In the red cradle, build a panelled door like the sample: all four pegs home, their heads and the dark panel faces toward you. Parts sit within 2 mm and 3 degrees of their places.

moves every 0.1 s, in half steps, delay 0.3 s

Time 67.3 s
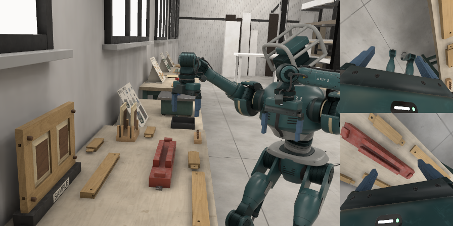C513 R517577585500600501573501432110e533534658 L597580528500600500427500568110e671537528

hold
R500496500 L500496500
R500486500e500486500 L500486500e500488500
R500474500e500472500 L500474500e500472500
R500462500e500462500 L500462500e500462500
R500454500e501458498 L500454500e499458502
R500450500e501456498 L500450500e499456502
R500452500e501456498 L500452500e499456502
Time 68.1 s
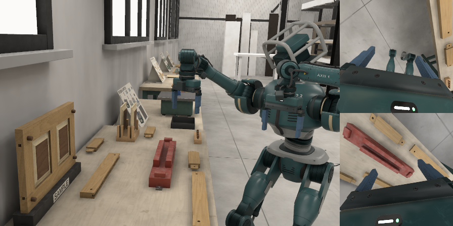C513 R517572585500600501574501432110e533529658 L597575528500600500427500568110e671532528

R500456500e500458500 L500456500e500458500
R500458500e500458500 L500458500e500458500
R500460500e500458500 L500460500e500458500
R500460500e500460500 L500460500e500458500
R500462500e499460502 L500462500e500460500
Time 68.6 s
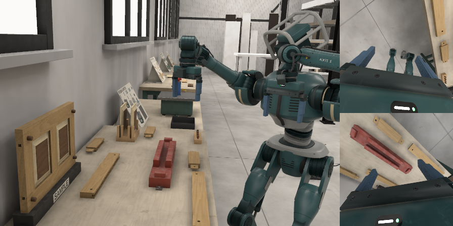C513 R517559585500600501573501432110e533517658 L597562528500600500427500568110e671520528

R500460500e500460500 L500460500e500460500
R500460500e500460500 L500460500e500460500
R500460500e500460500 L500460500e500460500
R500462500e500460500 L500460500e500460500
R500462500e499460502 L500462500e500460500
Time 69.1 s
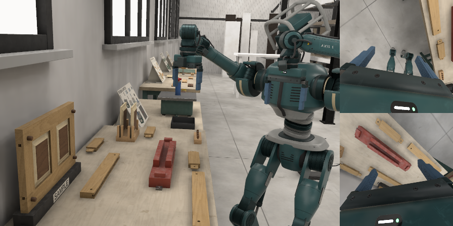C513 R517548585500600501573501432110e533506658 L597551528500600500427500568110e671509529

R500464500e499460502 L500466500e501460498
R500474500e496466502 L500476500e502466497
R500488500e496482502 L500488500
Re499496502
L500500500
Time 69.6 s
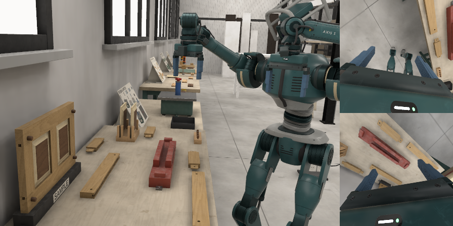C513 R518538585499600501574501432110e533496658 L597542528500600500427500568110e671499528

hold
hold
hold
B504499493
B514496477
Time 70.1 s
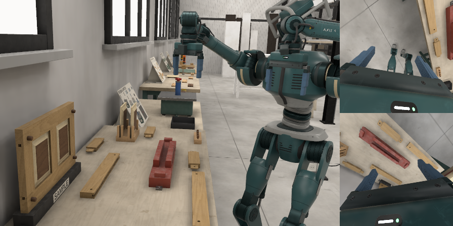C513 R518538585500600501573501432110e533496658 L597541528500600500427500568110e671498528

B525493459
B532491448
B533492449
B526494459
B514496477
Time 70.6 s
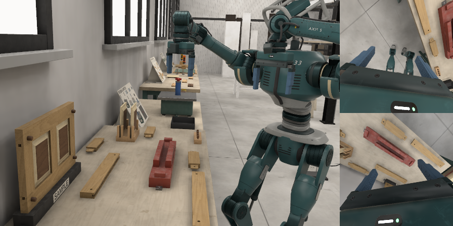C513 R504538595500600501566501425110e527495666 L577541529500600500434500575110e651498522

hold
hold
hold
hold
hold
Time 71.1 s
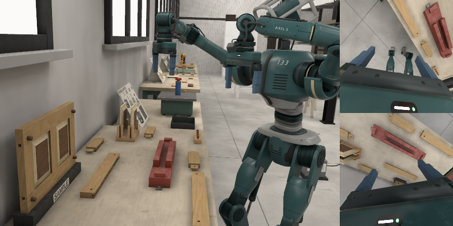C513 R494538603500600500560500420110e522496671 L562541532500600500440500580110e634498518

hold
hold
hold
L498504499500500500460
L494518495496502502460
L488540493489504504460
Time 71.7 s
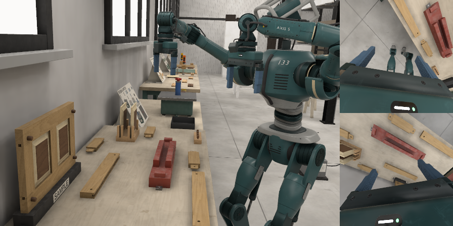C513 R494538602500600501560501420110e523495671 L562541532500600500440500580110e635498518

L477574487483500509464
L467600484480494513500
L458610486488476516500e478532493
L455612490497456518500e472534496
L454612495504448518500e466542499
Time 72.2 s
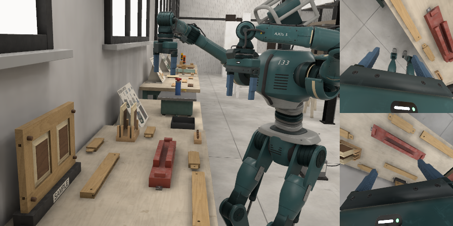C513 R494538602500600501560501420110e523495671 L558553529495599491440505580079e633503516

L452612493507448518500e460552500
L450610489509454512500e454556505
L447608487512462507500e449560511
L445608486515472504500
L447608484516476499500
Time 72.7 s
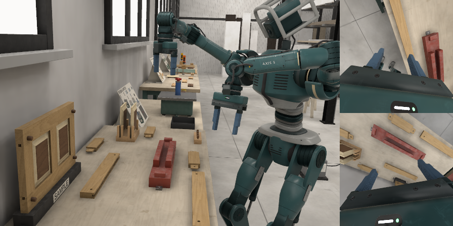C513 R494538602500600501560501420110e523495671 L546583527486598486414495550065e623515516

L452608483516470492500
L459606484515462487500
L473588486512464484500
L485564491510470487500
L494532495505482494500
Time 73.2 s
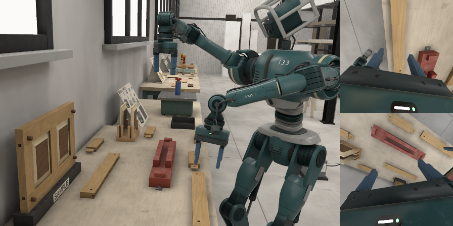C513 R494538602500600501560501420110e523495671 L533613523492600496403493523065e606537525

L498510499
L498500499
hold
hold
L500520500
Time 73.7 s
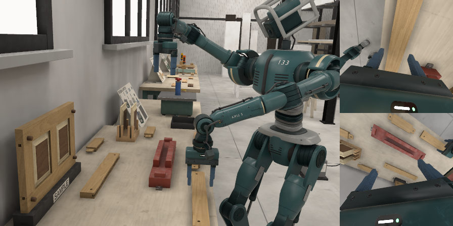C513 R494538602500600501560501420110e523495671 L530624521500600501400500505065e600546533

L500538500
L499546502
L500540500
L500530500
L500520500
L500510500
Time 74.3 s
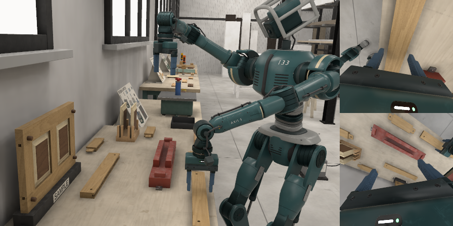C513 R494538602500600501560501420110e523495671 L530632521500600501400500505065e598552537

hold
hold
L500500500
hold
L500500500500500500460
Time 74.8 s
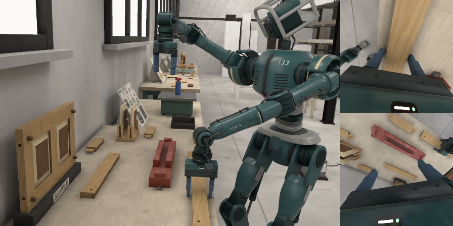C513 R494538602500600501560501420110e523495671 L530636521500600501400500505065e598554539

L500500500500500500460
L500500500500500500460
L500500500500500500460
L500500500500500500490
L500500500500500500490
R500500500498502499500 L500498500500500500490
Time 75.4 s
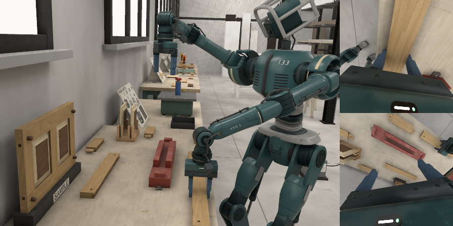C513 R494538602500600501560501420110e523495671 L530636521500600501400500505050e598554539

R504500498497508490500 L500486500
R506500495493518480460 L499472502e504472485
R513500490488536460460 L497454508504502505500
R518500486481552443460 L497442520507506513500
R520498480480562434460 L493444545516512528500
R521496479481566430460 L488452571527520543500
R520496477482568428500 L486458587533524553500
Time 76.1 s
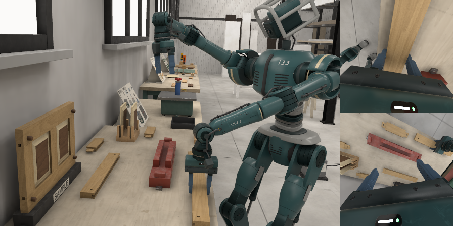C513 R496538601521597492541484410095e520500671 L529629522497600502400497506050e602546531

R517496478485570428500e485544559 L488458591533524558500e577516446
R517498478488568427500e492540570 L492458592532522560500e574530459
R517498478490568427500 L496456588531520562500e573548470
R514500478493568427500 L500454586528520565500
R511500479496568426500 L504452584526518565500
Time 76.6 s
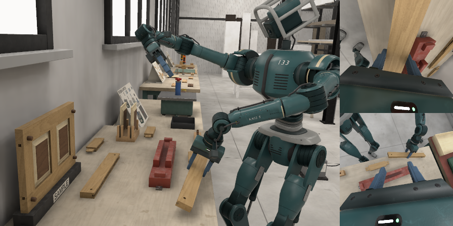C513 R502537595558565451463467413051e516513683 L527617542458586530414452518050e622547516

R508502476497566425500 L504448586526514565500
R507506475500564422500 L505446592524512567500
R502512474502562421500e517518551 L507446593521508564500
R499514474504560420500 L506448588518506559500
R497516475505558418500 L504458564514502544500
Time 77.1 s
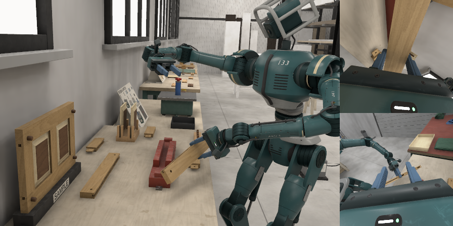C513 R505538588545524414411511457051e518523703 L527604566428540557459409512050e639571518

R495518476505556418500 L504474541509502527500
R496520479506558419500 L501486518505502514500
R496522482506558419500 L501496506501500506500
R498524486508560420500
R499526489510562422500
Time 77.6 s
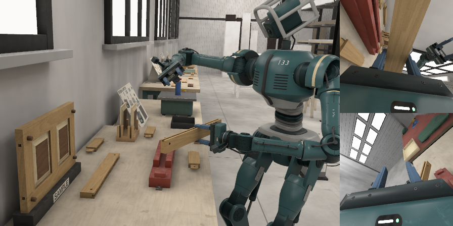C513 R505541581504509401435576504051e521527709 L528594584422501563499400500050e645593534

R499524494508564423500 L500498500
R501524498507564425500
R502526501510566425500
R503526502510566425500
R508526503510566425500
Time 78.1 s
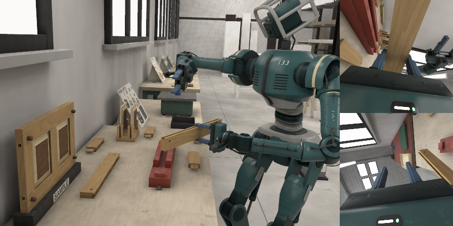C513 R505547579462530412513595527051e517530700 L528594584422500562500400500050e645593534

R510530503512566426500
R520540500515568428500
R528552496518568431500
R539566495524570433500e502500408
R547576491529570436500e509508403
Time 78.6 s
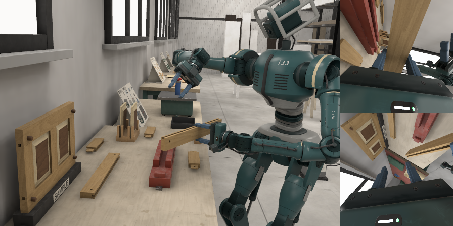C513 R507555579453569445581558504051e513526679 L528594584422500562500400500050e645593534

R554582489531568440500
R553582487530562445500
R540562490524546458500
R528538494515528474500
R515516497506514489500
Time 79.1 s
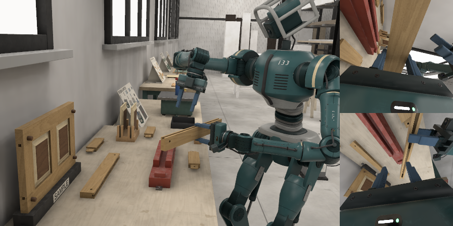C513 R519575577484598489588509454051e515531654 L528594584422500562500400500050e645593534

hold
R497500500500500500500
R497498500
hold
hold
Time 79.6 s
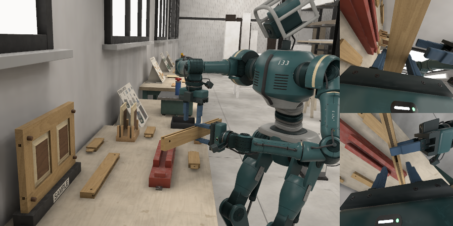C513 R524582575500600501579501438051e517534650 L528594584422500562500400500050e645593534

R500500500
R501510498
R504526498501500496500
R506536499500500493500
R503540500
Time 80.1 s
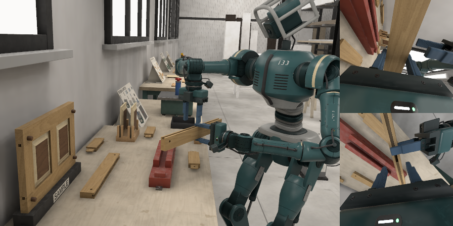C513 R524583575500600501579501438051e517534650 L528594584422500562500400500050e645593534

R500534500
R500522500
R500510500
hold
hold
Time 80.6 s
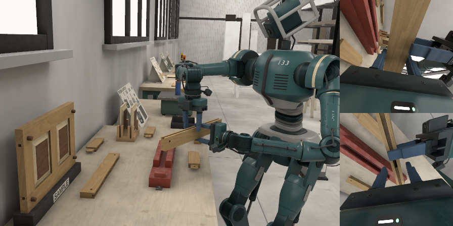C513 R525591575503600501579498438051e517539650 L528594584422500562500400500050e645593534

R500500500500500500460
R500500500500500500460
R500500500500500500460
R500500500500500500461
hold
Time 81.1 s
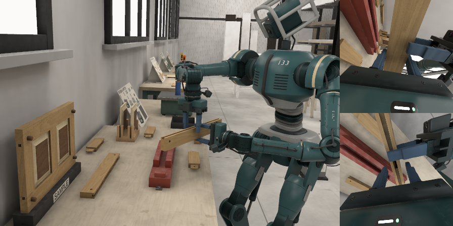C513 R525592575503600501579498438039e517540650 L528594584422500562500400500050e645593534

R500500500
hold
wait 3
L500500500500500500522
hold
hold
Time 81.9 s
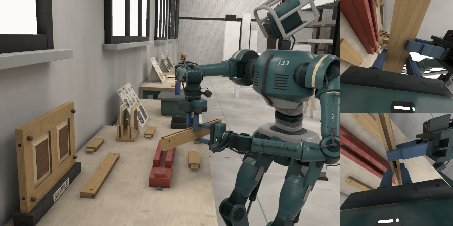C513 R525592575503600501579498438022e517540650 L528594584422500563500400500050e645593534

hold
hold
hold
L506500495
L518500486
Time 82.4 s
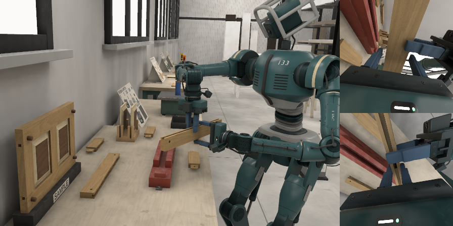C513 R525592575503600501579498438022e517540650 L528594584422500563500400500072e645593534

R499498502500498500500 L533500470
R495500504500496500500 L543502450501502496500e544484476
R475512516500482500500 L528510428505508481524e521460456
R443532535500460500500 L494518402509518459500e473436444
R419546546499448502500 L469526386513520444500e435428447
R409548549499448502500 L462524382514516443500e417432464
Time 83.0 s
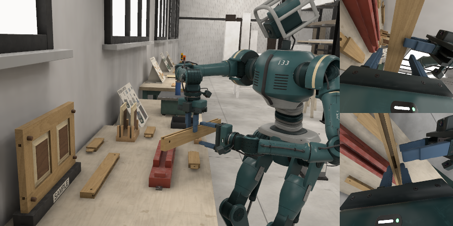C513 R524592576503600501580498441022e516540651 L536594575423502564496400500072e652589529

R418542545499452502500 L466522393516512447500e411442485
R432532536500458503500 L473520411514510453500
R444524527499466504500 L479520429513506460500
R467514517500480503500 L487512457508502476500
L497506485502500491500
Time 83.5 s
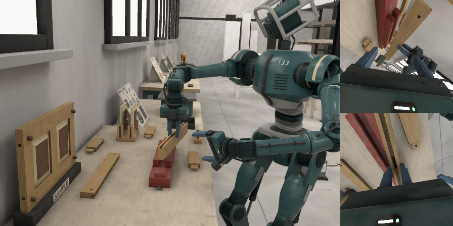C513 R503604587501600500598499482022e514544662 L528600546440526576450414490096e631572521

hold
hold
hold
hold
hold
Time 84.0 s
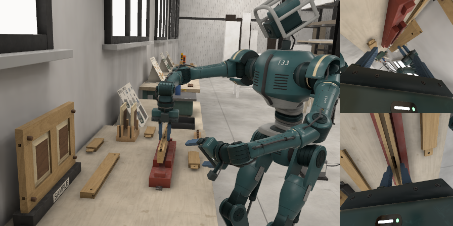C513 R497607590499600501600501494022e514545663 L526602539446531578438423488096e624569523

R501496498 L500500500
R501496498500498500500
hold
R500498500500500500500
hold
R500500503503500500500
R502506504505500496500
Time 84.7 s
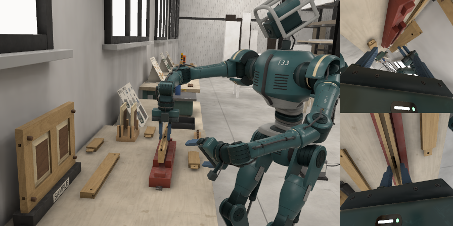C513 R497606590500600501600501495022e514545663 L526602539446531578438422488096e624569523

R502514504507502498500e501496486
R502522501508500499500
R500526500
R500534500503500500500
R498530499
R499516494
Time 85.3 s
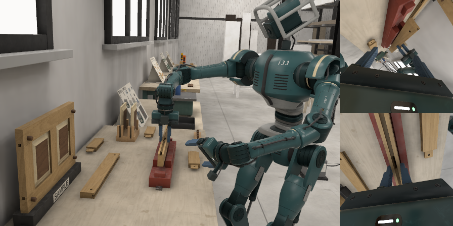C513 R498610590501600506600499495022e515545660 L526602539446531578438422488096e624570523

R499506494
R500504497497500500500
R499504502494500501500
R500502503493500500500
R500500503494500501500
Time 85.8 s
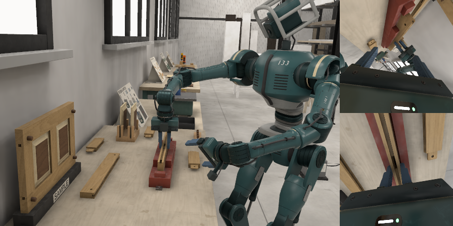C513 R498616590501600506600499494022e515548659 L526602539446531578438422488096e624570523

R500500503
R499504502
R500506500
R500506500
hold
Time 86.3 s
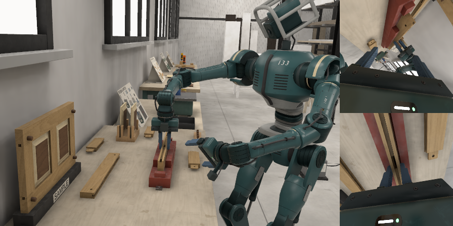C513 R498617590501600502600499494022e515549661 L526602539446531578438422488096e624570523

hold
hold
R500502500
R499504502
R499506502
hold
hold
R499506502500500500520
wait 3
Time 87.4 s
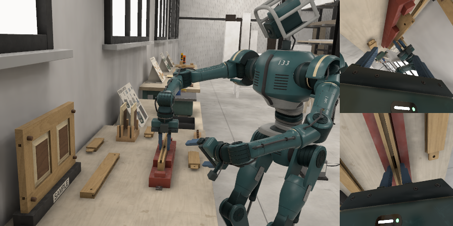C513 R498618590501600502600499494022e515549661 L526602539446531578438422488096e624570523

hold
hold
R500492500
R500478500
R497464508498502496500
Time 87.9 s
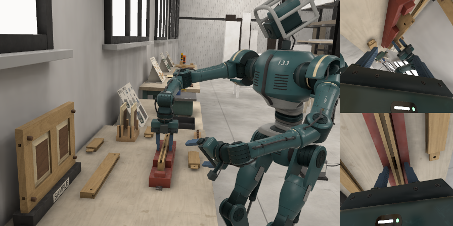C513 R498619590501600502600499494042e515549661 L526602539446531578438422488096e624570523

R493458522495504491500
R487464550486508482500
R479480583479514471500
R477494606474516468500e505506625
R481500614471516472500e514502629
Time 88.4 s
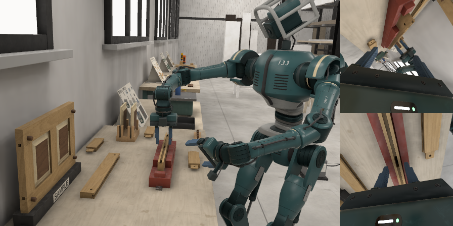C513 R497611593505600499600495493042e514547665 L526602539446531578438422488096e624570523

R484498616473516479500
R487498616475516486500
R486498617478518496500
R484500619483522502500
R481500619488524509500
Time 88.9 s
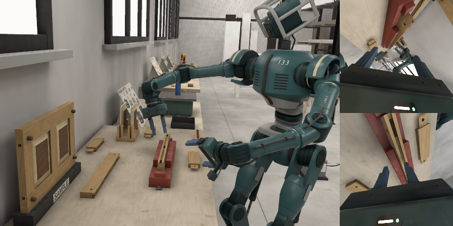C513 R491609626527592471593467482042e519547703 L526602539446531578438422488096e624569523

R479502620492524514500
R479510623498520519500
R482518622506512522500
R486518603510506520500
R491516574509504514500
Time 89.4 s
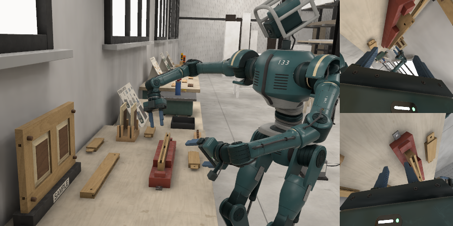C513 R486610658510590457591474467042e535539729 L526602539446531578438422488096e624569523

R496510542505502509500
R499506517
hold
hold
hold
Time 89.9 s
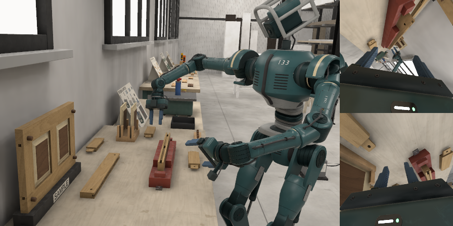C513 R484613675498593462592487463042e542534736 L526602539446531578438422488096e624569523

hold
R498498499
hold
R498498499
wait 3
B500499503
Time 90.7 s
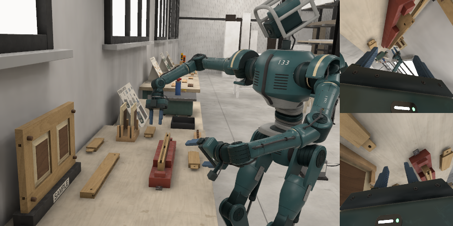C513 R483613675498593462592487463042e542534736 L526602539446531578438422488096e624569523

B499498511
B499496523
B499493536
B499491548
B498489557
B498488565
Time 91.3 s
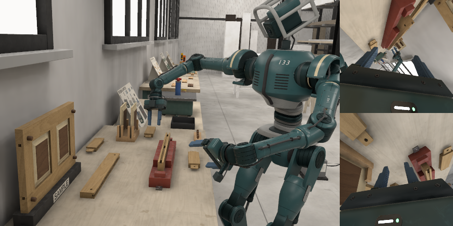C513 R481613667500593462594487468042e535534732 L532602534441531574439422484096e630569524

B498486571
B498485576
B498485577
B499486577
B499486575
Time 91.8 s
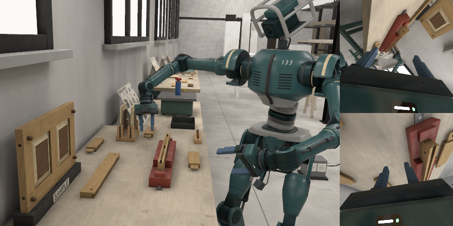C513 R474613634510593463599487493042e511534710 L556602518424531558445422469096e655569532

B498486571
B498488564
B499490556
B499491546
B499493535
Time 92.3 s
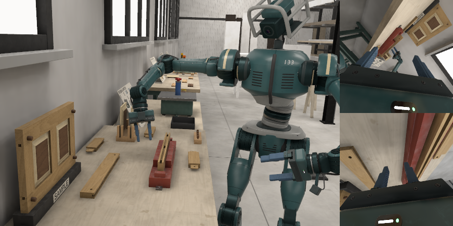C513 R476613598519593467597487519042e492534681 L587602507412531535455422456096e678569548

B499496523
B499498511
hold
hold
hold
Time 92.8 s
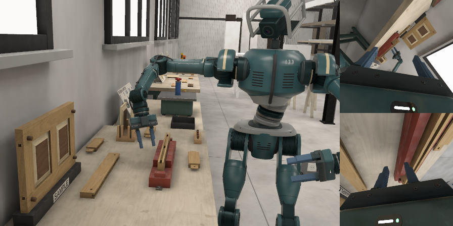C513 R481613582523593470594487531042e486534666 L601602505408531525461422451096e686569557

hold
R481502498499500502523
R458504496
R425506493499500504500
R399506493497502508500
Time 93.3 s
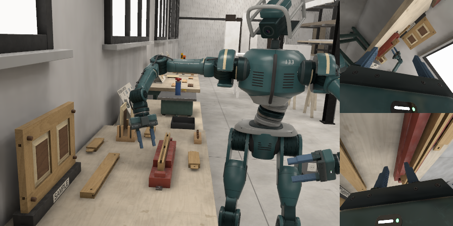C513 R479613582522593469594488531044e486534666 L601602506408531525461422451096e686569556

R383506508493508512500
R381506527491514515500
R388506550489518517500
R398510570495518516500
R409514589501516516500
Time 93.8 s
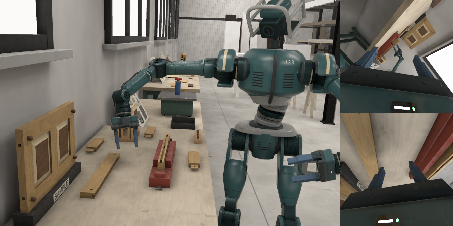C513 R453615583513592464596496526065e485537662 L601602506408531525461422451096e686569556

R419516596504514511500
R426516602505514509500
R431518606508514509500
R436518610508516509500
R442516609507518508500
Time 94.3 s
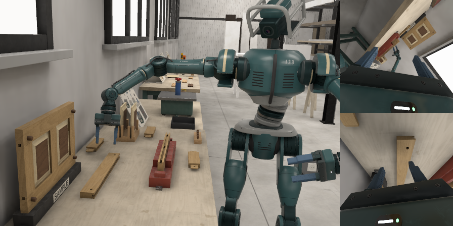C513 R429618607497593464599508512065e486535666 L601602506408531525461422451096e686569556

R446514607507518508500
R452512599507516508500
R464510573505512504500
R477508546503508502500
R491504521
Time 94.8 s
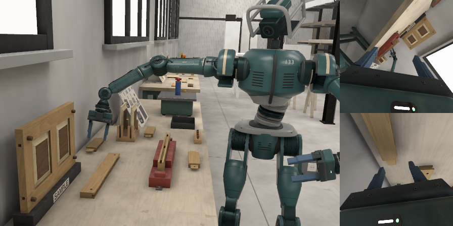C513 R414623635486595471599514498065e486535667 L601602506408531525461422451096e686569556

hold
R500500500
hold
R500504497
R499518492
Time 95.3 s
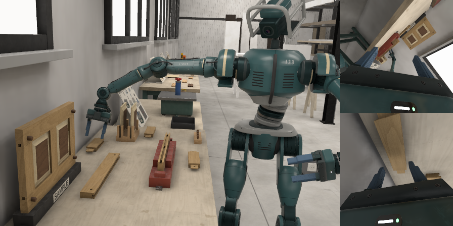C513 R411624642484595473599515494065e486537667 L601602506408531525461422451096e686569556

R498534486
R501542483
R498538486
R499528489
R499520492
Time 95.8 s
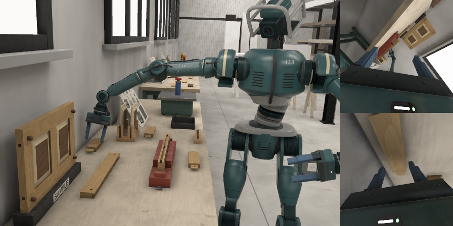C513 R411630639484595473599515494065e486542663 L601602506408531525461422451096e686569556

R500510497
hold
hold
hold
R500500500500500500460
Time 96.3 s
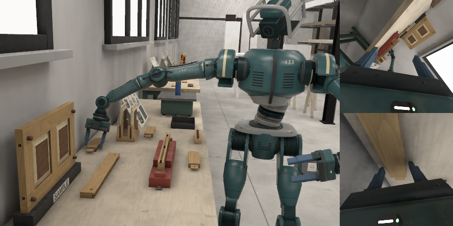C513 R411634638484595473599515494065e486548659 L601602506408531525461422451096e686569556

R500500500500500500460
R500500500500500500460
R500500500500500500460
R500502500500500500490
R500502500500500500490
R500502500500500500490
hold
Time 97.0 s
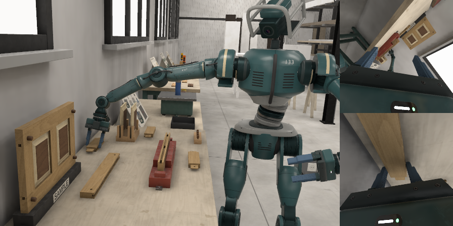C513 R411634638484595473599515494051e486548659 L601602506408531525461422451096e686569556

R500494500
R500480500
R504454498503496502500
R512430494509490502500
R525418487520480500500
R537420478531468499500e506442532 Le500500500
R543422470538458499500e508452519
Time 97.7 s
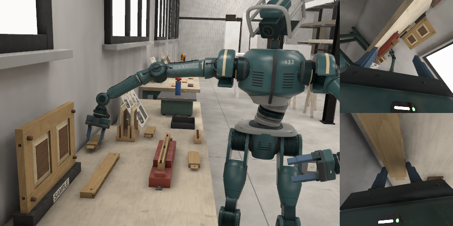C513 R412625637484595475599516498051e486538665 L601602506408531525461422451096e686569556

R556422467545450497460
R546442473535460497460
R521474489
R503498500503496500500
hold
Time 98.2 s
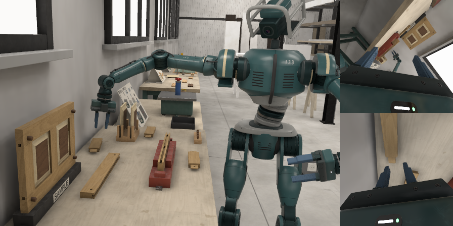C513 R423605629489599503592510537027e487527670 L601602506408531525461422451096e686569556

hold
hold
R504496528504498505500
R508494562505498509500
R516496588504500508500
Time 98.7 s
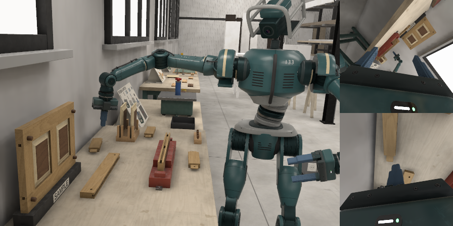C513 R424605629489599504592509539000e487527671 L601602506408531525461422451096e686569556

R520504596500502503500
R522512590496502495500
R520516576495502491500
R512510544496500492500
R503502515
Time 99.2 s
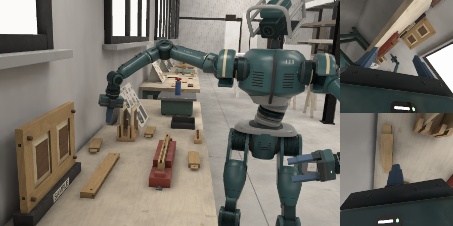C513 R428605650485599505591512539000e493514680 L601602506408531525461422451096e686569556

hold
hold
B501499500
B509496500
B522490499
B533485498
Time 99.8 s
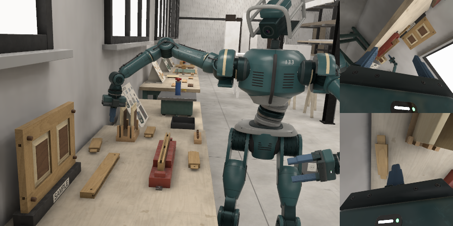C513 R429606656489599504592509539000e494513683 L601602506408531525461422451096e686569556

B534484498
B525489499
hold
hold
hold
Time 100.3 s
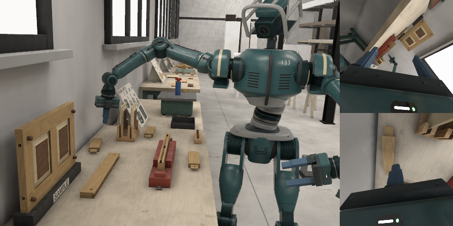C513 R420607645489599504592509539000e485513671 L591603494408531525460423451096e676569544

hold
hold
hold
hold
hold
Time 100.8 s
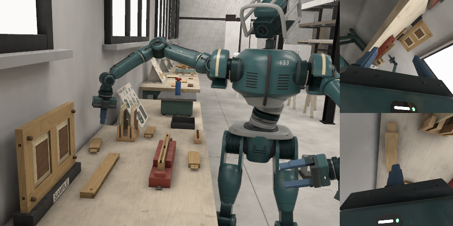C513 R420606645489599504592509539000e485513671 L591602493408531525460422451096e676569544

hold
Re501506506
Re501520516
R502502501e505526524
Re504526521
Re504524518
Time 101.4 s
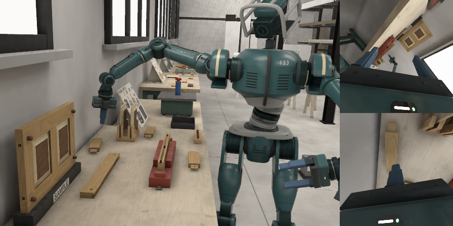C513 R420606645489599504592509539000e485515672 L591602493408531525460422451096e676569544

Re505526519
R501502498e504532518
Re503532515
Re503534515
R502500501e503530512
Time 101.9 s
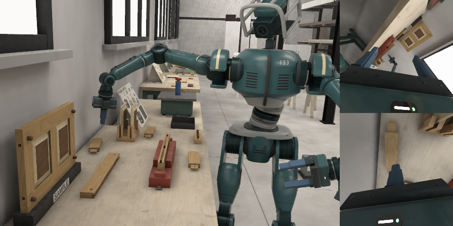C513 R420606645488599504592510539000e486522678 L591602493408531525460422451096e676569544

Re503534512
R502502501500500497500e504536511
Re504536508 Le498498499
R500502500e505536506
R501500498e505536506 Le503504500
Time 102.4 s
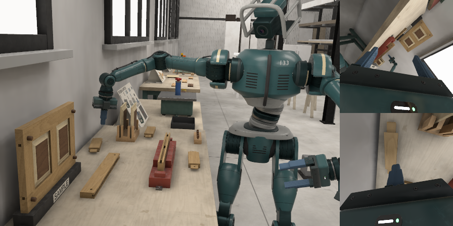C513 R420606645488599504592509539000e488531681 L591602493408531525460422451096e676569544

R501502498e506538505
Re506540502
Re506542499
R501502498e504540498
Re505540496
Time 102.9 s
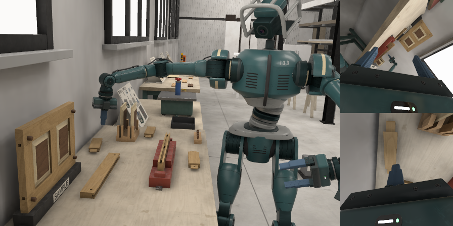C513 R420606645489599504592509538000e489541683 L591602493408531525460422451096e676569544

R500500500500498500500e505534496
R500500500e502520497
hold
hold
R488532496480516503540
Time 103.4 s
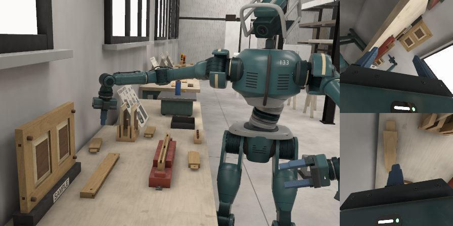C513 R420606645488599504592509539000e490551682 L591602493408531525460422451096e676569544

R476564489461532505540
R465580480450536499540
R462574471452530493540
R473544479469518494540
R489514491490506497538
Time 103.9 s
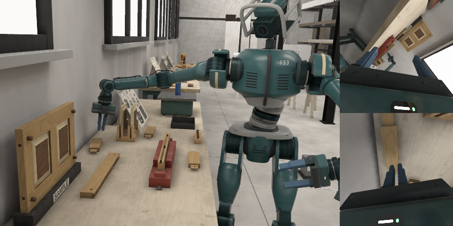C513 R415617643487598483597517519018e492557681 L591602493408531525460422451096e676569544

hold
hold
hold
hold
hold
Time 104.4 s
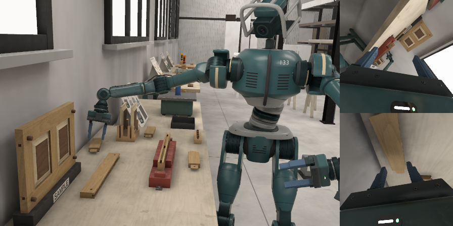C513 R412623640488595471598515510063e490560677 L591602493408531525460422451096e676569544

R500500503
hold
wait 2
R497514500
R494528498
R495536494
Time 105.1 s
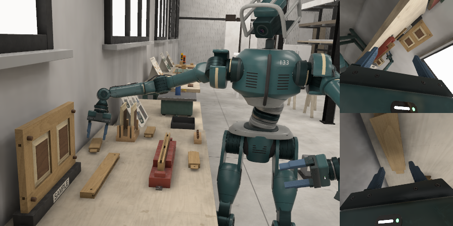C513 R412623640488595471598516510065e490560677 L591602493408531525460422451096e676569544

R499536489
R501528488499500502500
R500518493
R500510497
hold
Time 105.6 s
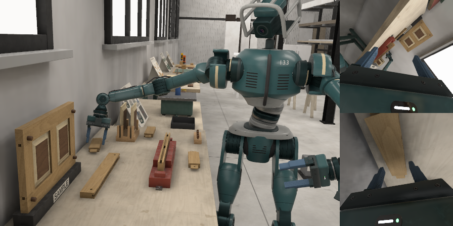C513 R411631639488595471598516510065e489563673 L591602493408531525460422451096e676569544

hold
hold
R500498500500500500460
R501500498500500500460
R501500498500500500460
R502500501500500500460
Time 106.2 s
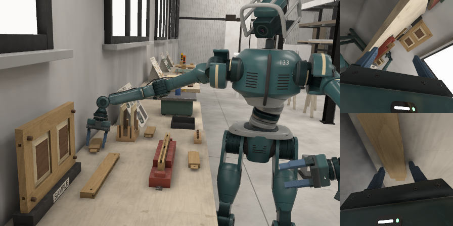C513 R411633638487595470598516510065e489564673 L591602493408531525460422451096e676569544

R502502501500500500490
R500502500500500500490
R500502500500500500490
hold
R500494500
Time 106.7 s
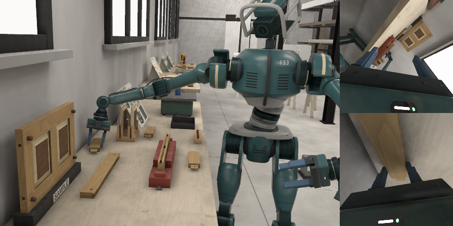C513 R411632638487595470598516510051e489564673 L591602493408531525460422451096e676569544

R500480500
R502460497503498500500
R507442490504496501500e503482520
R519430472513490503500e506478522
R537430448525482507500
R548430428533476510500
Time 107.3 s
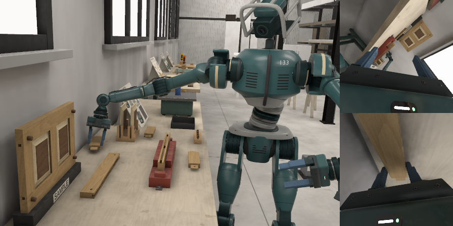C513 R412627638488595472598516511051e490561676 L590602493408531525460422451096e676569544

R551430421537476511500
R551430421539474515500
R550428422539472518500e469458461
R549436429537474518500e470464454
R546448437533476520500
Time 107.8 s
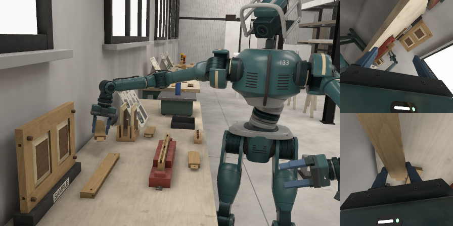C513 R423608621482598495593518532051e486550676 L591602493408531525460422451096e676569544

R534468456523482515500
R516484479512490507500
hold
hold
hold
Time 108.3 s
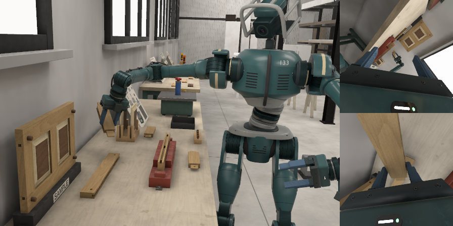C513 R434595605465592517580520556051e480542666 L591602493408531525460422451096e676569544

B499502498
B496506494
B492512487
R502498501 B488518479
B485523472
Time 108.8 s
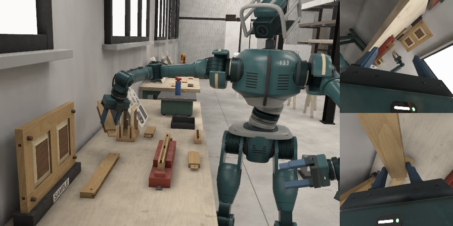C513 R434595606466592517580519556051e482542668 L590602494408531526460423451096e677569544

B482528467
B480532464
B478535461
B477537459
B477537458
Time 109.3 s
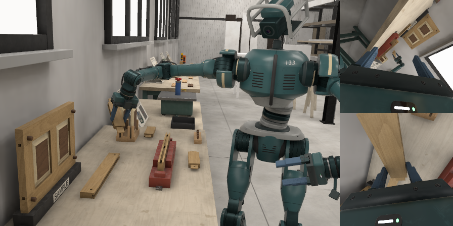C513 R445595627468592520585519548051e500542686 L590602501411531534456423455096e681569542

B478536459
B479533461
B481530465
B483526470
B486521476
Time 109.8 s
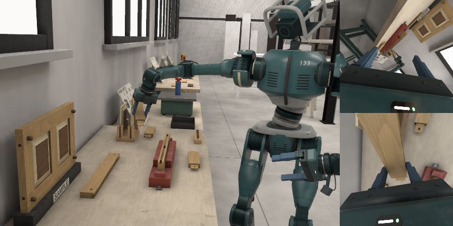C513 R468595659471592525592520535051e531542708 L592602512417531547449422462096e688569539

B490516482
B494510489
hold
hold
R498500496503500500500 B500500500
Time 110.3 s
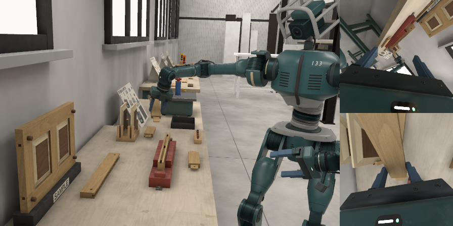C513 R484595677473592528595520526051e549542719 L593602518422531555446422467096e691569537

R500492480512494501500
R502484458523486503500
R502474428539476505500
R501466403548466509500
R510466389551456516500
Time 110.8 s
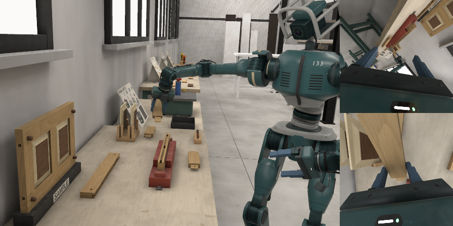C513 R485594675472590532594519530051e546539715 L593602519423531555446422468096e691569537

R519470386547450521500
R524480387542448524500
R524490387536446528500
R526502387531442529500
R529512386528442529500
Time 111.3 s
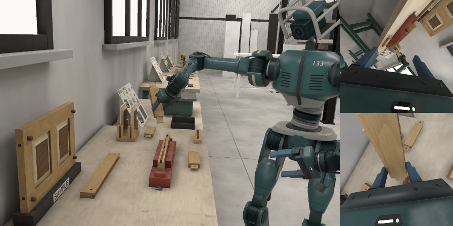C513 R488586647445566551573510567051e533528687 L593602519423531555446422467096e691569537

R529518386521446526500
R529522384516452522500
R525524385511460516500
R523524394504468511500e509528429
R518518421502476507500
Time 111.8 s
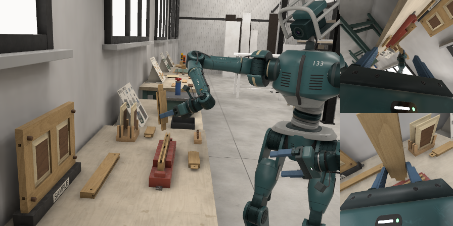C513 R496589616411536526529502596051e530529661 L593602519423531555446422467096e691569537

R511510450502484504500
R503502477
hold
R500500500
hold
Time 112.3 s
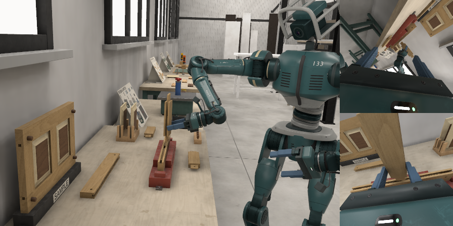C513 R501594595404528506506499600051e533533648 L593602519423531555446422467096e691570537

R499500502
R493504500497498500500
R487508497494498501500
R488508499
R493506500497498500500e498512509 Le499500502
R496512499e498520509
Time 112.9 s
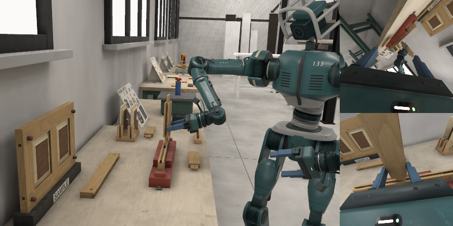C513 R499595594404528504505501600051e532534649 L593602519423531555446422467096e691570537

R498520499e500524503
R500528500
R500540500
R500552500
R498552499
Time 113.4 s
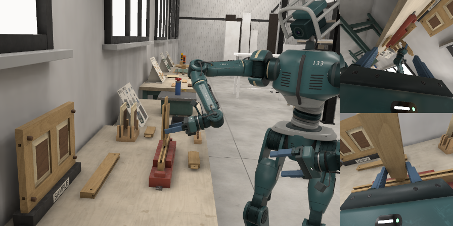C513 R498597594404526504504503600051e532538650 L594602519422531555446422468096e691569537

R497540500
R497528500
hold
R496520502
R496518502
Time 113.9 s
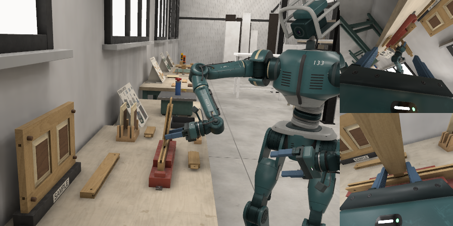C513 R499603594403526504505502600050e533542647 L594602519422531555446422468096e691569537

R496506502
R497492500500500497500
R497478500
R500464500
R503462500500500503500
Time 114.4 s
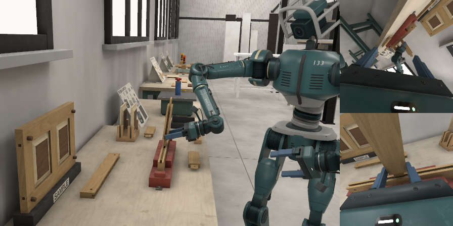C513 R499603594404527504504502600050e533541648 L593602519423531555446422467096e691569537

R503468500
R500480500
hold
hold
hold
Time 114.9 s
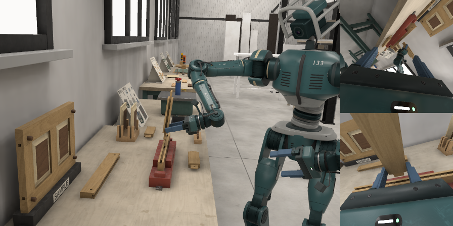C513 R499595594404526504504502600050e532537651 L593602519423531555446422467096e691569537

hold
R500504500499500492500
R498506499498500483500
R497504500498500486500
R499504502499500492500
R500512500
R500522500e502504491
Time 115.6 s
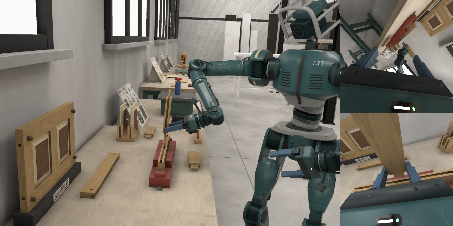C513 R498596594406533503505503600050e532536653 L593602519423531555446422467096e691569537

R500530500
R498532499
R500534500
R500532500
R500520500
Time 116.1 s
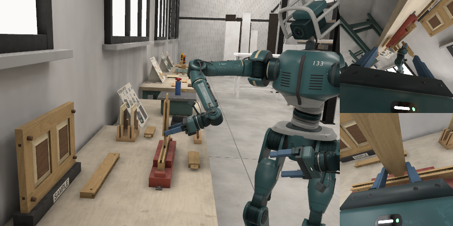C513 R498601594406535503505503600050e532538651 L593602519423531555446423467096e691570537

hold
hold
hold
hold
hold
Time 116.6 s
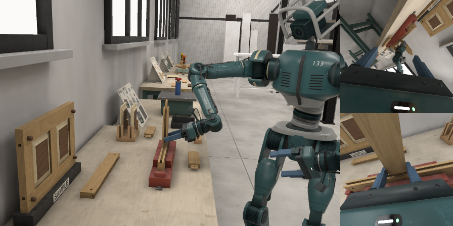C513 R498606594407535504505503600049e533541650 L593602519423531555446422467096e691570537

R498496499
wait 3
R500508500
R499516502500498503500
R497526500
R497528500
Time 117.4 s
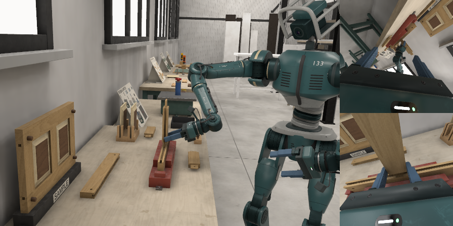C513 R498606594407535503505503600049e533541650 L593602519423531555446422467096e691570537

R497520500
hold
hold
R499506502500500500519
hold
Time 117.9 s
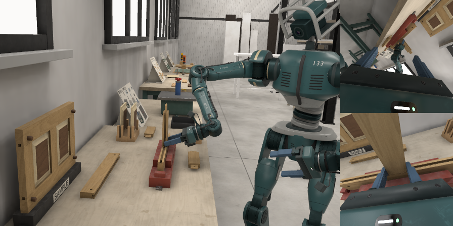C513 R498611594406534503504502600050e533544648 L594602519422531555446422468096e691570537

hold
hold
hold
hold
R508496499
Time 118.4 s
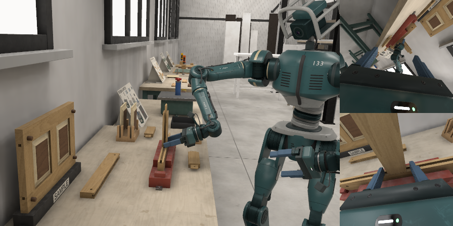C513 R498612594406534503504502600069e533544648 L593602519423531555446422467096e691570537

R521492499
R537486498498500499500
R554484501496502495500
R560494511491508483497e497490508
R555516527481518463500e490488533
R546530538472526448500
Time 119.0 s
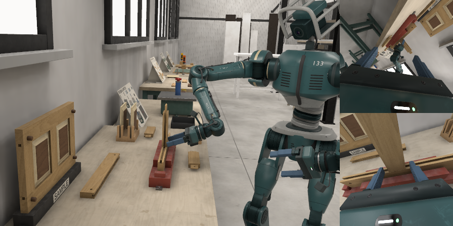C513 R504609594406535503504503600069e533543648 L593602519423531555446422467096e691570537

R544536541465532443500
R540534536461536445500
R536528528460538447500
R531524522458540450500
R523518515457544454500
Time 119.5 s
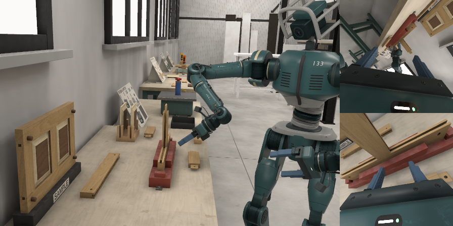C513 R517615602429570508529519594066e531542662 L593602519423531555446422467096e691570537

R517514511457546457500
R514512508456548459500
R512510507458548460500
R514508505458548460500
R512508504455548460500
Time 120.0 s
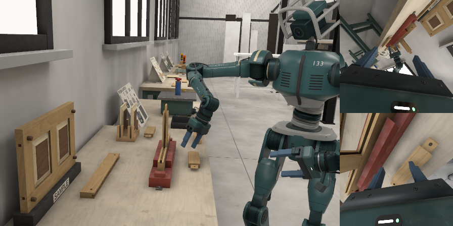C513 R524620607467594495573529562066e532542681 L593602519423531555446422467096e691570537

R510508503455546460500
R514506505457542464500
R521504506462538471500
R521504506472528481500
R510502503485512491500
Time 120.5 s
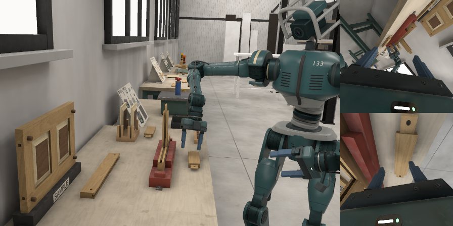C513 R527622608494593465598512514066e536540698 L593602519423531555446422467096e691570537

hold
R500500500
hold
R501512496
R501532488
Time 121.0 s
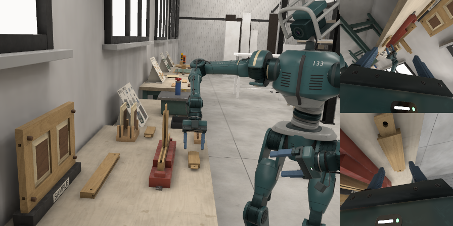C513 R530623609498586450600500497066e538539703 L593602519423531555446422467096e691570537

R501544486
R501544486
R500536487e489510471
R500524490
R498512493
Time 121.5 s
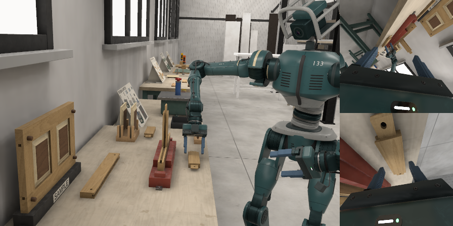C513 R531629607499586450600500497066e536542698 L593602519423531555446422467096e691570537

hold
hold
hold
R500500500500500500460
R500500500500500500460
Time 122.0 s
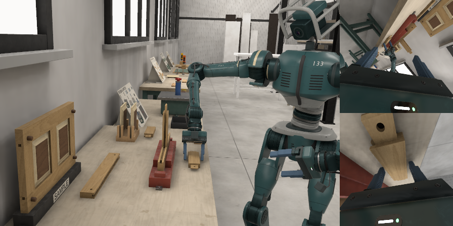C513 R531634605499586450600500497066e535543695 L593602519423531555446422467096e691570537

R500500500500500500460
R500500500500500500460
R500500500500500500490
R500500500500500500490
R500500500500500500490
hold
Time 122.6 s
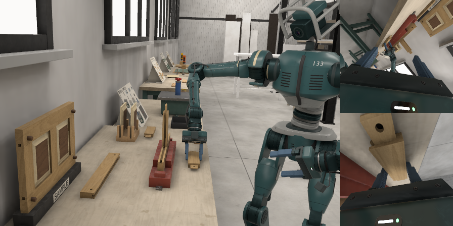C513 R531634605499586450600500497050e535543695 L593602519423531555446422467096e691570537

R500492500
R500478500
R499456502503498502500
R497432508511494506500
R490412520524486511500
R482400534544478518500
R476400547555470527500
R473404555556464533500
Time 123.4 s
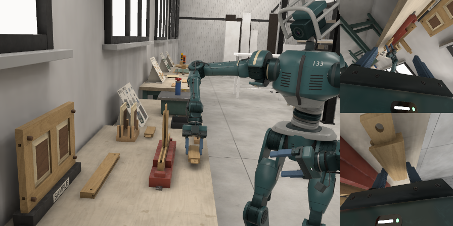C513 R530623606497589455600503501050e537539699 L593602519423531555446422467096e691570537

R467418560550460536500
R464434563548456539500
R464448560547454541500
R465456549544456544500
R466460537546458545500
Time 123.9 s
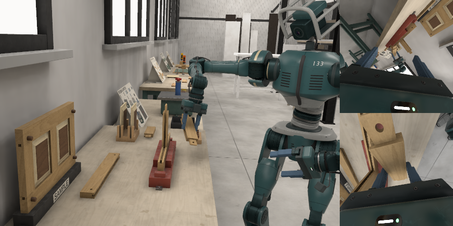C513 R522598620477597495590523537050e536536698 L593602519423531555446422467096e691570537

R470464530546458545500
R471468525546458545500
R467470523544458544500
R460480522544456538500
R452494523542450530500
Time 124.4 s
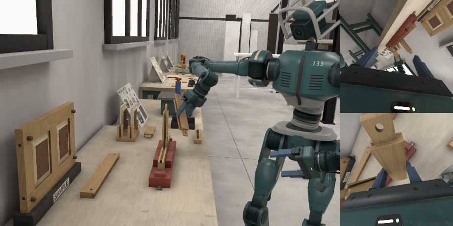C513 R513587631438577515555529578050e536536697 L593602519423531555446422467096e691570537

R454504520538454519500
R466506514527466511500
R480504507515480507500
hold
hold
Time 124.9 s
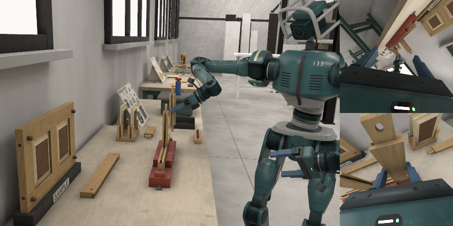C513 R503585637414551507512505599050e540536706 L593602519423531555446422468096e691570537

R500500500500500500500
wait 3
R497504500
R493510502500500497500
R494518501
R497524500
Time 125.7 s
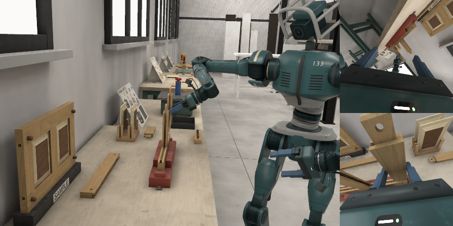C513 R501585638413549504505501600050e540536707 L593602519423531555446422467096e691570537

R500530500
R499534502
R500534500
R500532500
R500518500
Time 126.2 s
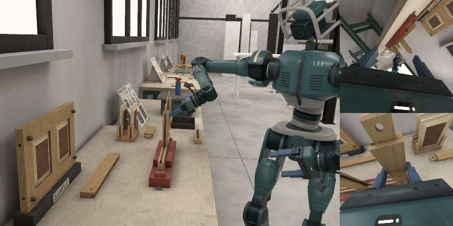C513 R500591638414550504505501600050e539537705 L593602519423531555446422467096e691570537

hold
hold
R500502500500500500518
hold
hold
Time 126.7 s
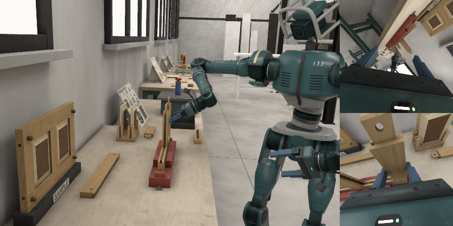C513 R500596638413550504505501600050e539538704 L593602519423531555446422467096e691570537

R500500500
R503498500
R513492500
R525484497
R539470489497498500500
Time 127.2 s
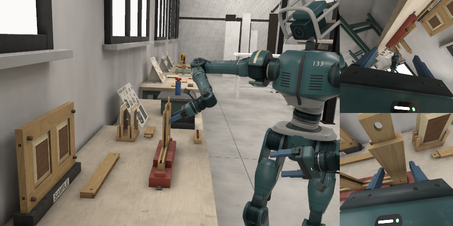C513 R500597638413550504505501600068e539538704 L593602519423531555446422467096e691570537

R544456476493498502500
R532442449485496506500e484496468
R514432420478494509500e478492453
R498424410476494509500
R489418419476496505500
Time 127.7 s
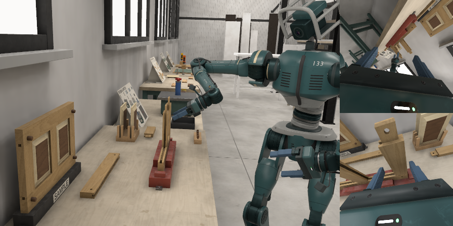C513 R508589634413549501504505600068e537537701 L593602519423531555446422468096e691570537

R478410456483502492500
R465410496490508480500
R443432525490518467500
R425466536487528457500
R410504539483536449500
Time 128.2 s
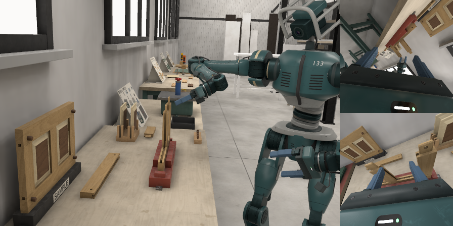C513 R506567617413548491503523597068e535533695 L593602519423531555446422467096e691570537

R403532544480544447500
R418548558483548447500
R440556572489550449500
R463562588493550450500
R482560592497548455500
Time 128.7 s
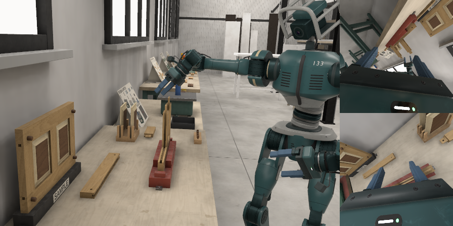C513 R483564627441580506544526586068e535532696 L593602519422531555446422467096e691570537

R493546575498538466500
R496530548500524480500
R499514522500512490500
R500504507
hold
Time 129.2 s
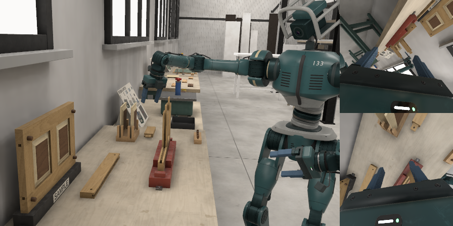C513 R476579648482597517580504559068e535533695 L593602519423531555446422468096e691570537

hold
B503500496
B512498484
B524496467
B535493451
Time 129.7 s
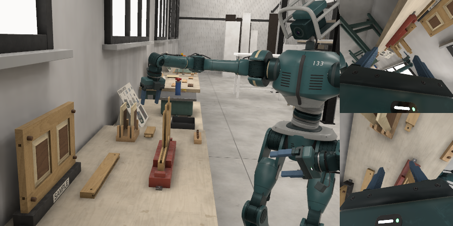C513 R476580650485597518582502556068e535533695 L593602519423531555446422468096e690570536

B543491439
B547490433
B548490433
B544491438
B537493448
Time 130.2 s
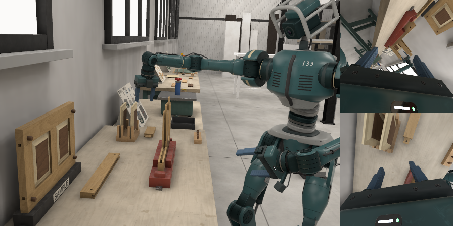C513 R466580671488597521591502540068e532533705 L556602521434531569441422478096e656570520

B526495462
B514498479
hold
hold
hold
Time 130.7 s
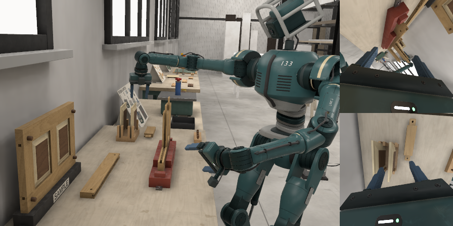C513 R459580692492597522597502524068e531533714 L523602528447531579438423489096e621569511

hold
hold
hold
hold
R498508499477510497466
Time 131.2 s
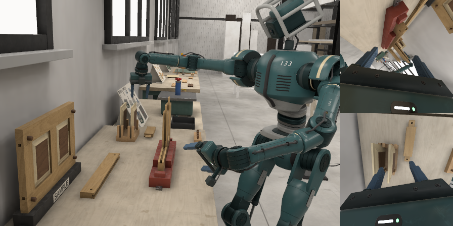C513 R460580692492597522597502524068e531533714 L524602528447531579438422489096e622570511

R495514496454520495500
R491516495442524493500
R485514491439526494500
R473510489441528495500
R465506490447524497500
R474504495468514498500
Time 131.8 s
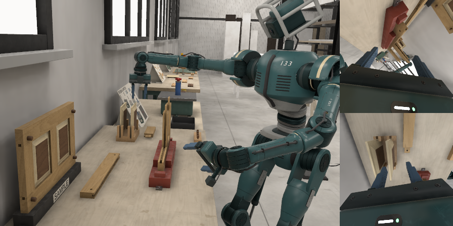C513 R458583691497599490599504509043e533534716 L524602528447531579438422489096e622570511

hold
R500498500499502502500
hold
R500500500500500500500
hold
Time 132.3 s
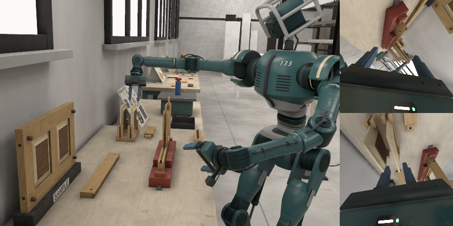C513 R453584689496592461600502494034e531535714 L524602528447531579438422489096e622570511

hold
hold
hold
R502502501
hold
hold
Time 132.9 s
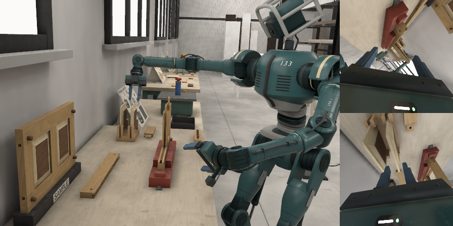C513 R453584689496592461600502494034e531535714 L524602528447531579438422489096e622570511

hold
R500522500
R497544500500498497500
R497546500
R498534499500500500500
R500518500
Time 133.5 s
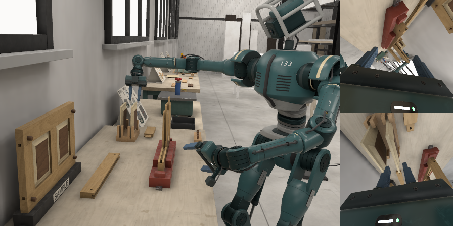C513 R453587689496592461600502494034e530536713 L524602528447531579438422489096e622570511

hold
R500500500
hold
R502500501500500500466
hold
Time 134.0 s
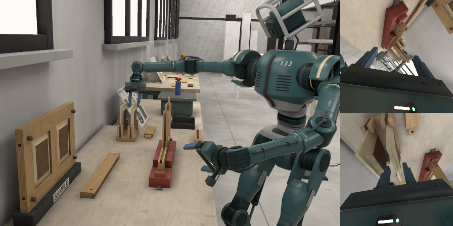C513 R453594689497592460600501495034e530537713 L524602528447531579438422489096e622570511

R500500500
hold
hold
hold
hold
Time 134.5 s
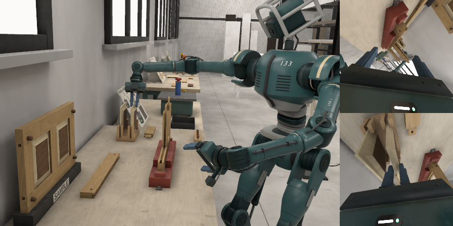C513 R453594689497592460600501495008e530537713 L524602528447531579438422489096e622570511

hold
R498498499 L498496503499502502500
R500484500 L486474527489512514500
R500466500 L475450556479524524500
R499442502 L470438588478536526500
R498422499 L471438606484542521500
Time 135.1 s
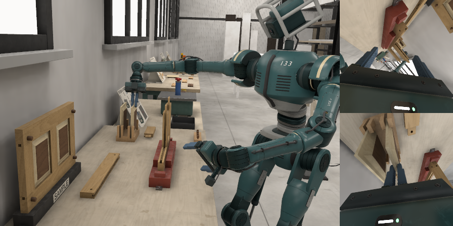C513 R453593689498592461600500494008e530537713 L523600530448531580441420493096e621569511

R500412497 L472432615497538520500
R500412493 L474426613509528522500e449484537
R509416475496498499500 L473422611516522525500e455490539
R518420451492496497500 L473424608517518531500e459500544
R528428424492494497500 L475434595509514537500e469502537
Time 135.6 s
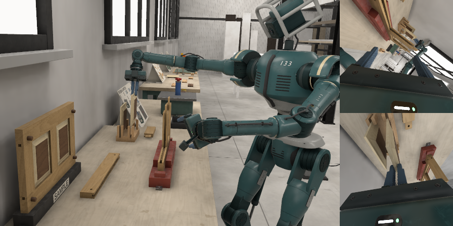C513 R453573689497592461600501494007e529533712 L515582558469529590462409516096e606563519

R539432404492494497500e502488501 L481450574501508538500
R546432394e508486503 L490472540498504526500
R550434395497498500500 L499492512
R552436396499500502500
R554436397
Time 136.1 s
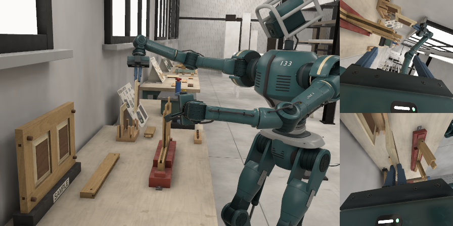C513 R461553668500590456600499498007e529529712 L509567580474515595491401514096e599562527

R555434401499500502500
R559434404500498503500
R565434406500496503500
R568436408e479470461
R575452412502500501500e486472469 L500500500
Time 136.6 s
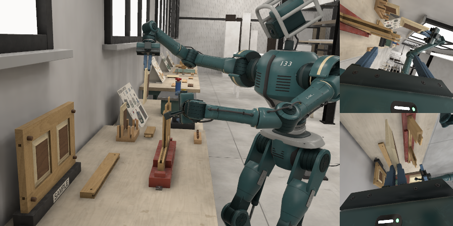C513 R476536641498590456600501498007e526526707 L509567580473515595492401514096e599563527

R579474417504506498500
R570494435505508496500
R553506455502508497500
R527506478
R509502495501502498500
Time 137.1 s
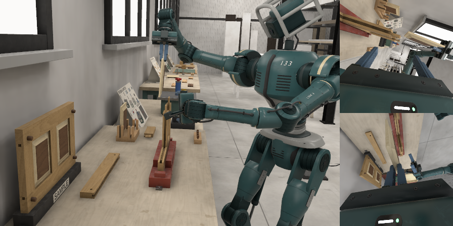C513 R495526619497591459600502496007e522520698 L509567579473515595492401514096e599563527

hold
R499500502500500500500
hold
R497504500502500497500
R497506498505500494500
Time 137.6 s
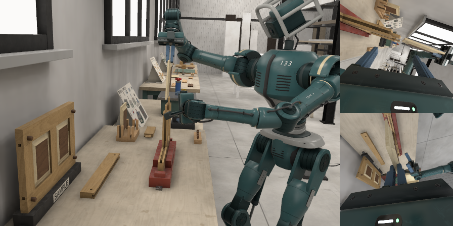C513 R499527616497591459600501493007e521519697 L509567580473515595492401514096e599563527

R497506498505500494500
R498508499
R500520500501500498500
R500532500
R500538500
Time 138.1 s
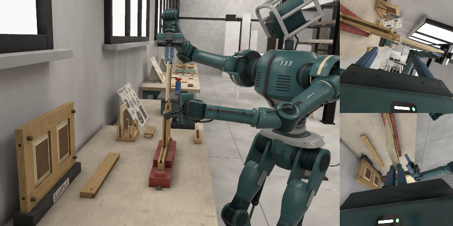C513 R498529616500593462600497493007e520519696 L509567580473515595492401514096e599563527

R500538500
R500532500
R499524502
R502512501
R502504501
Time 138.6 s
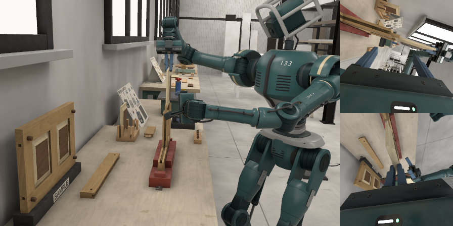C513 R498538616500593462600497493007e521523698 L509567580473515595492401514096e599562527

hold
hold
R500524500
R500550500
R500570500e510516520
R497578500
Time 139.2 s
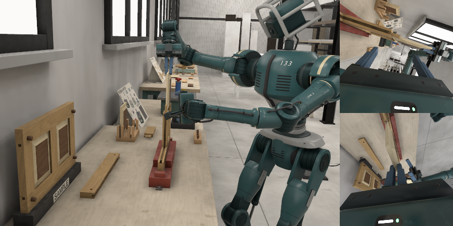C513 R499540616500593462600497493007e521524699 L509567580473515595492401514096e599563527

R499580502
R500582500
R500578500
R499572502
R502556501
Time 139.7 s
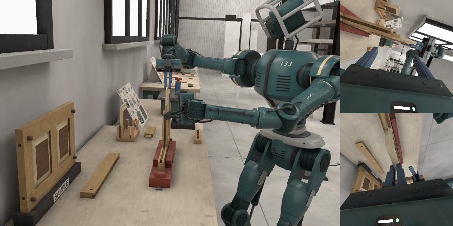C513 R498560616500593462600497494007e524530705 L509567580473515595492401514096e599563527

R500540500
R500528500
R499520502
R499510502
hold
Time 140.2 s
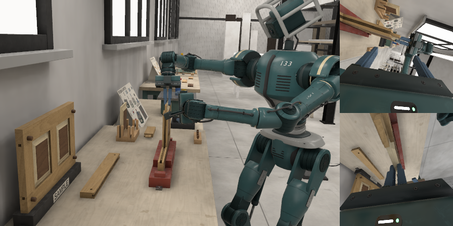C513 R498576616501593462600497494007e525534707 L509567580473515595492401514096e599563527

R500502500502500501500
hold
hold
R500504500500500500519
hold
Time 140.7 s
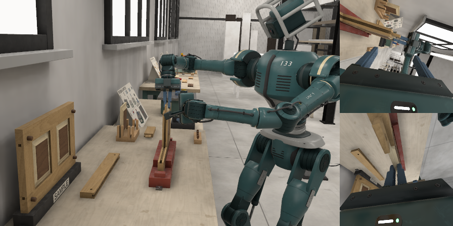C513 R498578616500593462600497494007e525534707 L509567580473515595492401514096e599563527

hold
hold
R500496500
R499486504
R499474512500502500539
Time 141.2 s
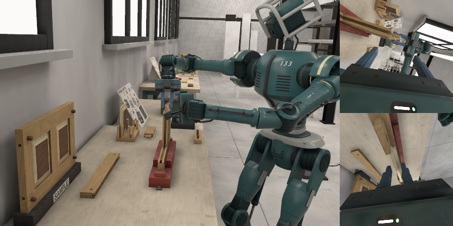C513 R498578616501593462600497494026e525534707 L509567580473515595492401514096e599563527

R493464522502510497500
R487460530505522494500
R475472539509542489500
R465490546512560484500
R458504551513570483500e506490505
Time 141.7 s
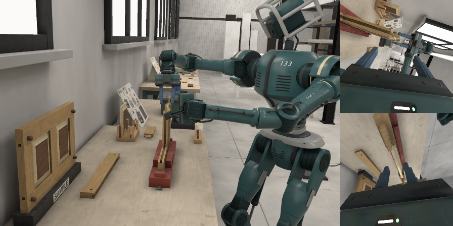C513 R497572619500593463599496488043e526533708 L509567580473515595492401514096e599563527

R456512557514570485500
R456524570514572485500
R456538580514572488500
R457548586514572491500
R460552588515572494500
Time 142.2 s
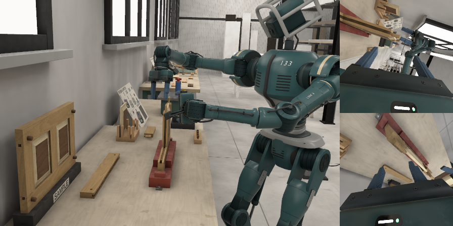C513 R486572635494597477570488430065e528532711 L509567579473515595492401514096e599562527

R467554586514572498500
R473554578514572501500
R480552568516572502500
R486550565516572502500
R490550563516572505500
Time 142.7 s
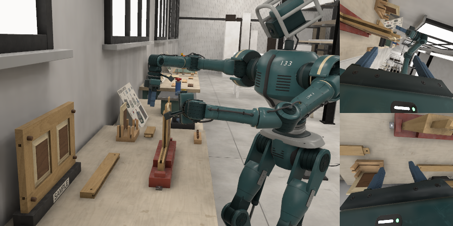C513 R476586658489599495510496401065e533534716 L509567580473515595492401514096e599563527

R491550561515572507500
R494550561515572507500
R494550564517572508500
R496550570517572511500
R499550577517570513500
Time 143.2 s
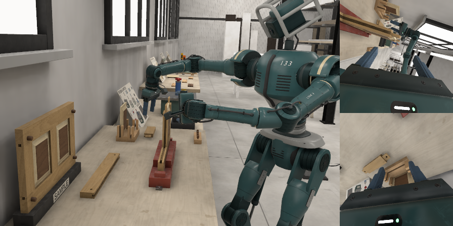C513 R473600675489598517446509416065e533536717 L509567580473515595492401514096e599562527

R501550584519570517500
R504552586521568519500
R505550585521564519500
R505544579519558517500e490504493
R504534561515544514500
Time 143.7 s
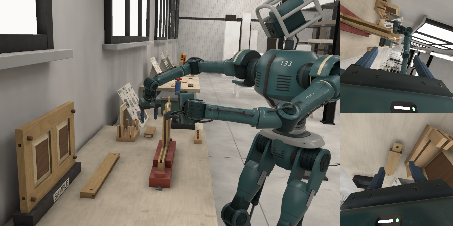C513 R473613696495592539406509468065e533538717 L509567580473515595492401514096e599562527

R502520537510528510500
R504510518505514504500
hold
hold
hold
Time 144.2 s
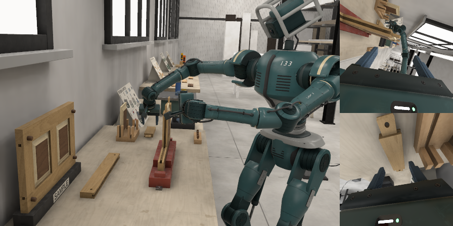C513 R474621710502586550400500504065e532539715 L509567580473515595492401514096e599563527

R500528507
R499554514500500503500
R499558517
R500544513
R500530510
R500518507
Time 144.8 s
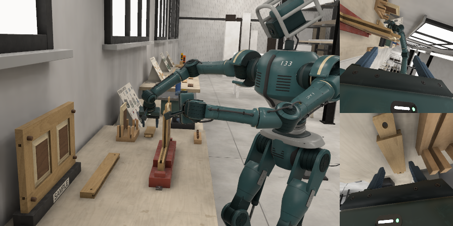C513 R474629712501586550400499504065e531542713 L509567580473515595492401514096e599563527

R500510503
hold
hold
hold
R500498500500500500460
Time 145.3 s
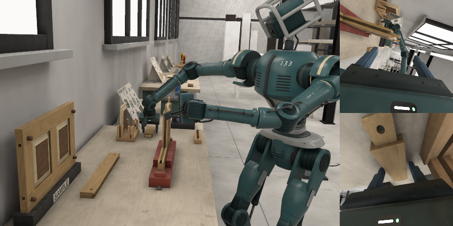C513 R474635714501586550400499504065e530544712 L509567580473515595492401514096e599563527

R500500500500500500460
R500500500500500500460
R500500500500500500460
R500500500500500500490
R500500500500500500490
R500500500500500500490
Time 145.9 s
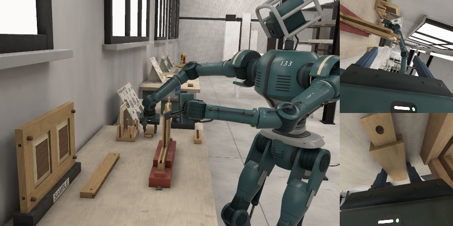C513 R474635714501586550400499504050e530544712 L509567580473515595492401514096e599563527

hold
R500492500 L505498496497500500500
R500478500 L519496489492502501500
R501458498 L542492474485504503500
R501438496501496498500 L569488462474508505500
R498426486502486494500 L589484450465510506500
R495424471505468491500 L599482443462512506500
R493426454508450486500 L602486440462514506500e575458432
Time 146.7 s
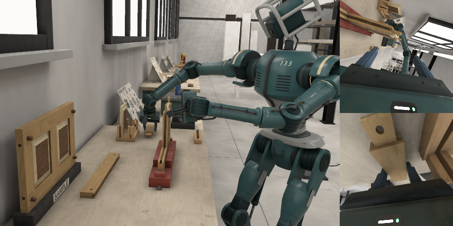C513 R474629714501586550400499504050e532541715 L515566576475523594494403522096e605561519

R489428441511438483500 L605490439460514507500e575454439
R488430433512432481500 L606494438461516505500e575456449
R490430431512428481500 L607498436459518504500
R488428430512428481500 L607500436459520504500
R490430431512428481500 L607502436459520504500
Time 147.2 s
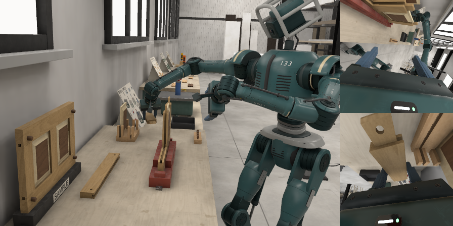C513 R472609703489584554407511464050e534537717 L542562561482554582504417555096e625551501

R489430429513428480500 L603502435460520502500
R489432429513430480500 L597502439460522500500
R489436426516430479500 L571500454469518501500
R490440424520430480500e478486473 L533500477484508501500e521492496
R492444421526432479500e470482464 L508500493e507488498
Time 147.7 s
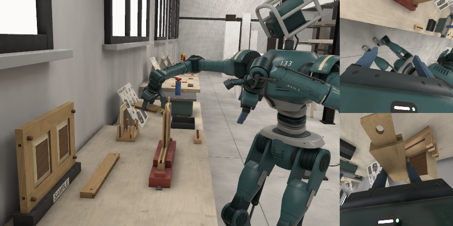C513 R469589684468581549453531417050e532535716 L570563544492580559517443580096e645542494

R492448421530436480500 Le497492500
R492456418535436481500
R492460416538438484500
R493462414539438485500
R493460414539438485500
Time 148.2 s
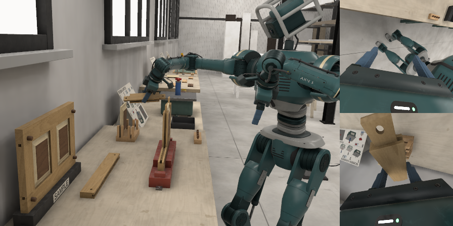C513 R467574663455578543515554417050e524531706 L577563539495586551522451585096e648540494

R494462412541440486500
R498468408543440487500
R504474402543442487500
R511478397544446488500e482476418
R516484391544450491500e486472406
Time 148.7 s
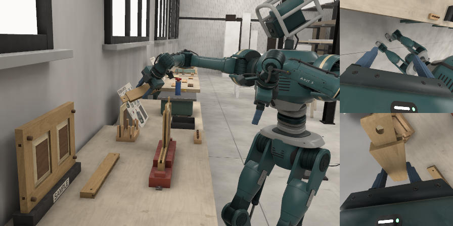C513 R466564639441570541560572464050e516526688 L577563539495586551522451585096e648541494

R519490383543452493500e491478400
R524494377542452494500e498484395
R528500375544452496500e506484394
R531504378544452496500e514484393
R533508379544454496500
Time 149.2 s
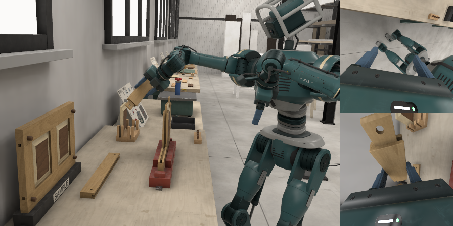C513 R469560610428560536569567526050e513521662 L577563539495586551522451585096e648541494

R535518386544454496500
R540532392542454494500
R547548403539454495500
R551562411539454495500
R553572417538456494500e530528435
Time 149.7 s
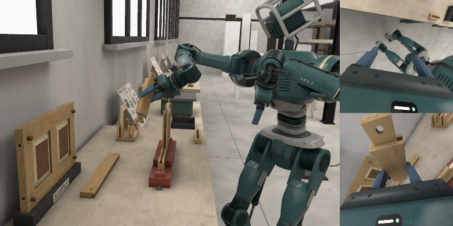C513 R479563577417550525549542576050e519520635 L577563539495586551522451585096e648541494

R554576423536458492500e533528437
R547566438530464493500
R533546457521476496500
R517524478511486499500
R506508492
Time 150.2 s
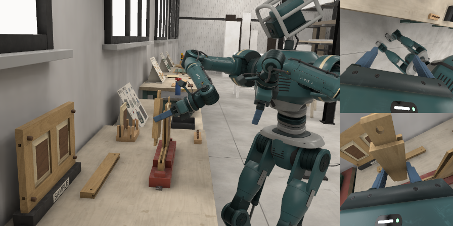C513 R493581555413549508514508599050e527527618 L577563539495586551522451585096e648541494

hold
hold
R497506500
R493512500501502498500
R496520499
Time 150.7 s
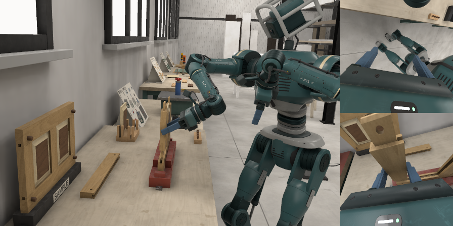C513 R496586550413550504505501600050e528529616 L577563539495586551522451585096e648541494

R498524499
R500530500
R499534502
R500534500
R500530500
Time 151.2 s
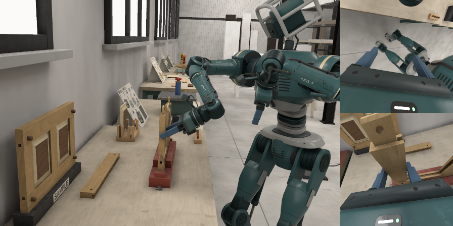C513 R495591550414550505506500600050e529532615 L577563539495586551522451585096e648541494

R500518500
hold
hold
hold
R500506500500500497518
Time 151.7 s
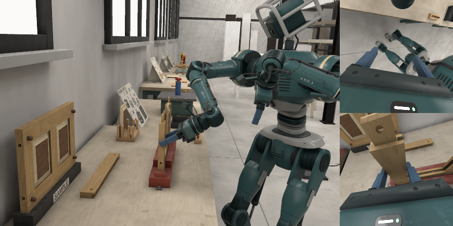C513 R495597550413550505506500600050e530536614 L577563539495586551522451585096e648541494

hold
R500500500
hold
R508494499 L500494500
R518490499 L500482500
R534476498498500499500 L500480500
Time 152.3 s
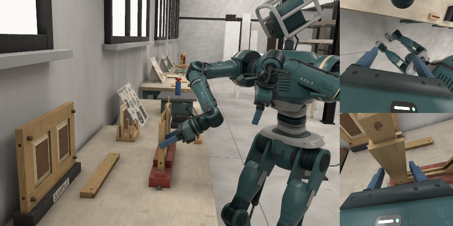C513 R495598550414551505506501600068e529536614 L577563539495586551522451585096e648541494

R547458498494502495500
R544436498487506485500e491452515 L502498501
R527412501475508471500
R510400507464512458500
R496400515458514450500
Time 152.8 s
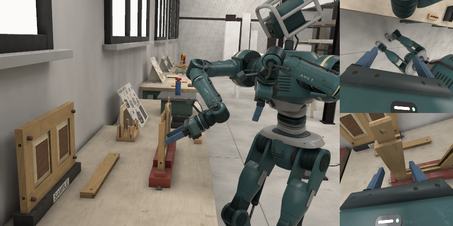C513 R503591550416554504507504600068e529530615 L577560539495586551522451584096e647540494

R476420527459518446500
R454450543461522442500
R436484557465526440500 L498500499
R423512567466528439500e468534601
R418536571472530438500e479540587
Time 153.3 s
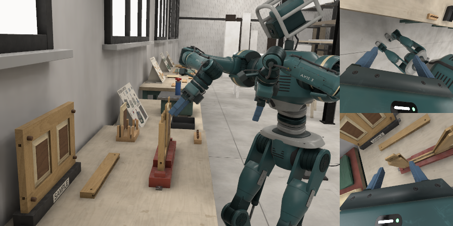C513 R502567554445583490527529592068e518522637 L577560539495586551522451584096e648540494

R419552569477530437500 Le500496500
R425562561483528437500
R432564556487526442500
R445562546491522450500
R460542532492516464500
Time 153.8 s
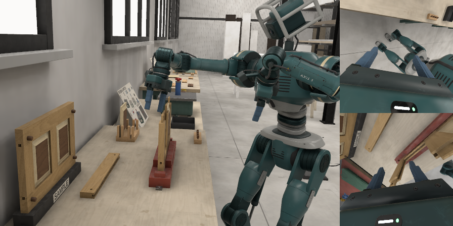C513 R481574572494596475567523571068e512532656 L577560539495586551522451585096e648539493

R477524517496510479500
R490510507
hold
hold
hold
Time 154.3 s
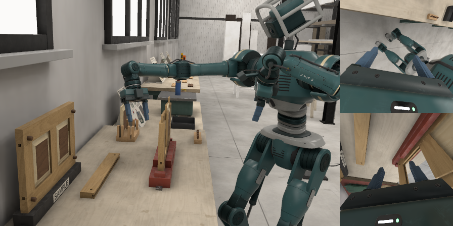C513 R470586581523591466581501559068e513539650 L577560539495586551522451585096e648539493

B502500495
B506500484
R499500502 B512499470
B518499458
B523499448
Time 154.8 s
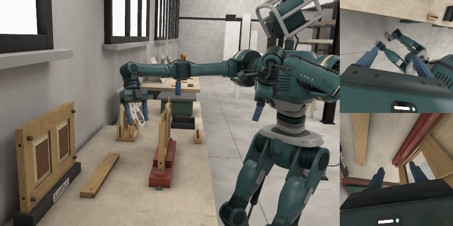C513 R470586583522592466582501558068e513539652 L576560539495586551523451584096e644539493

B526498439
L500500500 B529497432
B531497426
B532497423
B532497423
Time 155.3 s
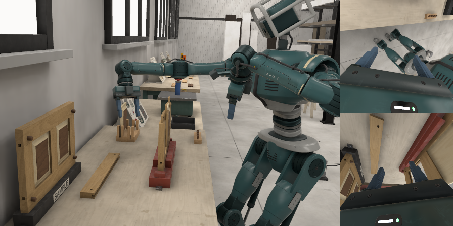C513 R457586604516592464590502544068e511539666 L555560545503586551536451580096e617539488

B531497425
B530497428
B528498433
B525498441
B520499451
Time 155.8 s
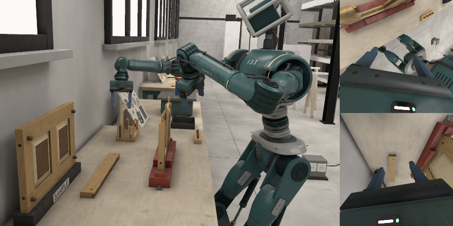C513 R443586647506592460599501517068e512539691 L520560562518586548557451566096e564539490

B516499462
B511499474
B505500487
hold
hold
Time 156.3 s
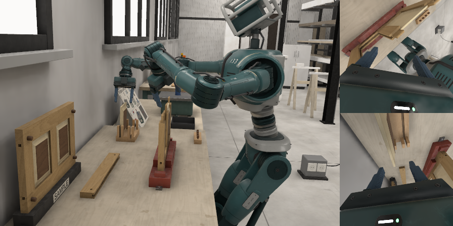C513 R441586682497592460600501496068e518539710 L498560582528586543570451552096e524539503

hold
hold
hold
hold
R493496525500500500466
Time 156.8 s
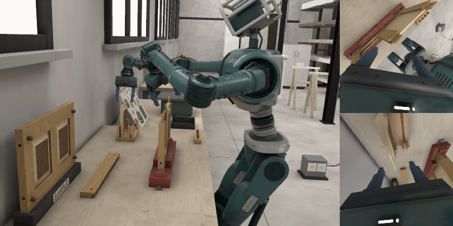C513 R441586683496592460600501494068e518539710 L497560583528586543570451552096e523539503

R487492546
R492494537
hold
R499500502
hold
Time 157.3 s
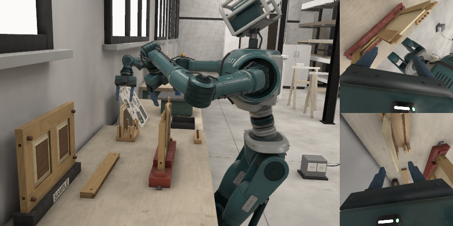C513 R439585689497592460600501494053e516537707 L497560583528586543570451552096e523539503

hold
hold
R498526499
R497548498500500497500
R497550498
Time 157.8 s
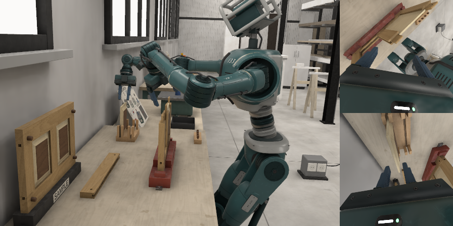C513 R439585690497592460600501494034e516537707 L497560583528586543570451552096e523539503

R500536497
R500518500
hold
hold
hold
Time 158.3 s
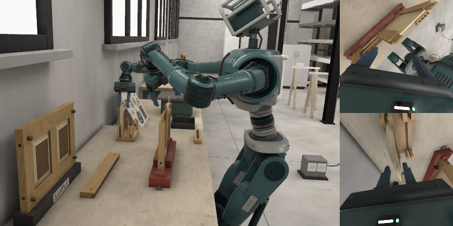C513 R439595689498592460600500494034e515541704 L497560583528586543570451552096e523539503

R500500500500500500466
hold
hold
hold
hold
R500500500
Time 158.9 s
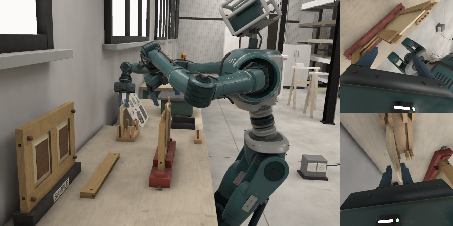C513 R439595689498592460600500494016e515541703 L497560583528586543570451552096e523539503

hold
hold
R497498500 L501500498
R497486500 L511502489499498502500
R497468500 L524504473497496500500
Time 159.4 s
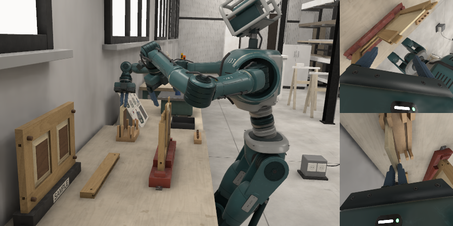C513 R439595689498592460600499494009e515541703 L497560583528586543570451552096e523539503

R498442499 L545506448496492502500
R498422499 L562508429492488504500
R500414500 L573510418492482504500
R501414496 L575512412494478501500
R509422479 L568512411497468498500
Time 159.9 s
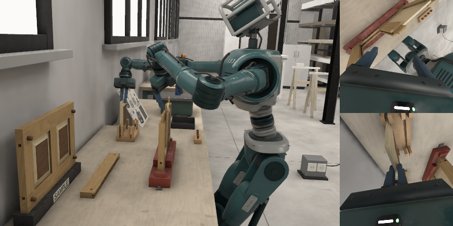C513 R439584689498592460600499494009e515536704 L506561573524588541568455557096e534539494

R520430457499498502500e514474534 L563512412502458494500
R532442432e521482541 L553510415507446490500
R542450409499498502500 L545510418513438490500e684456500
R550454395499496502500 L533510427521436489500
R550454392 L520508437529438492500
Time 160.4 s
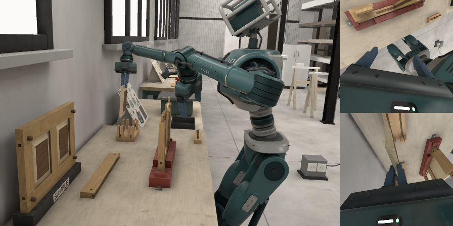C513 R442564681497592460600501495008e518528709 L524564550511587547543453577096e576530480

R550454392497498500500 L508506450535442494500
R551456391497496500500e494482488 L498504466542446497500
R551456391 L484504478548450499500
R550456392 L473502486554456501500
R550458392500500500500 L446498504558468504500e493554492
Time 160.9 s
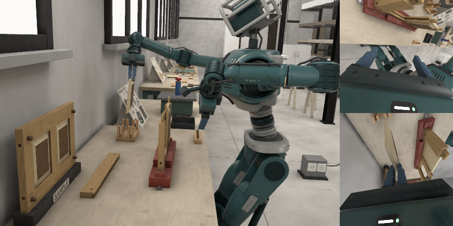C513 R456552652497591459600502497008e519526711 L528566535484569570496428570096e611523488

R550458392502500501500 L426496521558480507500
R550460392e483466447 L431496525548490507500e453576479
R551460391502502501500e485462441 L453496519532494504500e466564489
R553462392503504500500e486460433 L477496510515498504500e483534492
R553462392503504500500 L495500504504500501500
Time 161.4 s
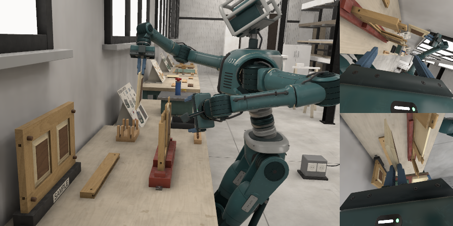C513 R469541623496591460600503498008e515519700 L514566537461527588485404523096e609536486

R552462393503504500500
R552462393503504502500
R552462393503504502500
R553464395e514460410
R552482406495500496500e512476429
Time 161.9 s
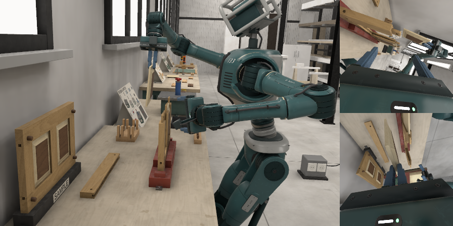C513 R484531594495593463600503494008e512509679 L511565538460520590487402516096e606541485

R546500424488500493500e503500454
R528506456e499508479
Re499504494
hold
hold
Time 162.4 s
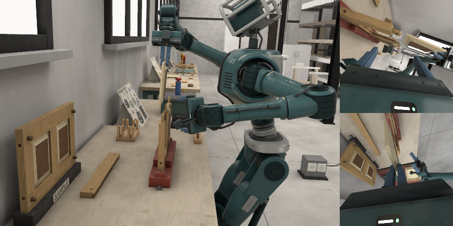C513 R496527572497591459600500493008e514504663 L511566538460520590487402516096e607541485

hold
hold
R499498502
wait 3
R501506498501498496500
R501510498503498490500
R501510498505498491500
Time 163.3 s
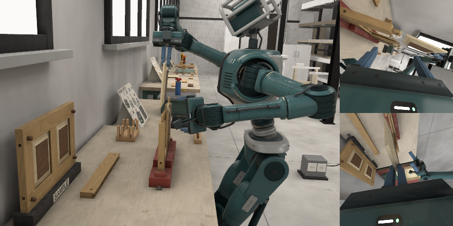C513 R496527572497591459600500493008e514504663 L511566538460520590487402516096e607541485

R501508498
R501520498501500498500
R500534500
R500540500
R500538500
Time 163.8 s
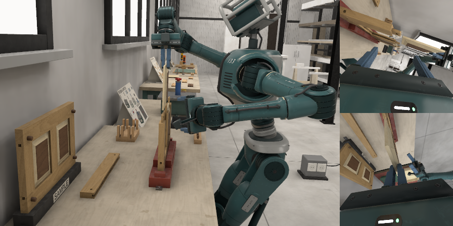C513 R496530572503592461600495494008e513507661 L511565538460520590487402516096e607541485

R500532500
R500524500
R500512500
hold
hold
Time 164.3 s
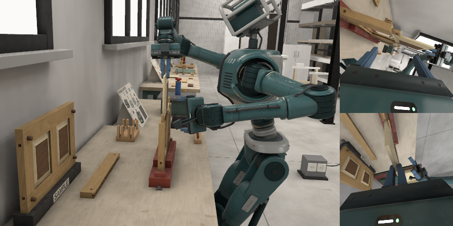C513 R496540571503592461600494494008e511512663 L511566538460520590487402516096e607541485

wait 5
R500524500e498504509
R500550500
R500570500
R500580500
R500584500
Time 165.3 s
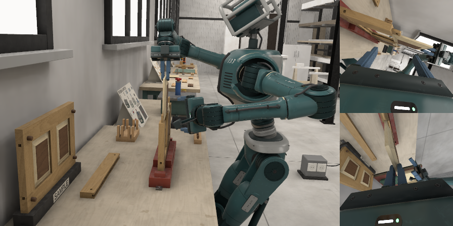C513 R496544571503592461600495494008e510514664 L511565538460520590487402516096e607541485

R499582502
R499578502e494538508
R500572500e497530508
R500556500
R500540500
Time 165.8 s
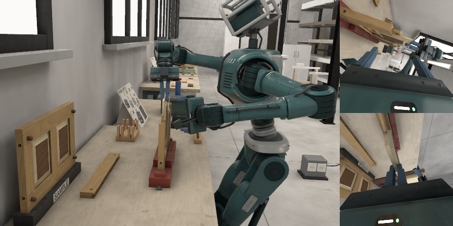C513 R496565571503592461600494494008e508526667 L511566538460520590487402516096e607540485

R500526500
R500520503
R499512502
R500504500
hold
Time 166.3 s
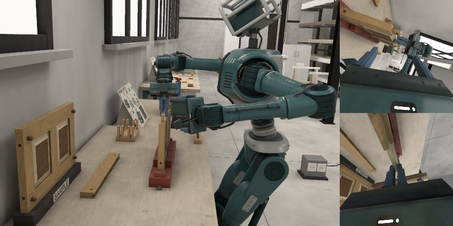C513 R497577571503592461600494494008e508531667 L511565538460520590487402516096e607540485

hold
R500504500500500500518
hold
hold
hold
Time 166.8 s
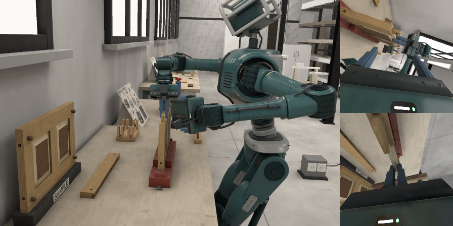C513 R497578571503592461600495494008e508531667 L511566538460520590487402516096e607540485

R499496502 L497502500
R498484506 L488510499495500494500e484504495
R499468514 L475524493487502485469e469504488
R509444527 L453546486475502473500
R521426541 L432568483464502462500
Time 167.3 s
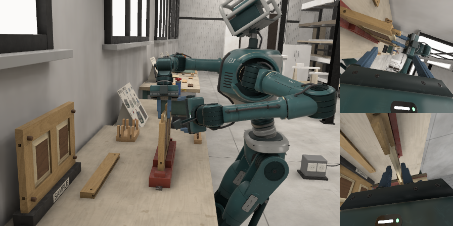C513 R497578571503592461600495494026e508531668 L511566538461521590486402517096e605541485

R538434565498502499500e506464568 L418578485456500456500
R551456587e512472593 L410578489454496455500
R545492600500500500500 L404572497453488456500
R528520595503498500500 L400566506453480459500
R512524560 L398560515455474463500
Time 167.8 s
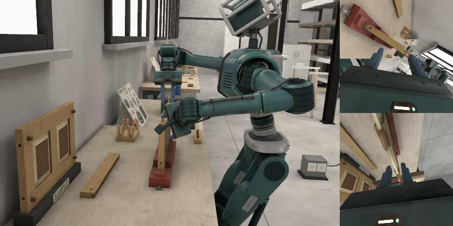C513 R502563583502592460600495493026e509522683 L495581535474556578458420544065e577535480

R504512521e504510518 L399556523458472466500e357484549
Re500498503 L402552533464470472500e363482567
L406548544470468477500
L409544553475466481500
L411544560477464485500
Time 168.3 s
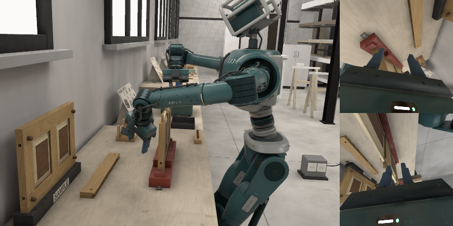C513 R507565599502592461600495494026e512525695 L468598538489588545426462556065e539532490

R500500500 L418550564477462487500
L430554565475460486500
L446562567473458486500
L463566565471458488500e445528631
L479554550477468490500
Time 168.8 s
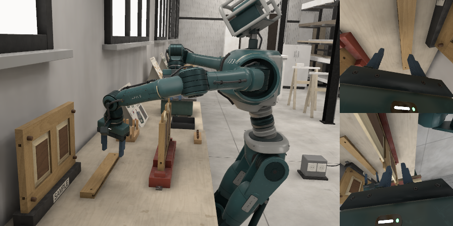C513 R507565599502592461600495494026e512524695 L444611554494598521407487534065e511535518

L488534531486478495500
L496516515494488498500
L499504504
hold
hold
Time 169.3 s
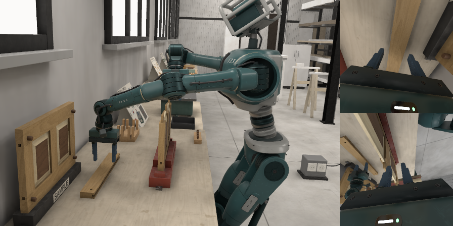C513 R507565599502592461600495494026e512524695 L437624567500600501400500507065e503542542

L498520499
L498538499497500500500
L500546500
L500538500
L500530500
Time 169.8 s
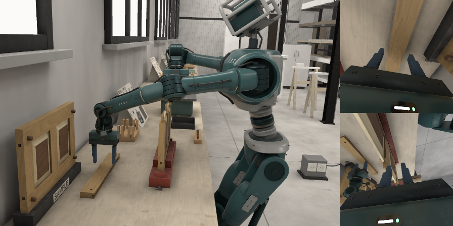C513 R507565599502592461600495494026e512524695 L437628567500600500400500506065e503545544

L500520500
L500510500
hold
hold
hold
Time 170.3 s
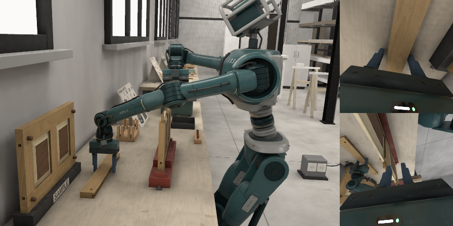C513 R507565599502592461600495494026e512524695 L437635567500600500400500506065e503551548

L500500500500500500460
L500500500500500500460
L500500500500500500460
L500500500500500500460
L500500500500500500490
L500500500500500500490
L500500500500500500490
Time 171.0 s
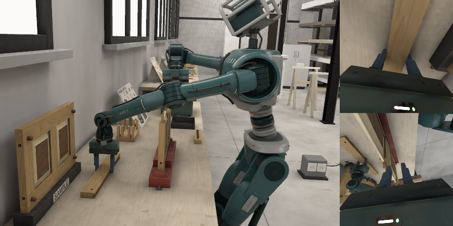C513 R507565599502592461600495494026e512524695 L437635567500600500400500506050e503551547

hold
R496496502500496503500 L500492500
R488490506502488507500 L500480500
R474480511505474514524 L500458503503502502500
R461468515509458522500 L507436513509506505500
R451460518511448526500 L518422526520514510500e508434423
R449458517512444527500 L532420544532524517500e522438406
R449460517512442527500 L542418557541530522500e534452400
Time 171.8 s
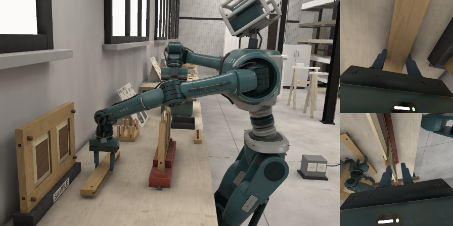C513 R503562601501593463600502508034e512522694 L437629568499600501400498507050e503544541

R449462517512438524500 L549410568549536525500e545472401
R451462518513434520500 L554406574552538530500e551492408
R454466517515432517500 L555402573552540535500e552504419
R459470517517430513500 L559402571549540535500e547514435
R461472515518430509500 L559400568546540538500e548524444
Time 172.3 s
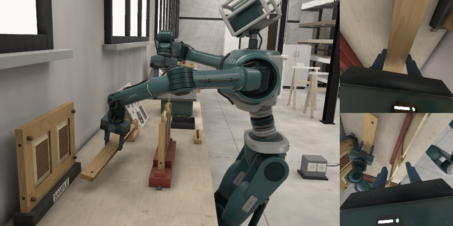C513 R489551605496596473578520559050e512517690 L447607582485591538408474528050e513533515

R462472514520430507500 L558402565546538543500e541528456
R462474514520430507500 L557402561545534547500
R462476514518430506500e504472452 L555404557544530551500
R456472514516434505500e510458455 L549402555544524554500
R459474514514446505500e510466460 L545406550543518553500
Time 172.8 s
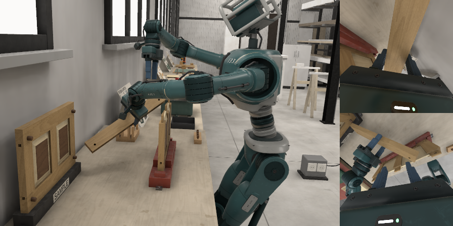C513 R478543610500599488525512596050e511512679 L463581600479559578438430536050e525539501

R476484509508470503500 L542410544540514553500
L535422537536510548500
L525442527528508536500
L513464515517504521500
L507482508508502509500
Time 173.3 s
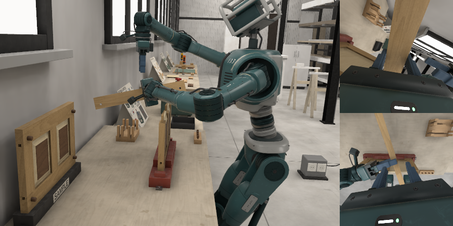C513 R470538613500600499480501598050e513506670 L476556613478514597487402511050e531555500

hold
hold
hold
R498516499501498498500
R496532499
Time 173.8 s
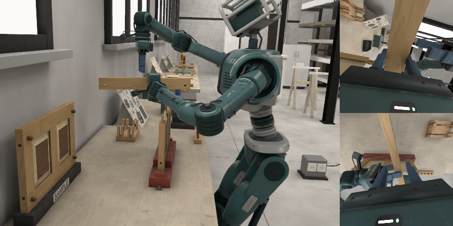C513 R470538613500600499480501598050e513506671 L478550616480500598500400500050e531561502

R496540499501498498500
R499536502
R502528501
R500516500
R500506500
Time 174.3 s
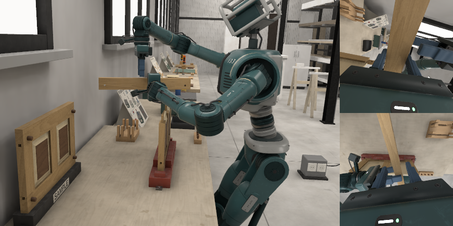C513 R469545612501600500479500598050e511510671 L478550616480500598500400500050e531561502

R500502500
hold
R500500500500500500460
R500500500500500500460
R500500500500500500460
hold
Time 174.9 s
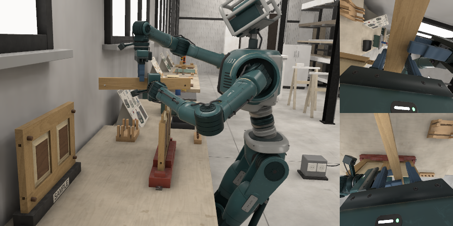C513 R469548612501600500479500598050e511511672 L478550616480500598500400500050e531561502

R503500500500500500460
R503500500500500500461
R500500500
hold
hold
hold
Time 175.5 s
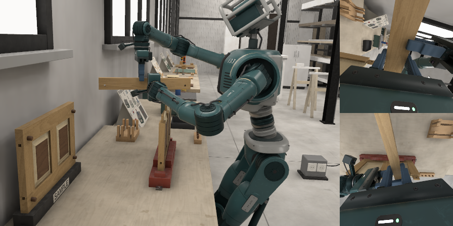C513 R469548612501600500479500598022e511511672 L478550616480500598500400500050e531561502

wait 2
L501500498499500502522
hold
L500502500500500500500
hold
L500500500
hold
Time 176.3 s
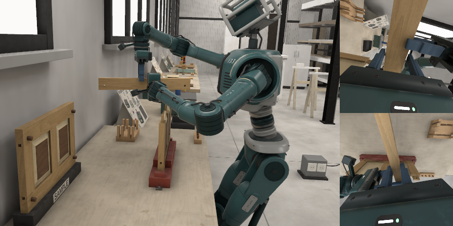C513 R469548612501600500479500598022e511511672 L478550616480501598500400501068e531560502

L503500492
L506500479
L512496461
L519490442
L536472434501500496524
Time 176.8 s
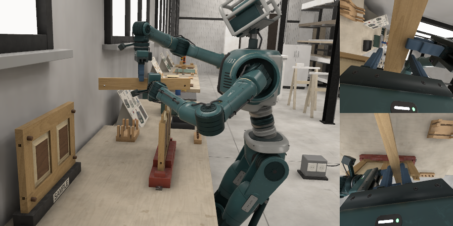C513 R469548612501600500479500598022e511511672 L479550614480501598500400501072e533561500

L555446439502502491500e562468452
R503500500500506500500 L562430442503500490500e567464456
R508506499500514503500 L562430439504500485500e574466459
R512508497499520504500 L548448444505500484500e568468467
R512502494499522502500 L528474456504498488500
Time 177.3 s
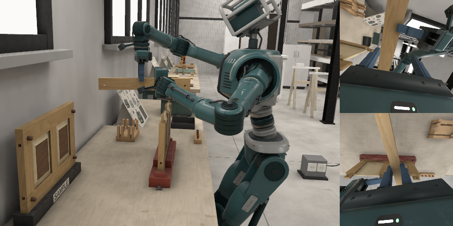C513 R469548612501600500481500598022e511511672 L490540598480501598495400500094e548554489

R511498496500524500500 L511490466505498491500
R511496496500524500500 L506494469505498491500
R511496496500522500500 L504494468505498491500e533482490
R511496496501522498500 L506494469505498491500e529494495
R512496494501524498500e504490498 L506496466505498491500e532506497
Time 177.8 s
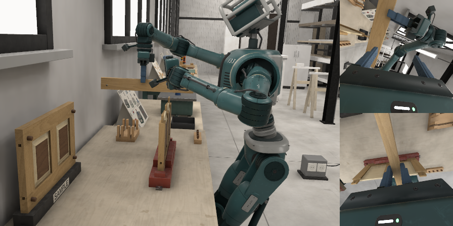C513 R472549611498600500502500600022e511511674 L497532587478500598484401496096e563546482

R512496494500526500500e503488500 L505502461506498489500e536524500
R514496495500526500500 L503506454507496488500e536544505
R514496495500528500500 L499508452505496486500e534554508
R513496493501528498500 L499506452505496486500e530556513
R515496494501530498500 L501508450505496486500e528556516
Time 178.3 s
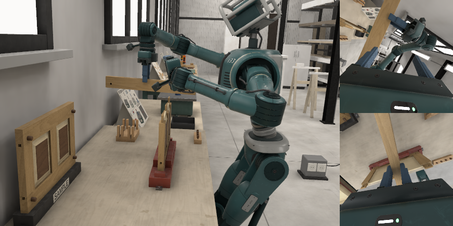C513 R475549610499600501525500597022e511509674 L498532577476497597474404491096e572550482

R523496490500546500500 L505520428506498482500e535576527
R531494486498564499500 L510536405507498478500e541594542
R536498482498572499500 L518552398505500476500e542576540
R539504482501574498500 L525564401501504478500e542542527
R541514479500576500500 L531574408498508483500e538518516
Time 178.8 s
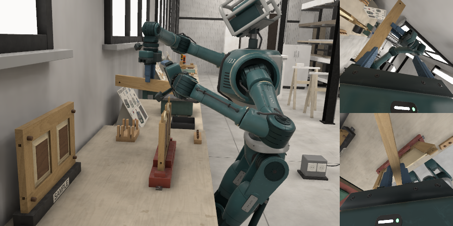C513 R481548607499600501561500579022e512507674 L499537559472496596460410485096e581569488

R546522473498574499500 L534582413495512486500e530508510
R548528471497572500500 L536584417496514489500e522502504
R546530473497568500500 L536578424496512489500
R536524480497552500500 L527558442496510492500
R523516487498532499500 L517538465
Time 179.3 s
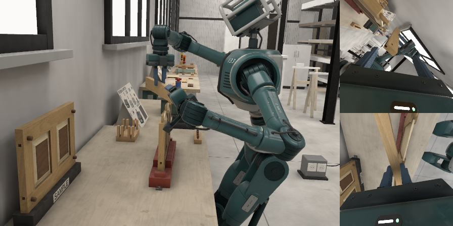C513 R492552601500600500598500522022e513505673 L507557534479502598445417489096e591575493

R509506495500516500500 L507518485498504499500
hold
R500498500
hold
L500500500
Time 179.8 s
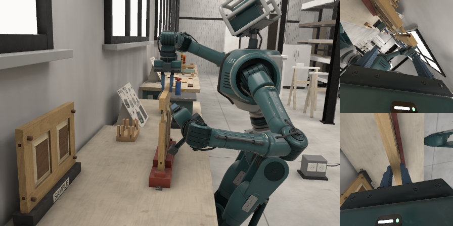C513 R498556598499600500600501494022e513505672 L511566525484504599441420493096e592575493

R499502504498498499500
R501506508498498496500
R500510507
R500512503
R500514500
R500512500
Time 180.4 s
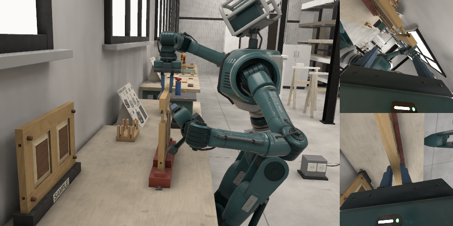C513 R498558599501600499600499495022e512507674 L511566525484504599441420494096e592575493

R500508500
hold
hold
hold
R500504500
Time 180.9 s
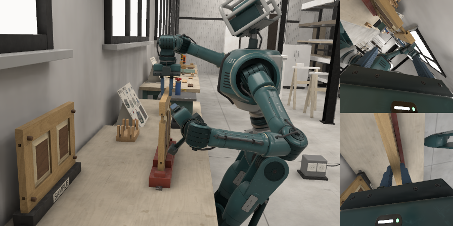C513 R498561599501600499600499495022e512508674 L511566525484504599441420494096e592575493

R500512500e500498500
R500518500
R500520500
R500520500
R500514500
R500512500
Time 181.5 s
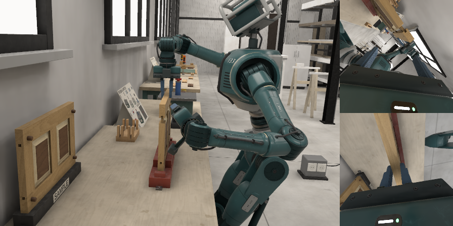C513 R498564599501600499600499495022e511509674 L511566525484504599441420494096e592575493

R500510500
R500506500
hold
hold
R500504500500500500520
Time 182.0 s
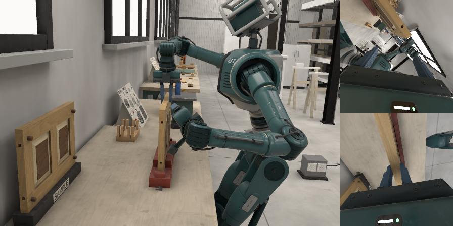C513 R498567599501600499600499495022e511511674 L511566525484504599441420494096e592574493

hold
hold
hold
hold
hold
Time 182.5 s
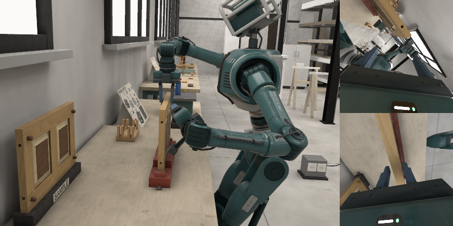C513 R498568599501600499600499495039e511511674 L511566525484504599441420494096e592575493

R500494500 L494500521498500499500
R500486500 L487498556
R499470502 L481496591500500497500
R499454504 L478496611500500497500e490504500
R497452520 L476496613500500500500
R495464549 L478494601500500503500
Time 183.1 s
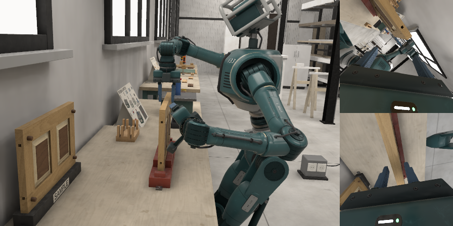C513 R498566599501600499600499495042e511510674 L510566533484505599440420494096e591576494

R494480554e509486547 L484496573
R498492529 L493498535500498503500
hold
R500500497
hold
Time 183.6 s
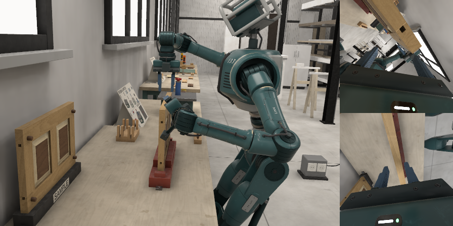C513 R497557608501600499600499495042e513506682 L504565558484505599441420495096e587577494

L499500502 B497499500
B487497500
B473494500
B460490500
L504498501500500500500 B450487500
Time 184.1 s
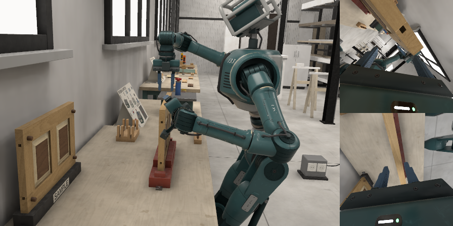C513 R497557608501600499600499495042e515506682 L505565558484505599441419494096e589577494

L502498501 B444486500
B441486500
B441486500
B445487500
B453488500
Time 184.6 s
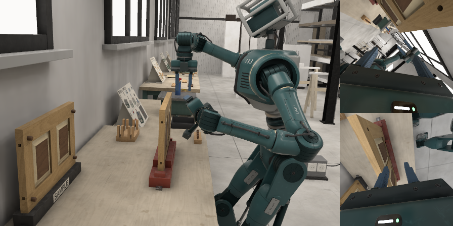C513 R522557612501600499600499495042e542506687 L530565562484505599441419494096e616577499

L498502499 B465491500
B478494500
B491498500
hold
hold
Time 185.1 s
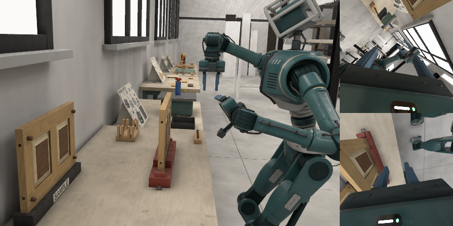C513 R548556617500600499600500495042e565506691 L556564567483505599441419494096e639577503

hold
hold
hold
hold
R499514512498500496490 L498506516494502508500
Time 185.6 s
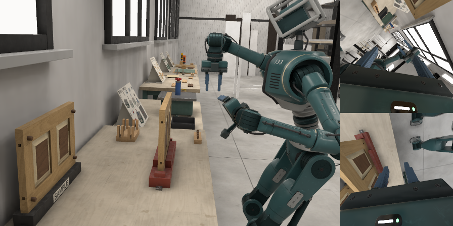C513 R549557617501600499600499495042e565506691 L556565567484505599441419494096e639577503

R498532529497498490500 L496514535487506517460
R493558555495496484500 L488528564474512531460
R493578575490496480500 L485540589466516542460
R495584589486494482500e513564595 L482546605461518551460
R495580595483494487500e528560605 L483548611457520556460
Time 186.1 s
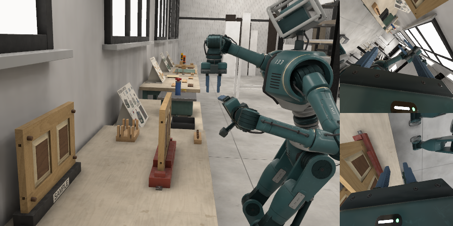C513 R549561621505600498600494496032e565511697 L556567572486510599448414501090e634577503

R495574599480496490500e541562607 L483550611459524557465
R495572602478496493500e552560603 L482552609462526556500e401534550
R493574601480498500500e563552596 L483552611465530556500e404542570
R493574601484502505500e565546586 L483552611465534556500
R489574600484506511500 L483554611467540556500
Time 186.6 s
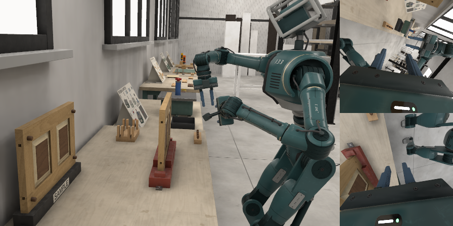C513 R547582646519597483598481503032e573528725 L551580600493540591497408540045e610580508

R486578600486508515500 L483554611470542552500
R483578601489512517500 L486554610471546551500
R483576598490512520500e575520550 L486554610471548548500
R485574592488510519500 L484554609470550545500
R488566579486510515500 L484554609470552542500
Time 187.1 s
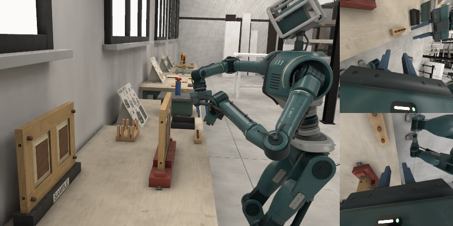C513 R544603673511594468599489501032e593540745 L547594629497563578555436554032e586587532

R493540548490506507500 L484554609471556538500
R497512518 L486552607472556536500
L486548603472554534500
L487544596474550531500
L488532571480538523500
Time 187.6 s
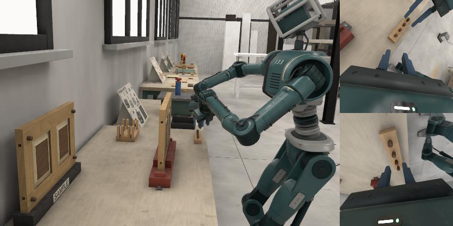C513 R541618692497591458600501494032e605544751 L542609658503581558593477527032e569581563

L493520545486524515500
L497510520494512508500
hold
hold
hold
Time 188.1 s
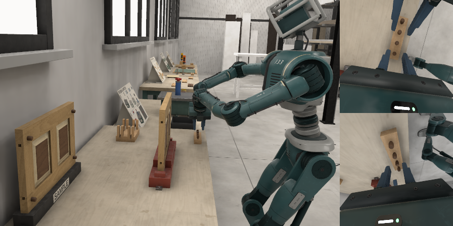C513 R541618692497591458600501494032e604544751 L539618677502591541600500495032e566572586

hold
hold
R498502499
hold
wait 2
R500524500 L500526500
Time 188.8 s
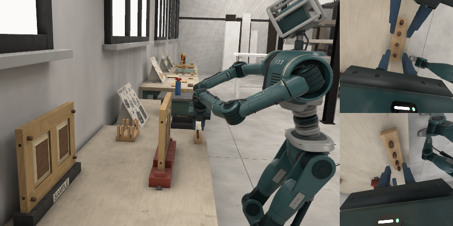C513 R541618692497591458600501494032e604544751 L539618677502591541600500494032e566573585

R500546500498498499500 L499548502
R500548500 L499550502
R500534500 L500534500
R500518500 L500518500
R500506500 L500504500
hold
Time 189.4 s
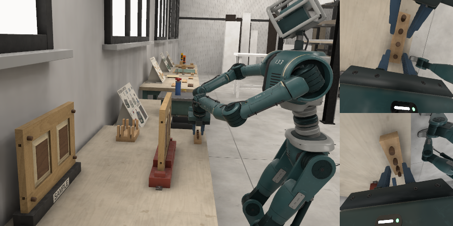C513 R541626692498590457600500495032e602547749 L539626678502591541600500494032e569576586

hold
R500500500500500500468 L500500500500500500468
hold
hold
hold
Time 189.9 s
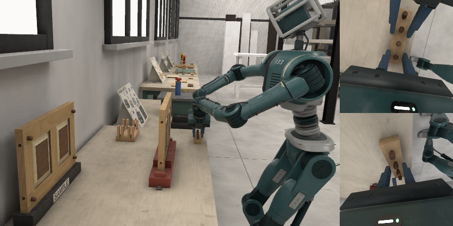C513 R541628692498591458600500495028e602548749 L539628677502591541600500494026e569576586

hold
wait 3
R500498500 L500498500
R500484500 L500486500
R500468500 L498470499
R498452499502498504500 L498452496500502500500
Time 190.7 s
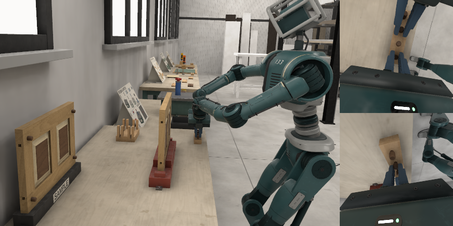C513 R541628691498591458600500495012e602548749 L539628678502591541600500494012e569576586

R495442496504496508500 L497438490498506503500
R490440490511486521500e507468508 L491428473497516510500
R484446485520476536500e505470506 L483420454494528518500
R476452479526468548500 L474414435492542527500
R472454474529464555500 L472410425490550530500e467444442
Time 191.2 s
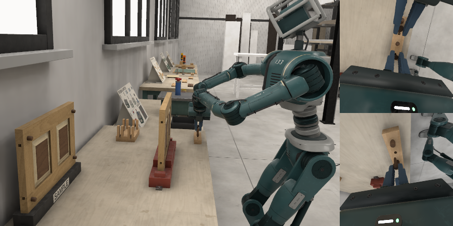C513 R540615691492592461600508500012e605542751 L538614675501591540599504489012e565571583

R470452470532462557500 L468410420488552531500e470438437
R470452467535462557500 L468410420490552533500e476440436
R469452458537462554500 L468410420490552533500
R467450447541462552500 L468408420490552533500
R467450432545464547500 L468410420488552531500
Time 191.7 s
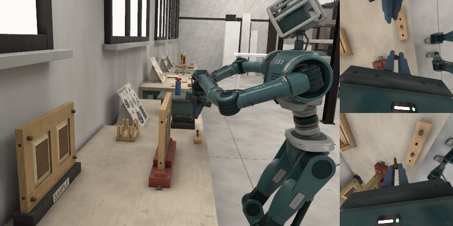C513 R533602683457588478579548539012e604538751 L531590655491594534580527447012e557557567

R465448420550466543500 L466410419487552533500
R462446408557468541500 L464414419487550533500
R462444398559470538500 L456420419488548531500
R464444392560470536500 L445436417487542530500
R464444392560472536500 L432452415485536529500
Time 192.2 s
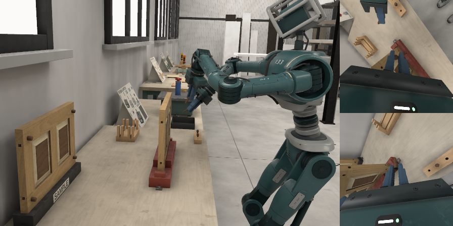C513 R524588664428569493536547581012e586537739 L522565634478592531536537415012e555543550

R463452406556476533500 L421470412481528528500
R466460426546482525500 L415488410474520531500
R479478459527490514500 L418512409465512536500
R494492485 L426530413461504538500
L446532433466500532500
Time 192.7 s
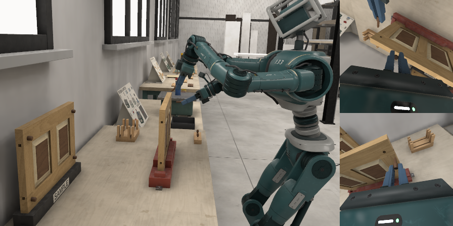C513 R514575638410544504507505600012e565530709 L503554610463589525499526404012e559536538

L466524456476498522500
L484512478489498511500
L495504494496500505500
hold
hold
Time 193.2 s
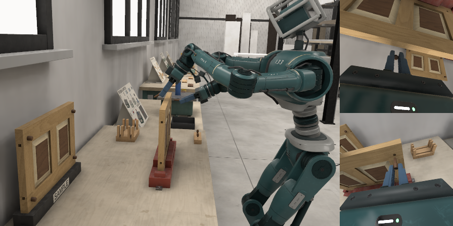C513 R513574636409542504505501600012e564529707 L491560594442582503495500400012e561536532

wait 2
R497500500 L499518502
R492500501 L497532500
R486500502 L496530499
R482500501 L498518499
R477498500e500494497 L500508500
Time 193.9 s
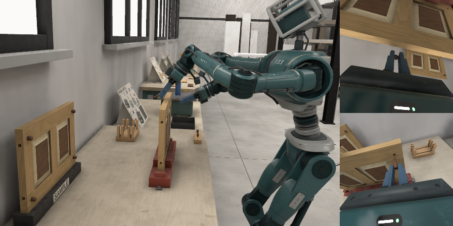C513 R513574636409542504505501600012e564529707 L490562595442581503494500400012e561538532

R474500501e500492497 Le500496500
R476500502
R480500503 L500500500
R486500502
R490500500
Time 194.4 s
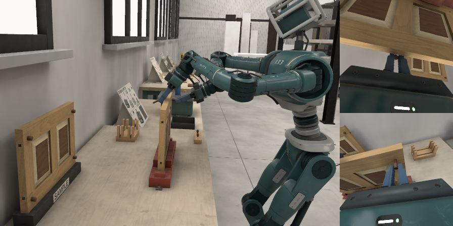C513 R507574637410542504505501600012e564528706 L490566594442581503495500400012e561538532

R492500501
R494500501
R496500502
hold
R497500500502500501500
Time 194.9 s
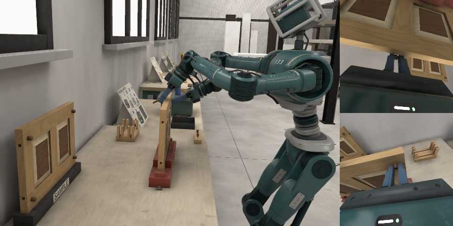C513 R504574637410542504505501600012e564528706 L490566594442581503495500400012e562539532

hold
R497500500500500500512
hold
hold
hold
R500500500 L502498501
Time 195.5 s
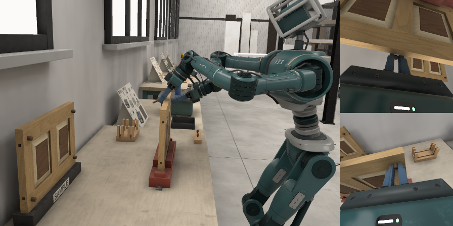C513 R504574637409542504505501600017e564528706 L490566594442581503495500400012e561539532

R514496501 L503486500
R528490496 L506472495
R528468484501498496500 L520462470504500508500
R516444467503496490500 L533460444505500516500
R497426448505494484500 L544466420507502523500
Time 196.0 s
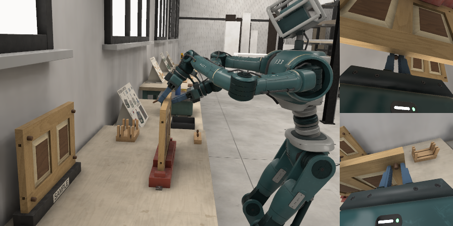C513 R506573637409542504505501600024e564528707 L490564594442581503494500400012e562537532

R480426431506492479500 L551476411508504526500
R463452411508482476500 L557496410506506525500
R451480397508472473500 L559512414502506524500
R438496394502464474500 L554532420499506524500
R431502399496460472500 L543546424499504524500
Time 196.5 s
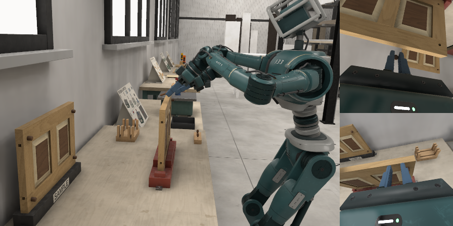C513 R506558624416554501499496600024e563518696 L501555576428569508492504400012e581539508

R445512410495464476500 L516560427499498527500
R468520427496472482500 L490566431499492527500
R486516456497484490500 L481556450499490522500
R494508485 L483536469499492514500
L491516486498496509500
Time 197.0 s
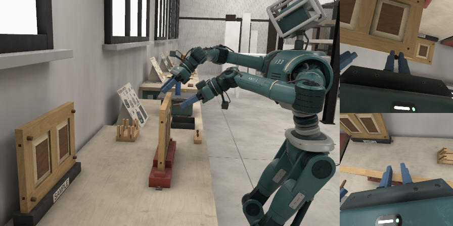C513 R491558598434572478467499594024e561522676 L511567556414550509490501401012e607541493

R500502503500500500500 L496504495
hold
hold
R499500502
hold
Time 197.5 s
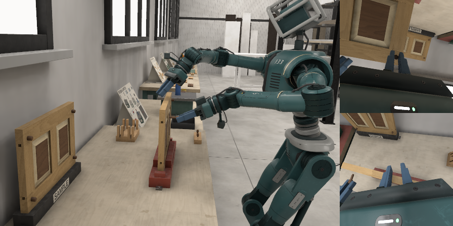C513 R490560594438574474463501593024e561523674 L508573549409541505494499400012e609542493

hold
L497500500
hold
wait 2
R498516496 L496498499501498498500
R493530492 L493498500
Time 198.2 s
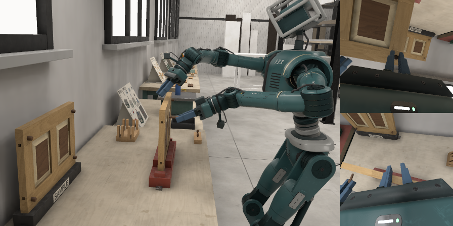C513 R490560595438574474463501593024e561523675 L507573550409541505494499400012e608542493

R493530492 L487500500
R496516495 L483500499
R500508497 L477500500498500499500
L473500502
R500500500 L476500502
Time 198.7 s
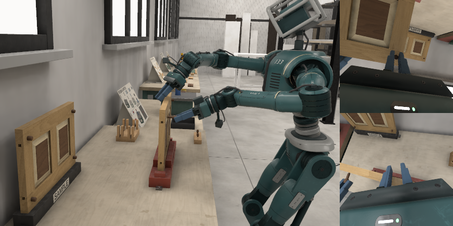C513 R489565593438574474463501593024e561526673 L505573549409542504495500400012e606543494

L482498501
L486498502
L489500501
L492500501
L494500501
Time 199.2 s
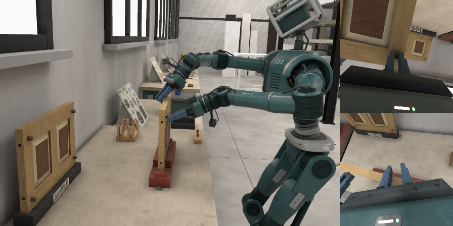C513 R489565593438574474463501593024e561526673 L499573550410543504495499400012e602545495

L496500499
hold
hold
L500500500
hold
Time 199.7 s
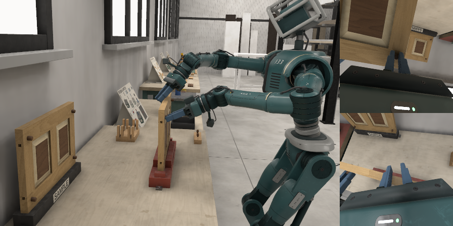C513 R489565593438574474463501593024e561526673 L498573550410543504495499400012e601545496

hold
hold
hold
hold
L500502500500500500512
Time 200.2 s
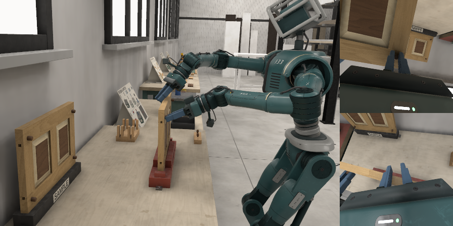C513 R489565593438574474463501593024e561526673 L498573550410542504495499400012e601545496

hold
hold
L500500500
R503492502 L510498500
R507476508 L527494498
R518466529493510492508e502474534 L539490515510498493508
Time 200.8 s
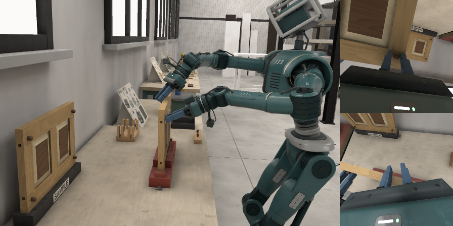C513 R489565593438574474463501593024e561526673 L498573550410542504495499400024e601545496

R537464561480524480500 L545490547526496482500
R552470590469536471500 L542490580543492470500e470498512
R559478603464544465500 L535492605555488461500e442500526
R560494606464548462500 L530494619560484455500e425510538
R556514604465550460500 L529500620557480453500e417516549
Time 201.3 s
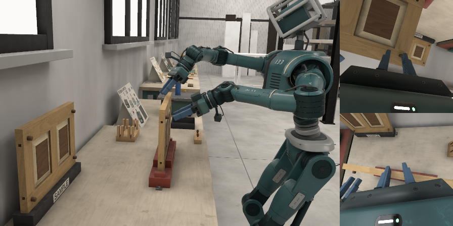C513 R496557605443578474479517596032e561521687 L507571559415552510499518402032e601544496

R552534603468552460500 L527504622552474452500e411518563
R548556602470554457500 L528510625546466450500e405524581
R545568600473556457500 L529516626540460448500
R543578598473556457500 L532522626534458446500
R544578597473554457500 L533526624528458444500
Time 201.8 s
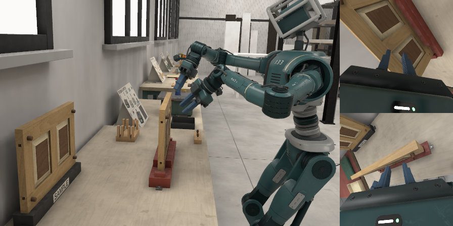C513 R510562633459587471534544583032e568528714 L515572591439574526536556426032e579548511

R543576596473554459500 L535532625522458439500
R543576596476550462500e565536570 L539538623519460436500
R541576594481546465500e570528566 L542542623514462435500
R542578593484540468500e571522559 L543546621512466439500
R542580593488536470500e569522551 L540550619510472447500
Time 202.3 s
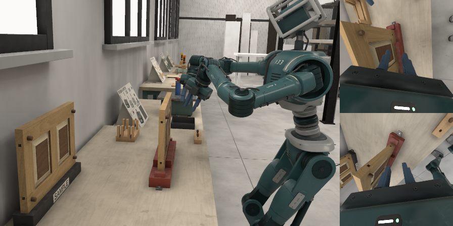C513 R522583659478591465583537543032e583540736 L524579625474592529586536463032e560554542

R542578593491532473500 L534556614510478460500
R545578592494526475500 L529564610509482475500
R542578590495524476500 L524574607508486486500
R540576586496524479500 L521580604507492498500
R534562571498518483500 L516580601505494506500
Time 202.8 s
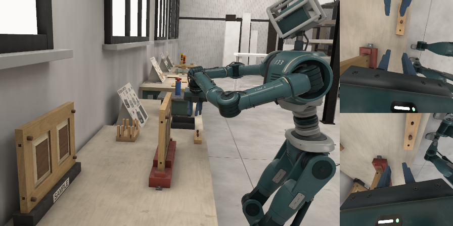C513 R532602682489591460598517512032e597545747 L533592654507593535599498486032e558561566

R525542549499512489500 L514580597505494509500
R514524528499508492500 L510568579505496509500e527512563
R504510511 L506546555504498508500
L502526530
L499510512502500504500
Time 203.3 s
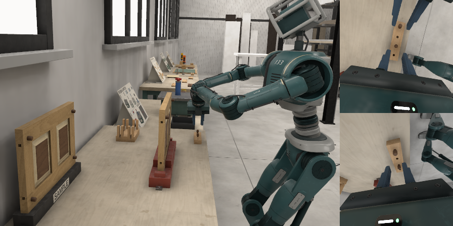C513 R541618700497591458600501494032e610548752 L539615682505592540600497494032e566569592

hold
L498500499
hold
R500512500 L500514500
R500536500 L497536500
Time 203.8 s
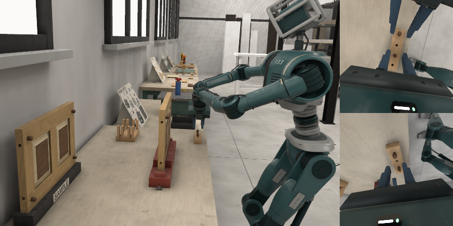C513 R541618701497591458600500494032e610548752 L539618686502591541600500494032e567569595

R500548500498498499500 L499548502
R500542500 L499542502502500501500
R500526500 L500526500
hold
L498502499
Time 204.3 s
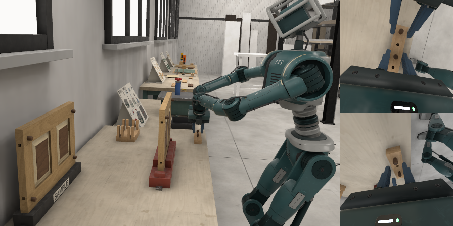C513 R541626701498591458600499495032e608551751 L539626687502591541600500494032e570572596

hold
hold
R500500500500500500468 L500498500500500500468
hold
L500500500
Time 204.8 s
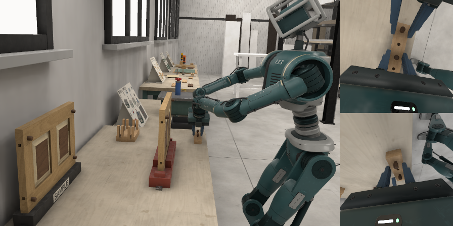C513 R541628701498591458600500495032e608552751 L539628686502591542600501494032e570573596

hold
hold
hold
hold
hold
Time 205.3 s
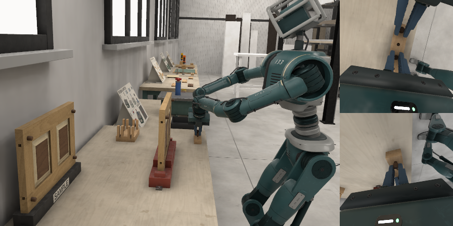C513 R541628701498591458600500495012e608552751 L539628687502591542600501494011e570573596

R500492500 L498492499
R500476500 L498478499
R497460498500500503500 L498458496
R496450492504496505500 L497444490500500503500
R488458476509486514500 L496442469500502510500
R475480453516476528500e476490492 L493446437503506520500
R467500432526464538500 L487456405502508530500e472500385
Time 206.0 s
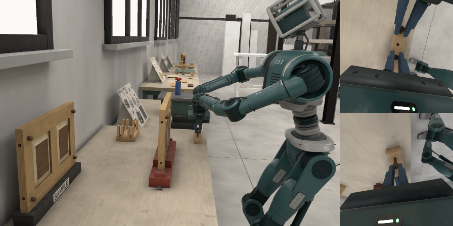C513 R541622700497591458600501495012e609549752 L539621686501591542600501495012e568571594

R465508420534456544500 L483464384500508536500e480498369
R466506419539454545500 L482468375498508539500e491494367
R471494422543452546500 L479472370493508542500
R474486425546452545500 L475476368487508546500
R473484427549454545500 L474480367482506547500
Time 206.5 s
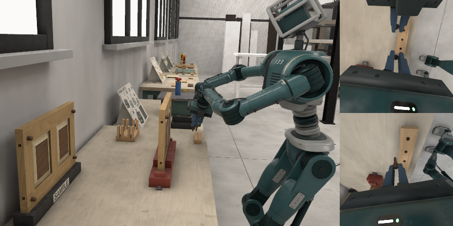C513 R534619685478594475592528528012e599550746 L536609664481588543596526490012e562570564

R469490426550458543500 L474484367477506546500
R466498423550458546500 L472488365472508546500
R461506420550460546500 L475496365464512543500
R458512417549462548500 L478500365457514540500
R458516417549462548500 L478506365448516535500
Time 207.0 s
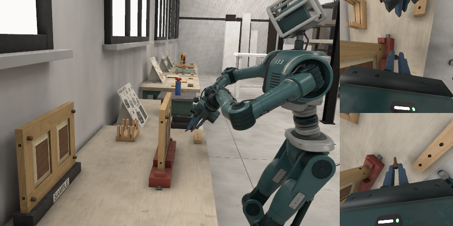C513 R526616664446584499555536575012e581554731 L530602628448579533576560477012e568564533

R459518418547464547500 L479512363442518533500
R468514430541470539500 L477516366438522531500e548462434
R478510450529480528500 L473522368437524530500
R487506475516488515500 L465530375435528528500
R495502491 L459540383437532527500
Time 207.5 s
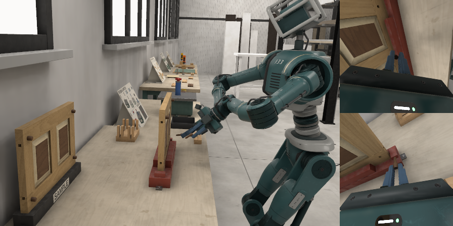C513 R516620641415552506513511599012e570562706 L524604591426566510547562437012e580555512

R498500499502498501500 L453548393439536524500
L451554402441538521500
L458548420451534518500
L470534444466524512500
L483518469482514507500
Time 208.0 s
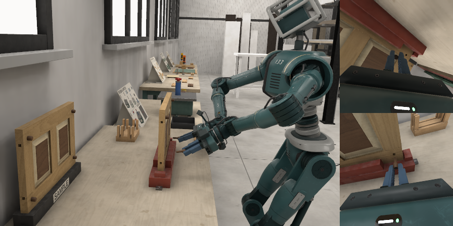C513 R514620636409542504505501600012e569563702 L513613560412548500511521403012e593551501

L493506490493506502500
hold
L499498502
hold
hold
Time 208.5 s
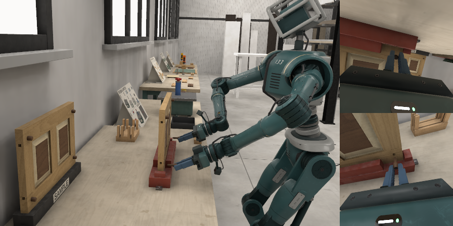C513 R514620636409542504505501600012e569563702 L507620549409542505494499400012e595552500

R496500499 L494498501e492496504
R491500498499500502500 L489498501
R486500499 L484500501
R482500501 L482500501502498501500
R476500502 L476500502
R472500501 L473500502500500500500
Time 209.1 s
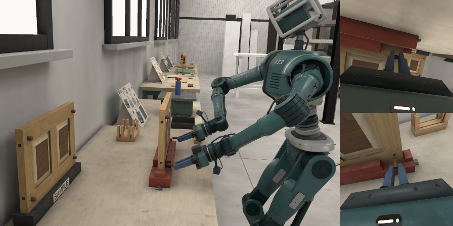C513 R512621636409542504505502600012e569563701 L506620549409542505494499400012e593551501

R476500502 L476500502
R482500501 L482500501
R487500500 L487500500
R487500500 L490500500
R490500500 L490500500
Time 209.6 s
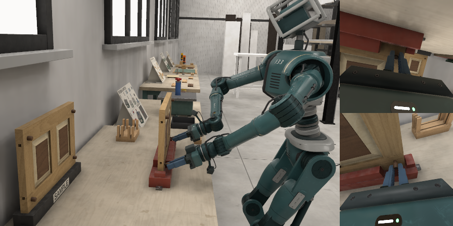C513 R506621637409542504505502600012e568562700 L500620550409542504495500400012e590552503

R493500500 L490500500
hold
hold
R494500501500500500512 L490500500499500502512
hold
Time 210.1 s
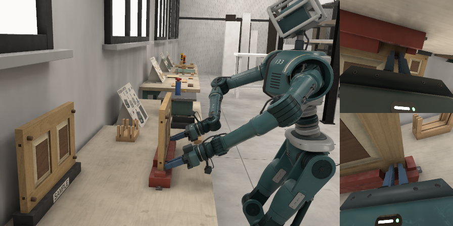C513 R504621637409542504505501600012e568562700 L498620550409542505495500400012e589552504

L493502500500500500500
R494500501 L493498500
R503498500 L501496498
R518496499e498494503 L517494498
R532478502494508498500 L531480496498502496500
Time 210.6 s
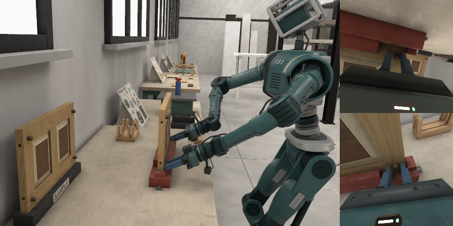C513 R504621636409542504505501600024e568562700 L498620550409542505495500400024e589552504

R536450502485518496500 L536452492496506489500
R524420505486518495500 L524420491
R507396510498506499500 L506394492498498499500
R496380512510494500500 L495380494502492504500e527452481
R493376512516486502500 L494374495508490506500
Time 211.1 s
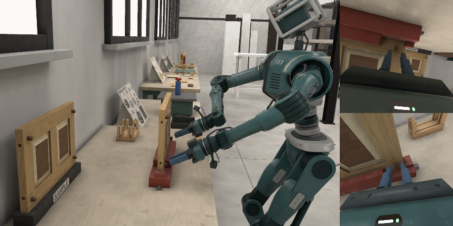C513 R511610637411545509514509599024e567559702 L504610548411546506492498400024e596545498

R494380511513486503500 L493382492508496506500
R495390509503492502500 L493392487499502504500
R497418508498496503500 L494420488495506504500
R496462505 L499462494
R497492500500500500500
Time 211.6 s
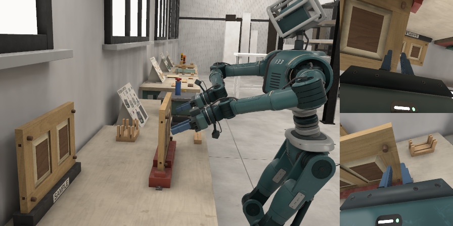C513 R509579640410542505506500600024e566540711 L503578546409542504496501400024e604535494

hold
R500500500
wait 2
R500502500
R502502501
hold
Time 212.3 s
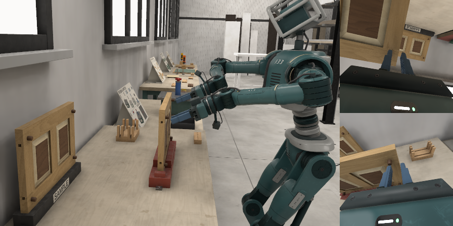C513 R509574641409542504505501600024e567538713 L503573546409541505495499400024e606534493

hold
hold
R496498502 L493498500
R493498502 L490498500
R492498501 L490498500
R494498501 L493500500
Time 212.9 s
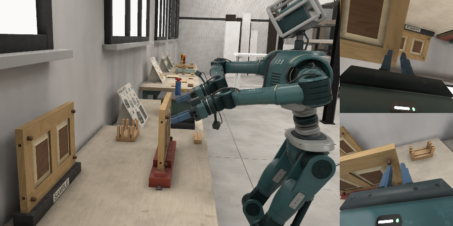C513 R509574641409542504505501600024e567538713 L502573545409541505495499400024e606534493

R496498499 L494500501
R497500500 L496500499
R497500500e498492496 L498500499
R497500500 Le498498499
R497500500 L502500501
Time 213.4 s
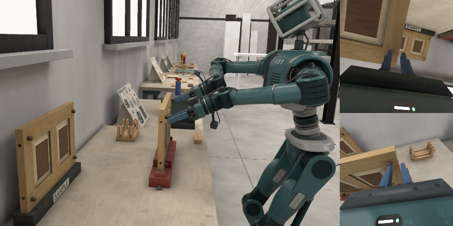C513 R508574641409542504505501600024e567538713 L500573545409541505495499400024e604534494

L502500501
hold
R501500498
R503500500
R504500501 L503500500
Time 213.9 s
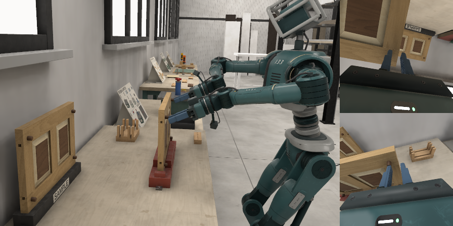C513 R507574641409542504505501600024e567536713 L501573545409541505495499400024e605534494

R504500501
L503500500
R503500500 L503500500
R503500500 L504500501
R503500500 L503500500
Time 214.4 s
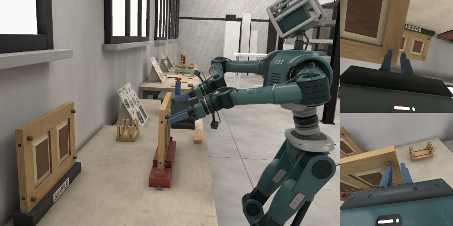C513 R508574641409542504505501600024e567536713 L501573545409541505495499400024e605534494

hold
hold
hold
R518496499 L518494499
R540488498500500500526 L540488498500500500526
R558480497 L561480496
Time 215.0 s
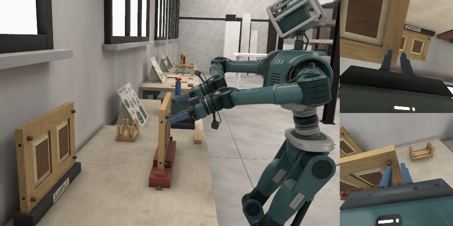C513 R508574641409542504505501600024e567536713 L502573545409541505495499400024e605534493

R566478496 L566476496
R555482497 L555480497
R537486498 L536486500
R517494498 L516494499
L506500499
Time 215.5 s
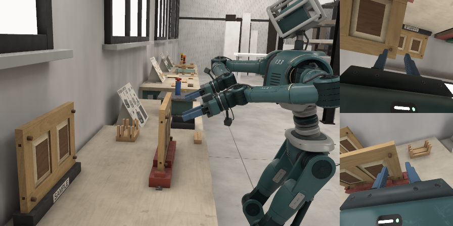C513 R522569641409542504505501600050e567535713 L516569544409541505495499400050e618534490

hold
hold
hold
hold
hold
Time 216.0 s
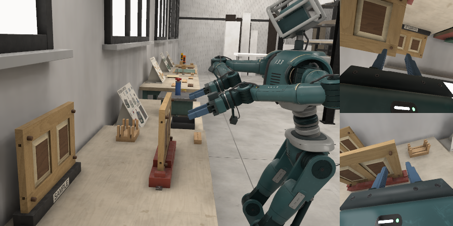C513 R525568640409542504505501600050e566535712 L518568544409541505495499400050e621534490

hold
hold
hold
hold
hold
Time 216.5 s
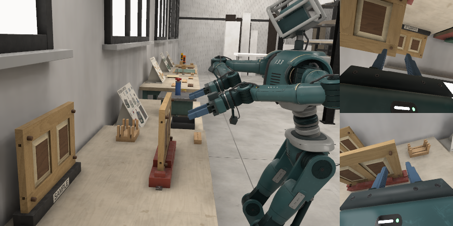C513 R525568640409542504505501600050e566535712 L518568544409541505495499400050e621534490

done
